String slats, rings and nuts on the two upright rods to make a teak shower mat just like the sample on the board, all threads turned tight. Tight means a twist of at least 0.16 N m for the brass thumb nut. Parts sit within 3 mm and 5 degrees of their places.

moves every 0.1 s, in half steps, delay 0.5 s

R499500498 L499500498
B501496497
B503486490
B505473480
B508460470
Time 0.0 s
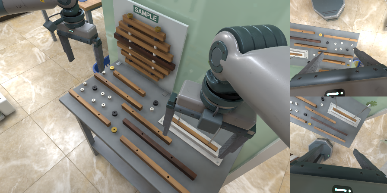C551 R536600296500600500592500460128e545522212 L450619384500600500408500540128e367565371

B510450463
B510443458
B510440455
B510440455
B510443457
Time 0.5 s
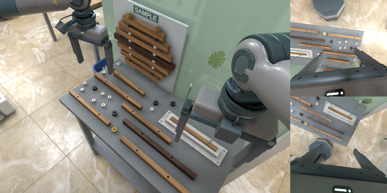C551 R550600287500600500589499455128e554522202 L469619379500600500411501545128e386565371

B509449462
B508459468
B506471477
B503484488
hold
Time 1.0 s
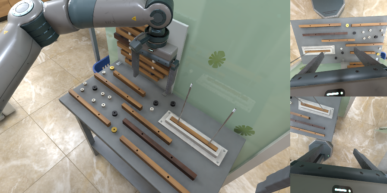C551 R589600253500600500581500441128e579522169 L524618357500600500419500559128e440565363

L492502503
hold
hold
hold
hold
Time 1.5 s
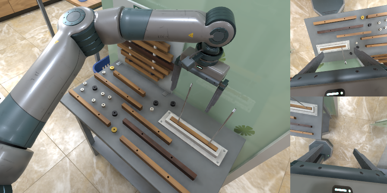C551 R604600237500600500576501435128e588522154 L546618345499600500424499565128e463565357

hold
L497462500500500500460
L497430500500492500460
L499430498500454500460
L498456497500410500500
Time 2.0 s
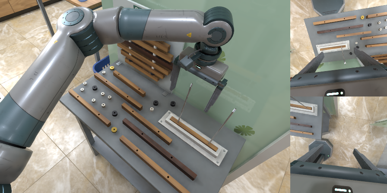C551 R603600237500600500576500435128e588522154 L546619345500600500424500565128e463565357

L497484500500378500460e497470490
L498496501500362500460e493470490
L497500500500358500465
L497500500500356500500
L496500498500354500500
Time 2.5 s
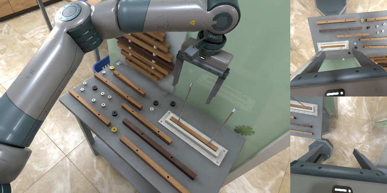C551 R603600237500600500576500435128e588522154 L546609345500600500412500548088e464560355

L496504501502360499500
L485522506498390494500
L472546512496426488500e444508525
L460568523497450482500
L455582530497460478500
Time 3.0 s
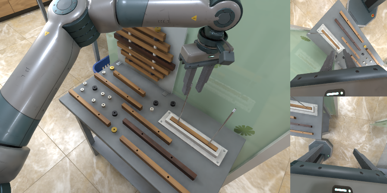C551 R603600237500600500576500435128e588522154 L546609346499600500412499453038e462554353

L458588534497462475500
L463590538497462475500
L471590542497462475500
L476588546496460473500
L483588549496460473500
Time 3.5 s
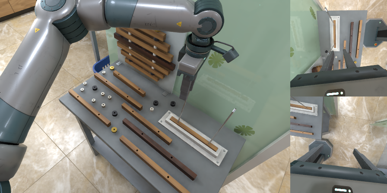C551 R603600237500600500576500435128e588522154 L541618349508600500452504412038e451556358

L490584551496462473500
L498582556497462475500e450556516
L504582561497462475500e458554513
L509582565497460475500e468554510
L515580566497462475500
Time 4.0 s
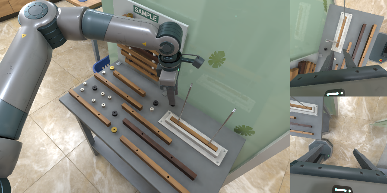C551 R603600237500600500576500435128e588522154 L535636358525597502479508403038e434568365

L521578571497462475500
L526578572497462475500
L533578575499460474500
L536578572499462474500
L537574559499472481500
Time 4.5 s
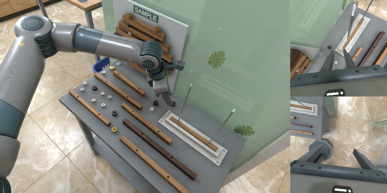C551 R603600237500600500576500435128e588522154 L536653370540591509508506400038e425580368

L532568541499482488500e530542501
L521548522501492494500e524524500
L510526510e514510500
Le504506499
hold
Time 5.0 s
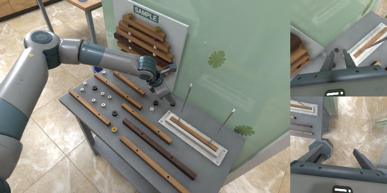C551 R603600237500600500576500435128e588522154 L543668385551584518534500406038e426593369

hold
hold
hold
hold
L499500496
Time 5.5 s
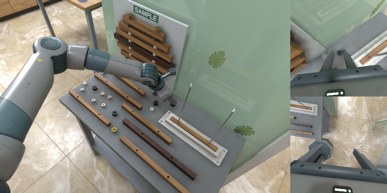C551 R603600237500600500576500435128e588522154 L546674388552583521537500407038e429596369

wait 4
L510520503
L519538506
L520552508
L513550505
L507536503
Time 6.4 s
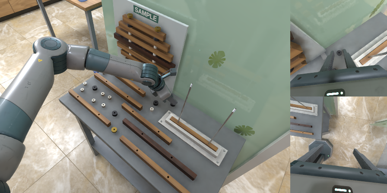C551 R603600237500600500576500435128e588522154 L546674388552583521537500407038e429596369

hold
hold
L500502500502500499478
hold
L497500500500500500500
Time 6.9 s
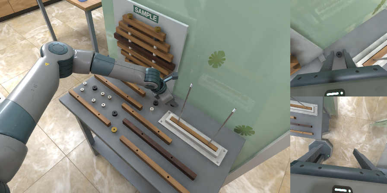C551 R603600237500600500576500435128e588522154 L549683389552583520537500407038e433601369

hold
hold
L499500498500500500490
hold
hold
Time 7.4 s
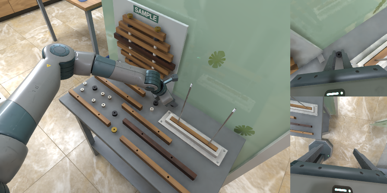C551 R603600237500600500576500435128e588522154 L549683389552583521537500407023e434602368

L499470498
L499436496
Re502500503 L499398491e487442502
L499376481e488430501
L501364470e492422499
L501364460e488424496
L499364454e491426494
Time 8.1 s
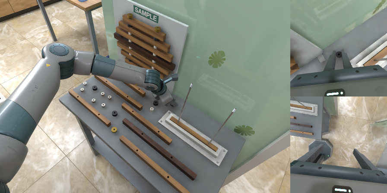C551 R603600237500600500576500435128e588522154 L549680389552583521537500407023e433600369

L500364451e494426492
L500364451e497426490
L500366448e501426487
L502366447e504428485
L501366446e506430484
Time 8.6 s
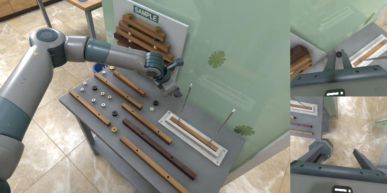C551 R603600237500600500576500435128e588522154 L550653383552583521537500407023e430585368

L501366443e506428481
L502370440e509426479
L502380430
L501400426
L500452438
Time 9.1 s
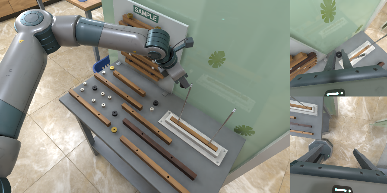C551 R603600237500600500576500435128e588522154 L550626373552583521537500407023e430570366

L500504456
L500528476
hold
hold
hold
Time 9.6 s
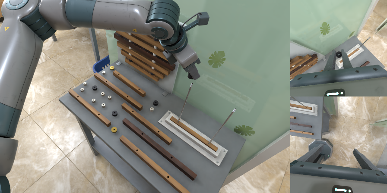C551 R603600237500600500576500435128e588522154 L550603360552583521537500407023e432557362

hold
hold
hold
hold
L497500500
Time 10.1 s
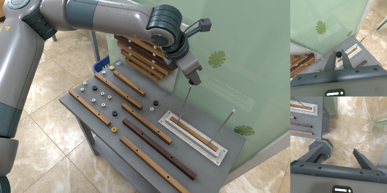C551 R603600237500600500576500435128e588522154 L551607357552583521537500407023e433558362

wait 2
L498504501
L498508501
L498512501
L499514498
L499514498
L499514498
L497512500
hold
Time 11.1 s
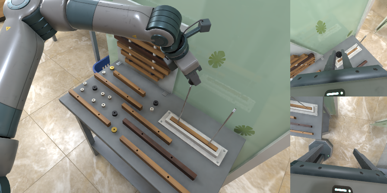C551 R603600237500600500576500435128e588522154 L551608357552583521537500407023e433558362

hold
hold
hold
L499530498
L499560498e500524507
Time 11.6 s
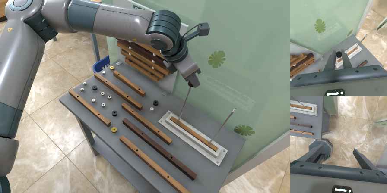C551 R603600237500600500576500435128e588522154 L551610357552583521537500407023e433560363

L499596498e502542513
L499618498e502554516
L497630500e507564517
L499634498e507570517
L499634498e510570515
L499636498e512576514
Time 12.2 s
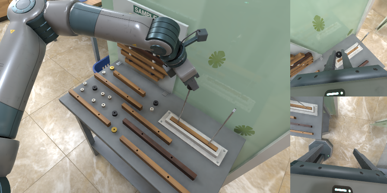C551 R603600237500600500576500435128e588522154 L551618357552583521537500407023e433563364

L498636497e511578512
L499634498e510580510
L498628497e510578507
L499616498e511570505
L497594500e507554503
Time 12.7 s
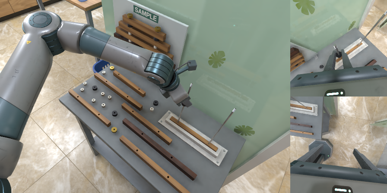C551 R603600237500600500576500435128e588522154 L551644357552583521537500407023e435576367

L497570500
L497540500
L499518498500500500515
hold
hold
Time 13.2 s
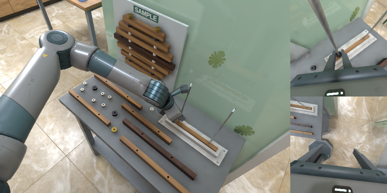C551 R603600237500600500576500435128e588522154 L551669357552583520537500407023e438591368

hold
hold
hold
L469492490
L439484487
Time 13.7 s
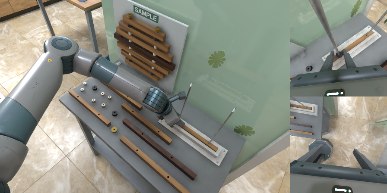C551 R603600237500600500576500435128e588522154 L551674357552583520537500407038e438594368

L414480514
L409480552e395484504
L412486590e390478500
L418488612e396480495
L422492622e407484493
L429496621e423490491
L448516603e447502494
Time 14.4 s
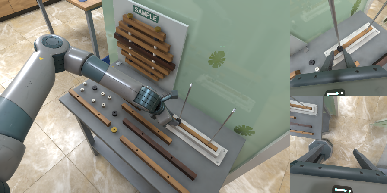C551 R603600237500600500576500435128e588522154 L540672359552583521537500407038e426593369

L471534580e476514497
L488532548e500514500
Re500498503
hold
hold
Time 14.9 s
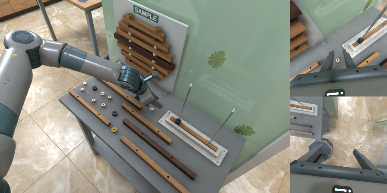C551 R603600237500600500576500435128e588522154 L525670382552583520537500407038e408590368

L499504498
hold
L504512499
L514528502
L521544505
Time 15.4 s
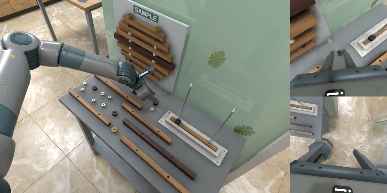C551 R603600237500600500576500435128e588522154 L523674388552583520537500407038e408591368

L518552504
L511544502
L504528499
L502512499
hold
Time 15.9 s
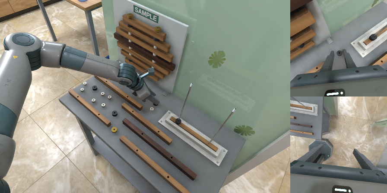C551 R603600237500600500576500435128e588522154 L525678389552583520537500407038e411593368

L500500500502500499478
hold
hold
hold
hold
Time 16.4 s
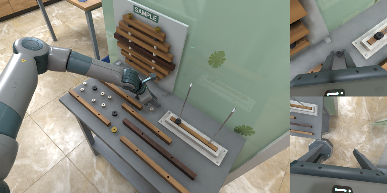C551 R603600237500600500576500435128e588522154 L527684389552583520537500407038e413597368

hold
L499468498500500500490
L500434497
L503396493
L506376488e488438496
L511364485e494428495
L515358480e503424493
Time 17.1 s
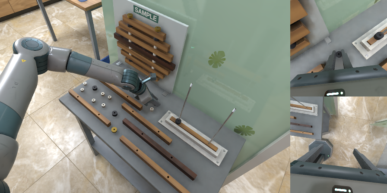C551 R603600237500600500576500435128e588522154 L527684389552583521537500407024e413596368

L517360476e507430493
L520358473e509430491
L520358473e515430490
L523358474e516432488
L524360471e522432487
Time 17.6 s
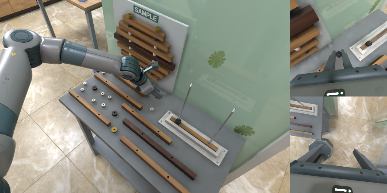C551 R603600237500600500576500435128e588522154 L528661388553582521537500407024e411584368

L528362468e528430485
L538368456
L549378445
L562396429
L574416418
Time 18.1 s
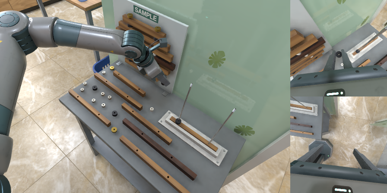C551 R603600237500600500576500435128e588522154 L533633383552583521537500407024e413570366

L585442405e593444476
L592466398499500498500e599452474
L597482395e606456469
L598492393
L598498393
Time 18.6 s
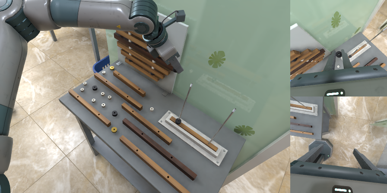C551 R603600237500600500576500435128e588522154 L542607373552583521537500407024e424557362

L597498392
L596500393
L592506398
L569524421e585494461
L543540450
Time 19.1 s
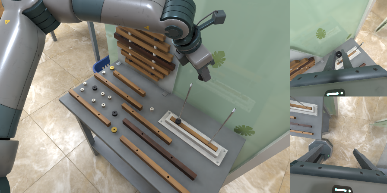C551 R603600237500600500576500435128e588522154 L561601353552583520537500407024e445548356

L520538476
hold
hold
hold
hold
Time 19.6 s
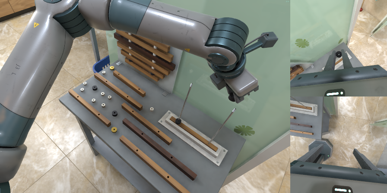C551 R603600237500600500576500435128e588522154 L579603333552583521537500407024e465546348

hold
L497504500
L497508500
L496512498
L497512500
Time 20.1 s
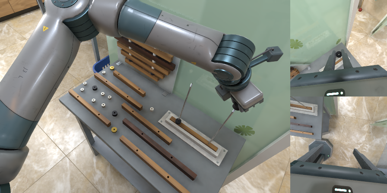C551 R603600237500600500576500435128e588522154 L581607331552583520537500407024e466547347

L497512500
L497514500
hold
L497508500
hold
hold
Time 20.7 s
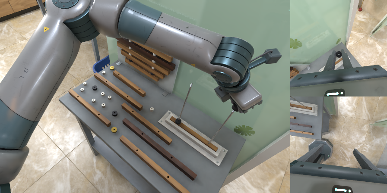C551 R603600237500600500576500435128e588522154 L581609331552583520537500407024e467548348

hold
L499530498
L499560498
L499596498
L497616500e519552516
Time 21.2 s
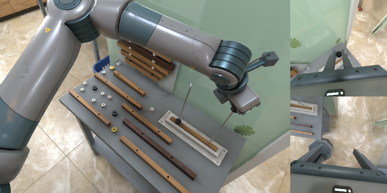C551 R603600237500600500576500435128e588522154 L581610331553583520537500407024e467548348

L497630500500500500500e522560517
L496634498e523566515
L498636497e525572514
L498636497
L497636500
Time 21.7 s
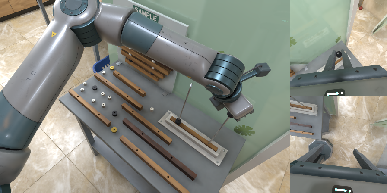C551 R603600237500600500576500435128e588522154 L581623331552583520537500407024e469554350

L497634500
L497628500e520582508
L497616500
L497594500
L499570498
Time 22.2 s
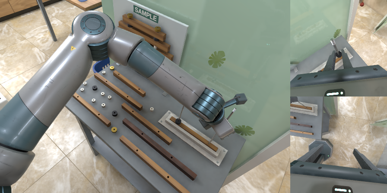C551 R603600237500600500576500435128e588522154 L581650331552583520537500407024e473569353

L499542498
L499520498500500500514
hold
hold
hold
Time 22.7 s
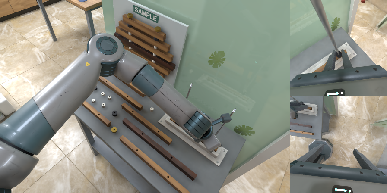C551 R603600237500600500576500435128e588522154 L581672331552583520537500407024e477584354

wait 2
L470492489
L441484483500502500494e467482516
L418480487501508504500e444464525
L407484500503518510500
L407490517503530518500
L407494532503536522500
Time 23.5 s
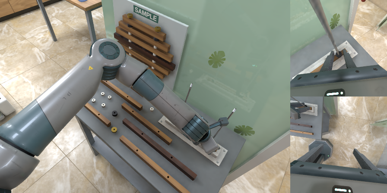C551 R603600237500600500576500435128e588522154 L581675331552583520537500407038e477586355

L408496540503540525500e425444519
L408498543503542525500e433450513
L409496545503542525500e432452511
L408496546503542525500e434462510
L408496546505542524500e434470510
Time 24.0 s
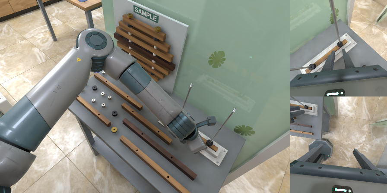C551 R603600237500600500576500435128e588522154 L565672331549586516526503404032e464578360

L408498546505542524500
L408496546506542525500
L409498548504542527500
L406496547504544527500
L406496547504544527500e450494506
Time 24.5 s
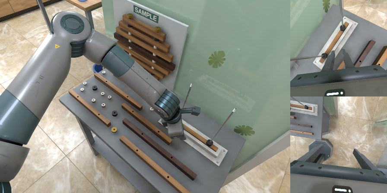C551 R603600237500600500576500435128e588522154 L547671340537593506496508400032e449569363

L407496549503542525500e452494505
L407496549503542525500e458496503
L410498546504542527500e457516508
L414504544505540524500e464524508
L432520536504532519500e474528509
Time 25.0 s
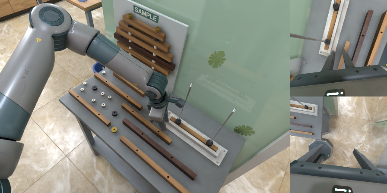C551 R603600237500600500576500435128e588522154 L528670350522598500466508406032e437567364

L450534526504522512500
L470532514503512508500
hold
L494508502
hold
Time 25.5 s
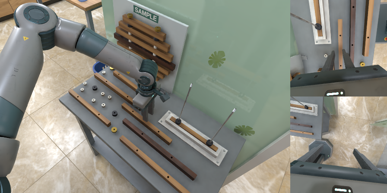C551 R603600237500600500576500435128e588522154 L510669360505600499439502420032e428570366

hold
hold
L500520500
L500538500
L499552498
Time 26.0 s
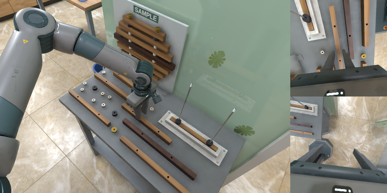C551 R603600237500600500576500435128e588522154 L506674362500600500434500425032e428572366

L499550498
L499536498
hold
hold
L499502498500500500478
hold
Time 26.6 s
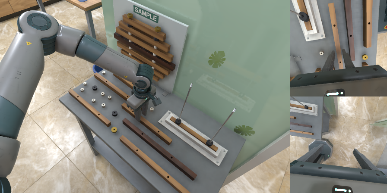C551 R603600237500600500576500435128e588522154 L506680363500600500434500425032e429576367

hold
hold
hold
hold
L499470498
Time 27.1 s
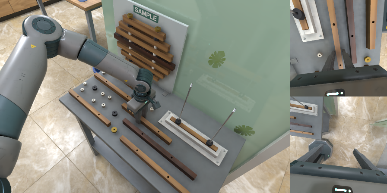C551 R603600237500600500576500435128e588522154 L506683362500600500434500425019e430577367

L502438496
L510402490e492444489
L519382482e501434484
L534376471e516430481
L547378462e532434480
L559382458e545436478
L566384458500498500500e553438475
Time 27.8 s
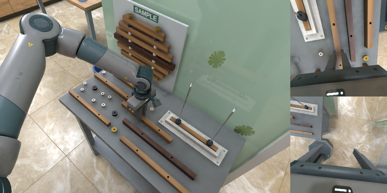C551 R603600237500600500576500435128e588522154 L506675362500600500434500425019e428573367

L572386464e560440470
L576388466e563444468
L581390472e569448466
L583390475e572452464
L587392480e577456460
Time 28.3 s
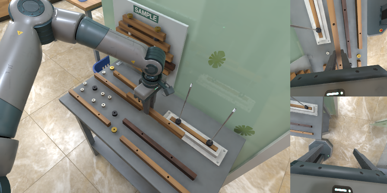C551 R603600237500600500576500435128e588522154 L516650356500600500434500425019e434559362

L588394482e580460458
L591396487499498498500e584464453
L592398488
L595400492
L591410494
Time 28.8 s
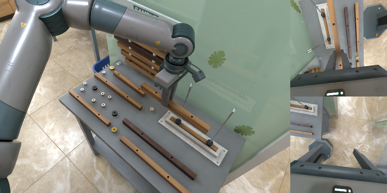C551 R603600237500600500576500435128e588522154 L532628350500600500434500425019e448549355

L574448497
L552490497
L526514499
hold
hold
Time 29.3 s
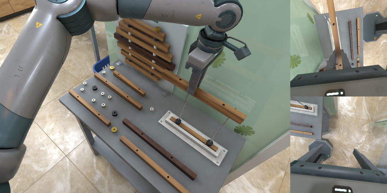C551 R603600237500600500576500435128e588522154 L552607348500600499435499424019e467543345

hold
L497500500
hold
L497502500
L497506500
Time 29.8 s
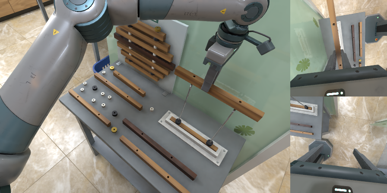C551 R603600237500600500576500435128e588522154 L558606348500600500435500424019e473544342

L499510498
L497512500
L497514500
L497512500
L497510500
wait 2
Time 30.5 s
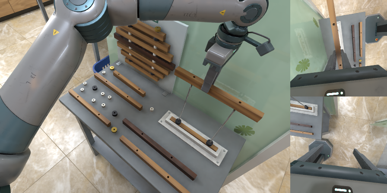C551 R603600237500600500576500435128e588522154 L559607348500600500435500424019e473545342

hold
hold
L499534498
L499570498
L497610500e505542524
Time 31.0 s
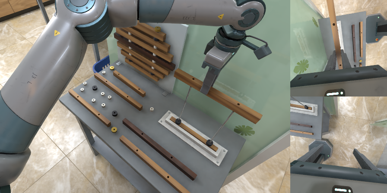C551 R603600237500600500576500435128e588522154 L558609348500600500435500424019e473545343

L497632500500500500500e507550524
L499644498
L498650497
L499650498
L497650500
L497644500
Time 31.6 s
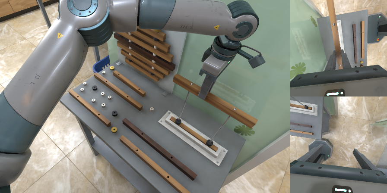C551 R603600237500600500576500435128e588522154 L559621348500600500435500424019e474551346

L497636500e516570513
L498610497
L498580497
L499546498
L499524498500500500513
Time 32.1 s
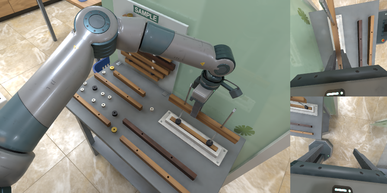C551 R603600237500600500576500435128e588522154 L559651348500600500435500424019e476566351

hold
hold
hold
hold
L497500500
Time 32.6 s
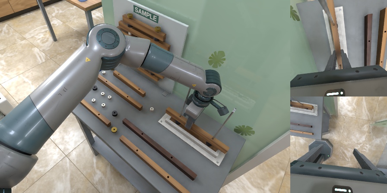C551 R603600237500600500576500435128e588522154 L559670348500600500435500424019e479574352

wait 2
L496470498
L491444491
L470436465
L444450434
L422470411e451442508
L415486408499498498497e451448508
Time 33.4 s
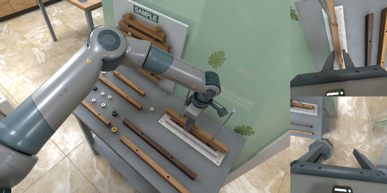C551 R603600237500600500576500435128e588522154 L559670348500600500435500424032e479574352

L424498441498490494500
L438506482496478488500
L450512523494468482500
L458514547495462479500
L460514558494460477500
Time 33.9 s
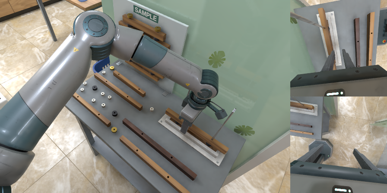C551 R603600237500600500576500435128e588522154 L548660336501600501435501424029e470563353

L461514559495460476500
L462514561495460476500
L462514561495460476500
L462514561495458476500e409516520
L462514561495458476500e403532522
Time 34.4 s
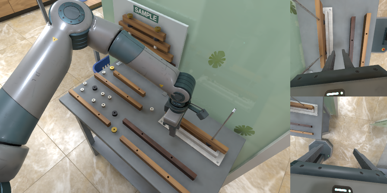C551 R603600237500600500576500435128e588522154 L538662339512599500453506412029e455561359

L462512564495458476500e400548522
L460514565497460475500e401552519
L460514565497460475500e406546513
L460512565497460475500e411538506
L460512565495458476500
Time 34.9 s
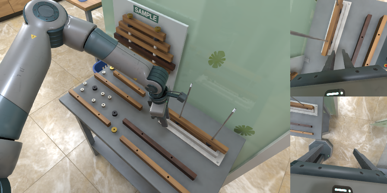C551 R603600237500600500576500435128e588522154 L531665352528596503481508402029e436565364

L461512567495458476500
L464516563497458475500
L470520558497460475500
L480532548499470481500
L492542537499482488500e487536502
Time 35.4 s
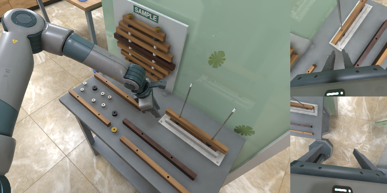C551 R603600237500600500576500435128e588522154 L523667365543590510511506401029e416574367

L497536524
L501520512500496497500
hold
hold
hold
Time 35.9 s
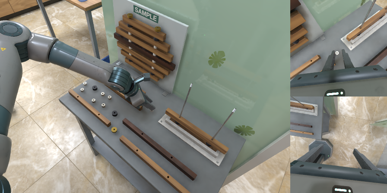C551 R603600237500600500576500435128e588522154 L518672376551583520535500406029e405584367

hold
L510520503
L519538506
L520552508
L513550505
L507536503
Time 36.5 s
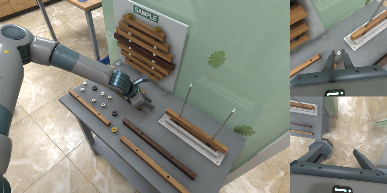C551 R603600237500600500576500435128e588522154 L518675378552583521537500407029e405585367

hold
hold
L499502498500500500480
hold
hold
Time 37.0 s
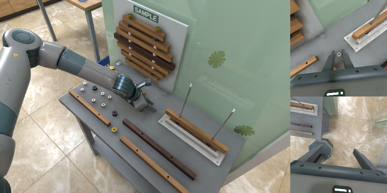C551 R603600237500600500576500435128e588522154 L521683379552583520537500407029e410590368

hold
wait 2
L499470498e499476498
L500438497e495458496
L504400495e493438493
L510380490e489428491
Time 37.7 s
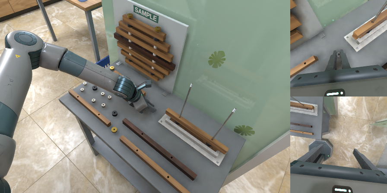C551 R603600237500600500576500435128e588522154 L521684379552583520537500407016e410591368

L518368484e497426490
L525364480e506426488
L532366472e514426488
L537368469e522426487
L543370464e534428486
L548372461e540428484
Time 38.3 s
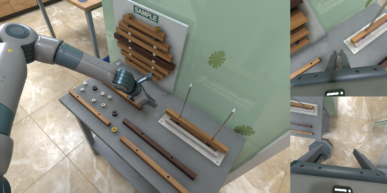C551 R603600237500600500576500435128e588522154 L522668379552583521537500407016e408580367

L553376457e546430482
L556378455e552430480
L560382453e555430478
L561382452e560432474
L565384449e562432470
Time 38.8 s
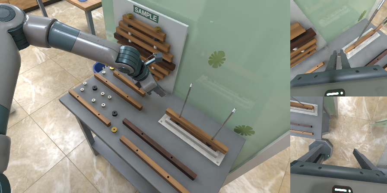C551 R603600237500600500576500435128e588522154 L530641373552583521537500407016e413565364

L563396450e562438470
L552436459
L537480469
L520506483
hold
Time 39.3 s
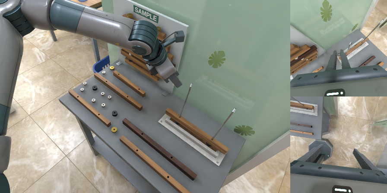C551 R603600237500600500576500435128e588522154 L542616364552583521537500407016e424550359

hold
hold
hold
hold
L497504500
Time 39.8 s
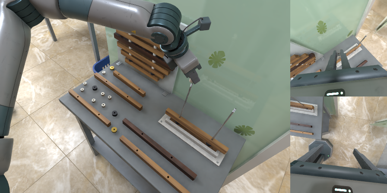C551 R603600237500600500576500435128e588522154 L551607357552583521537500407016e432545356

L497508500
L499512498
L499514498
L499514498
L499512498
L497510500
hold
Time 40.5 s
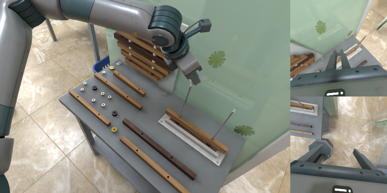C551 R603600237500600500576500435128e588522154 L551608357552583521537500407016e432546357

hold
L499502498
hold
hold
hold
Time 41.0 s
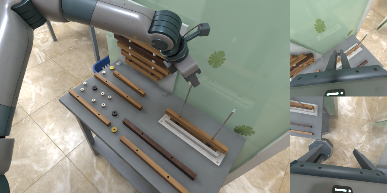C551 R603600237500600500576500435128e588522154 L551610357552583521537500407016e432547357

L499530498
L499560498
L497598500e510540517
L497618500e514550520
L497630500e518558522
L498634497e521564522
L499636498e523570523
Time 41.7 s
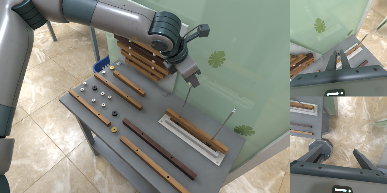C551 R603600237500600500576500435128e588522154 L551612357552583521537500407016e433548358

L498636497e523574523
L498630497e522576521
L498618497e520572518
L499594498e518560512
L499570498e513546508
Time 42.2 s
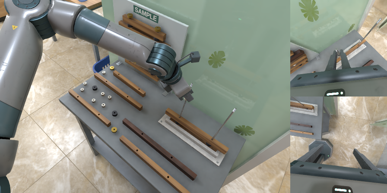C551 R603600237500600500576500435128e588522154 L551636357552583521537500407016e437560362

L497542500e508528504
L499522498500500500514
L499506498
L499502498
hold
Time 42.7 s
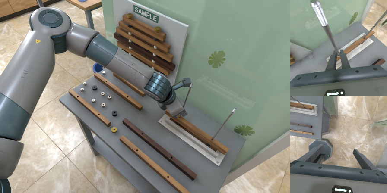C551 R603600237500600500576500435128e588522154 L551660357552583520537500407016e441573365

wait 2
L467492489
L434484483
L398484494e398492508
L375492517e370496507
L365504542e358504500
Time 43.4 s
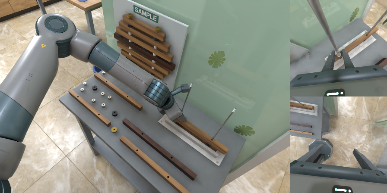C551 R603600237500600500576500435128e588522154 L551664357552583520537500407030e441575366

L363512556e346512494
L363514563e339536487
L364516564e340542479
L364516567
L364516567e351548459
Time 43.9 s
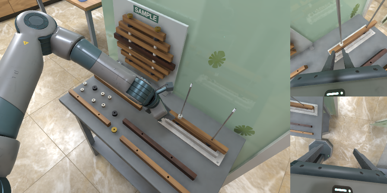C551 R603600237500600500576500435128e588522154 L532662358552583521537500407030e422574367

L364516567
L364516567
L364516567
L364516567
L364516567
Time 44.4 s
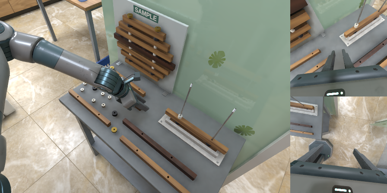C551 R603600237500600500576500435128e588522154 L505665372552583520536500407030e389582362

L370518565
L398534557
L434546545
L465542527
hold
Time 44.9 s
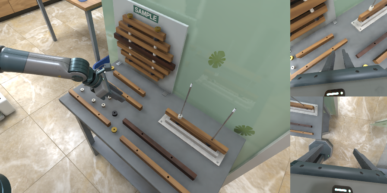C551 R603600237500600500576500435128e588522154 L477668386552583520537500407030e363591350

hold
L497502500
hold
hold
hold
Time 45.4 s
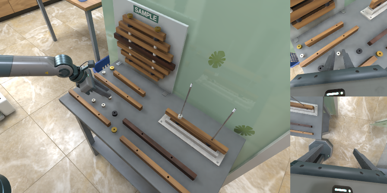C551 R603600237500600500576500435128e588522154 L464675395552583520536500407030e356595344

hold
L500500497
hold
hold
L502500499
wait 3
L508518501
L518536504
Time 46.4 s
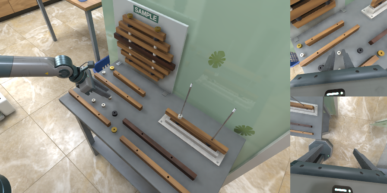C551 R603600237500600500576500435128e588522154 L463675395552583520537500407030e356595345

L519550506
L516552506
L507536503
hold
hold
L499502498500500500479
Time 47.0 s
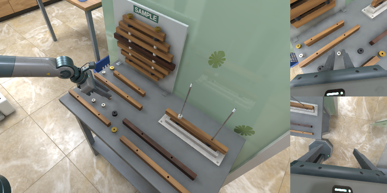C551 R603600237500600500576500435128e588522154 L465678395552583520537500407030e359595347

hold
hold
hold
hold
hold
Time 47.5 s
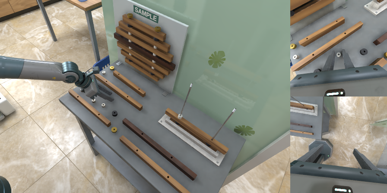C551 R603600237500600500576500435128e588522154 L467684396552583520537500407025e361595349

L500470497
L505438494
L522408479
L541398464
L564404445e519470513
L582416432e539468527
L592426425e554464535
L597432422e565462540
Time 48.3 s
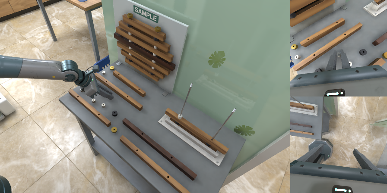C551 R603600237500600500576500435128e588522154 L467678396552583520537500407017e359594347

L599432422e573456541
L600434424e583448541
L602432425
L603432427
L606434428
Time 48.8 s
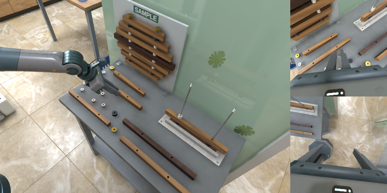C551 R603600237500600500576500435128e588522154 L481660384552583520537500407017e367588352

L606434432e615444531
L607434434e618438524
L607434434500500497500e624436515
L609436435e626438509
L610434437e626438501
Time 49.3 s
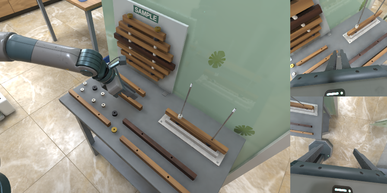C551 R603600237500600500576500435128e588522154 L502646369552583520537500407017e386578360

L612434440e626438494
L612436440
L613434442
L613434445
L614434446e622450468
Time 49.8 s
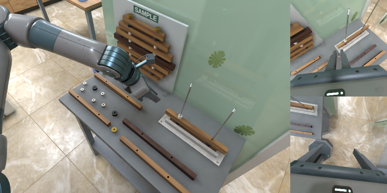C551 R603600237500600500576500435128e588522154 L524633356552583521537500407017e411565364

L615436448e620452462
L616436449e618454456
L617436451
L616436452
L611444456
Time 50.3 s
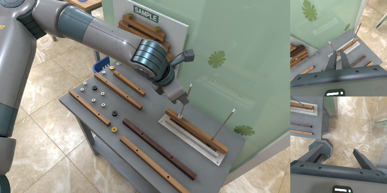C551 R603600237500600500576500435128e588522154 L548619345552583520537500407017e436554360

L586476466
L560510477
L529524489
hold
hold
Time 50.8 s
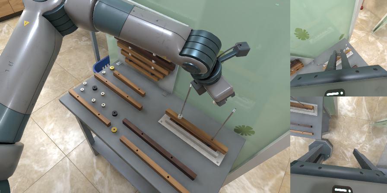C551 R603600237500600500576500435128e588522154 L572606335552583520537500407017e459546350

L498502497
hold
hold
hold
hold
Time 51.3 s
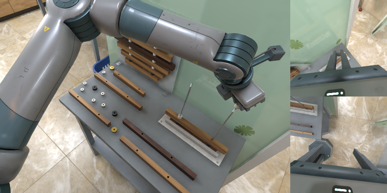C551 R603600237500600500576500435128e588522154 L582606331552583521537500407017e467547348

L496502501
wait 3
L496500498
hold
hold
L497502500
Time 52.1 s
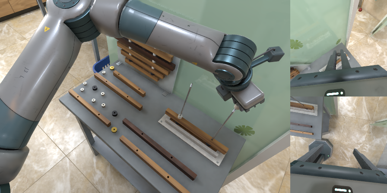C551 R603600237500600500576500435128e588522154 L582607331552583521537500407017e467547348

L497506500
L497510500
L497512500
L497514500
L497514500
L497512500
hold
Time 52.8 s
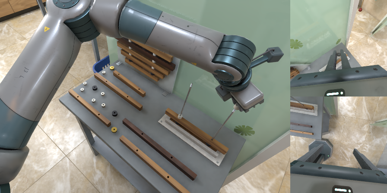C551 R603600237500600500576500435128e588522154 L581607331552583521537500407017e467548348

hold
hold
hold
L497530500e506508501
L497560500e509522506
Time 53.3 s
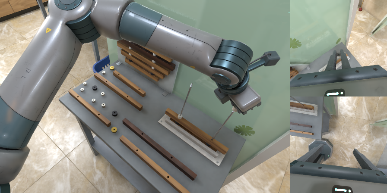C551 R603600237500600500576500435128e588522154 L581610331552583521537500407017e467549348

L499598498e515540511
L499618498500500500500
L499630498
L497636500
L497638500e524576517
L496636498e526578513
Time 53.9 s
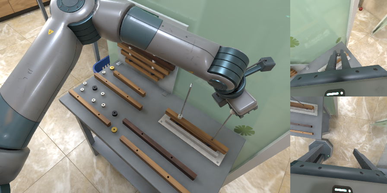C551 R603600237500600500576500435128e588522154 L581618331552583521537500407017e468552349

L496628498e523574511
L496618498e519572509
L497596500
L497570500
L497542500
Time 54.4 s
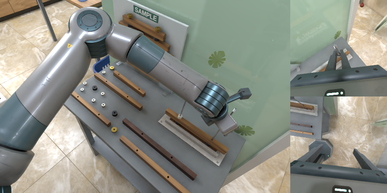C551 R603600237500600500576500435128e588522154 L582645331552583521537500407017e473566353

L499520498500500500513
hold
hold
hold
hold
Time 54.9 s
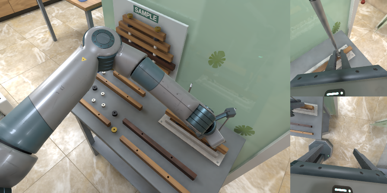C551 R603600237500600500576500435128e588522154 L581663331552583521537500407017e476578354

hold
L470492489
L442486477500502500503
L420484471501508504500e454472518
L413490471503518510500
L415498474503528518500
L417506476503536522500
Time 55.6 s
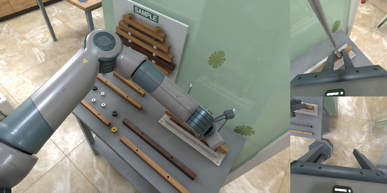C551 R603600237500600500576500435128e588522154 L581664331552583521537500407030e475578354

L416510479503540525500
L416512479503542525500e465466505
L416512479503542525500e466466504
L416512479503542525500e470468502
L416512479503542525500
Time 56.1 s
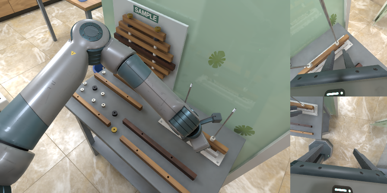C551 R603600237500600500576500435128e588522154 L565662325548586515524504403033e466572358

L416512479504542527500
L416510479504542527500
L415510480504540527500
L413512481503540525500
L416512481503542525500e486484500
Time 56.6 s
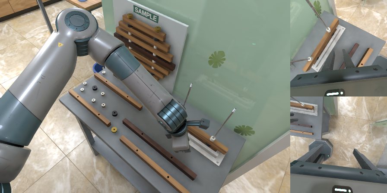C551 R603600237500600500576500435128e588522154 L548664321536593505494508401033e458566359

L416510481503542525500
L417510483503542525500
L418512482504542527500
L424518486505540524500
L437530488504530519500
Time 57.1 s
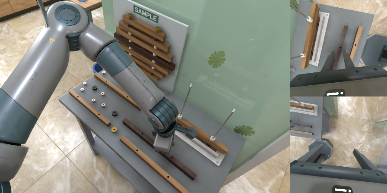C551 R603600237500600500576500435128e588522154 L531666317520598500464507407033e454563360

L454540491502520513500
L471536494
hold
hold
hold
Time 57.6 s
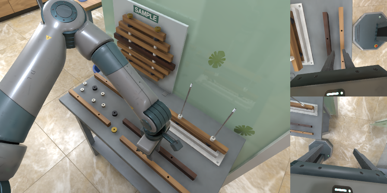C551 R603600237500600500576500435128e588522154 L515669314504600500439502421033e453562359

hold
hold
L500522500e510510500
L500540500e516520501
L500552500
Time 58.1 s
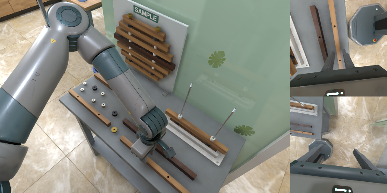C551 R603600237500600500576500435128e588522154 L512673314500600500435500424033e454564360

L499550498
L499536498
hold
hold
L498502501502500499477
hold
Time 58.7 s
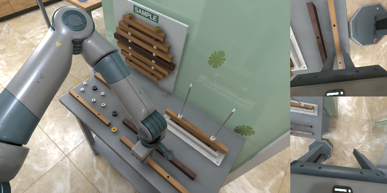C551 R603600237500600500576500435128e588522154 L512680314500600500435500424033e457568360

L497500500500500500500
hold
hold
hold
L500472500
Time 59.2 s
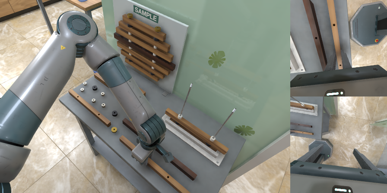C551 R603600237500600500576500435128e588522154 L512683314500600500435500424019e458570360

L504440502
L514404510e475434489
L526386519e471424484
L542380532
L555384539
L564388545
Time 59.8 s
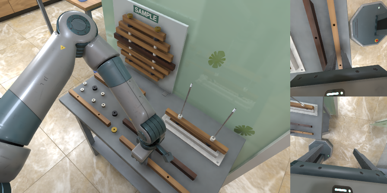C551 R603600237500600500576500435128e588522154 L512681314500600500435500424019e457568360

L567390550
L570392551
L570392551e518464477
L570392551e524464475
L571392552e529466472
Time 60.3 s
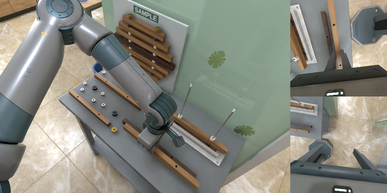C551 R603600237500600500576500435128e588522154 L520658319500600500435500424019e452555357

L571392552
L571392552
L570392551
L569392552
L569394552
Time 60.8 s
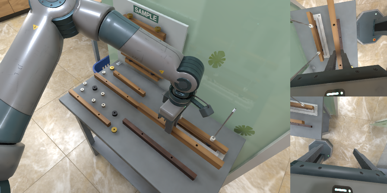C551 R603600237500600500576500435128e588522154 L534636330500600499435499424019e456548352

L566402549
L552440539
L537482528
L519508516
hold
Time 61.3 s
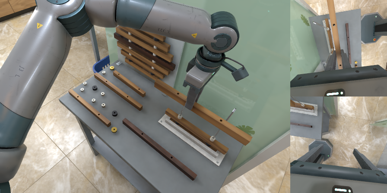C551 R603600237500600500576500435128e588522154 L549614341500600499435499424019e466544346

hold
hold
L499500498
hold
L499502498
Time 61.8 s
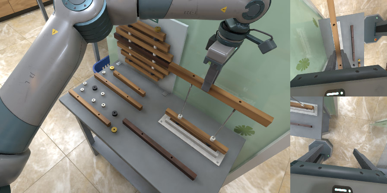C551 R603600237500600500576500435128e588522154 L558605347500600500435500424019e474545342

L499506498
L499510498e502498499
L499514498
L499514498
L499514498
L497512500
hold
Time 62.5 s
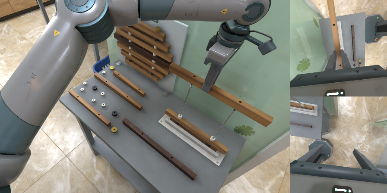C551 R603600237500600500576500435128e588522154 L559606348500600500435500424019e474545342

hold
hold
hold
L497526500
L497556500
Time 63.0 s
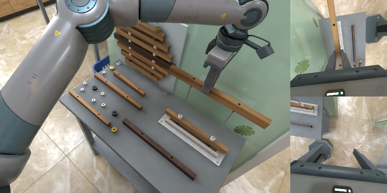C551 R603600237500600500576500435128e588522154 L559609347500600500435500424019e474545342

L497590500
L497610500
L499622498
L499628498e506556523
L499630498
L499628498
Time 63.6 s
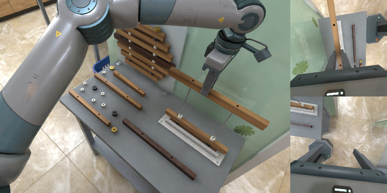C551 R603600237500600500576500435128e588522154 L559614348500600500435500424019e474548344

L499618498
L498608497
L497584500
L497562500
L497538500
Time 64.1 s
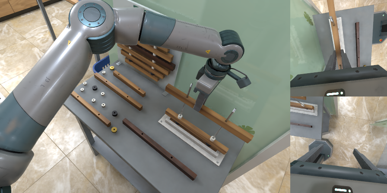C551 R603600237500600500576500435128e588522154 L559639348500600500435500424019e475560349

L499520498500500500513
hold
L499502498
hold
hold
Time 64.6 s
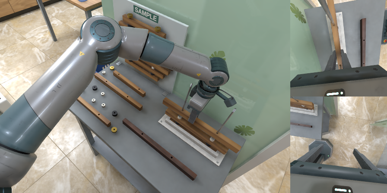C551 R603600237500600500576500435128e588522154 L559658348500600500435500424019e477569351

L497500500
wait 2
L496470498
L491442491e487460495
L470436465e469442498
L443452433
L421472409500500500500
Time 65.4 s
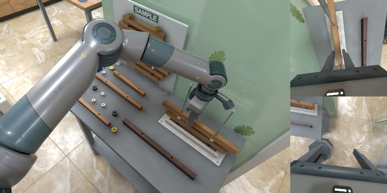C551 R603600237500600500576500435128e588522154 L559659348500600500435500424032e477569351

L408486406499498498497
L399500444498488494500
L391514491496476491500
L385524535496466488500e370498545
L381528557495462486500e356506543
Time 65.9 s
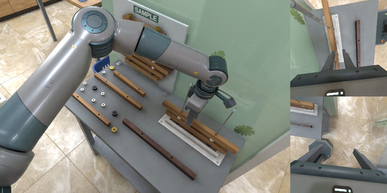C551 R603600237500600500576500435128e588522154 L552650339500600500435500424032e471560351

L381530564494460485500e350512538
L381530564496460483500
L383528566496458483500
L383528566497460485500e336550521
L381530567497458485500e330568513
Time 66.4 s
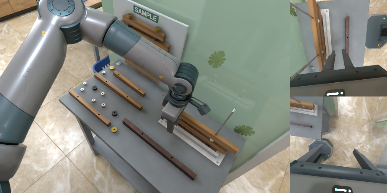C551 R603600237500600500576500435128e588522154 L531652337507600500448504414029e449556358

L381530567497460485500
L382530569498458484500e328582489
L382528569498460484500e333582476
L382528569498458484500
L380530570497458485500
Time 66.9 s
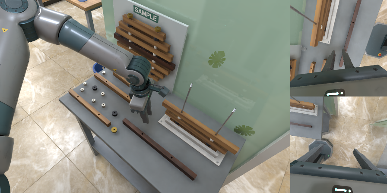C551 R603600237500600500576500435128e588522154 L507658351519598501475506403029e416563364

L380528570497458485500
L380530570498460484500
L385530569498460484500
L391534565498462484500
L418542553499468488500
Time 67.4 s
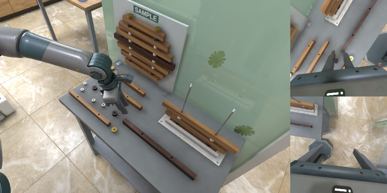C551 R603600237500600500576500435128e588522154 L484663366529595506505505400029e381579359

L446552541500478493500
L475542523
hold
hold
hold
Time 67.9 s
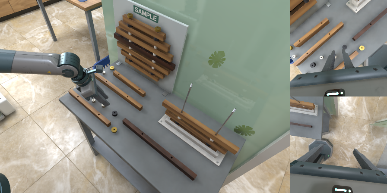C551 R603600237500600500576500435128e588522154 L461670379537592513532501405029e357592345

hold
L499502498
hold
hold
L502502499
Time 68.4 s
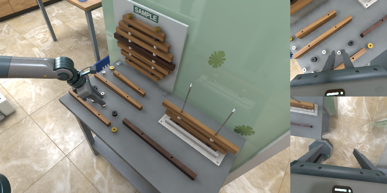C551 R603600237500600500576500435128e588522154 L458675383538591515537500407029e355594344

hold
hold
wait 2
L507518500
L512538504
L514550502
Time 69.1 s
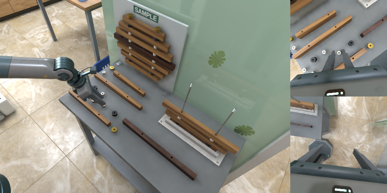C551 R603600237500600500576500435128e588522154 L459675383538591515537500407029e355594344

L510550503
L506534501
L502518499
hold
L499502498500500500480
hold
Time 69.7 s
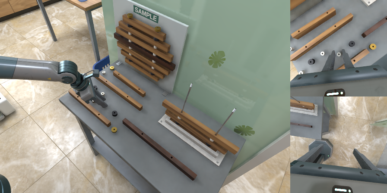C551 R603600237500600500576500435128e588522154 L461682383538591515537500407029e359594347

hold
hold
hold
hold
L503470498
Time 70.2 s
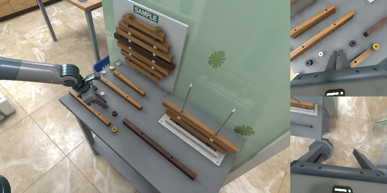C551 R603600237500600500576500435128e588522154 L461684383538591515537500407016e360594348

L508438497
L526404491
L546392485
L573392478
L592400471e563450541
L603408469e580440547
L608412465
L611414466
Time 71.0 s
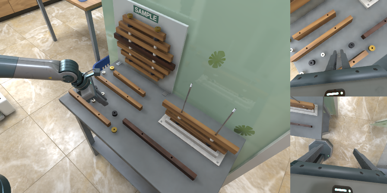C551 R603600237500600500576500435128e588522154 L463674383538591515537500407016e359592347

L611416466
L611416466
L611416466e605432526
L611414466500500497500
L611414466
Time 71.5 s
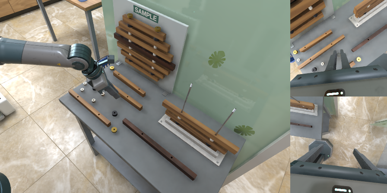C551 R603600237500600500576500435128e588522154 L482654377537591515537500407016e375581356

L611414466
L611416466
L611416466e615436497
L612416465e615436489
L611414466e613438483
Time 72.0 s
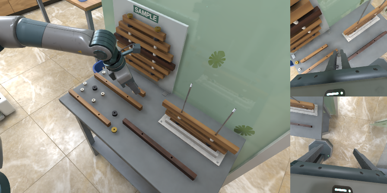C551 R603600237500600500576500435128e588522154 L505637371538591515537500407016e397568362

L611416466e613444479
L611414466
L606422466
L584458473
L558496481
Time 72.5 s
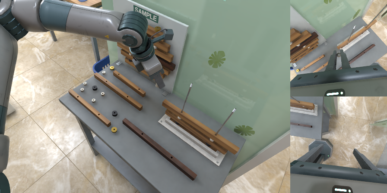C551 R603600237500600500576500435128e588522154 L528619364538591515537500407016e420555361

L529516489
hold
L503508498
hold
L499502498
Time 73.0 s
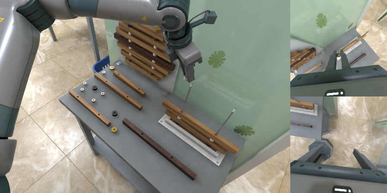C551 R603600237500600500576500435128e588522154 L548605358538591515537500407016e439548357

hold
hold
hold
L496498498
hold
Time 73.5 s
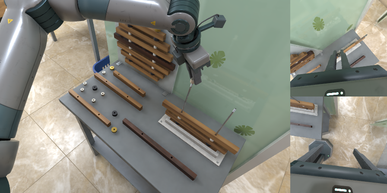C551 R603600237500600500576500435128e588522154 L551607357538591515537500407016e441548357

hold
L497500500
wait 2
L497504500
L497508500
L497512500
L499514498
L499514498
L499514498
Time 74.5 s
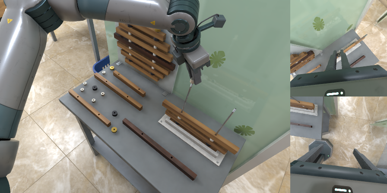C551 R603600237500600500576500435128e588522154 L551607357538591515537500407016e441548357

hold
L497508500
hold
hold
hold
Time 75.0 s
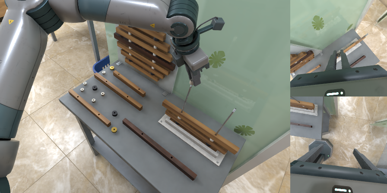C551 R603600237500600500576500435128e588522154 L551609357538591515537500407016e441550357

hold
L499530498
L499562498e506522508
L499598498e508536514
L499618498500500500500
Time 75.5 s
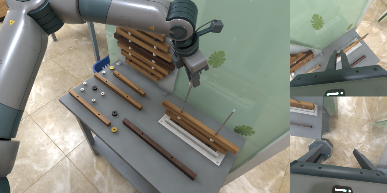C551 R603600237500600500576500435128e588522154 L551610357538591515537500407016e441550358

L497632500
L497636500
L497632500
L499620498e513556515
L498598497
L498572497
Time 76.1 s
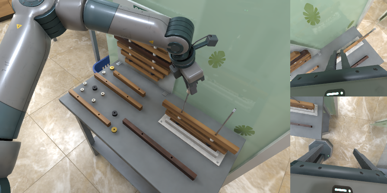C551 R603600237500600500576500435128e588522154 L551626357538591515537500407016e442557360

L498542497
L499520498500500500514
hold
hold
hold
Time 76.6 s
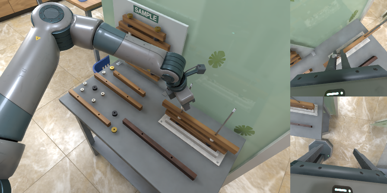C551 R603600237500600500576500435128e588522154 L551650357538591515537500407016e445568363

hold
L497500500
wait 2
L472492488
L443486482
L413488491
L393498508e399496510
L384510531e380508511
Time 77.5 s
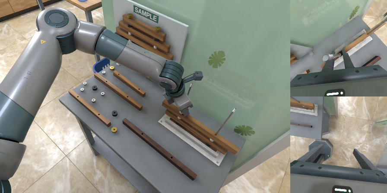C551 R603600237500600500576500435128e588522154 L551654357538591515537500407030e445570364

L379518547e377516506
L378524557e372526503
L378526560e370528497
L379526561e371534491
L377526562e374534484
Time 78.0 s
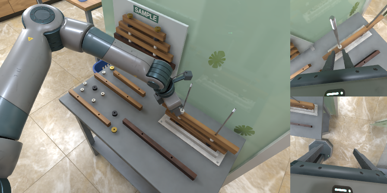C551 R603600237500600500576500435128e588522154 L537652357538591516537500407030e429569366

L377528562e379534478
L379528561
L379528561
L379526561
L377526562
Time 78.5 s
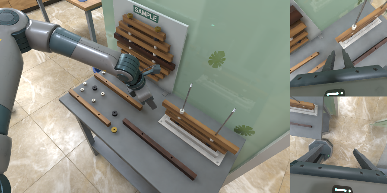C551 R603600237500600500576500435128e588522154 L513657369538591515537500407030e403575365

L377526562e403532456
L377526562
L379526561
L379528561
L384532561
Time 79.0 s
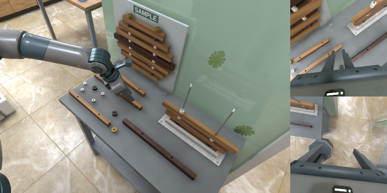C551 R603600237500600500576500435128e588522154 L489662382538591515537500407030e379583358

L411544551
L443552538
L471542521
hold
hold
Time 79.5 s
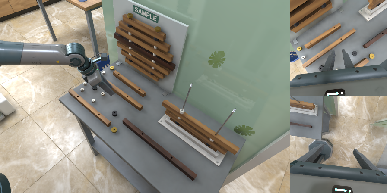C551 R603600237500600500576500435128e588522154 L464667395538591515537500407030e361590349

hold
hold
hold
hold
L502500499
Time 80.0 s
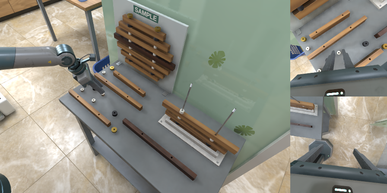C551 R603600237500600500576500435128e588522154 L454675401538591515537500407030e359592347

L503500498
hold
hold
L502502499
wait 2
L499500498
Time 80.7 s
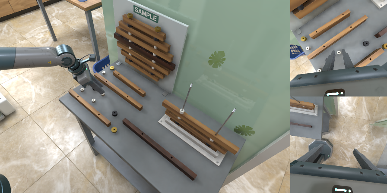C551 R603600237500600500576500435128e588522154 L455675401538591515537500407030e359592347

L503510500
L510528503
L513544505
L512552504
L508544501
hold
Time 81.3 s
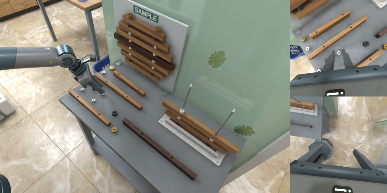C551 R603600237500600500576500435128e588522154 L455675401538591515537500407030e360592348

hold
L499504498
L499502498500500500479
hold
hold
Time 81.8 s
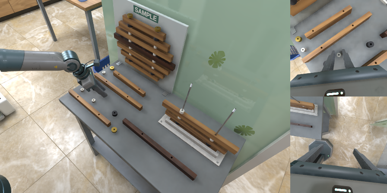C551 R603600237500600500576500435128e588522154 L457684402538591515537500407030e363593350

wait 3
L502468496
L507434493
L525404477
L547394459
L574402438
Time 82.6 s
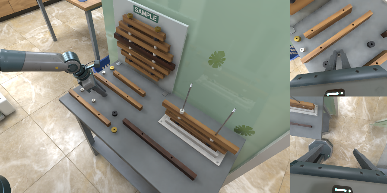C551 R603600237500600500576500435128e588522154 L457684402538591515537500407017e364593350

L592416425
L601428418e555464532
L605434416e567456536
L607434419e575450537
L608434421e585448537
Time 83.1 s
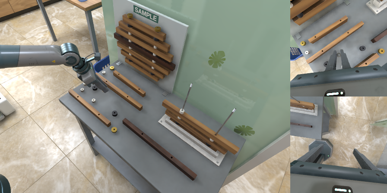C551 R603600237500600500576500435128e588522154 L464667397538591515537500407017e363590350

L611434421e594446536
L612434423e602442533
L613434425e608440529
L614434426e615438524
L616436428e620438518
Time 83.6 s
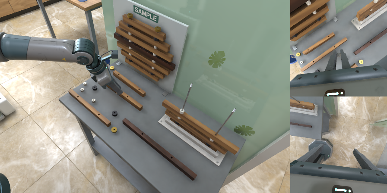C551 R603600237500600500576500435128e588522154 L485653381538591515537500407017e376582357

L617436429e623436511
L617436429
L618434431
L620434434
L620436437e628446483
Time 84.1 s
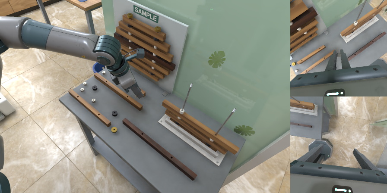C551 R603600237500600500576500435128e588522154 L508639366538591515537500407017e399569363

L621436439e626446474
L622436440e626448467
L622436440e624454461
L623436442e624460456
L624436444e623464449
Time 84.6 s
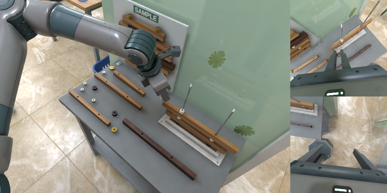C551 R603600237500600500576500435128e588522154 L533626352537592515537500407017e425557362

L624438446
L625438448
L620444452
L594476460
L565508474
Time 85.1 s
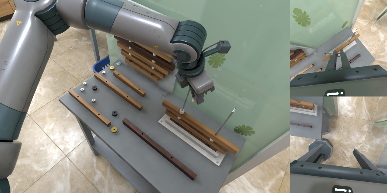C551 R603600237500600500576500435128e588522154 L558613341537592515537500407017e451548354

L532524487
hold
hold
hold
hold
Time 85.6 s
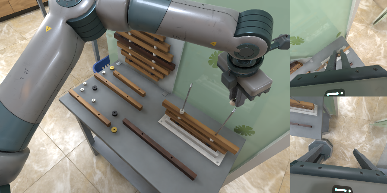C551 R603600237500600500576500435128e588522154 L580605332537592515537500407017e473545343

hold
hold
L494500499
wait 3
L497502500
L497506500
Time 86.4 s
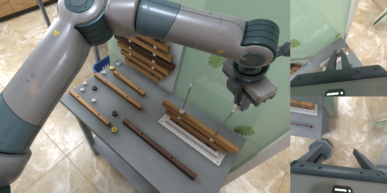C551 R603600237500600500576500435128e588522154 L582607331538591515537500407017e474546343

L497510500
L497512500
L497514500
L497514500
L497512500
L497508500
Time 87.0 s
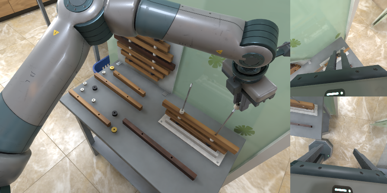C551 R603600237500600500576500435128e588522154 L582607331538591515537500407017e474546343

hold
hold
L497502500
hold
hold
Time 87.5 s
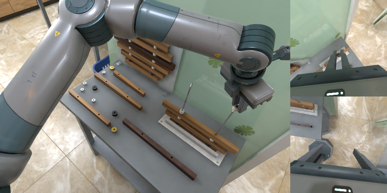C551 R603600237500600500576500435128e588522154 L582610331538591515537500407017e474548344

L497530500
L497562500
L500598500e509540516
L498620501e513550518
L499632498e516558518
L496636498e517562517
L496632498
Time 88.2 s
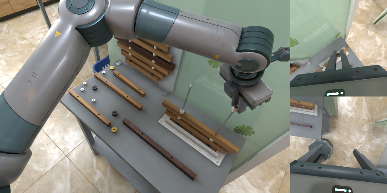C551 R603600237500600500576500435128e588522154 L581612331538591515537500407017e474549345

L497620500
L497596500
L497572500
L497542500
L499520498500500500513
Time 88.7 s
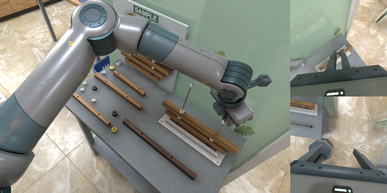C551 R603600237500600500576500435128e588522154 L582637332538591515537500407017e477561348

hold
hold
hold
hold
L497500500
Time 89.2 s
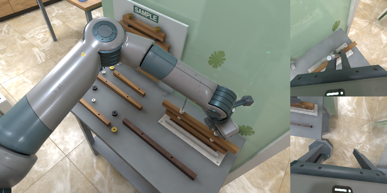C551 R603600237500600500576500435128e588522154 L582653332538591515537500407017e480568349

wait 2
L467492489
L439486480500502500503
L416488479502510503500
L410498483501522509500e440478526
L411512492502534513500
L413522498503542518500
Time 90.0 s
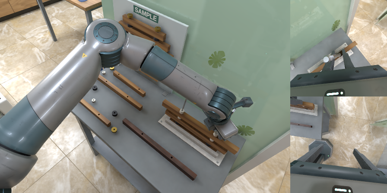C551 R603600237500600500576500435128e588522154 L581654331537592515537500407030e479568350

L414528502502546520500
L415528504502546520500
L415528504502546520500
L413528505502548520500
L414528507502548520500
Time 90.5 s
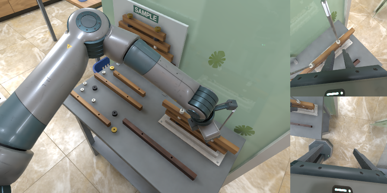C551 R603600237500600500576500435128e588522154 L564654328534593511522503402033e467565355

L414528507502548520500e456506517
L414528507502546520500
L414528507504546519500
L413526508504546519500
L414528510504548519500
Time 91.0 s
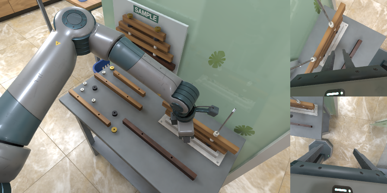C551 R603600237500600500576500435128e588522154 L547659330523597503488506401033e457567360

L415530509502548520500
L423534508502546520500
L437542505502536516500
L453548504503524510500e496520505
L472540502e502518503
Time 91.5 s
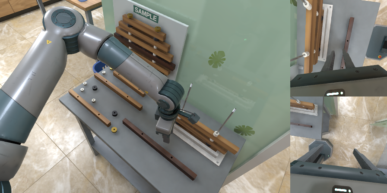C551 R603600237500600500576500435128e588522154 L530664331511599500455505411033e449569363

Le501508502
hold
hold
hold
hold
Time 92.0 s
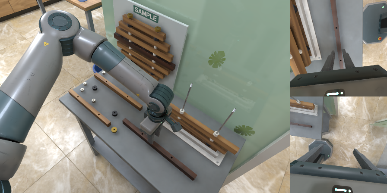C551 R603600237500600500576500435128e588522154 L518673333501600500435501424033e446572364

hold
hold
L500502500
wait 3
L499520498
L499538498
L499552498
L499550498
L499536498
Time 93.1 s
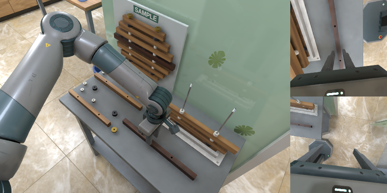C551 R603600237500600500576500435128e588522154 L518674333500600500435500424033e446573364

hold
hold
L499502498500500500477
hold
hold
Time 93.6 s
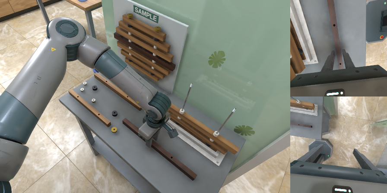C551 R603600237500600500576500435128e588522154 L518682333500600500435500424033e448578365

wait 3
L500470500
L503436500e491458494
L513400505e490436490
L526378509e492428486
L543372516e506432481
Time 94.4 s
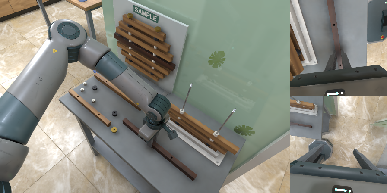C551 R603600237500600500576500435128e588522154 L518683333500600500435500424019e448579365

L557372518e518436477
L565376523e529442475
L569376525e535446473
L571376523e540448469
L571378523e543450467
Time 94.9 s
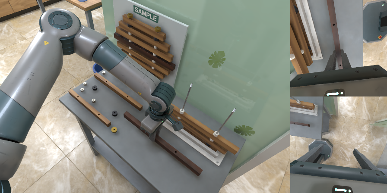C551 R603600237500600500576500435128e588522154 L521664334500600500435500424019e447568363

L571378523
L572378525
L572378525
L572378525
L571378523
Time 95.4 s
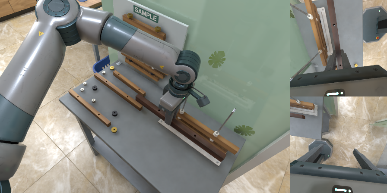C551 R603600237500600500576500435128e588522154 L535639339500600500435500424019e454556357

L568386523
L554426518
L541470513
L523500508
hold
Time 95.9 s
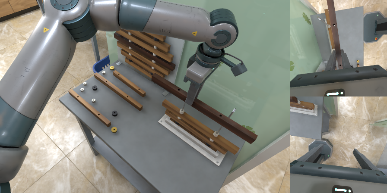C551 R603600237500600500576500435128e588522154 L551614345500600500435500424019e466548349

hold
hold
hold
hold
hold
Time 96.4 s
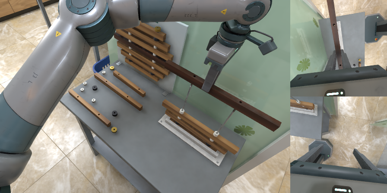C551 R603600237500600500576500435128e588522154 L559606347500600500435500424019e475547343

L494500499
hold
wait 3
L499502498
L497506500
L497510500e500500500
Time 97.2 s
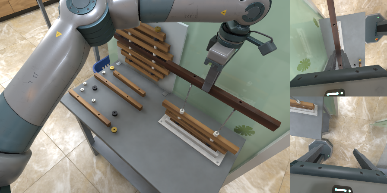C551 R603600237500600500576500435128e588522154 L559606348500600500435500424019e474547344

L497514500e498502501
L499514498e501504502
L499512498499500498500e500504503
L499510498
L497506500
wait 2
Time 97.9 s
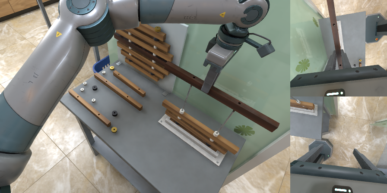C551 R603600237500600500576500435128e588522154 L559608348500600500435500424019e474548344

hold
L497528500
L497556500
L497590500
L499610498
L499624498
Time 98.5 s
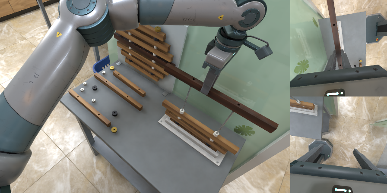C551 R603600237500600500576500435128e588522154 L559609348500600500435500424019e474548344

L497626500
L496620498e507556520
L496608498e508546514
L497586500e505538511
L499564498
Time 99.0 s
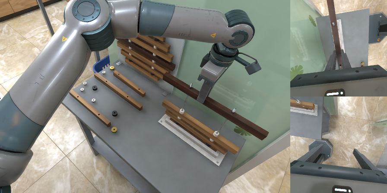C551 R603600237500600500576500435128e588522154 L559626348500600500435500424019e474556348

L499536498
L499520498500500500513
hold
hold
L497500500
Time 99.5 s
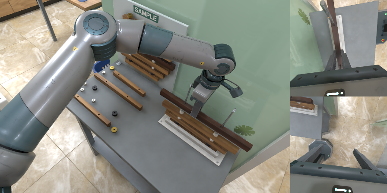C551 R603600237500600500576500435128e588522154 L559647348500600500435500424019e475565351

hold
hold
hold
hold
L496470498
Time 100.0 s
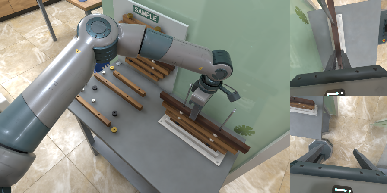C551 R603600237500600500576500435128e588522154 L559649348500600500435500424024e475567352

L490442490
L468436462
L440452432500500500497
L414476416500498500500
L396492422499494498500e419460521
L384510457498486494500
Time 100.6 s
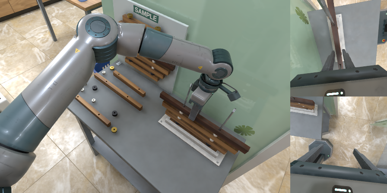C551 R603600237500600500576500435128e588522154 L559645347500600500435500424032e474565351

L378524498496474491500
L375534535496468488500
L377536555495464486500
L379538564495464486500e348528534
L381538564495464486500e342532526
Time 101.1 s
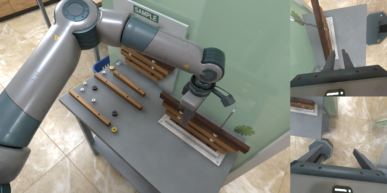C551 R603600237500600500576500435128e588522154 L543640334502600501437502422029e461556355

L380538566497464485500e342536516
L381538567497464485500e341544507
L381538567498464487500e342548499
L381538567498464487500e343556489
L383536566498464487500e346558479
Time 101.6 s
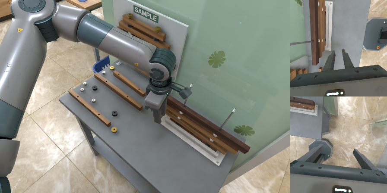C551 R603600237500600500576500435128e588522154 L518646344511599500458505409029e430560363

L381538567498464487500e346564469
L381536567498464487500e351562459
L381538567498464487500e358568451
L382538569498464487500e361566442
L380538570498464487500e374570437
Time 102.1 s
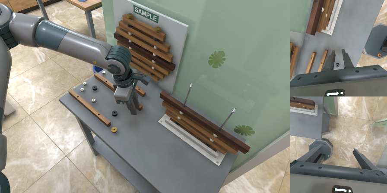C551 R603600237500600500576500435128e588522154 L495654358522598502483506402029e397570363

L380538570498464487500e383568431
L380538570498464487500e390570428
L381538567500464486500e401564423
L385540567498466487500
L412550555499472488500
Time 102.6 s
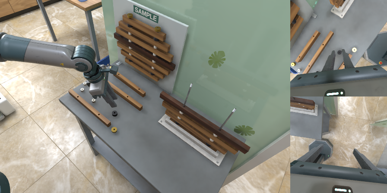C551 R603600237500600500576500435128e588522154 L471661373530595507509504400029e368584353

L444556542500480493500
L472546522
L488526511
hold
hold
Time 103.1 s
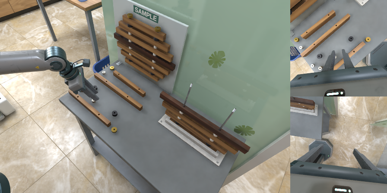C551 R603600237500600500576500435128e588522154 L448669387538592513532500405029e349596338

hold
hold
hold
hold
L502500496
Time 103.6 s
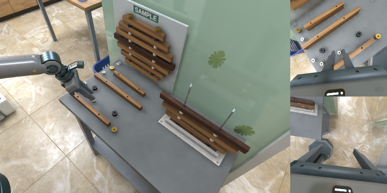C551 R603600237500600500576500435128e588522154 L445675390538591515537500407029e348597337

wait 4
L507520500
L512538504
L515550504
L510550503
L506534501
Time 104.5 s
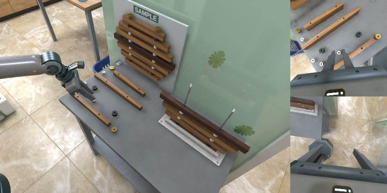C551 R603600237500600500576500435128e588522154 L445675390538591515537500407029e348597337

hold
hold
L499502498500500500480
L499502498
hold
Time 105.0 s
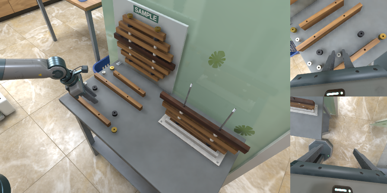C551 R603600237500600500576500435128e588522154 L447683391538591515537500407029e351596341

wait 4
L500470497
L507438495
L527404490
L552392483
L578396474
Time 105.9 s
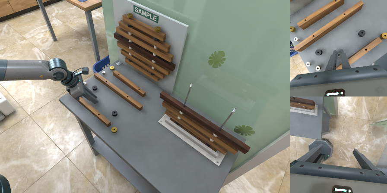C551 R603600237500600500576500435128e588522154 L447684391538591515537500407017e351596341

L597408468
L608416462
L614420461
L616422459
L617422461
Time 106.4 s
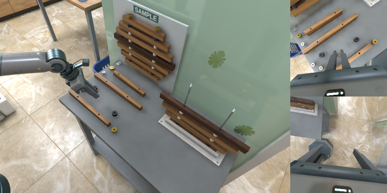C551 R603600237500600500576500435128e588522154 L454667388538591515537500407017e353594342

L617422461e598436548
L617422461
L616422459
L616424459
L616422459
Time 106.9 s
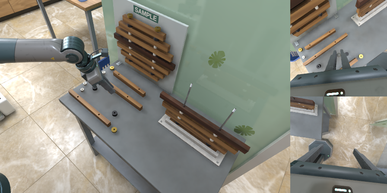C551 R603600237500600500576500435128e588522154 L477650381537591515537500407017e369585353

L617424461e614436519
L617422461e614434512
L617422461e617434506
L616422459e615438499
L614422461e617440493
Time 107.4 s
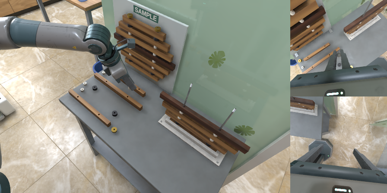C551 R603600237500600500576500435128e588522154 L501635374537592515537500407017e391572361

L614422461
L614424461
L614424461
L611432463
L588464469
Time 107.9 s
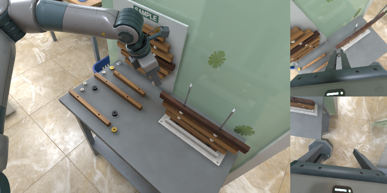C551 R603600237500600500576500435128e588522154 L525619366537592515537500407017e415559362

L561502479
L531518488
L512516496500500497500
hold
hold
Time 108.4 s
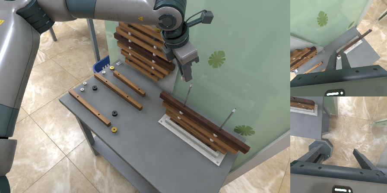C551 R603600237500600500576500435128e588522154 L547605359537592515537500407017e438550358

hold
L499500498
hold
hold
L496500498
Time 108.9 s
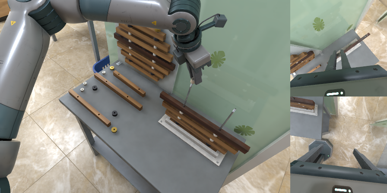C551 R603600237500600500576500435128e588522154 L552607357538591515537500407017e442550358

hold
hold
L497500500
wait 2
L499502498
L497508500
L497512500e502498499
L497514500
L499512498
L498514497
L499512498
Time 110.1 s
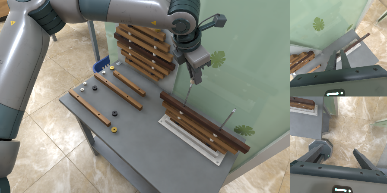C551 R603600237500600500576500435128e588522154 L551607357538591515537500407017e442551358

L497508500
hold
hold
hold
L499532498
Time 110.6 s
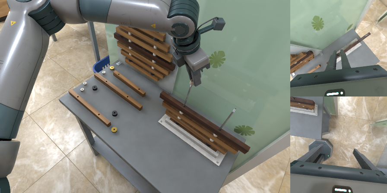C551 R603600237500600500576500435128e588522154 L551609357538591515537500407017e441551358

L499564498
L497602500
L497620500
L499628498e511556519
L499622498
L498600497
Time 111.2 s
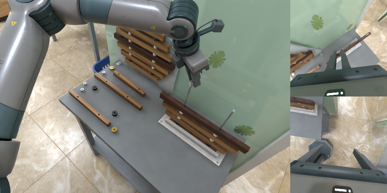C551 R603600237500600500576500435128e588522154 L551612357538591515537500407017e442553359

L498574497
L497544500
L499522498500500500513
hold
hold
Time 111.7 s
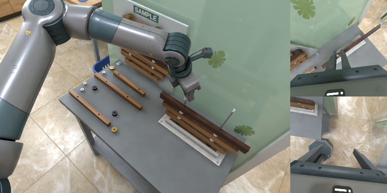C551 R603600237500600500576500435128e588522154 L551636357538591515537500407017e443564362

hold
L497500500
hold
hold
L470492489
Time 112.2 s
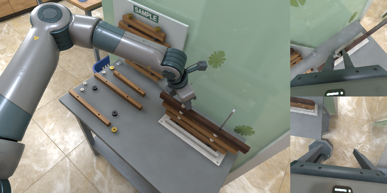C551 R603600237500600500576500435128e588522154 L551643357538591515537500407030e444566363

L440484484
L408482502
L390486531e389500510
L385496562e378508508
L387502583e379520505
L390510590e384528502
L391514595e387530497
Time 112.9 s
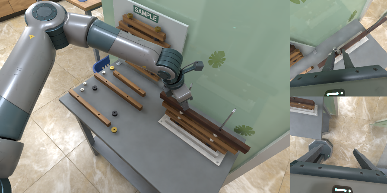C551 R603600237500600500576500435128e588522154 L544641356538591515537500407030e437565364

L392520596
L392522596
L395526597
L395528597
L395532597e422534484
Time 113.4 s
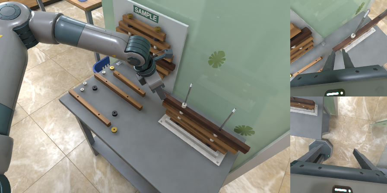C551 R603600237500600500576500435128e588522154 L522641372538591515537500407030e412569365

L395534597e428530482
L396536596
L398538595
L398540595
L398542595
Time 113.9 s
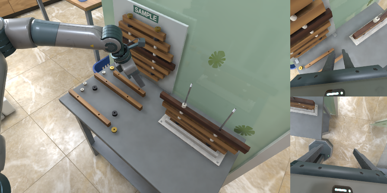C551 R603600237500600500576500435128e588522154 L501646392538591515537499407030e392577363

L398544595
L399546593e476520490
L399548593
L399550593
L401552592
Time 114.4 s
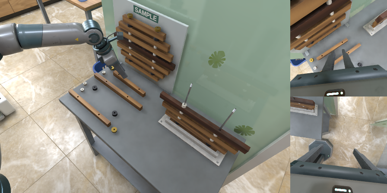C551 R603600237500600500576500435128e588522154 L480654412538591514537499407030e381584359

L407554590
L429562573
L457566553
L481550528
hold
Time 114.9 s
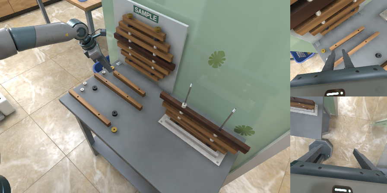C551 R603600237500600500576500435128e588522154 L460664431538591514536499407030e378589359

hold
hold
hold
hold
hold
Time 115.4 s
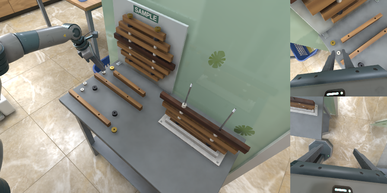C551 R603600237500600500576500435128e588522154 L451675441538591514536499407030e382594361

hold
L502500499
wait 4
L506520501
L512538504
L515552504
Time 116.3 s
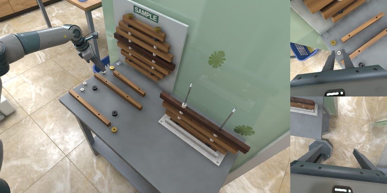C551 R603600237500600500576500435128e588522154 L451675442538591515537500407030e382594361

L512550504
L506536501
hold
hold
L502500499500500500479
hold
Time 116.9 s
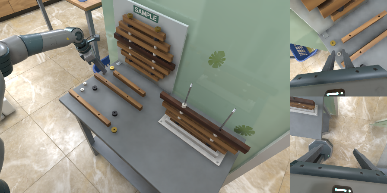C551 R603600237500600500576500435128e588522154 L453681442538591515537499407030e386597362

hold
L499500498
hold
hold
L500468497
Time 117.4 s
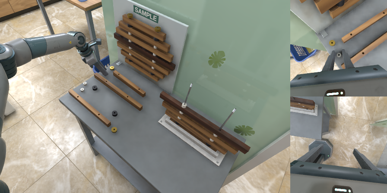C551 R603600237500600500576500435128e588522154 L453684443538591515537500407017e386598362

Re500500500 L507436493e487466495
L522404479e481452491
L539392462e480446489
L561396444
L576408431
L587418421
L591422418
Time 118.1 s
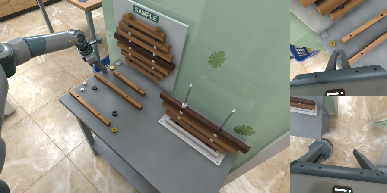C551 R603600237500600500576500435128e588522154 L454678442538591515537500407016e385594362

L595424416
L595426416e522460504
L595426416e532458507
L595428416e536454506
L595428416e542454507
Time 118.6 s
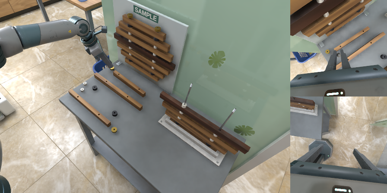C551 R603600237500600500576500435128e588522154 L467659430538591515537500407016e383586360

L595430416e550454509
L596430415e555454508
L596430415e562454508
L597432412e567446504
L595434413
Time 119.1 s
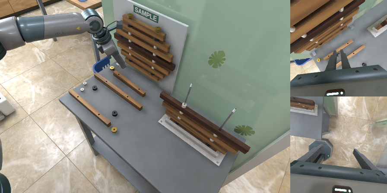C551 R603600237500600500576500435128e588522154 L487643414538591515537500407016e389577361

L597436412
L598436413
L598438413
L600438412
L600440412e594442485
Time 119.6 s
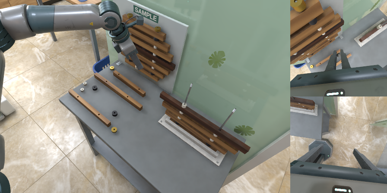C551 R603600237500600500576500435128e588522154 L507629397538591515537500407016e401567363

L600442409
L600446409
L602448408
L602454408
L604456409
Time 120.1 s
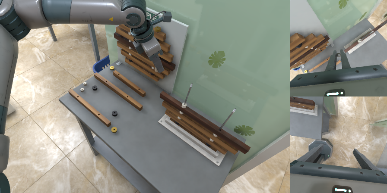C551 R603600237500600500576500435128e588522154 L527616379538591515537500407016e419556362

L606460408e609458457
L605466406e610460451
L607474405
L607484405
L605498406
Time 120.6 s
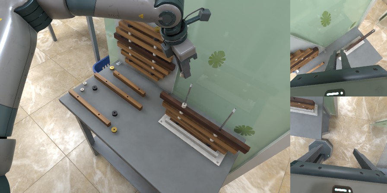C551 R603600237500600500576500435128e588522154 L548605361537592515537500407016e440546356

L600514412
L575536432
L546550458
L521542481
L504526492
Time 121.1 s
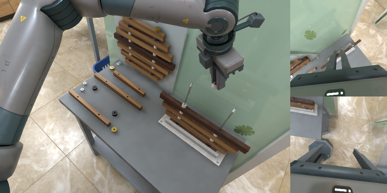C551 R603600237500600500576500435128e588522154 L570599342537592515537500407016e463540345

hold
hold
hold
hold
hold
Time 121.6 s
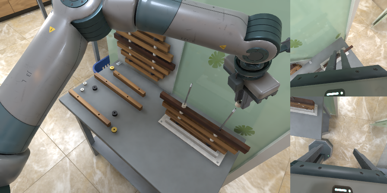C551 R603600237500600500576500435128e588522154 L582606332538591515537500407016e474543341

hold
L496500501
hold
hold
L496500501
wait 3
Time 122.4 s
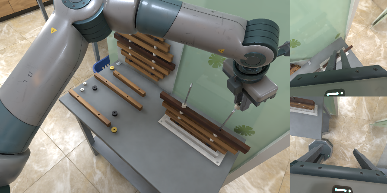C551 R603600237500600500576500435128e588522154 L582607331538591515537500407016e474543341

L497504500
L497508500
L497512500
L497512500
L496514498
L496514498
L497512500
hold
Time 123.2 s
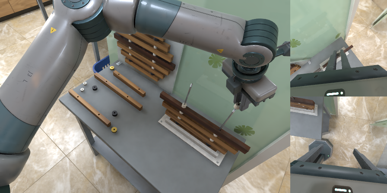C551 R603600237500600500576500435128e588522154 L582608332538591515537500407016e474543342

hold
hold
hold
L499532498e503506500
L499564498e507520507
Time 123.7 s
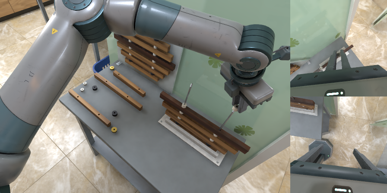C551 R603600237500600500576500435128e588522154 L582610331538591515537500407016e474544342

L499602498
L497622500
L497628500
L496622498
L496598498
L496572498502500499500
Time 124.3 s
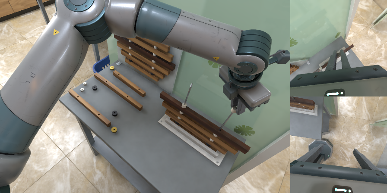C551 R603600237500600500576500435128e588522154 L582616332538591515537500407016e475547343

L497542500
L497522500500500500513
hold
hold
L499500498
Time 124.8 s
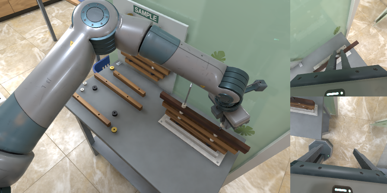C551 R603600237500600500576500435128e588522154 L582640331538591515537500407016e478558347

hold
hold
hold
L467492489
L435486480500502500503e455468512
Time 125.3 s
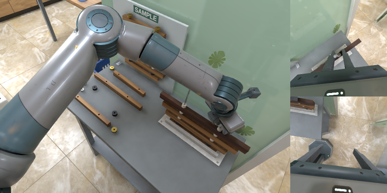C551 R603600237500600500576500435128e588522154 L582643331538591515537500407029e478559347

L397490490501508502500
L374500509502516506500
L365516534503522510500
L364526554501526512500e379510551
L367530568501524512500
L370532575501524512500
L373532580500520510500
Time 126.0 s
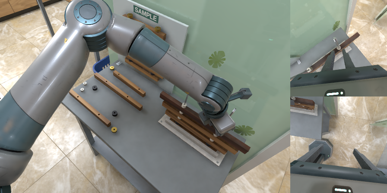C551 R603600237500600500576500435128e588522154 L569642330538591514533501406032e468554351

L378534584500520510500e377534534
L382534589501524512500e385532525
L384532589502530513500
L387532590504538517500
L386532591503542518500
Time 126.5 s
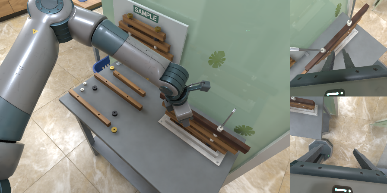C551 R603600237500600500576500435128e588522154 L543647343533594509517504402032e443558361

L385532594504544519500e420534505
L386532595504544519500e428530502
L387532597503542518500e438526500
L389532599503540518500
L388532601503540518500
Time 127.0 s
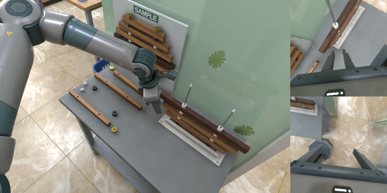C551 R603600237500600500576500435128e588522154 L519653362526596504495506400032e420566365

L391532602504538517500
L392530604504538517500
L392532604504536517500e473526500
L393532605503536515500e480520499
L395534601503534515500
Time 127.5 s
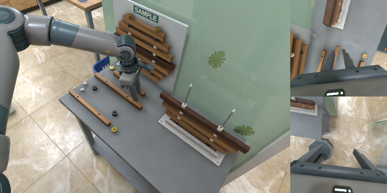C551 R603600237500600500576500435128e588522154 L497660382515599500465505406032e406572365

L416546582504526512500
L438554558504518509500
L467544533503510505500
L484526516
hold
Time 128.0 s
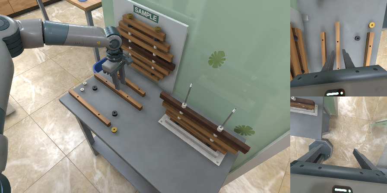C551 R603600237500600500576500435128e588522154 L475666403504600499442501419032e400578365

hold
hold
hold
hold
L500500497
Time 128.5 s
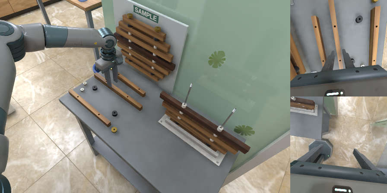C551 R603600237500600500576500435128e588522154 L467674411500600500435500424032e400582365

L503500498
hold
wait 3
L499520498
L499538498
L499552498
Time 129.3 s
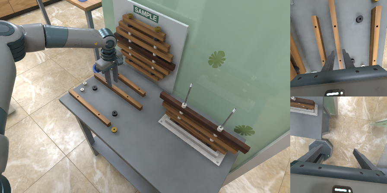C551 R603600237500600500576500435128e588522154 L468674411500600500435500424032e400582366

L499550498
L499536498
hold
hold
L499502498500500500478
hold
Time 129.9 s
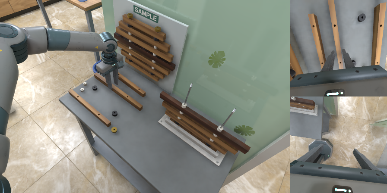C551 R603600237500600500576500435128e588522154 L468680411500600500435500424032e401585366

L499500498
hold
hold
hold
L502466496
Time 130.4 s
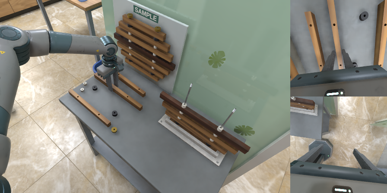C551 R603600237500600500576500435128e588522154 L468683411500600500435500424019e402586366

L506432491e494464495
L519396479
L535382463
L557384445
L572392432
L580400423e538442495
L583402419e545442495
L586404417e554440493
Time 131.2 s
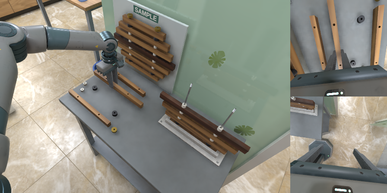C551 R603600237500600500576500435128e588522154 L469672410500600500435501424019e401579365

L587406419e559444493
L588408420e564442489
L590408419e570442487
L593410420e574442484
L593410420e578444482
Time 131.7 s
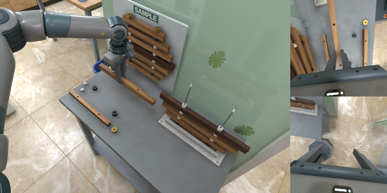C551 R603600237500600500576500435128e588522154 L484650396500600501435500424019e408568364

L594412421e584444477
L597412422e589446474
L599416422e593448468
L603418424e598452465
L606422425e604456460
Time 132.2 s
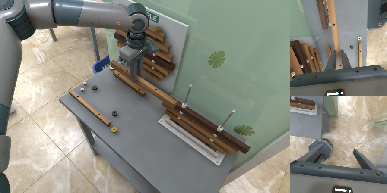C551 R603600237500600500576500435128e588522154 L503631380500600500435500424019e422556361

L610426427e608460455
L615434431e615468451
L620440434e620474444
L626454440e629486440
L626472450e628500439
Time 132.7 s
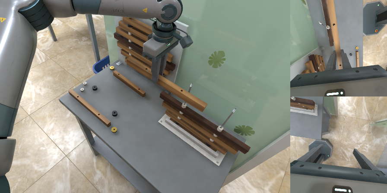C551 R603600237500600500576500435128e588522154 L523614364500600500435500424019e441545355

L599506464
L565534478
L531538492
hold
hold
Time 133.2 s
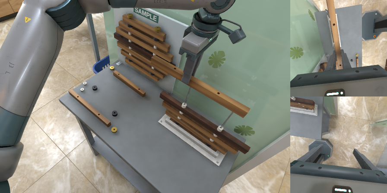C551 R603600237500600500576500435128e588522154 L548601351499600500435500424019e466540344

hold
hold
hold
hold
hold
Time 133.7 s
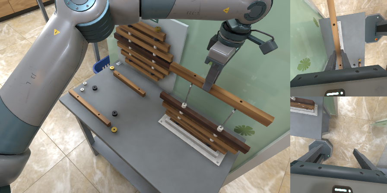C551 R603600237500600500576500435128e588522154 L559606348500600500435500424019e474544341

L494500499
hold
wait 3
L497502500
L497506500
L497510500
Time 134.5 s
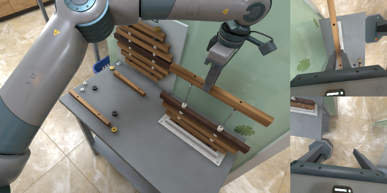C551 R603600237500600500576500435128e588522154 L559606348500600500435500424019e474544341

L497512500
L497514500
L496514498
hold
L497506500
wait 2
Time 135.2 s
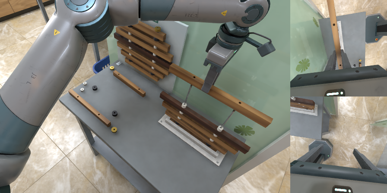C551 R603600237500600500576500435128e588522154 L559607348500600500435500424019e474544342

hold
L497526500
L499556498
L497590500
L497610500e500544524
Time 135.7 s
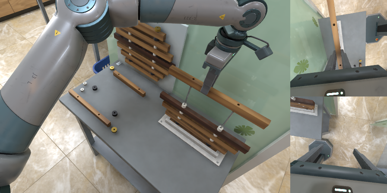C551 R603600237500600500576500435128e588522154 L559609348500600500435500424019e474545342

L497614500499500498500e502546523
L498606497
L498586497
L499564498
L497538500
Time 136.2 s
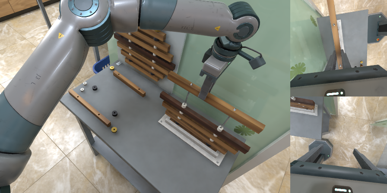C551 R603600237500600500576500435128e588522154 L559621348500600500435500424019e474550345

L497518500500500500513
hold
hold
L499502498
hold
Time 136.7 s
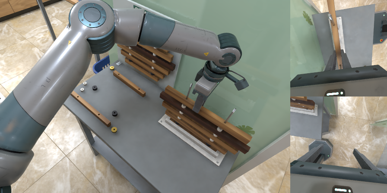C551 R603600237500600500576500435128e588522154 L559638348500600500435500424019e475557348

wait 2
L495468496
L486440490500498500497
L455440475499492496500
L418466460500486493500
L385500473499482491500e381462536
L366520497498482494500
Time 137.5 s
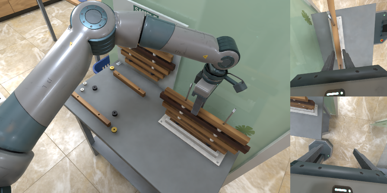C551 R603600237500600500576500435128e588522154 L559638348500600500435500424032e475557348

L360532523497484495500
L360538541497488495500
L362542551498488497500
L367540558498484494500e357528530
L370540563499476491500e351530522
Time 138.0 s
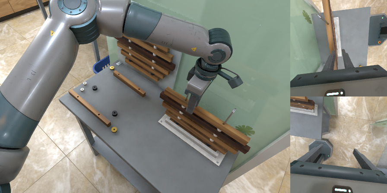C551 R603600237500600500576500435128e588522154 L546631343504600501441503419029e457549353

L374540567496466488500e344538515
L375542569497460485500e342548509
L378542574497460485500e344554501
L380540576497460485500e344572495
L379540578497462485500e349586487
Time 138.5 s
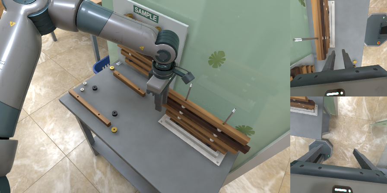C551 R603600237500600500576500435128e588522154 L519638353508600500450504413029e427553360

L379542578497462485500e353586476
L379542581498464487500e364578467
L381542582498466487500e376570460
L383540583499468488500
L383540583499468488500
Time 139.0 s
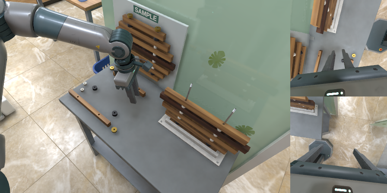C551 R603600237500600500576500435128e588522154 L494646368519598501475506403029e395566361

L381542584499470488500
L382540586499470488500
L382540586499470488500
L383540588500472490500
L383542588500472490500
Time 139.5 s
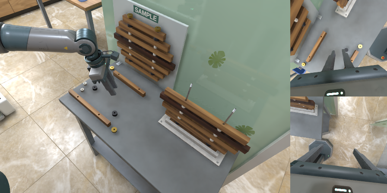C551 R603600237500600500576500435128e588522154 L470655385528596505500505400029e370581353

L383542588500472490500
L388544587499474491500
L413552571500478493500
L442560553501484494500
L472548530
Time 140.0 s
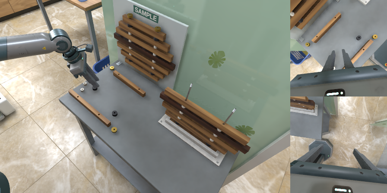C551 R603600237500600500576500435128e588522154 L446663403534593510521502402029e355591344

L489526515
hold
hold
L499502498
hold
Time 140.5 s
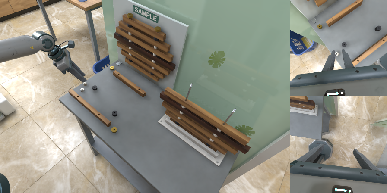C551 R603600237500600500576500435128e588522154 L429673418538591514536499407029e353595342

L504512499
L511528502
L515544504
L512552504
L508544501
hold
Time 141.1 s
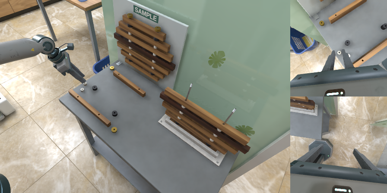C551 R603600237500600500576500435128e588522154 L428675419538591515537500407029e353595342

L500512497500500500500
hold
L500500500500500500480
hold
hold
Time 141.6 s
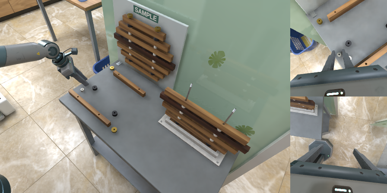C551 R603600237500600500576500435128e588522154 L430683420538591515537500407029e356595345

hold
hold
hold
hold
hold
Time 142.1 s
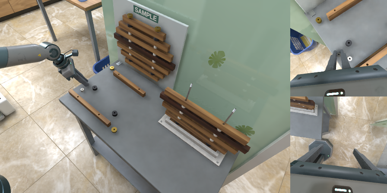C551 R603600237500600500576500435128e588522154 L430684420538591515537500407016e356595345

L503500498
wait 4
L502468496
L508436494
L527406483
L548398471
L576404458
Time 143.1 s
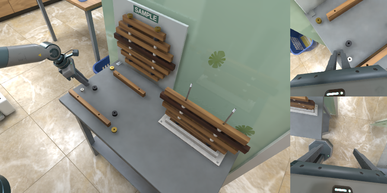C551 R603600237500600500576500435128e588522154 L431684420538591515537500407016e357595345

L596416449
L609428442
L612432440
L614434439e548464532
L614434439
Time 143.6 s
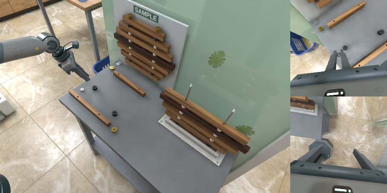C551 R603600237500600500576500435128e588522154 L437668416538591516537500407016e355593344

L615434438
L615436438
L614436439
L614434439e576448534
L614434439e582444533
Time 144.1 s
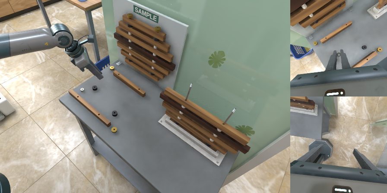C551 R603600237500600500576500435128e588522154 L460653405538591515537500407016e363587349

L614434439e590438530
L614436439
L614436439
L615434438
L615434438
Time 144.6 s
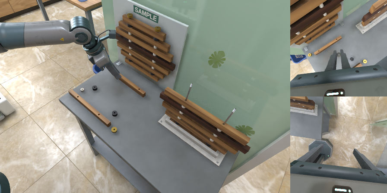C551 R603600237500600500576500435128e588522154 L483640393538591515537500407016e377578357

L614436439e609440509
L613436437e609436501
L613436437e610438496
L614434439e613442491
L614434439e614446485
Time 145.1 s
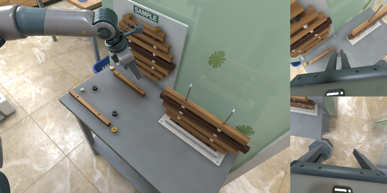C551 R603600237500600500576500435128e588522154 L507627381538591515537500407016e397566361

L614434439e615448479
L614436439e616450474
L608442441e611456470
L586474451
L557510467
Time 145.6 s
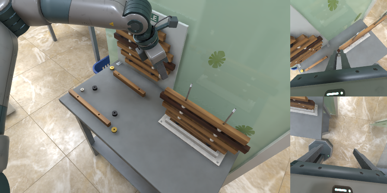C551 R603600237500600500576500435128e588522154 L530613368538591515537500407016e420554361

L530524484
L511518495
hold
hold
hold
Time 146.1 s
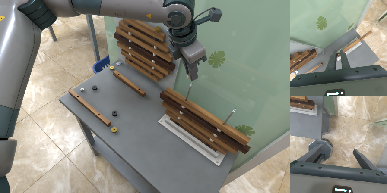C551 R603600237500600500576500435128e588522154 L550605358537592515537500407016e440546356

hold
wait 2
L496502498
L494502499
hold
L497500500
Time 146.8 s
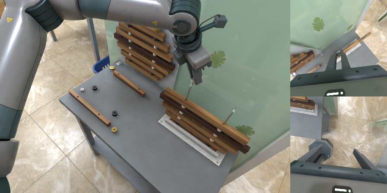C551 R603600237500600500576500435128e588522154 L552607357538591515537500407016e442547356

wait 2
L496502498
L496508498
L496512498
L496514498
L496514498
L497514500
hold
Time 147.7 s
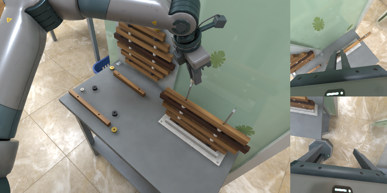C551 R603600237500600500576500435128e588522154 L551607357538591515537500407016e441547356

hold
L499504498
hold
hold
hold
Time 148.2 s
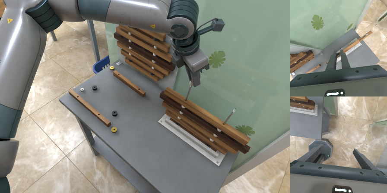C551 R603600237500600500576500435128e588522154 L551610357538591515537500407016e441548357

L497532500
L497564500
L497598500e506536515
L499608498
L499596498
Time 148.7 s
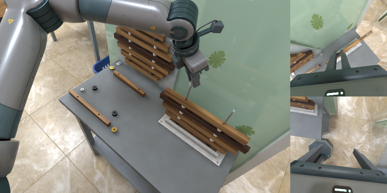C551 R603600237500600500576500435128e588522154 L551611357538591515537500407016e441549357

L498574497
L497546500
L497522500500500500514
hold
L499502498
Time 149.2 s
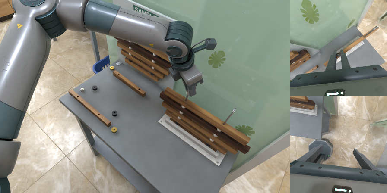C551 R603600237500600500576500435128e588522154 L551627357538591515537500407016e442555360

hold
hold
hold
L469492488
L435482477
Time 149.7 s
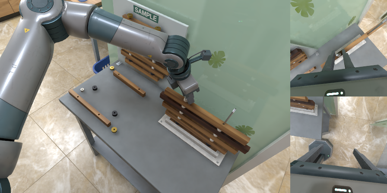C551 R603600237500600500576500435128e588522154 L551633357538591515537500407030e443558361

L398478470
L373484473e381490506
L361500491e367504506
L357518513e359522505
L362534537e357542503
L366544553e360554499
L371548560e362560492
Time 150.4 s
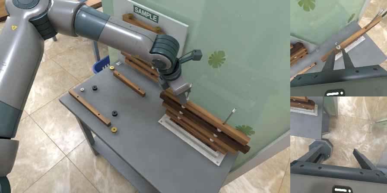C551 R603600237500600500576500435128e588522154 L538630353538591516537500407030e430556361

L371550564e366562484
L373552566e371562477
L373552566
L374552565
L374552565
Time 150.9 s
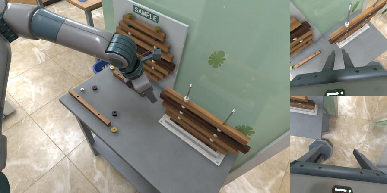C551 R603600237500600500576500435128e588522154 L511636361538591515537500407030e401564362

L374552565
L373550566
L373550566
L373550566
L373552566
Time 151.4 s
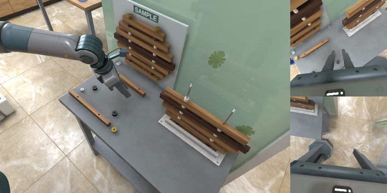C551 R603600237500600500576500435128e588522154 L485646374538591515537500407030e375577356

L374552567
L374552565
L374550565
L374550565
L379552564
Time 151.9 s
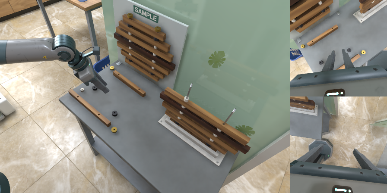C551 R603600237500600500576500435128e588522154 L460656388538591515537500407030e356590345

L406562554
L438566541
L467550523
L487528509
hold
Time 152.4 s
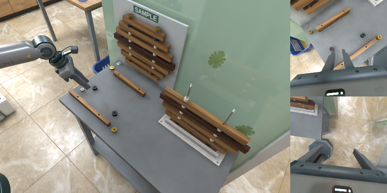C551 R603600237500600500576500435128e588522154 L435666402538591514537499407030e346597335

hold
hold
hold
hold
hold
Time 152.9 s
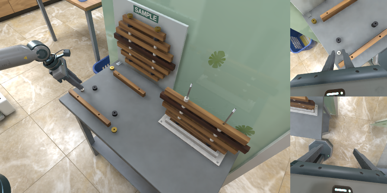C551 R603600237500600500576500435128e588522154 L427675407538591515537500407030e345598335

L502500499
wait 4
L507518500
L512538504
L515550504
L510550503
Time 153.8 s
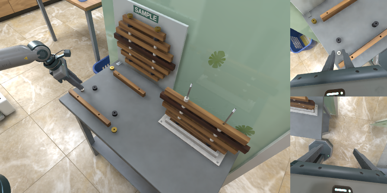C551 R603600237500600500576500435128e588522154 L427675407538591515537500407030e346598335

L504536499
hold
hold
L499502498500500500479
hold
hold
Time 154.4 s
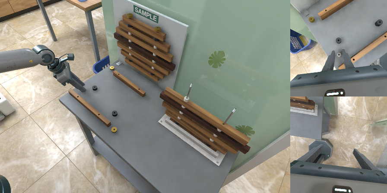C551 R603600237500600500576500435128e588522154 L429683408538591515537500407030e349597338

hold
hold
hold
L503466498
L510432493
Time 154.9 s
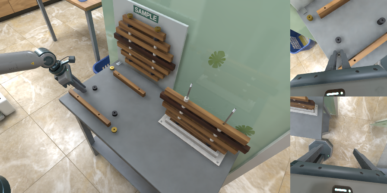C551 R603600237500600500576500435128e588522154 L429684408538591515537500407016e349597338

L529402482
L552394466
L579402449
L599414439
L609426432
L615432431e544468538
L618434431e553460543
L620434430e561454548
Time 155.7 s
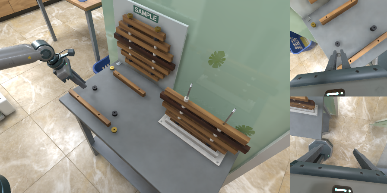C551 R603600237500600500576500435128e588522154 L434669405538591515537500407016e348596337

L618438431e573452551
L619438433e577446550
L622440433
L623440432
L623442432
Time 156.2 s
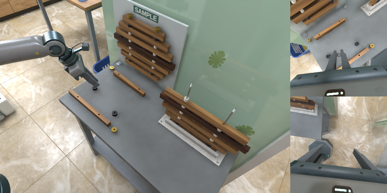C551 R603600237500600500576500435128e588522154 L457654392538591515537500407016e357590345

L625442434
L625444434e617436537
L626444435e622434531
L626446435e627432523
L626448435e629436516
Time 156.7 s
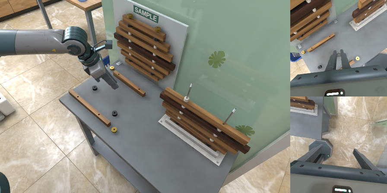C551 R603600237500600500576500435128e588522154 L482641379537592515537500407016e375578356

L626448435e633438508
L627446437e633442501
L627448437e635444493
L629448436e634448486
L628450439e634452478
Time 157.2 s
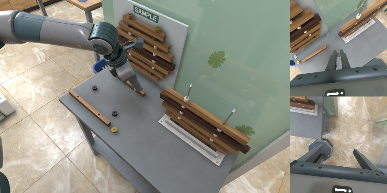C551 R603600237500600500576500435128e588522154 L507630366537592515537500407016e400565362

L628450439e634456471
L628450439e632460465
L628452439e632464458
L628452439
L630452437
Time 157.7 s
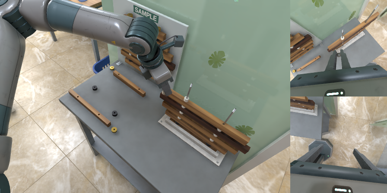C551 R603600237500600500576500435128e588522154 L534619353537592515537500407016e428554360

L629454440
L623460442
L597488453
L566518468
L533528484
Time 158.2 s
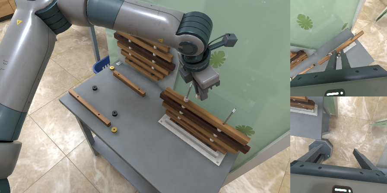C551 R603600237500600500576500435128e588522154 L560609341537592515537500407016e456546352

hold
L502508499
hold
hold
hold
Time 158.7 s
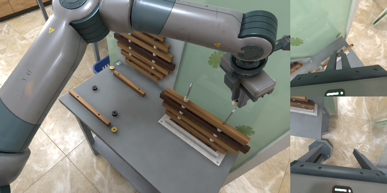C551 R603600237500600500576500435128e588522154 L581606331537592515537500407016e474546343

hold
hold
L494500499
L493500500
hold
hold
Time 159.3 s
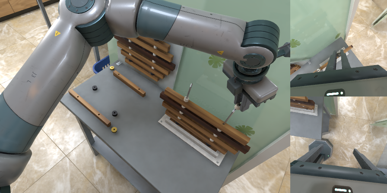C551 R603600237500600500576500435128e588522154 L582607331538591515537500407016e475547343

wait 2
L499504498
L499508498
L497512500
L497512500
L497514500
L497514500
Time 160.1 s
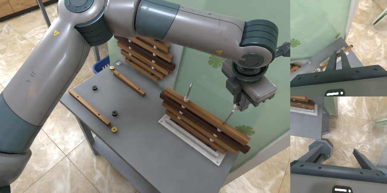C551 R603600237500600500576500435128e588522154 L582607331538591515537500407016e474547343

L497512500
hold
hold
hold
L497532500
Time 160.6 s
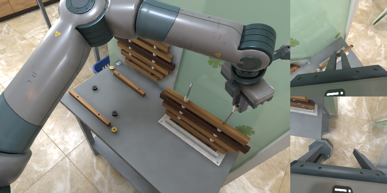C551 R603600237500600500576500435128e588522154 L582610331538591515537500407016e474548344

L497564500e504522509
L497598500
L499608498
L499598498
L497574500
L497544500
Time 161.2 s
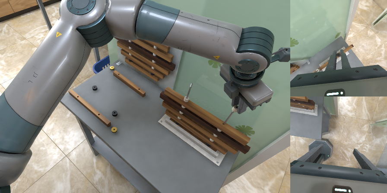C551 R603600237500600500576500435128e588522154 L582613331538591515537500407016e475550345

L497522500500500500513
hold
hold
hold
hold
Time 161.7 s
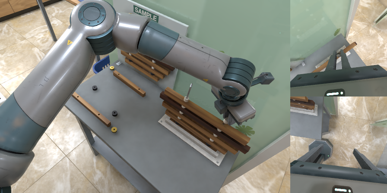C551 R603600237500600500576500435128e588522154 L582631331538591515537500407016e476557347

hold
L469492488
L439484477
L403478471
L380482472500502500503e409462528
L366494487501508502500
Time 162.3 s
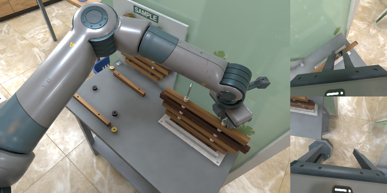C551 R603600237500600500576500435128e588522154 L582633331537591515537500407029e477558347

L361508505501514504500
L361524525500520510500
L365534542499526513500e379524544
L368540552500530514500e377530541
L368542557500532514500e377534534
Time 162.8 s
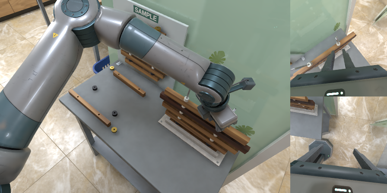C551 R603600237500600500576500435128e588522154 L564630327538591515536501407032e463552352

L368542557503532515500
L370542555503532515500
L371542557503532515500
L371542557502530513500
L371542557502530513500e381542501
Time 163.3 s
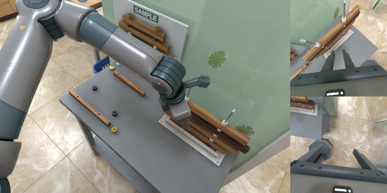C551 R603600237500600500576500435128e588522154 L537636335534594510519503402032e438556361

L371544557500530514500e382540496
L371542557500532514500e391538489
L371542557503532515500
L371542557503532515500
L371542557503532515500
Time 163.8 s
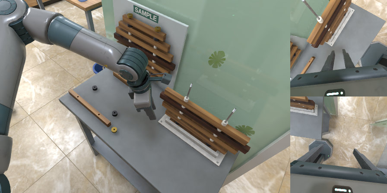C551 R603600237500600500576500435128e588522154 L511644347527596505496506400032e412565364

L371542557502530513500
L371542557502530513500e409536469
L371542560503530515500
L372540559503532515500
L371542560503532515500
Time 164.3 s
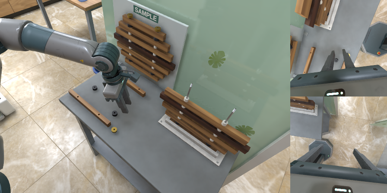C551 R603600237500600500576500435128e588522154 L485653359518598501473506404032e389574361

L371542557503532515500
L372544559503532515500
L377544555502530513500
L400552546503524510500
L429558531503516508500
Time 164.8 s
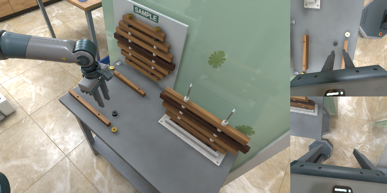C551 R603600237500600500576500435128e588522154 L460661371509600499453504412032e371583354

L462546515
hold
L496510501501502502500
hold
hold
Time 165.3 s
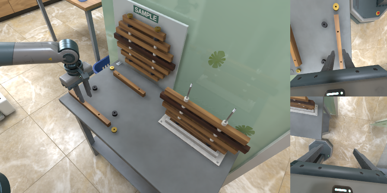C551 R603600237500600500576500435128e588522154 L437671382502600499436501423032e360590348

hold
hold
hold
L502500499
hold
hold
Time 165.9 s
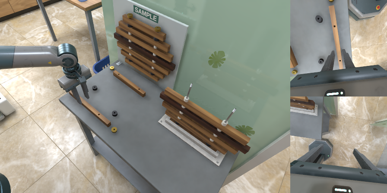C551 R603600237500600500576500435128e588522154 L435674383500600500435500424032e360591348

hold
L500520497
L500540497
L499552498
L499550498
L499534498
L499518498
hold
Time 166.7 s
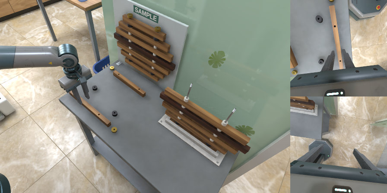C551 R603600237500600500576500435128e588522154 L436676383500600500435500424032e360591348

L499502498500500500477
hold
hold
hold
hold
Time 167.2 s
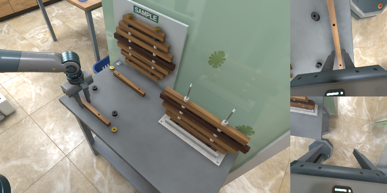C551 R603600237500600500576500435128e588522154 L436683383500600500435500424032e361592349

hold
L503468498
L508434494
L528402485
L549390473
L577394460500500500500
L597404453e563448536
L609414450
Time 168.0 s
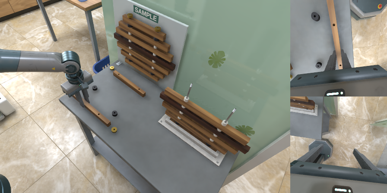C551 R603600237500600500576500435128e588522154 L436679383500600500435500424019e361592348

L613420449
L617422451
L620424452
L622424455e612436533
L622426455e617434527
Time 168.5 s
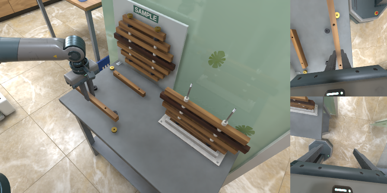C551 R603600237500600500576500435128e588522154 L451658376500600501435500424019e370584353

L625426458e620436520
L626428460e622440514
L627428461e625442507
L627430461e626444501
L628432463e626446494
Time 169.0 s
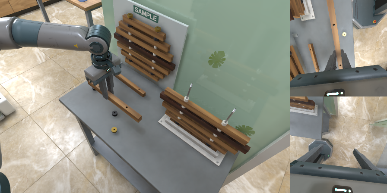C551 R603600237500600500576500435128e588522154 L476643367500600500435500424019e391571361

L628432466e628450487
L629434467e628454480
L630432469e629458475
L630434469e629462467
L631434471e630466462
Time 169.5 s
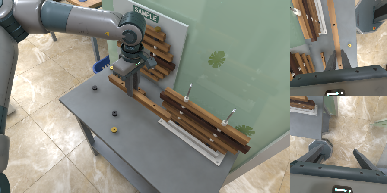C551 R603600237500600500576500435128e588522154 L502628359499600500435500424019e417559363

L632436472e631470453
L632438475e634474447
L632438475e634480440
L626446477e630486435
L599476481
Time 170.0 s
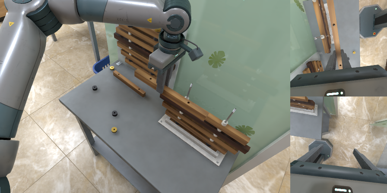C551 R603600237500600500576500435128e588522154 L528614353499600500435499424019e444551357

L568510486
L534524493
hold
hold
hold
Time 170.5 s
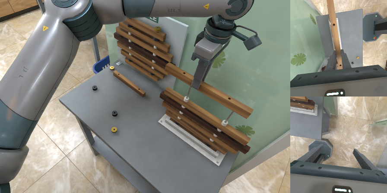C551 R603600237500600500576500435128e588522154 L554603348499600500435499424019e470547345

hold
hold
hold
L496500501
hold
hold
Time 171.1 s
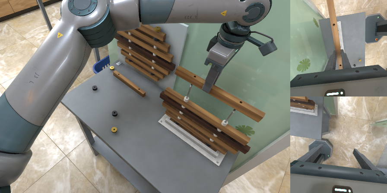C551 R603600237500600500576500435128e588522154 L559606347500600500435500424019e475549344

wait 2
L497502500
L497506500
L497510500
L497514500
L497514500
L496514498
L496510498
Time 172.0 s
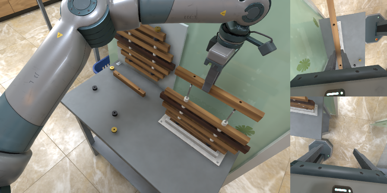C551 R603600237500600500576500435128e588522154 L559606348500600500435500424019e474549344

hold
hold
hold
L499528498
L499554498
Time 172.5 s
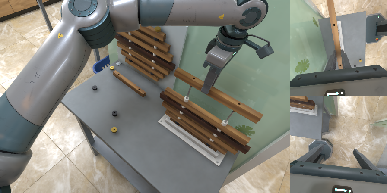C551 R603600237500600500576500435128e588522154 L559609348500600500435500424019e474550345

L497582500
L497590500
L497580500499500498500
L497562500
L499538498
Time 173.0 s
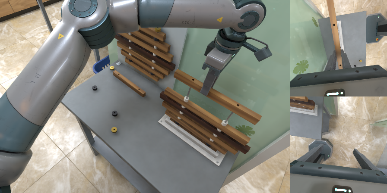C551 R603600237500600500576500435128e588522154 L559613347500600500435500424019e474552346

L497520500500500500513
hold
hold
hold
hold
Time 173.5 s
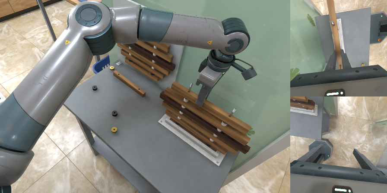C551 R603600237500600500576500435128e588522154 L559627348500600500435500424019e474559350

L499500498
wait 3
L494470499
L486442498e489464491
L453434489
L413450478500498500506
L387480465499492496500
L379504461498484494500
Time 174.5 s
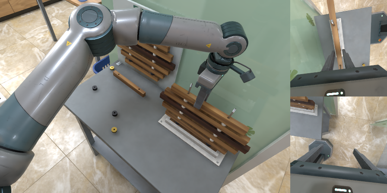C551 R603600237500600500576500435128e588522154 L559628348500600500435500424032e474559350

L378534474497480492500
L382554496498482494500e377516541
L388568515497484495500e382526537
L401568526495482493500e391534533
L415562526496474491500
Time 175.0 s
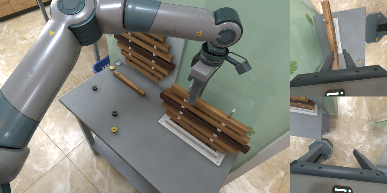C551 R603600237500600500576500435128e588522154 L546619344502600501437501422038e458551354

L425556526496466488500
L430554525497460485500
L429554528497458482500
L429556531496456481500
L425558533496456481500
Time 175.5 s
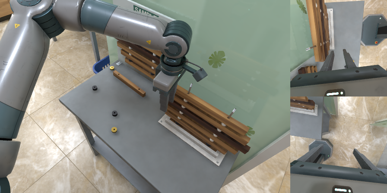C551 R603600237500600500576500435128e588522154 L524629345507600500448503415038e434556361

L421562537497456482500e383550497
L417564539497456482500e381554491
L412568542497456482500e378558484
L408570543497454482500
L405574545497454482500
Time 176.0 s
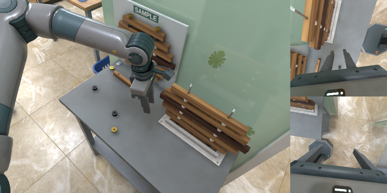C551 R603600237500600500576500435128e588522154 L510640351518598501474506404038e412565364

L401576548497456482500
L401580551497456482500
L405582550497458482500
L428582541498468487500
L456576528499480491500
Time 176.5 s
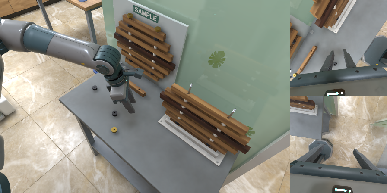C551 R603600237500600500576500435128e588522154 L493654360529595507506505400038e387577361

L480554517e487516492
Le500500500
hold
hold
hold
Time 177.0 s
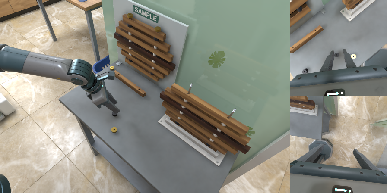C551 R603600237500600500576500435128e588522154 L475670369537592514534500406038e367590352

hold
hold
hold
L502500499
hold
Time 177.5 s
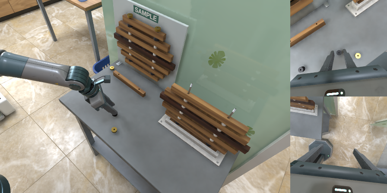C551 R603600237500600500576500435128e588522154 L473675371538591515536500407038e367590352

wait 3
L507520500
L514538502
L515552504
L510550503
L503536500
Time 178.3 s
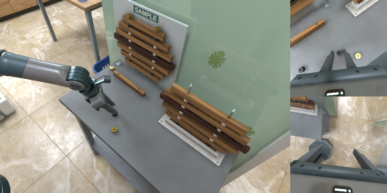C551 R603600237500600500576500435128e588522154 L474675371538591515536500407038e367590353

hold
hold
L500502500500498500478
hold
hold
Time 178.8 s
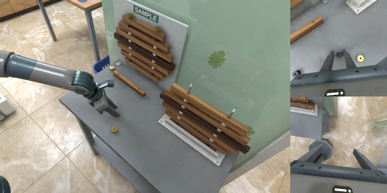C551 R603600237500600500576500435128e588522154 L476683372538591515536500407038e371592355

hold
hold
hold
L500470497500502500490
L507438495
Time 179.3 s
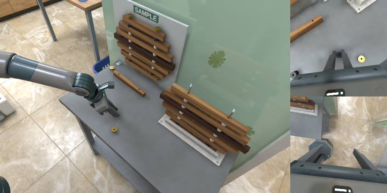C551 R603600237500600500576500435128e588522154 L476684372538591515537500407024e372592355

L523404494
L542390490500500500500e521458509
L566388485e549448521
L582394481e572440530
L594400480
L600402478
L603404479
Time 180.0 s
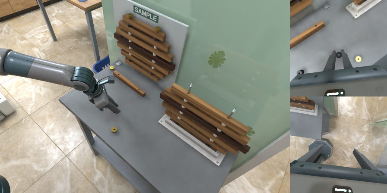C551 R603600237500600500576500435128e588522154 L479671371538591515537500407023e371589355

L604406478
L604406478e604432515
L603406479
L603404479
L601404477
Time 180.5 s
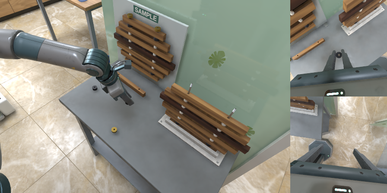C551 R603600237500600500576500435128e588522154 L498651368538591515537500407023e388577361

L603404476
L603406476502500499500
L604406478e602438482
L603404479
L603404479
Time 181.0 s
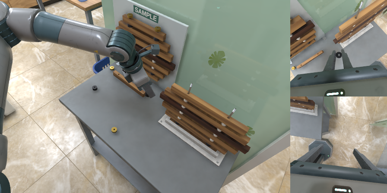C551 R603600237500600500576500435128e588522154 L519631364538591515537500407023e409564363

L598414479
L579450483
L554492486
L527512493
L510512497
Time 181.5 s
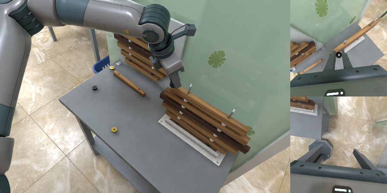C551 R603600237500600500576500435128e588522154 L540612360538591515537500407023e430552360

hold
hold
hold
L499504498
L498508497
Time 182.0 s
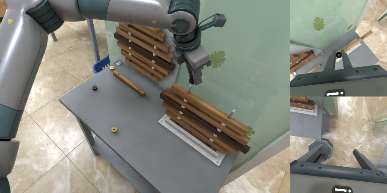C551 R603600237500600500576500435128e588522154 L551607358538591515537500407023e441549357

L498512497
L498514497
L497514500
L497514500
L497512500
hold
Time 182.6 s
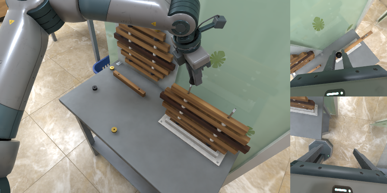C551 R603600237500600500576500435128e588522154 L551608357538591515537500407023e441549357

hold
hold
hold
hold
hold
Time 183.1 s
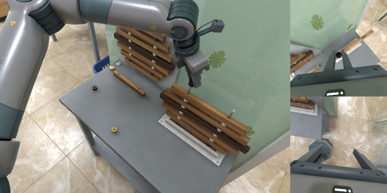C551 R603600237500600500576500435128e588522154 L551610357538591515537500407023e441551358

hold
L497500500
hold
hold
L497530500
L499556498e501520509
L497572500e505526511
L499562498e504522509
L497542500
L498522497500500500514
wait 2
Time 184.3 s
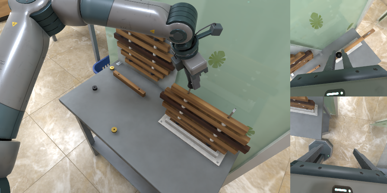C551 R603600237500600500576500435128e588522154 L551616357538591515537500407023e441553359

hold
hold
hold
L487470495
L471440491
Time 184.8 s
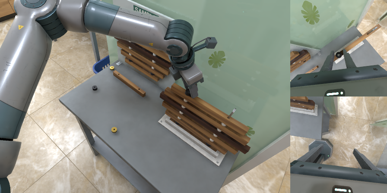C551 R603600237500600500576500435128e588522154 L551622357538591515537500407037e442555360

L436428486
L401444485
L378482501e384498506
L369518522e370522511
L371548543498500501500e372544513
L376564556e376558512
L381570564e381566508
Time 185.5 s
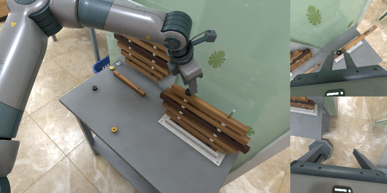C551 R603600237500600500576500435128e588522154 L545614356538591516537500407037e433551359

L384572565e384566502
L385574567e386568495
L385574567e389568488
L384574568e391566481
L384576568
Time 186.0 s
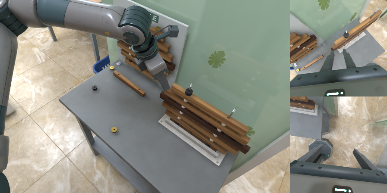C551 R603600237500600500576500435128e588522154 L520619362538591515537500407037e408559361

L384574568
L385574569
L385574569
L387572568
L385574567
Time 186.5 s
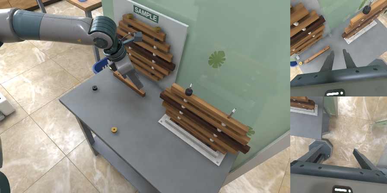C551 R603600237500600500576500435128e588522154 L497634377538591515537500407037e385573359

L385572567e432538460
L384574568
L384574568
L387574568
L391576565
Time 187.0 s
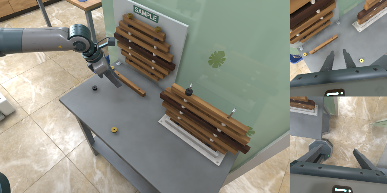C551 R603600237500600500576500435128e588522154 L474649391538591515537500407037e367585352

L416578555
L447576540
L475556523
hold
hold
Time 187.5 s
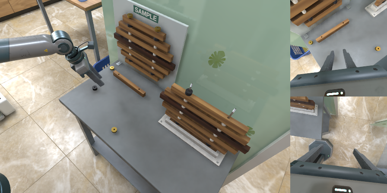C551 R603600237500600500576500435128e588522154 L451664405538591514537499407037e357592345

L497502500
hold
L499500498
hold
hold
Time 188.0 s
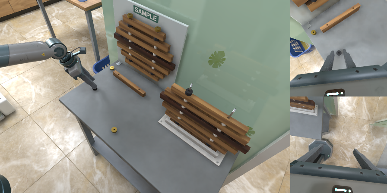C551 R603600237500600500576500435128e588522154 L442675412538591515537500407037e356594345

L502500496
hold
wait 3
L507518503
L513536505
L513550505
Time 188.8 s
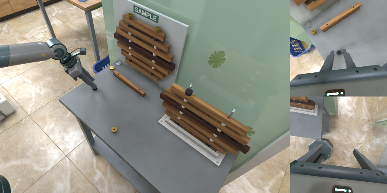C551 R603600237500600500576500435128e588522154 L442675412538591515537500407037e356594345

L510550503
L506536501
hold
hold
L499502498500500500478
hold
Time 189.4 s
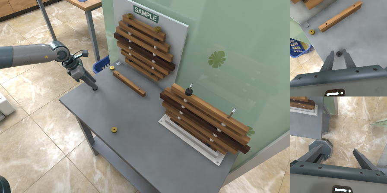C551 R603600237500600500576500435128e588522154 L444681412538591515537500407037e359595348

hold
hold
hold
hold
L502470496
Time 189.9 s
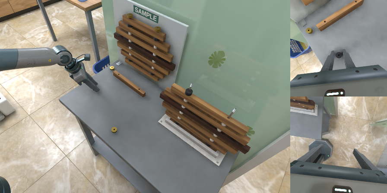C551 R603600237500600500576500435128e588522154 L445684413538591515537500407024e360595348

L507438493
L525408480e491480491
L546398465e497474495
L571408445
L589424432
L600436424
L605440423
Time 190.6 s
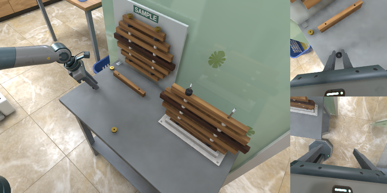C551 R603600237500600500576500435128e588522154 L447674411538591515537500407024e359594347

L604442422e551462530
L605442420
L605444420
L607442422
L608444424
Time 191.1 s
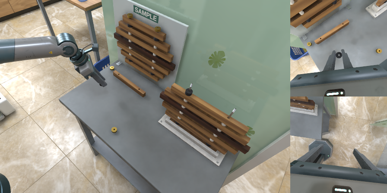C551 R603600237500600500576500435128e588522154 L463660399538591515537500407024e363589350

L608442424
L608444424e595444531
L608442424e602440526
L609444425e608436521
L609444425
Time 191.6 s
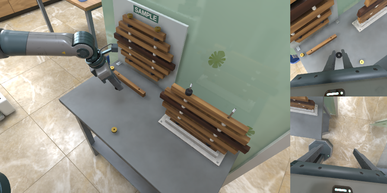C551 R603600237500600500576500435128e588522154 L485649384538591515537500407024e377580357

L610442427
L610442427
L611444429e619442499
L612444430e622442492
L612444430e622444485
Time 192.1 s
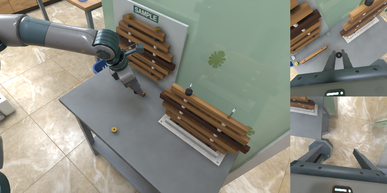C551 R603600237500600500576500435128e588522154 L507637369537591515537500407024e398568362

L613444432e621448478
L615444433
L614444436
L615442438
L616444439
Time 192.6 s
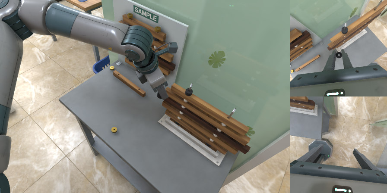C551 R603600237500600500576500435128e588522154 L530625355537592515537500407024e422557362

L619444443e619466450
L619446447e617470444
L620446452e616476439
L616454457e612486440
L593484468
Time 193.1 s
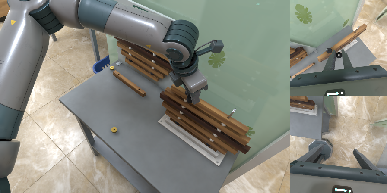C551 R603600237500600500576500435128e588522154 L554614342537592515537500407024e447548355

L562516480
L530526491
hold
hold
hold
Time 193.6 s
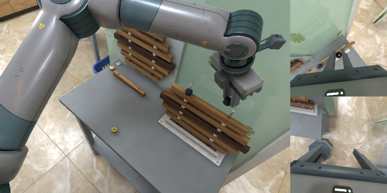C551 R603600237500600500576500435128e588522154 L578604332537592515537500407024e470544344

hold
hold
hold
hold
L496502501
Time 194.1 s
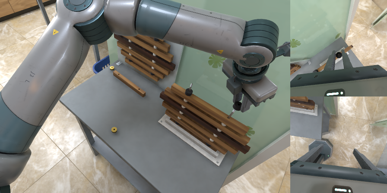C551 R603600237500600500576500435128e588522154 L582607331538591515537500407024e474545342

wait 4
L496502498
L496506498
L497510500
L497512500
L497514500
L497514500
L497512500
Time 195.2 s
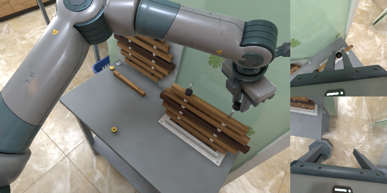C551 R603600237500600500576500435128e588522154 L582608331538591515537500407024e474546343

hold
hold
hold
hold
L497528500
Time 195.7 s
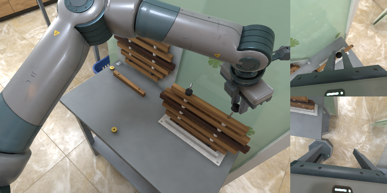C551 R603600237500600500576500435128e588522154 L582610331538591515537500407024e474547343

L497556500
L497570500
L497564500
L497540500
L496522498500500500513
hold
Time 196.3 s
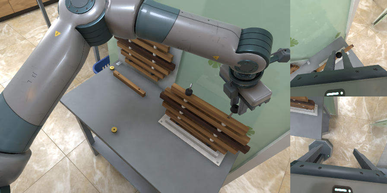C551 R603600237500600500576500435128e588522154 L582614331538591515537500407024e474548344

hold
hold
hold
hold
L493470497
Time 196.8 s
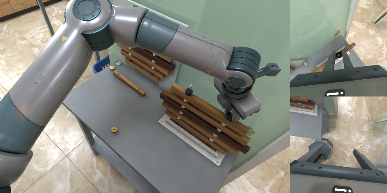C551 R603600237500600500576500435128e588522154 L581622331538591515537500407037e475552346

L487436495
L479398495
L469384498500502500494e467442484
L444398518501508502500
L418430543502516506500
L395468567501522509500
L386494578501526512500
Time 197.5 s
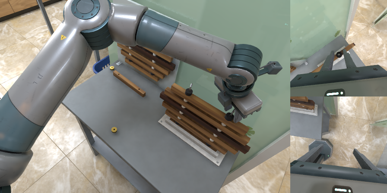C551 R603600237500600500576500435128e588522154 L581617331538591515537500407037e473548345

L383514583501528512500
L385524584501528512500
L388532587503528510500e402538545
L389538589503526510500
L392544589502526513500
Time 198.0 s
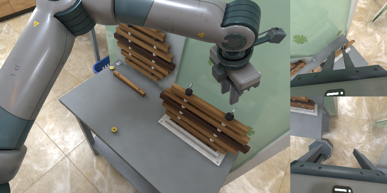C551 R603600237500600500576500435128e588522154 L567601338536592513528502404031e458544350

L394550590502526513500
L399556589501526512500
L402562589503526510500
L404566590504528512500e434546517
L407570590502532513500
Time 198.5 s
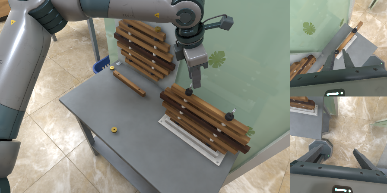C551 R603600237500600500576500435128e588522154 L544606356532595507509505401031e437552359

L410574591503534515500
L412576590503534515500
L413580589503534515500
L418584588504532512500
L420586588504532512500e483544510
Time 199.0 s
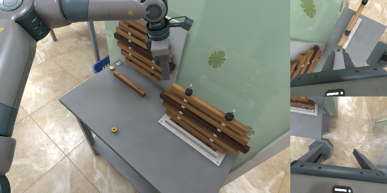C551 R603600237500600500576500435128e588522154 L524618374525597503489506401031e423562364

L423590589505532514500e489542508
L425592588505532514500e496540508
L428594588504530512500e500542507
L429596587504530512500
L432596587504530512500
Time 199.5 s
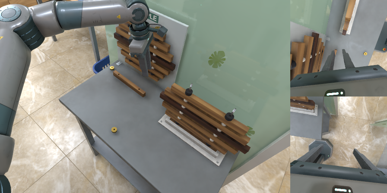C551 R603600237500600500576500435128e588522154 L507634393516599500465505406031e416573366

L435598585504530512500
L439600580504528512500
L454596562504520509500
L468586542503512505500
L485560520502506503500
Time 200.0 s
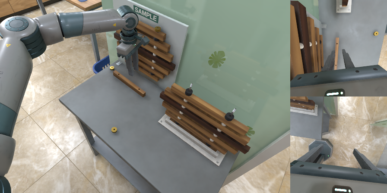C551 R603600237500600500576500435128e588522154 L493652411507600499445503416031e416581368

hold
hold
hold
hold
hold
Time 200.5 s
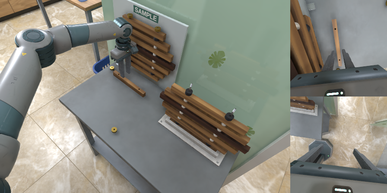C551 R603600237500600500576500435128e588522154 L483671425501600499433500426031e420591369

hold
hold
L502500499
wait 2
L499500498
hold
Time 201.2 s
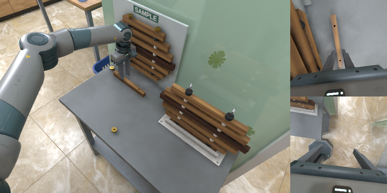C551 R603600237500600500576500435128e588522154 L483674425500600500432500426031e421592369

hold
L499520498
L499538498
L499552498
L499550498
L499534498
L499518498
hold
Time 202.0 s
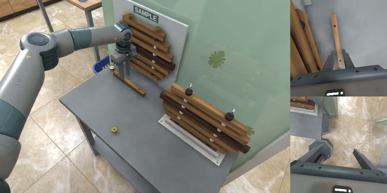C551 R603600237500600500576500435128e588522154 L483676425500600500432500426031e421593369

L502502499502500499478
hold
L499502498
hold
hold
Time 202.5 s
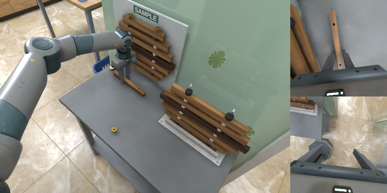C551 R603600237500600500576500435128e588522154 L483683425500600500432500426031e422596369

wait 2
L498468497
L498434494
L500394483e479442498
L500374468e472430495
L501366450
L504368436
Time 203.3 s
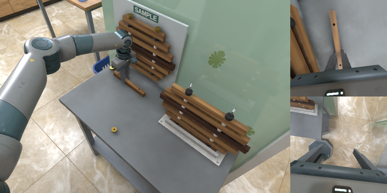C551 R603600237500600500576500435128e588522154 L483683425500600500432500426019e422596369

L508372425
L515374418
L523378415497498500500
L532382414
L541388412e515442490
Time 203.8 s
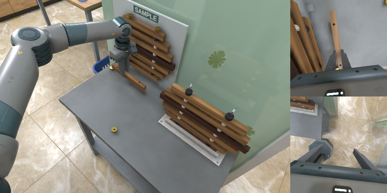C551 R603600237500600500576500435128e588522154 L483661420500600501432501426019e415583368

L551392410e526440489
L562398407e541438488
L571404406498498501500
L579414407
L587422409
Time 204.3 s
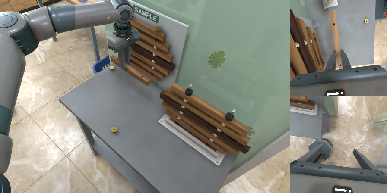C551 R603600237500600500576500435128e588522154 L487636404501600501433501426019e411572366

L596430410
L601438411500498500500e593452478
L608446414e599454474
L614454415e606458469
L617464417e613466466
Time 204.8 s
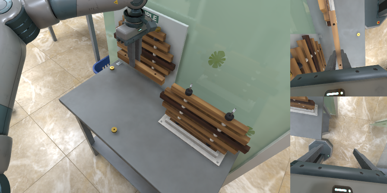C551 R603600237500600500576500435128e588522154 L501616386500600500434500425019e421560363

L621470419e617472461
L624478422e622480458
L626484425e625486451
L627490427500498497500e624492446
L622500433e623500445
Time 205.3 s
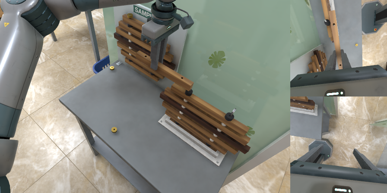C551 R603600237500600500576500435128e588522154 L522604368500600500434500424019e442551358

L595522447e592510460
L560540467
L528538485
L508524494
hold
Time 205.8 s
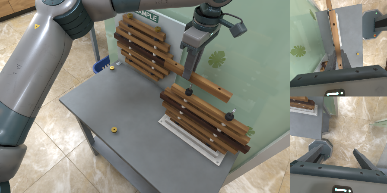C551 R603600237500600500576500435128e588522154 L548600353500600500435500424019e467548348

hold
hold
L497500500
hold
hold
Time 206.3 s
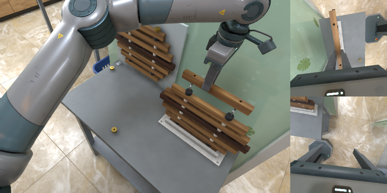C551 R603600237500600500576500435128e588522154 L559606348500600500435500424019e474551345

L496500501
hold
hold
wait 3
L497506500
L497510500
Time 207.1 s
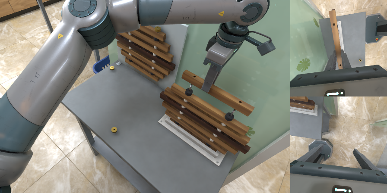C551 R603600237500600500576500435128e588522154 L559606348500600500435500424019e474551346

L497514500
L497512500498498501500
L498512497
L498510497
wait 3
L497520500
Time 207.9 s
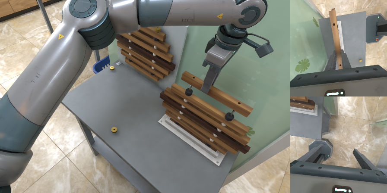C551 R603600237500600500576500435128e588522154 L559608348500600500435500424019e474552346

L497538500
L497548500
L497546500
L497532500
L497516500502500499513
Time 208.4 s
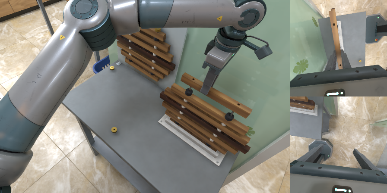C551 R603600237500600500576500435128e588522154 L559610348500600500436500423019e474552346

hold
hold
hold
hold
hold
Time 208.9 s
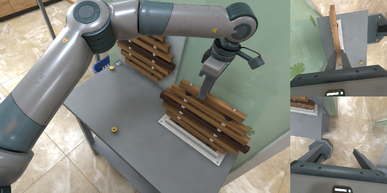C551 R603600237500600500576500435128e588522154 L559617348500600500436500423019e474556348

L494470499
L486440498
L449434490
L411452485500498500506
L394492485500488500500e401478536
L398526491497474500500e403492537
L409552496498462501500e414506534
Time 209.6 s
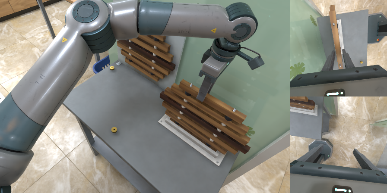C551 R603600237500600500576500435128e588522154 L558614348500600500436500423032e473554348

L416564499498454501500e420514532
L417570500498450501500
L418572502498450501500
L418572502498450501500
L420572501498450501500
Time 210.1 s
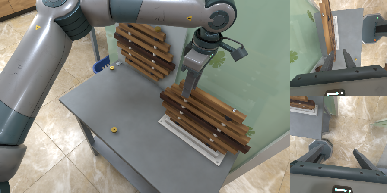C551 R603600237500600500576500435128e588522154 L540612346501600500445501417038e456550354

L420570501500450500500
L420570501499450498500
L421570502500450500500e430524515
L420572501498450501500e432520511
L421572502500450500500e434524510
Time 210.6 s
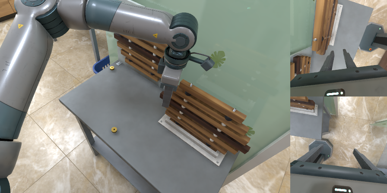C551 R603600237500600500576500435128e588522154 L524626347500600500477500403038e440554360

L420570501500450500500e431528510
L420570501500450500500e431532510
L420570501500450500500e434534507
L422572501500450500500e433536506
L422572501500450500500e432538504
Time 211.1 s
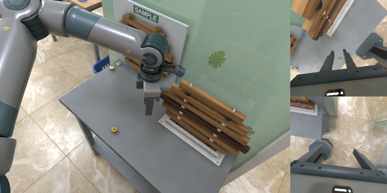C551 R603600237500600500576500435128e588522154 L508641347500600500512500401038e426559363

L422572501500450500500e431542503
L422570501500450500500e431540500
L422572501498450501500e437542498
L430572501500452500500e439542497
L444574501500464500500e453542499
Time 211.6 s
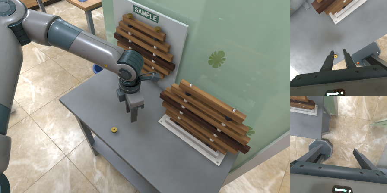C551 R603600237500600500576500435128e588522154 L492655348500600500546500411038e412566364

L460570499500476500500e474540501
L477550499e487526502
L487530499e498512501
Le500504500
hold
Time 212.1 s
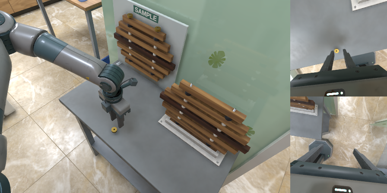C551 R603600237500600500576500435128e588522154 L478670348500600500573500432038e399575364

hold
hold
hold
hold
L502500499
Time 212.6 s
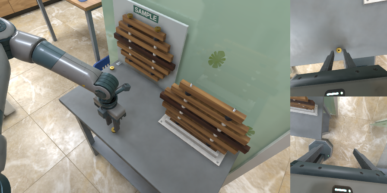C551 R603600237500600500576500435128e588522154 L475676348500600500577500436038e397578364

hold
L502502499
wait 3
L499520498e498522504
L499538498e502540506
L499552498e503546508
L499550498
L499536498
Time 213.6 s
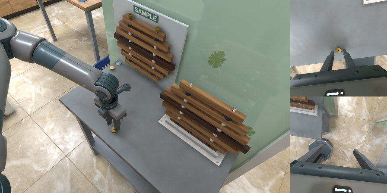C551 R603600237500600500576500435128e588522154 L475676348500600500576500436038e398578364

hold
hold
L499502498500500500478
hold
hold
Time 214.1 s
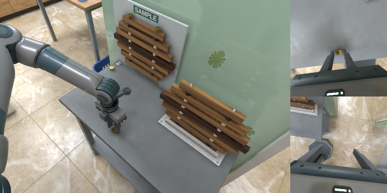C551 R603600237500600500576500435128e588522154 L475683348500600500577500436038e399585366

hold
hold
hold
L500468500
L504434499
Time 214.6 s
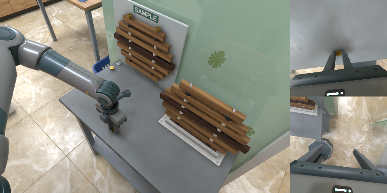C551 R603600237500600500576500435128e588522154 L475685348500600500577500436025e399586366

L517400496500490500500e500448493
L533386491500480500500
L554386489500466500500
L570392487500458500500
L581396489500452500500e578432499
L589398491500450500500
L594398495500450500500
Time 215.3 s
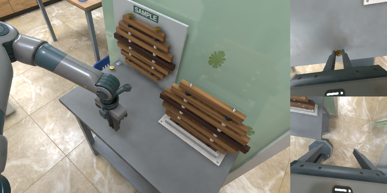C551 R603600237500600500576500435128e588522154 L478672348501600500579500439025e398579365

L598398499500450500500
L598402504500452500500
L595408506500452500500
L590414510500452500500e580442478
L586422510500452497500
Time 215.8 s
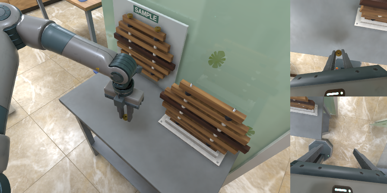C551 R603600237500600500576500435128e588522154 L494650346500600500595500467025e413566364

L582424513502450499500
L582428513502450499500
L585426516502450499500
L586426518500450500500
L588426521500450500500
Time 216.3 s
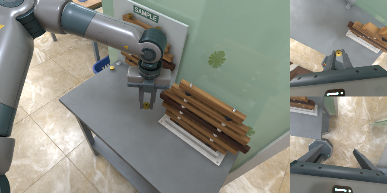C551 R603600237500600500576500435128e588522154 L513631348500600500600500501025e430554361

L589426522502450499500
L592428523502450499500
L588436524502452499500
L570468519502464499500
L549504514502476499500
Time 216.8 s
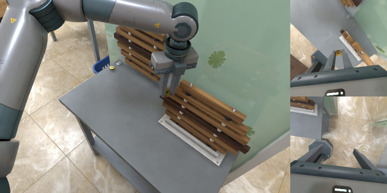C551 R603600237500600500576500435128e588522154 L531616351499600499593501536025e446546354

L523520508
L508516504500494497500
hold
hold
L499502498
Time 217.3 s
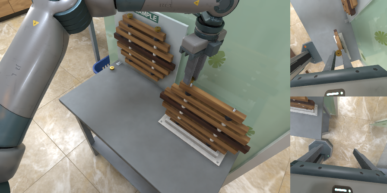C551 R603600237500600500576500435128e588522154 L547606356499600500579501562025e463543347

hold
hold
hold
L497504500
L497508500
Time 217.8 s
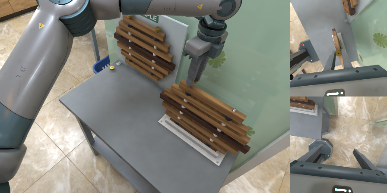C551 R603600237500600500576500435128e588522154 L549608356500600500577500564025e464544347

L497512500
L497514500
L497514500
L497512500
L499512498
L499512498
hold
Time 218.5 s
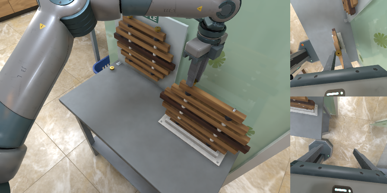C551 R603600237500600500576500435128e588522154 L549610356500600500577500564025e464545348

L497500500
L499500498
hold
hold
hold
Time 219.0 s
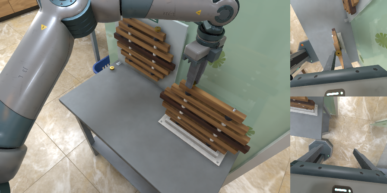C551 R603600237500600500576500435128e588522154 L549612356500600500577500564025e464545348

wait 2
L499500498500544500500
L499500498500588500500
L499500498500622500500
L499500498500636500500
L499500498502640499500
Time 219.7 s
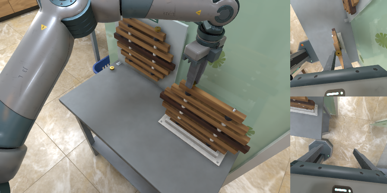C551 R603600237500600500576500435128e588522154 L549612356500600500577500564025e464545348

L499500498502640499500
L499500498500640500500
L499500498500640500500e503522508
L499500498500640500500
L499500498500640500500
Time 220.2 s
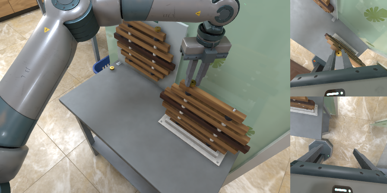C551 R603600237500600500576500435128e588522154 L549612356500600500600500493025e464550351

L499500498500640500500
L499500498500642500500
L499500498500642500500
L498500497500642500500
L498500497502640499500e502516506
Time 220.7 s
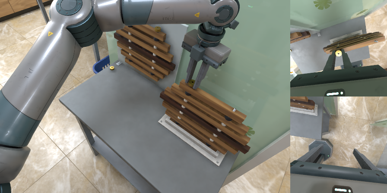C551 R603600237500600500576500435128e588522154 L549612356500600500549500413025e465555353

L498500497502640499500
L499500498500640500500
L499500498500640500500
L499500498500642500500
L499500498500642500500
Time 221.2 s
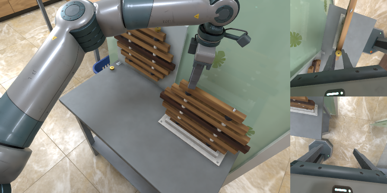C551 R603600237500600500576500435128e588522154 L549612356500600500454500411025e465560354

L499500498500642500500e504512502
L499500498500640500500
L499500498500640500500e500502500
L499500498500640500500e500492497
L499500498500640500500
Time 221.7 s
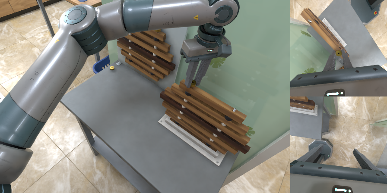C551 R603600237500600500576500435128e588522154 L549612356500600500401500490025e466564355

L499500498500626500510
L499500498500552500508
L497500500500464500500e496492498
L497500500500398500500
L497500500500366500500
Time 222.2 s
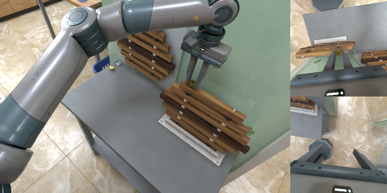C551 R603600237500600500576500435128e588522154 L549612356500600500437500577025e466564355

L497500500500356500500
L499500498500354500500
L497500500502352499500e494478495
L497500500502352499500
L496500498500352497500
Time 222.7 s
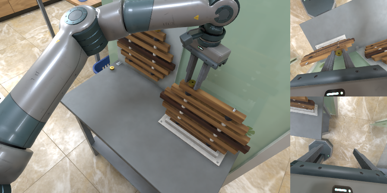C551 R603600237500600500576500435128e588522154 L549612356500600500425500566033e466563355

L496500498499352498500
L497500500499352498500e497478492
L499500498499352498500
L499500498500354500500
L499500498500354500500
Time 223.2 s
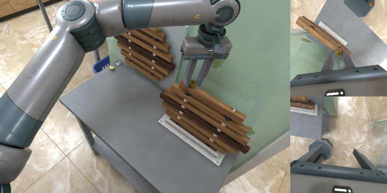C551 R603600237500600500576500435128e588522154 L549612356500600501405500469033e465559354

L497500500500352500500e501472487
L497500500500352500500
L497500500502352499500
L497500500502352499500
L497500500502354499500
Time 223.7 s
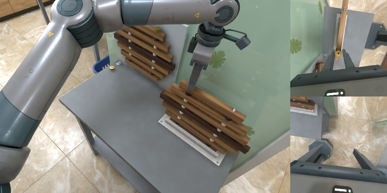C551 R603600237500600500576500435128e588522154 L549612356500600500478500403033e465554352

L497500500500354500500
L499500498499354498500e502468482
L499500498499360498500
L499500498500398500500
L497500500500442500500
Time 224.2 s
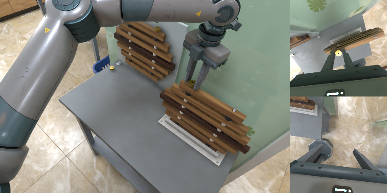C551 R603600237500600500576500435128e588522154 L549612356500600500573501432033e464549350

hold
hold
hold
hold
L497500500500546500483
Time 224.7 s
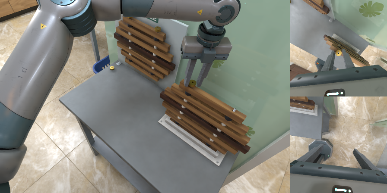C551 R603600237500600500576500435128e588522154 L549612356500600500600500508033e464543347

L497500500500592500500
L497500500500628500500
L499502498500642500500
L499502498500646500500
L499502498500646500500e502528513
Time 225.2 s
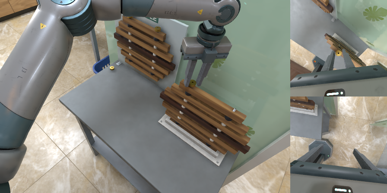C551 R603600237500600500576500435128e588522154 L549611356500600500600500506027e464544347

L499502498500646500490
L499502498500646500500
L499502498500648500500
L499502498499648498500
L499502498499648498500e500522510
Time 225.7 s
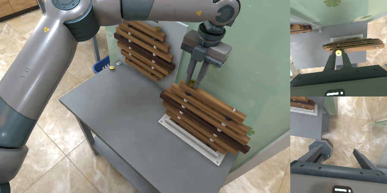C551 R603600237500600500576500435128e588522154 L549611356500600500563500422023e464550350

L499502498500646500500
L499502498500646500500
L499502498500646500500
L499502498500646500500
L499502498500648500500
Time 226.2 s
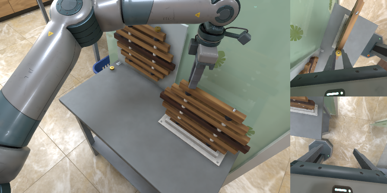C551 R603600237500600500576500435128e588522154 L549612356500600500465500406023e465555353

L499502498500648500500
L499502498500648500500e505516504
L499502498500646500500
L499502498500646500500
L499502498500646500500
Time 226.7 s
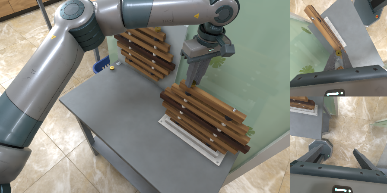C551 R603600237500600500576500435128e588522154 L549612356500600500402500482023e465560354

L498502497500632500510
L498502497500556500500
L497500500500468500500
L497500500500398500500e499484496
L497500500500366500500
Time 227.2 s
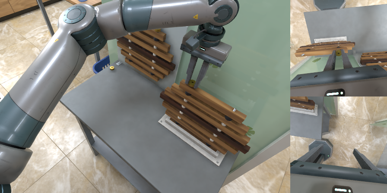C551 R603600237500600500576500435128e588522154 L549612356500600500434500575023e466563355

L497500500500356500500
L499500498500354500500
L497502500500352500500
L497500500500352500500e497476492
L497500500500352500500
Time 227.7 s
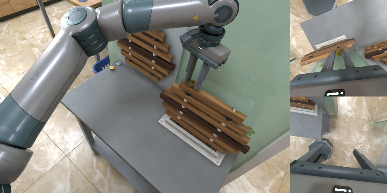C551 R603600237500600500576500435128e588522154 L549612356500600500424500565033e466563355

L497500500500352500500
L499500498500352500500
L499500498502352499500
L497500500502354499500
L497500500500354497500e494474492
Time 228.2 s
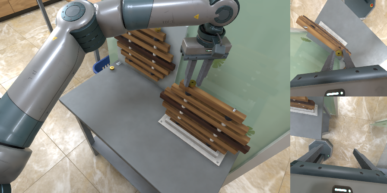C551 R603600237500600500576500435128e588522154 L549612356500600500405500468033e465559354

L497500500500352497500
L497502500499352498500
L497500500500352500500
L497500500500352500500
L499500498500352500500e501470484
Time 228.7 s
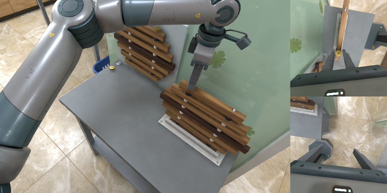C551 R603600237500600500576500435128e588522154 L549612356500600500480500402033e465554352

L499500498500354500500
L499500498500354500500
L497500500500360500500
L497500500502398499500
hold
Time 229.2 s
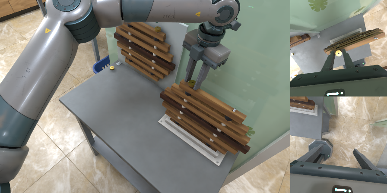C551 R603600237500600500576500435128e588522154 L549612356500600500574500433033e464549350

L497500500500478500500
hold
hold
hold
L498502497502546499483
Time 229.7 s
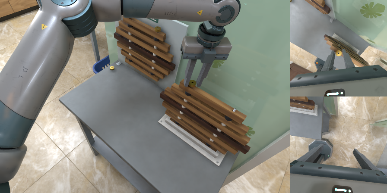C551 R603600237500600500576500435128e588522154 L549612356500600500599500510033e464544347

L498500497502592499500e499516508
L499502498500628500500
L499502498500642500500
L499502498500646500500
L499502498500648500490
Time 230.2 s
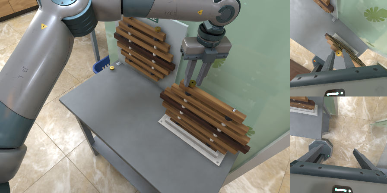C551 R603600237500600500576500435128e588522154 L549612356500600500600500508024e464544347

L499502498500648500500e502526513
L499502498500648500500
L499502498500648500500
L499502498500648500500
L499502498500648500500
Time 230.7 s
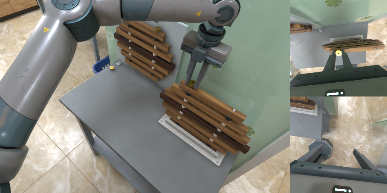C551 R603600237500600500576500435128e588522154 L549612356500600501564501423024e464550350

L499502498500648500500
L499502498500648500500e506520505
L499502498500648500500
L499502498500648500500
L499502498500648500500
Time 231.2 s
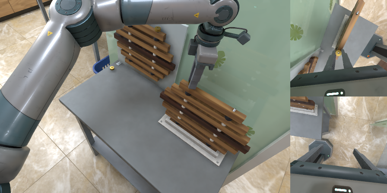C551 R603600237500600500576500435128e588522154 L549612356500600500466500406024e464555353

L499502498500648500500
L499502498500648500500
L498502497500648500500e505516504
L499502498500648500500
L499502498502648499500
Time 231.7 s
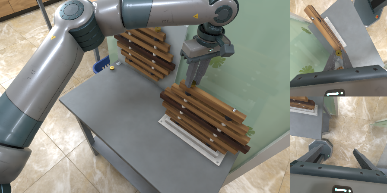C551 R603600237500600500576500435128e588522154 L549612356500600500402500482024e465560354

L499502498502632499510
L499502498502556499509
L497502500500466500500
L497500500500398500500e502486496
L497500500500366500500
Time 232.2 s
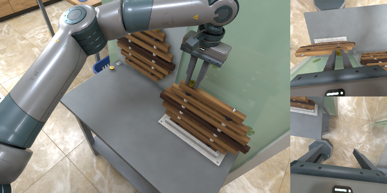C551 R603600237500600500576500435128e588522154 L549612356500600500434500576024e466564355

L497500500500356500500
L497500500500354500500
L496500498500354500500e495478493
L497500500500352500500
L499500498499352498500
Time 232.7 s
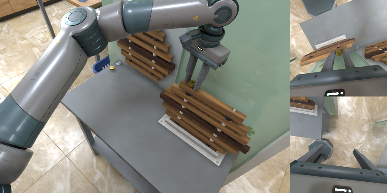C551 R603600237500600500576500435128e588522154 L549612356500600500424500565033e466563355

L499500498499352498500
L497502500499352498500
L497500500500352500500e496476491
L497500500500352500500
L499500498500354500500
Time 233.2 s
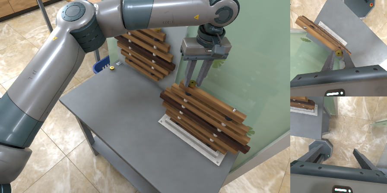C551 R603600237500600500576500435128e588522154 L549612356500600500405500468033e465559354

L499500498502354499500
L497500500500354500500
L497500500500352500500e498472487
L497500500500352500500
L497500500502352499500
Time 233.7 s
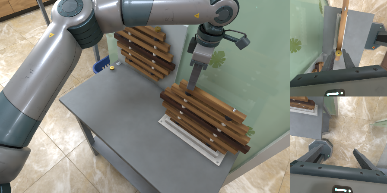C551 R603600237500600500576500435128e588522154 L549612356500600500479500402033e465555352

L499500498502352499500
L499500498500352500500
L499500498500360500500e502470482
L497500500500398500500
hold
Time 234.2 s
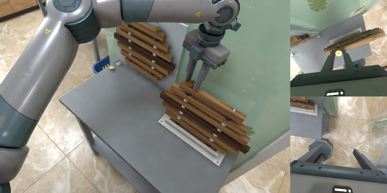C551 R603600237500600500576500435128e588522154 L549612356500600500574500432033e464550350

hold
L497502500
hold
hold
L499500498500546500483
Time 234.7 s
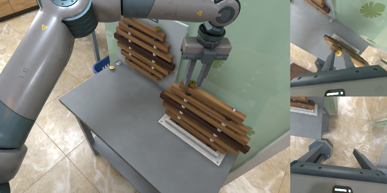C551 R603600237500600500576500435128e588522154 L549612356500600500600500509033e464544347

L499500498500592500500
L497502500500628500500
L497502500500642500500
L497502500500646500500e499528516
L497502500500648500500
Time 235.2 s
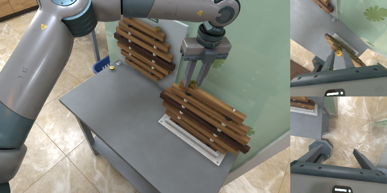C551 R603600237500600500576500435128e588522154 L549612356500600500600500507025e464545347

L499502498500648500500
L499502498500648500500
L499502498500646500500
L499502498500646500500e503524508
L499502498500646500500
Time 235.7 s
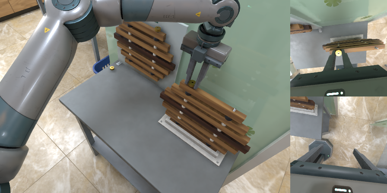C551 R603600237500600500576500435128e588522154 L549612356500600500563500423025e464550351

L499502498500648500500
L499502498500648500500
L499502498500648500500
L499502498500648500500
L499502498500648500500e506518505
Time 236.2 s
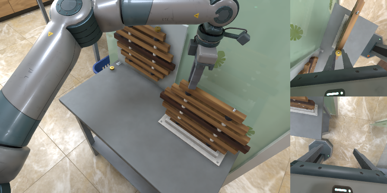C551 R603600237500600500576500435128e588522154 L549612356500600500466500406025e464556353

L499502498500648500500
L499502498500648500500
L498502497500648500500
L499502498500648500500
L499502498500648500500
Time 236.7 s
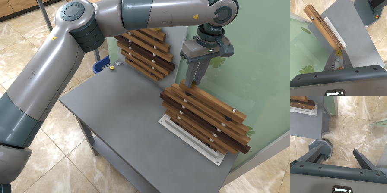C551 R603600237500600500576500435128e588522154 L549612356500600500402500482025e465561355

L499502498500632500510e506510501
L499502498500554500508
L496502498500466500500
L496500498500398500500
L497500500500368500500
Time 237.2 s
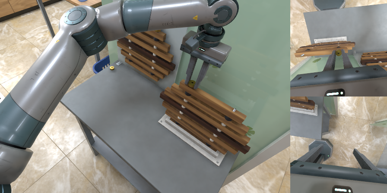C551 R603600237500600500576500435128e588522154 L549612356500600500435500576025e466564356

L497500500500356500500
L499500498500354500500
L499500498500352500500e497478492
L497502500500352500500
L497500500500352500500
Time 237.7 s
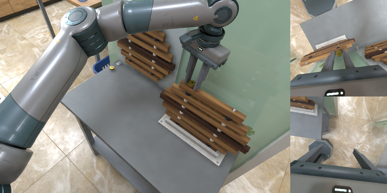C551 R603600237500600500576500435128e588522154 L549612356500600500424500565033e466564355

L497500500500352500500
L497500500500352500500
L499500498502352499500
L499500498502354499500e496474491
L497500500502354499500
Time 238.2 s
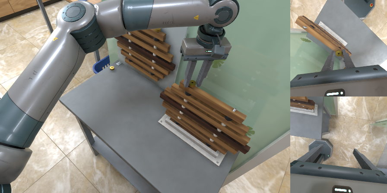C551 R603600237500600500576500435128e588522154 L549612356500600500405500468033e465560354

L497500500499352498500
L497500500499352498500
L497502500499352498500
L497500500500352500500e500470486
L497500500500352500500
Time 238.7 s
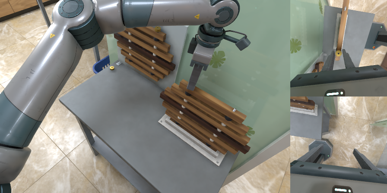C551 R603600237500600500576500435128e588522154 L549612356500600500479500402033e465555353

L499500498500352500500
L499500498500354500500
L499500498500362500500
L497500500500400500500
L497500500500442500500
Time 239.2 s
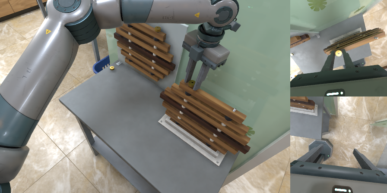C551 R603600237500600500576500435128e588522154 L549612356500600500574500433033e464550350

hold
hold
hold
hold
L499502498502548499483
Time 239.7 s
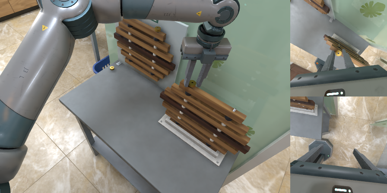C551 R603600237500600500576500435128e588522154 L549612356500600500600500509033e464546348

L499502498502594499500e501514509
L499502498500630500500
L497502500500642500500
L497502500500646500500
L497502500502648499490
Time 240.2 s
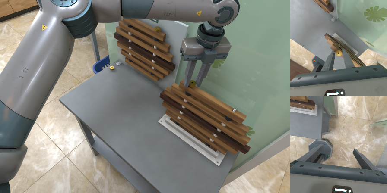C551 R603600237500600500576500435128e588522154 L549612356500600500600500507023e464546348

L499502498500648500500
L499502498500648500500e504524509
L499502498500646500500
L499502498500648500500
L499502498500648500500
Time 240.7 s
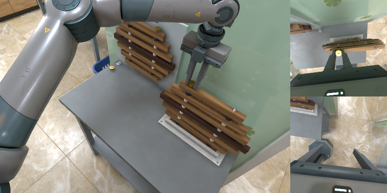C551 R603600237500600500576500435128e588522154 L549612356500600500563500422023e464551351

L499502498500648500500
L499502498500648500500
L499502498500648500500
L499502498500648500500e503518505
L499502498500648500500
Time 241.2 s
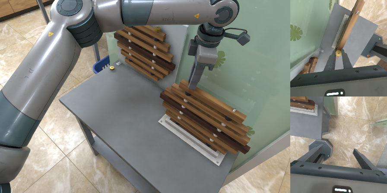C551 R603600237500600500576500435128e588522154 L549612356500600500465500406023e465556353

L499502498500648500500
L499502498500648500500
L499502498500648500500
L499502498500648500500
L499502498500648500500e502514503
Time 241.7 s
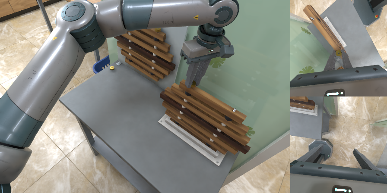C551 R603600237500600500576500435128e588522154 L549612356500600500402500483023e465560354

L497502500500632500510
L497502500500556500500
L497502500500468500500
L497502500500400500500
L499500498500368500500
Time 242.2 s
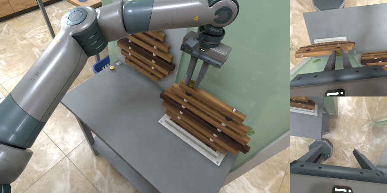C551 R603600237500600500576500435128e588522154 L549612356500600500435500576023e466564356

L498500497500358500500
L499500498500356500500e495480493
L497500500502354499500
L497500500502354499500
L497500500500354497500
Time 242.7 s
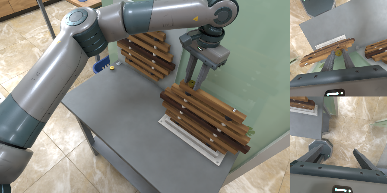C551 R603600237500600500576500435128e588522154 L549613356500600500426500567033e466564356

L497500500499354498500
L497500500499354498500e497478492
L497500500500354500500
L499498498500356500500
L499500498500356500500
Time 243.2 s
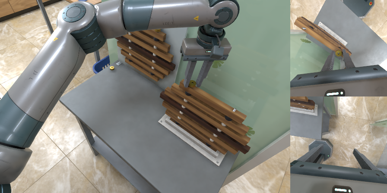C551 R603600237500600500576500435128e588522154 L549613356500600501404500471033e465560354

L499500498499354498500
L497500500502354499500e496474491
L497500500502354499500
L497500500500354500500
L497500500499354498500
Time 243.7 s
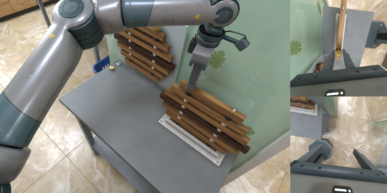C551 R603600237500600500576500435128e588522154 L549612356499600500474500403033e465556353

L497500500499362498500e500470486
L497500500500400500500
hold
hold
hold
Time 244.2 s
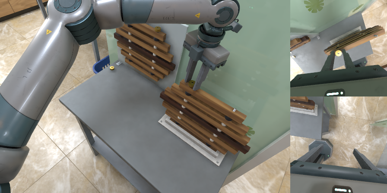C551 R603600237500600500576500435128e588522154 L549612356500600500570500428033e464551351

hold
hold
L498500497500544500483
L499502498500588500500
L499502498500624500500
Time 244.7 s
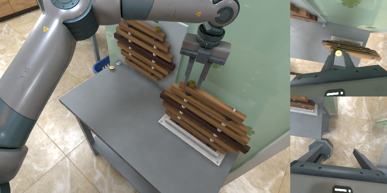C551 R603600237500600500576500435128e588522154 L549612356500600500594500465033e464548349

L499502498500638500500
L497502500500642500500
L497502500500642500490
L497502500500642500500
L497502500500642500500e501520509
L497502500500642500500
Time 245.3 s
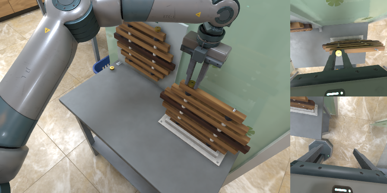C551 R603600237500600500576500435128e588522154 L549612356500600500567500426024e464551351

L497502500500642500500
L497502500500642500500
L497502500500638500500
L497502500500620500500
L497502500500596500500
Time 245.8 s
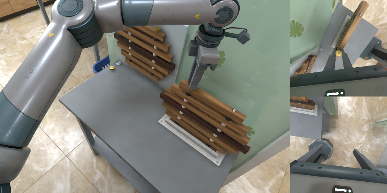C551 R603600237500600500576500435128e588522154 L549612356500600500474500403024e465556353

L497502500500580500500
L497502500500570500500
L497502500500568500500
L497502500500566500500e503504500
L497502500500566500500
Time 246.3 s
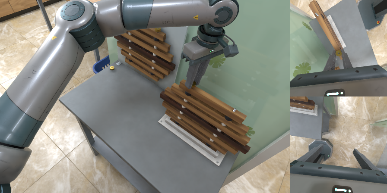C551 R603600237500600500576500435128e588522154 L549612356500600500407500464024e465561355

L497502500500566500500
L497502500500568500500
L497502500500568500500
L497502500500568500500
L497502500500566500500
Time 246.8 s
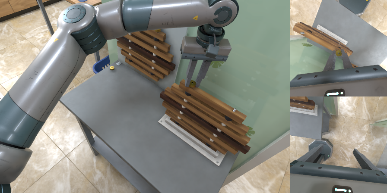C551 R603600237500600500576500435128e588522154 L549612356500600500401500513024e465562355

L497500500500494500500
hold
hold
hold
hold
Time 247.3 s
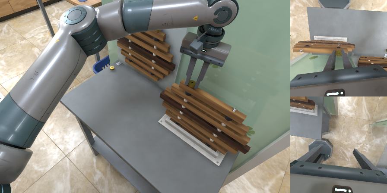C551 R603600237500600500576500435128e588522154 L549612356500600500417500556024e466564356

L497500500500512500500
L497500500500524500500
L497500500500526500500
hold
hold
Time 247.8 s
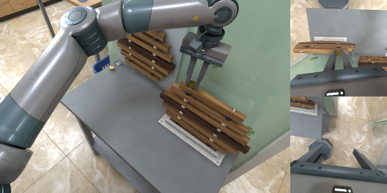C551 R603600237500600500576500435128e588522154 L549612356500600500414500551023e466564356

hold
hold
L497500500500504500512
hold
hold
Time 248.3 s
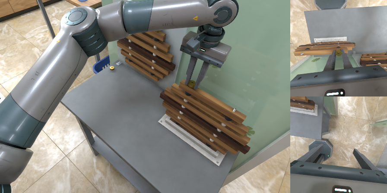C551 R603600237500600500576500435128e588522154 L549612356500600500419500559024e466564356

hold
L499496498
L499470498
L496442505500500500503e504454482
L495432538e503444476
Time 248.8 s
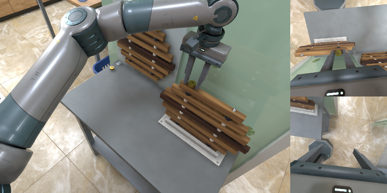C551 R603600237500600500576500435128e588522154 L549612357500600500420500560036e466564356

L492444575e507456478
L479474591499488498500
L465502586497478495500
L447528570494464495500
L433540557494458495500
L427548549491454494500
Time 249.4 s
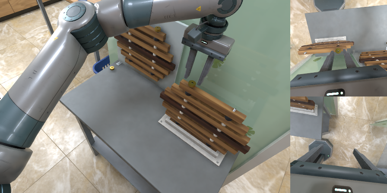C551 R603600237500600500576500435128e588522154 L549604359500600500420500560039e467557353

L425550546491452494500
L425552546491452494500
L424550549491452494500
L427550549491452494500
L427552549489452495500
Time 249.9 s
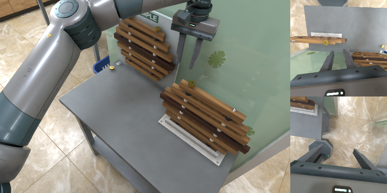C551 R603600237500600500576500435128e588522154 L540606375503600496410504544039e457561358

L428552551489452495500
L428550551491452494500
L429550553491452494500e422530511
L431550554491452494500
L432552556491452494500
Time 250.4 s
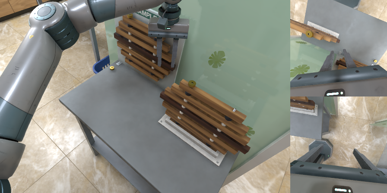C551 R603600237500600500576500435128e588522154 L526616385509599492401510511039e439568365

L433552557491452494500
L433552557491452494500
L434550559491452494500
L436550558491452494500
L437550560491452494500
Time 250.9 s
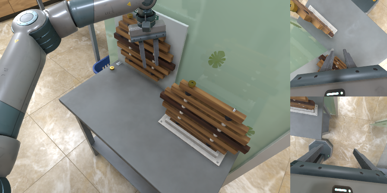C551 R603600237500600500576500435128e588522154 L511626396516598489404513476039e424575367

L438548561491452494500
L438550561491452494500
L439548563491452494500
L441550562491452494500
L441548566491452494500
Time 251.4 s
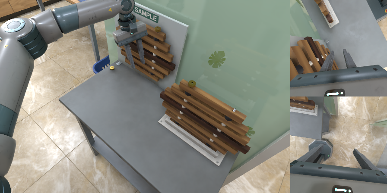C551 R603600237500600500576500435128e588522154 L498637408524597489418514444039e412582368

L441550566491452494500
L443550568491452494500
L443550568491452494500
L444550569494452495500
L444550569492450496500
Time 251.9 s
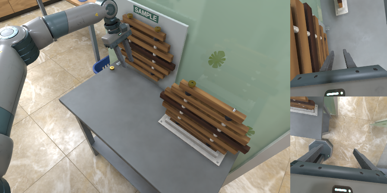C551 R603600237500600500576500435128e588522154 L486647421531595492442512419039e405588367

L445550571492450496500
L446550573491452494500
L448550571493452493500
L453552568494454495500
L467560553495464496500
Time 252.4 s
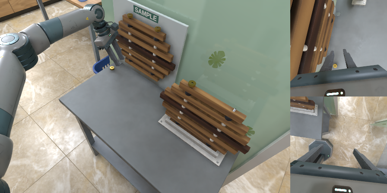C551 R603600237500600500576500435128e588522154 L475657435537593497473507404039e403594367

L482562537497476500500
L494548519
hold
L500508503
hold
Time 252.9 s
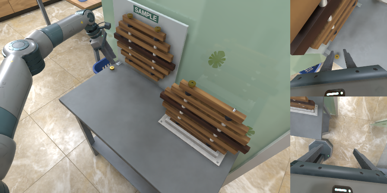C551 R603600237500600500576500435128e588522154 L465667450541591503506501400039e409600368

hold
hold
L500516493500498500500
L501532487
L501548487
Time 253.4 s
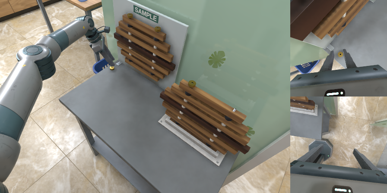C551 R603600237500600500576500435128e588522154 L463674454540591506514500401039e414604368

L504552492
L505540497
hold
hold
hold
L499500498500498500477
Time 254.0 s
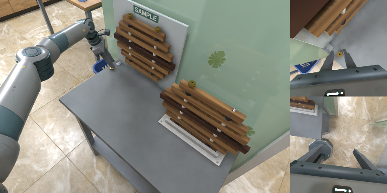C551 R603600237500600500576500435128e588522154 L463680452540592506514500401039e413607368

hold
hold
hold
hold
hold
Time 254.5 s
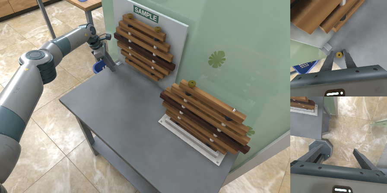C551 R603600237500600500576500435128e588522154 L464683452540591506514500401039e414608368

hold
hold
hold
L498498497
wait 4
L502468496
L505434494
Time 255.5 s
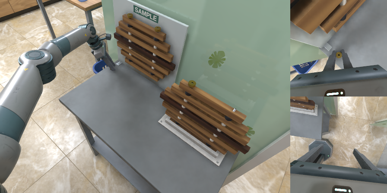C551 R603600237500600500576500435128e588522154 L464683452540592506515500401024e413608368

L518402480500494500500
L533388464500488500500e433428491
L554390445499480498500
L568400430499476498500
L577410418499472498500
L580414416499470498500
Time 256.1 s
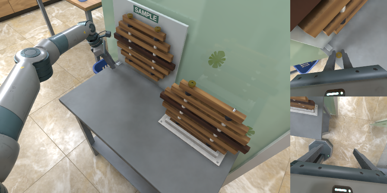C551 R603600237500600500576500435128e588522154 L465675452540592507516500401024e409603368

L584416414499470498500
L584416414499468498500
L585418415499468498500
L584420414500468500500
L585420413500466500500
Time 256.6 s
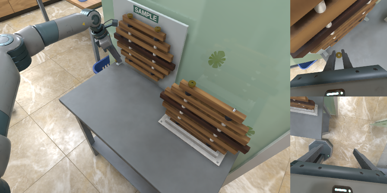C551 R603600237500600500576500435128e588522154 L478655439538592514533501405024e397590365

L585422413500466500500e550444504
L585424413499464498500e556440502
L586428410499464498500
L586430410499464498500
L586432407500462500500
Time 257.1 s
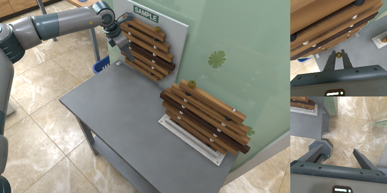C551 R603600237500600500576500435128e588522154 L495638422534591522553501415024e398581365

L586432407500462500500
L588434406500460500500
L588438406500460500500e614432481
L588442406500462500500e616432474
L588446403500466500500
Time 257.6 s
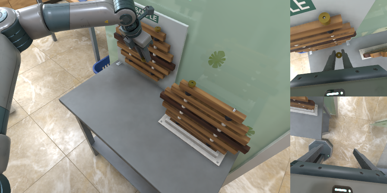C551 R603600237500600500576500435128e588522154 L513623404528591530573500432024e411569365

L589448400500472500500
L592452398500476500500
L592454398500478500500
L594462397500478500500
L592466395500476500500e621460436
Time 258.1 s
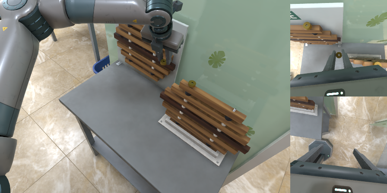C551 R603600237500600500576500435128e588522154 L531611385519591536589500454024e434556361

L594472394500476497500e623462428
L593478392500474497500e624470422
L593486392502474499500
L593494392500474500500
L591504394500472500500
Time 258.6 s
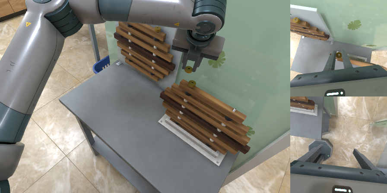C551 R603600237500600500576500435128e588522154 L550602364512591539595501469024e458547351

L585516398499474498500
L563536423502480499500
L539550451502488499500
L517544476
hold
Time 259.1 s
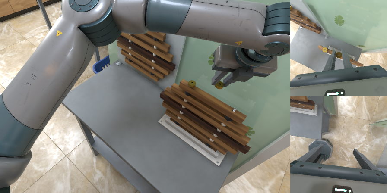C551 R603600237500600500576500435128e588522154 L570599343504591540599501488024e484543334

hold
L497502500499500498500
hold
hold
L498500501
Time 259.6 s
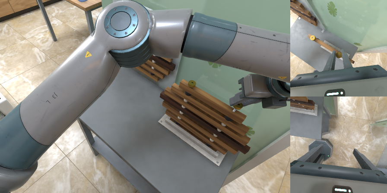C551 R603600237500600500576500435128e588522154 L579606332501591541600500497024e496547326

L501500504500498500500
L502502506
L501508504
L498512501
L497512500
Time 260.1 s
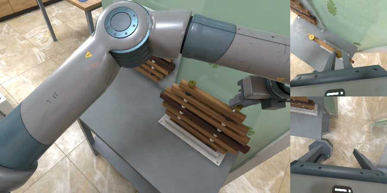C551 R603600237500600500576500435128e588522154 L579606332501591541600500497024e495547326

L497512500
L497512500
L496512501
L497512500
L497510500
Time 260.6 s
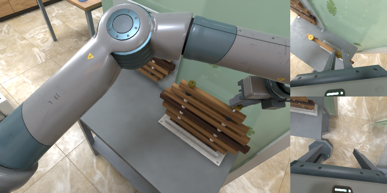C551 R603600237500600500576500435128e588522154 L579608333501591541600500498024e496548326

hold
L497500500
L497500500
hold
hold
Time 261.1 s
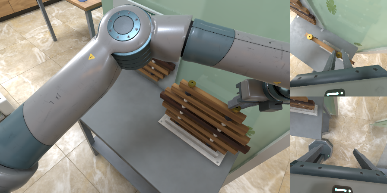C551 R603600237500600500576500435128e588522154 L579610333501591541600500498024e496549327

hold
hold
hold
L497500500500500500510
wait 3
L497502500497500500500
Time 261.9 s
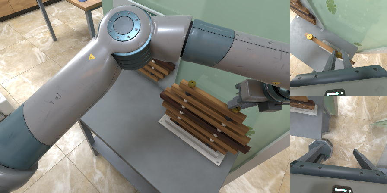C551 R603600237500600500576500435128e588522154 L579610333501591541600500498024e496549327

L498502497487500499500
L497504495476500500500
L495504493468500500500
L496506491464500501500
L497504490461500501500
L497504490461500501500
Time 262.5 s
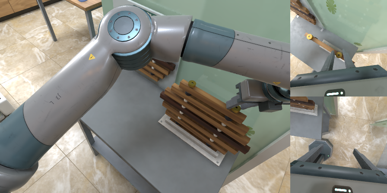C551 R603600237500600500576500435128e588522154 L579610333501592539600500498034e496550327

L497504492461500501500
L497502492466500500500
hold
hold
hold
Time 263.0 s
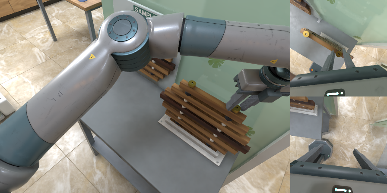C551 R603600237500600500576500435128e588522154 L579611331500599515600500498034e495555331

hold
L497502500
hold
hold
hold
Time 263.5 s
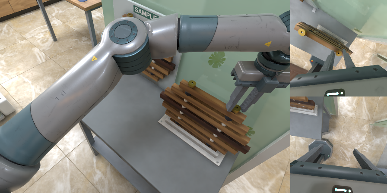C551 R603600237500600500576500435128e588522154 L579611330500600500600500498034e495558333

L496502501
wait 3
L497502500500508500481
L497502500500546500500
L497502500500592500500
L497502500500626500500
L494502499500640500500
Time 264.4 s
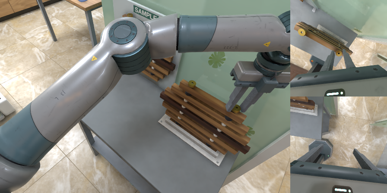C551 R603600237500600500576500435128e588522154 L579612331500600500600500498034e495558333

L496502501500646500500
L496502501500648500500
L496502501500648500500
L496502501500648500500
L494502502500648500500
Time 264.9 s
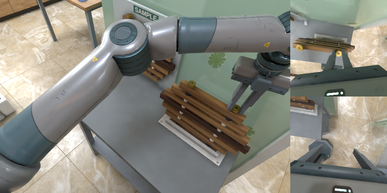C551 R603600237500600500576500435128e588522154 L579612330500600500582500442024e496560334

L494502502500648500500
L494502502500648500500
L495502503501648502500
L495502503501648502500
L495502503501646502500
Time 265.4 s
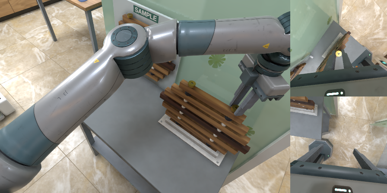C551 R603600237500600500576500435128e588522154 L579612330500600500492500400024e496563335

L494502502501646502500
L495502503500648500500
L495504503500648500500
L495504503500648500500
L494504502502648499500
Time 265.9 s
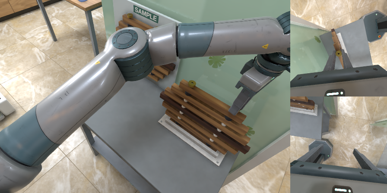C551 R603600237500600500576500435128e588522154 L579612330500600500410500457024e497565335

L494504502502648499500
L497504502502648499500
L497504502500634500510
L497504502500558500509e499490498
L497502500500472500500
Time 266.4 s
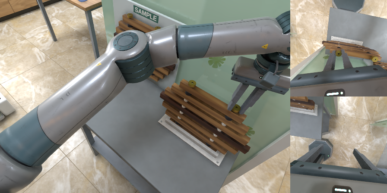C551 R603600237500600500576500435128e588522154 L579612330500600499417500556024e497567335

L497498500502404499500e495472496
L496498498500374500500
L497500500500364500500
L497500500500362500500
L497500500500360500500
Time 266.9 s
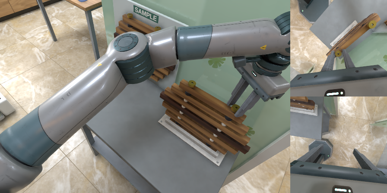C551 R603600237500600500576500435128e588522154 L579612331500600500461500592033e497567335

L497500500500360500500
L497500500500360500500
L497500500500362500500
L497500500500362500500
L497500500502362499500
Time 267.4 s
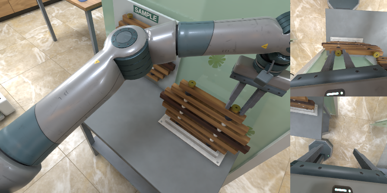C551 R603600237500600500576500435128e588522154 L579612331500600500405500531033e496563335

L497500500502360499500
L497502500502360499500
L497502500499360498500
L497500500499360498500
L497500500500360500500e497480492
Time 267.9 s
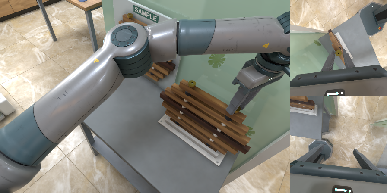C551 R603600237500600500576500435128e588522154 L579612330499600500421499438033e496561334

L497500500500360500500
L499500498500362500500
L497500500500362500500
L497500500500362500500
L497500500500360500500
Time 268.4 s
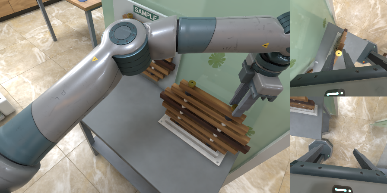C551 R603600237500600500576500435128e588522154 L579612331500600500508500400033e495559334

L496500498500360500500
L497500500502368499500
L497500500502404499500
L497500500500446500500
hold
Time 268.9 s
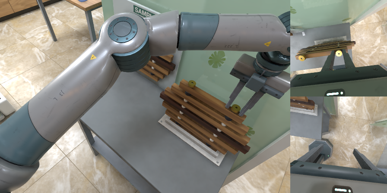C551 R603600237500600500576500435128e588522154 L579612330500600500587500451033e495555332

hold
hold
hold
L497502500500544500483
L497502500500586500500
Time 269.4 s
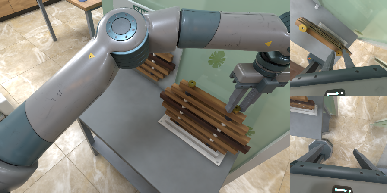C551 R603600237500600500576500435128e588522154 L579612330500600500599500510033e494553331

L496502501500620500500
L496502501500632500500
L496502501500638500500
L496502501500638500500
L496502501500638500500
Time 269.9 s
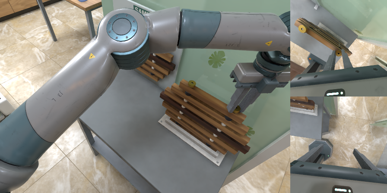C551 R603600237500600500576500435128e588522154 L579612330500600500600500492024e495554331

L496502501500638500500
L496502501500638500500
L496502501500638500500
L496502501500638500500
L496502501500638500500
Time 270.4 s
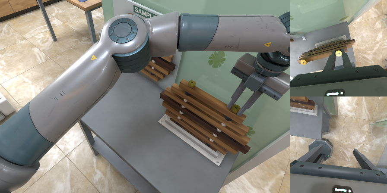C551 R603600237500600500576500435128e588522154 L579612330500600500552500414024e495557333

L496502501500638500500e504510502
L496502501500638500500
L496502501500638500500
L496502501500638500500
L497502502500638500500
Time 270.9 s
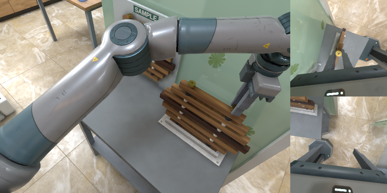C551 R603600237500600500576500435128e588522154 L579612330500600500458500409024e495561334

L497502502500638500500
L497502502500638500500
L496502501500640500500
L496502501500640500500
L496502501500638500500
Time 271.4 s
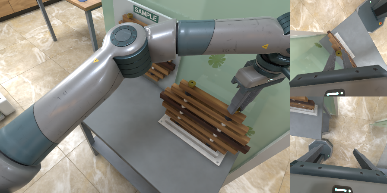C551 R603600237500600500576500435128e588522154 L579612330500600500401500483024e496563335

L496502501500638500500
L496502501500624500510
L496502501500552500509
L497502500500468500500
L499500498500404500500
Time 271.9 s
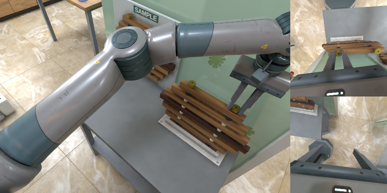C551 R603600237500600500576500435128e588522154 L579612330500600500431500572024e496565335

L499500498500374500500
L497500500500364500500
L497500500500362500500e499484496
L497500500500360500500
L497498500500360500500
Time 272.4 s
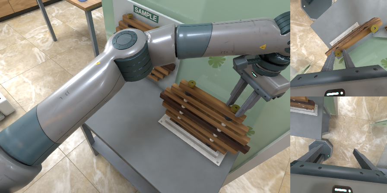C551 R603600237500600500576500435128e588522154 L579613331500600500450500587033e496566335

L497500500500360500500
L497500500500360500500
L497500500500360500500
L496498498500362500500
L496498498500362500500
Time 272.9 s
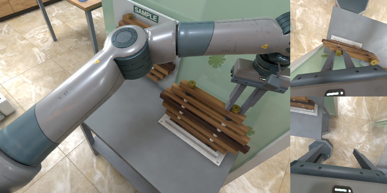C551 R603600237500600500576500435128e588522154 L579612331500600500400500508033e496563335

L497500500502362499500
L497500500502360499500
L497500500502360499500
L497500500500360500500
L497500500499360498500e498480494
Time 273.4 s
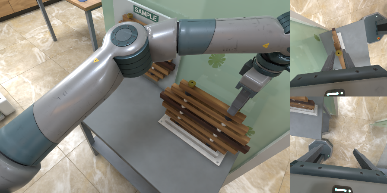C551 R603600237500600500576500435128e588522154 L579612330499600500438499422033e496561334

L497500500499360498500
L497500500500362500500
L497498500500362500500
L497500500500360500500
L497500500500360500500
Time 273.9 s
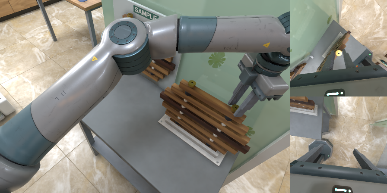C551 R603600237500600500576500435128e588522154 L579612330500600500531500405033e495558333

L497500500500368500500
L497498500500404500500
L497500500
hold
hold
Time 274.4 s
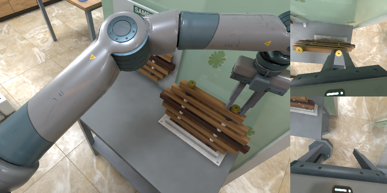C551 R603600237500600500576500435128e588522154 L579612331500600500596500473033e494554332

hold
hold
L497500500500544500483
L497500500500586500500
L497502500500620500500
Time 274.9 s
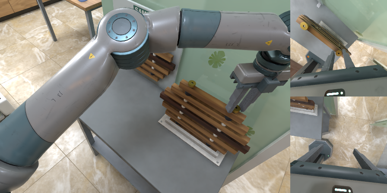C551 R603600237500600500576500435128e588522154 L579612330500600500599500514033e494553331

L497502500500634500500
L497502500500638500500
L496502501500640500500
L496502501500638500500
L496502501500638500500
L496502501500638500500
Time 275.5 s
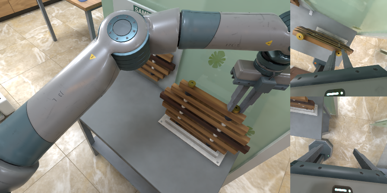C551 R603600237500600500576500435128e588522154 L579612330500600500595500469024e495555332

L496502501500640500500
L496502501500640500500
L496502501500640500500
L496502501500640500500
L496502501500638500500
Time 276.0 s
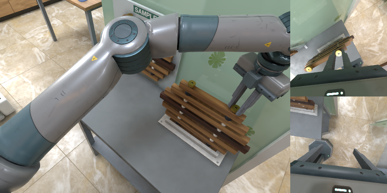C551 R603600237500600500576500435128e588522154 L579612330500600500528500404024e495559333

L496502501500638500500
L496502501500638500500
L496502501500640500500
L496502501500640500500
L496502501500640500500
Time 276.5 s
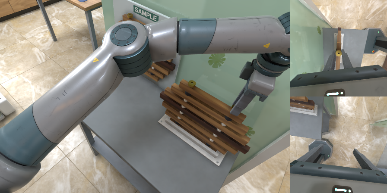C551 R603600237500600500576500435128e588522154 L579612330500600500435500424024e496562334

L497502502500640500500
L497502502500638500500
L496502501500638500500
L496502501500638500500
L496502501500626500510
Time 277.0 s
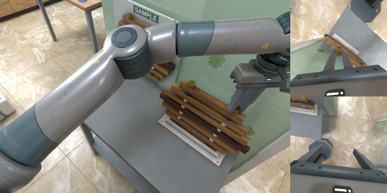C551 R603600237500600500576500435128e588522154 L579612330500600500401500511024e496564335

L497502500500554500509e500496497
L497502500500468500500
L497500500500404500500
L497498500500374500500
L497500500500364500500
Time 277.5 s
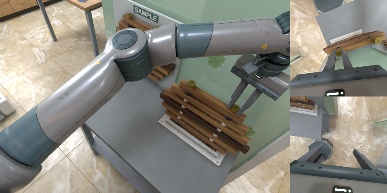C551 R603600237500600500576500435128e588522154 L579612330500600500453500588024e497566335

L497500500500362500500
L497500500500360500500
L497500500500360500500
L497500500500360500500
L499500498500360500500
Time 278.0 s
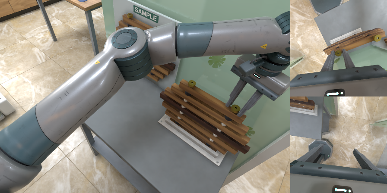C551 R603600237500600500576500435128e588522154 L579612331500600500428500569033e496564335

L497500500500362500500
L496500498500362500500
L496500498500362500500
L497500500500360500500
L497500500502360499500
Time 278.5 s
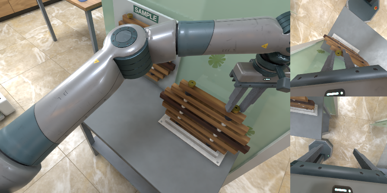C551 R603600237500600500576500435128e588522154 L579612331500600500402500478033e496562334

L499500498502360499500
L497500500502360499500
L497500500500360500500e495480493
L497500500499362498500
L497500500500362500500
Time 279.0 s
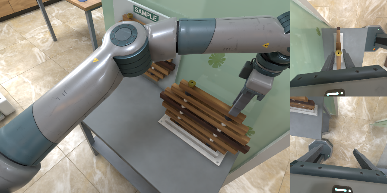C551 R603600237500600500576500435128e588522154 L579612331499600500464500407033e496560334

L497500500500360500500
L497500500500360500500
L497500500500360500500
L497500500500368500500
L497500500502404499500
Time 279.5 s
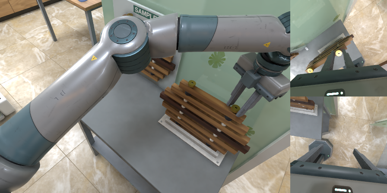C551 R603600237500600500576500435128e588522154 L579612330500600500557500418033e495556333

hold
hold
L496500501500494500500
hold
L497500500
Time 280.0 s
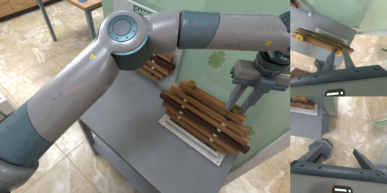C551 R603600237500600500576500435128e588522154 L579612330500600500600500500033e494553331

L497500500500524500482
L497500500500566500500
L497502500500604500500
L497502500500626500500
L497502500500636500500
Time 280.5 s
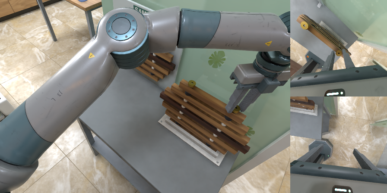C551 R603600237500600500576500435128e588522154 L579612330500600500599500515033e494553331

L497502500500638500490
L497502500500640500500
L497502500500640500500
L496502501500640500500
L496502501500640500500
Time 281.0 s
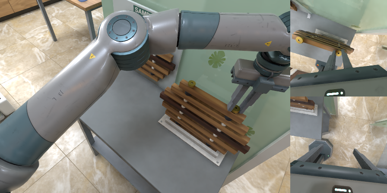C551 R603600237500600500576500435128e588522154 L579612330500600500592500460023e495555332

L496502501500640500500
L496502501500640500500
L496502501500640500500
L496502501500640500500
L496502501500640500500
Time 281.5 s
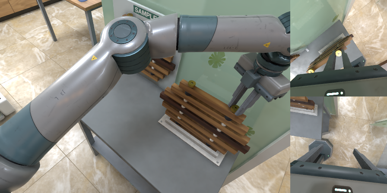C551 R603600237500600500576500435128e588522154 L579612330500600500518500402023e495559334

L496502501500640500500
L496502501500640500500
L496502501500640500500
L497502502500640500500
L497502502500638500500
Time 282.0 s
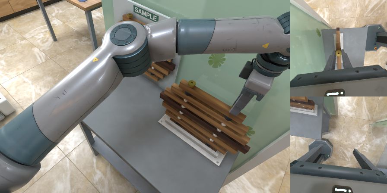C551 R603600237500600500576500435128e588522154 L579612330500600500428500431023e496562335

L496502501500638500500
L496502501500640500500
L496502501500640500500
L496502501500640500500
L497502500500592500510
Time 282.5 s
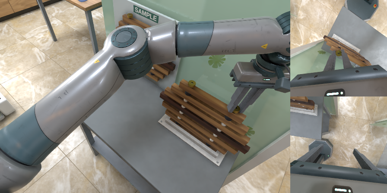C551 R603600237500600500576500435128e588522154 L579612330500600500402500522023e496565335

L497502500500510500500
L497502500500432500500e498490497
L497500500502386499500
L497500500502368499500
L497498500500362500500
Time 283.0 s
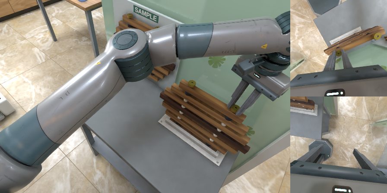C551 R603600237500600500576500435128e588522154 L579612330500600500463500593023e497566335

L497500500500360500500
L497500500500360500500
L497500500500362500500
L497500500500362500500
L499500498499360498500
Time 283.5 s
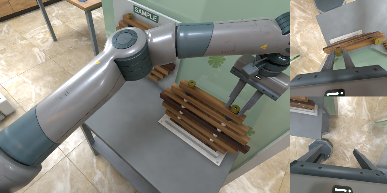C551 R603600237500600500576500435128e588522154 L579612331500600500422500563033e496564335

L499500498500360500500
L497500500500360500500
L496500498500362500500
L497500500502362499500
L497502500502360499500
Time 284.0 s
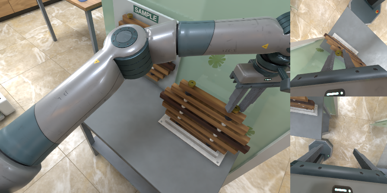C551 R603600237500600500576500435128e588522154 L579612331499600500405499470033e496562334

L497500500502360499500
L497500500500360500500e495480493
L497500500500360500500
L497500500499360498500
L497500500500362500500
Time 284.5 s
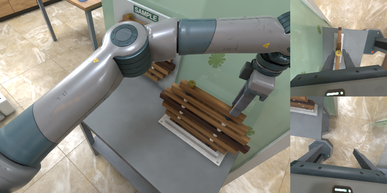C551 R603600237500600500576500435128e588522154 L579612330499600500472500404033e496560334

L497500500500362500500
L497500500500362500500
L497500500500360500500
L497500500500384500500
L497500500502426499500
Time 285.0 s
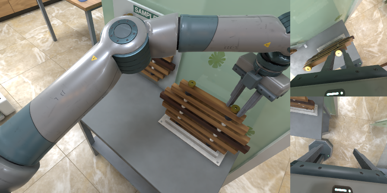C551 R603600237500600500576500435128e588522154 L579612330500600500564500424033e495556333

hold
L497502500500488500500
L497500500
hold
L497500500500508500483
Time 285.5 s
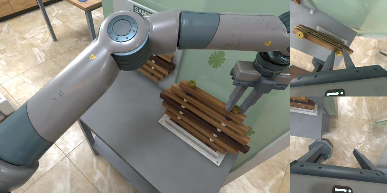C551 R603600237500600500576500435128e588522154 L579612330500600500600500505033e494553331

L497500500500544500500
L497502500500586500500
L497502500500618500500
L497502500500632500500
L496502501500636500500
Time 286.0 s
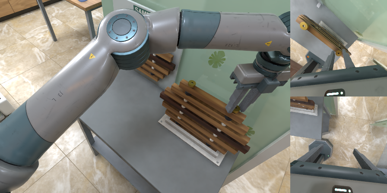C551 R603600237500600500576500435128e588522154 L579612330500600500599500514033e494553331

L496502501500638500500
L496502501500640500500
L496502501500640500500
L497502500500640500500
L497502500500638500500
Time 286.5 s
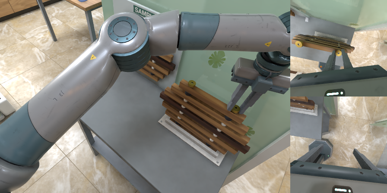C551 R603600237500600500576500435128e588522154 L579612330500600500587500451024e495556332

L497502500500638500500
L496502501500640500500
L496502501500640500500
L496502501500640500500
L496502501500638500500
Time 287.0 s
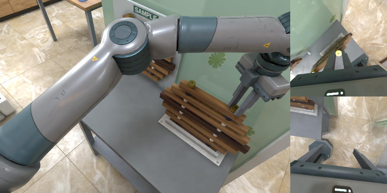C551 R603600237500600500576500435128e588522154 L579612330500600500507500400024e495560334

L496502501500638500500
L496502501500640500500
L496502501500640500500
L496502501500640500500
L496502501500638500500
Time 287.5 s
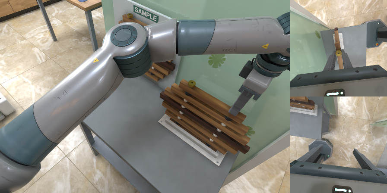C551 R603600237500600500576500435128e588522154 L579612330500600500421500438024e496563335

L496502501500638500500
L496502501500640500500
L496502501500640500500
L497502500500626500510
L497502500500550500508
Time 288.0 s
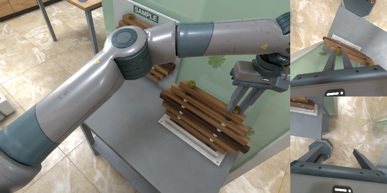C551 R603600237500600500576500435128e588522154 L579612330500600500405500531024e496565335

L497502500500464500500e502490496
L497500500500398500500
L497500500500368500500
L497498500500358500500
L497500500500356500500
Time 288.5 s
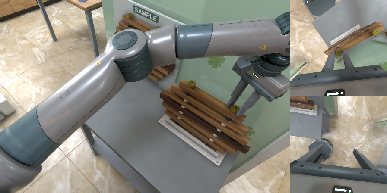C551 R603600237500600500576500435128e588522154 L579612331500600500469500595033e497567336

L499500498500354500500
L497500500500354500500
L497500500500354500500
L497500500500354500500
L497500500500354500500
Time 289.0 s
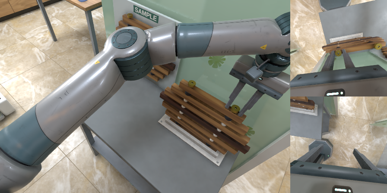C551 R603600237500600500576500435128e588522154 L579613331500600500414500551032e496564335

L497500500502354499500
L496500498502356499500
L496500498502356499500
L497500500499354498500
L497500500499354498500
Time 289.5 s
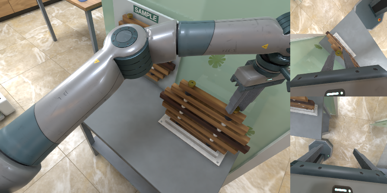C551 R603600237500600500576500435128e588522154 L579612331499600500412499453032e496562334

L497500500499354498500
L497500500500354500500e499480491
L497500500500354500500
L497500500500362500500
L497500500500400500500
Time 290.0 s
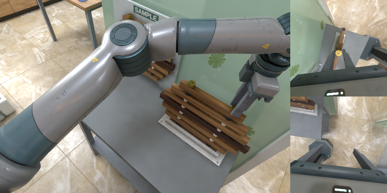C551 R603600237500600500576500435128e588522154 L579612330500600500494500400032e495560334

hold
L497500500500478500500
hold
hold
hold
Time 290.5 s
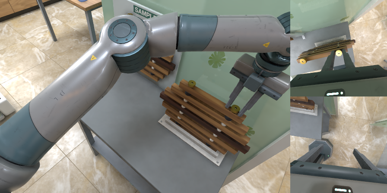C551 R603600237500600500576500435128e588522154 L579612330500600500581500441032e494556333

L497500500500546500483
L497502500500590500500
L497502500500624500500
L496502501500638500500
L496502501500642500500
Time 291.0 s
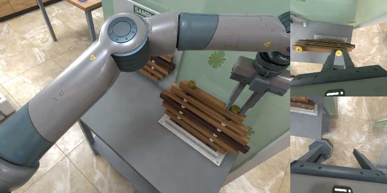C551 R603600237500600500576500435128e588522154 L579612330500600500589500455032e495556332

L497502500500644500500
L497502500500642500500
L497502500500642500500
L497502500500642500500
L497502500500644500500
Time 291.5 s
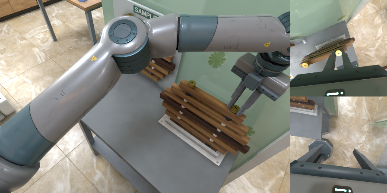C551 R603600237500600500576500435128e588522154 L579612330500600500542500409024e495559333

L496502501500644500500
L496502501500640500500
L496502501500620500500
L496502501500596500500
L497502500500578500500
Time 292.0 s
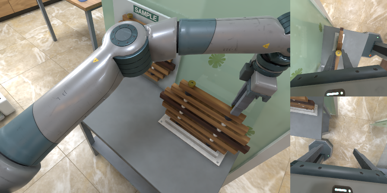C551 R603600237500600500576500435128e588522154 L579612330500600500446500416024e496562334

L497502500500570500500
L497502500500568500500
L497502500500568500500
L496502501500566500500
L496502501500566500500
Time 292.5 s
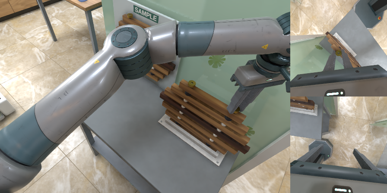C551 R603600237500600500576500435128e588522154 L579612330500600500401500486024e496564335

L496502501500566500500
L496502501500566500500
L496502501500568500500
L497502500500566500500
L497502500500554500500
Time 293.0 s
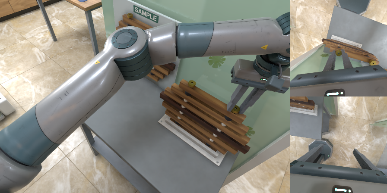C551 R603600237500600500576500435128e588522154 L579612330500600500406500534024e496565335

L496502501500540500490
L496502501500530500500
L497500500500496500500
hold
hold
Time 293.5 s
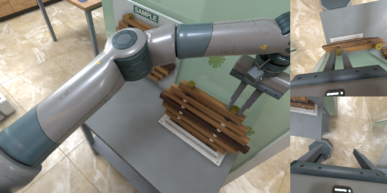C551 R603600237500600500576500435128e588522154 L579612330500600500431500572023e496566335

hold
hold
L496500501500510500500
L496500501500522500500
L496500501500524500500
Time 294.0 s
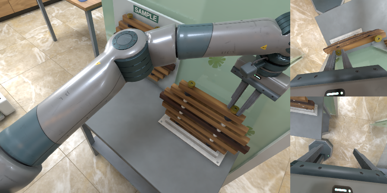C551 R603600237500600500576500435128e588522154 L579612330500600500438500578023e497566335

hold
hold
hold
hold
L496500501500504500513
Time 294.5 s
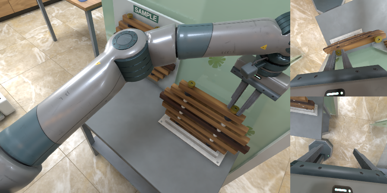C551 R603600237500600500576500435128e588522154 L579612330500600500441500581023e497566335

hold
hold
hold
L498496497
L498470497
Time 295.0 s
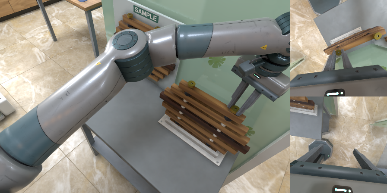C551 R603600237500600500576500435128e588522154 L579612330500600500445500583024e497566335

L493440493500500500503e501456480
L472422471e479432488
L449420445e456416500
L427432422e439422514
L415446408
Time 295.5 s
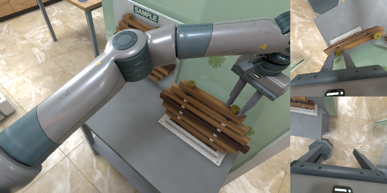C551 R603600237500600500576500435128e588522154 L579612330500600500446500584036e497566335

L418460411
L428468423
L453480450
L473490472
hold
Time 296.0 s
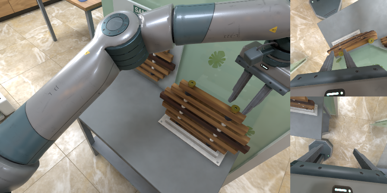C551 R603600237500600500576500435128e588522154 L571598322500600500446500584039e489551335

L495500496
hold
hold
hold
hold
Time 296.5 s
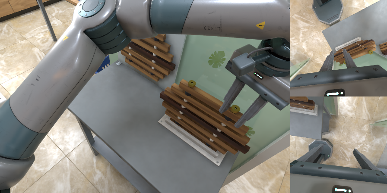C551 R603600237500600500576500435128e588522154 L561592310500600500446500584039e483547337

hold
hold
hold
hold
hold
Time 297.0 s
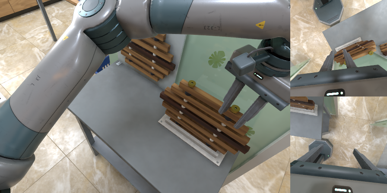C551 R603600237500600500576500435128e588522154 L561592310500600500446500584039e483547337

hold
hold
hold
hold
hold
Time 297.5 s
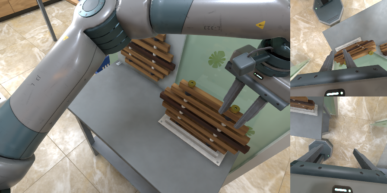C551 R603600237500600500576500435128e588522154 L561592310500600500446500584039e483547337

done
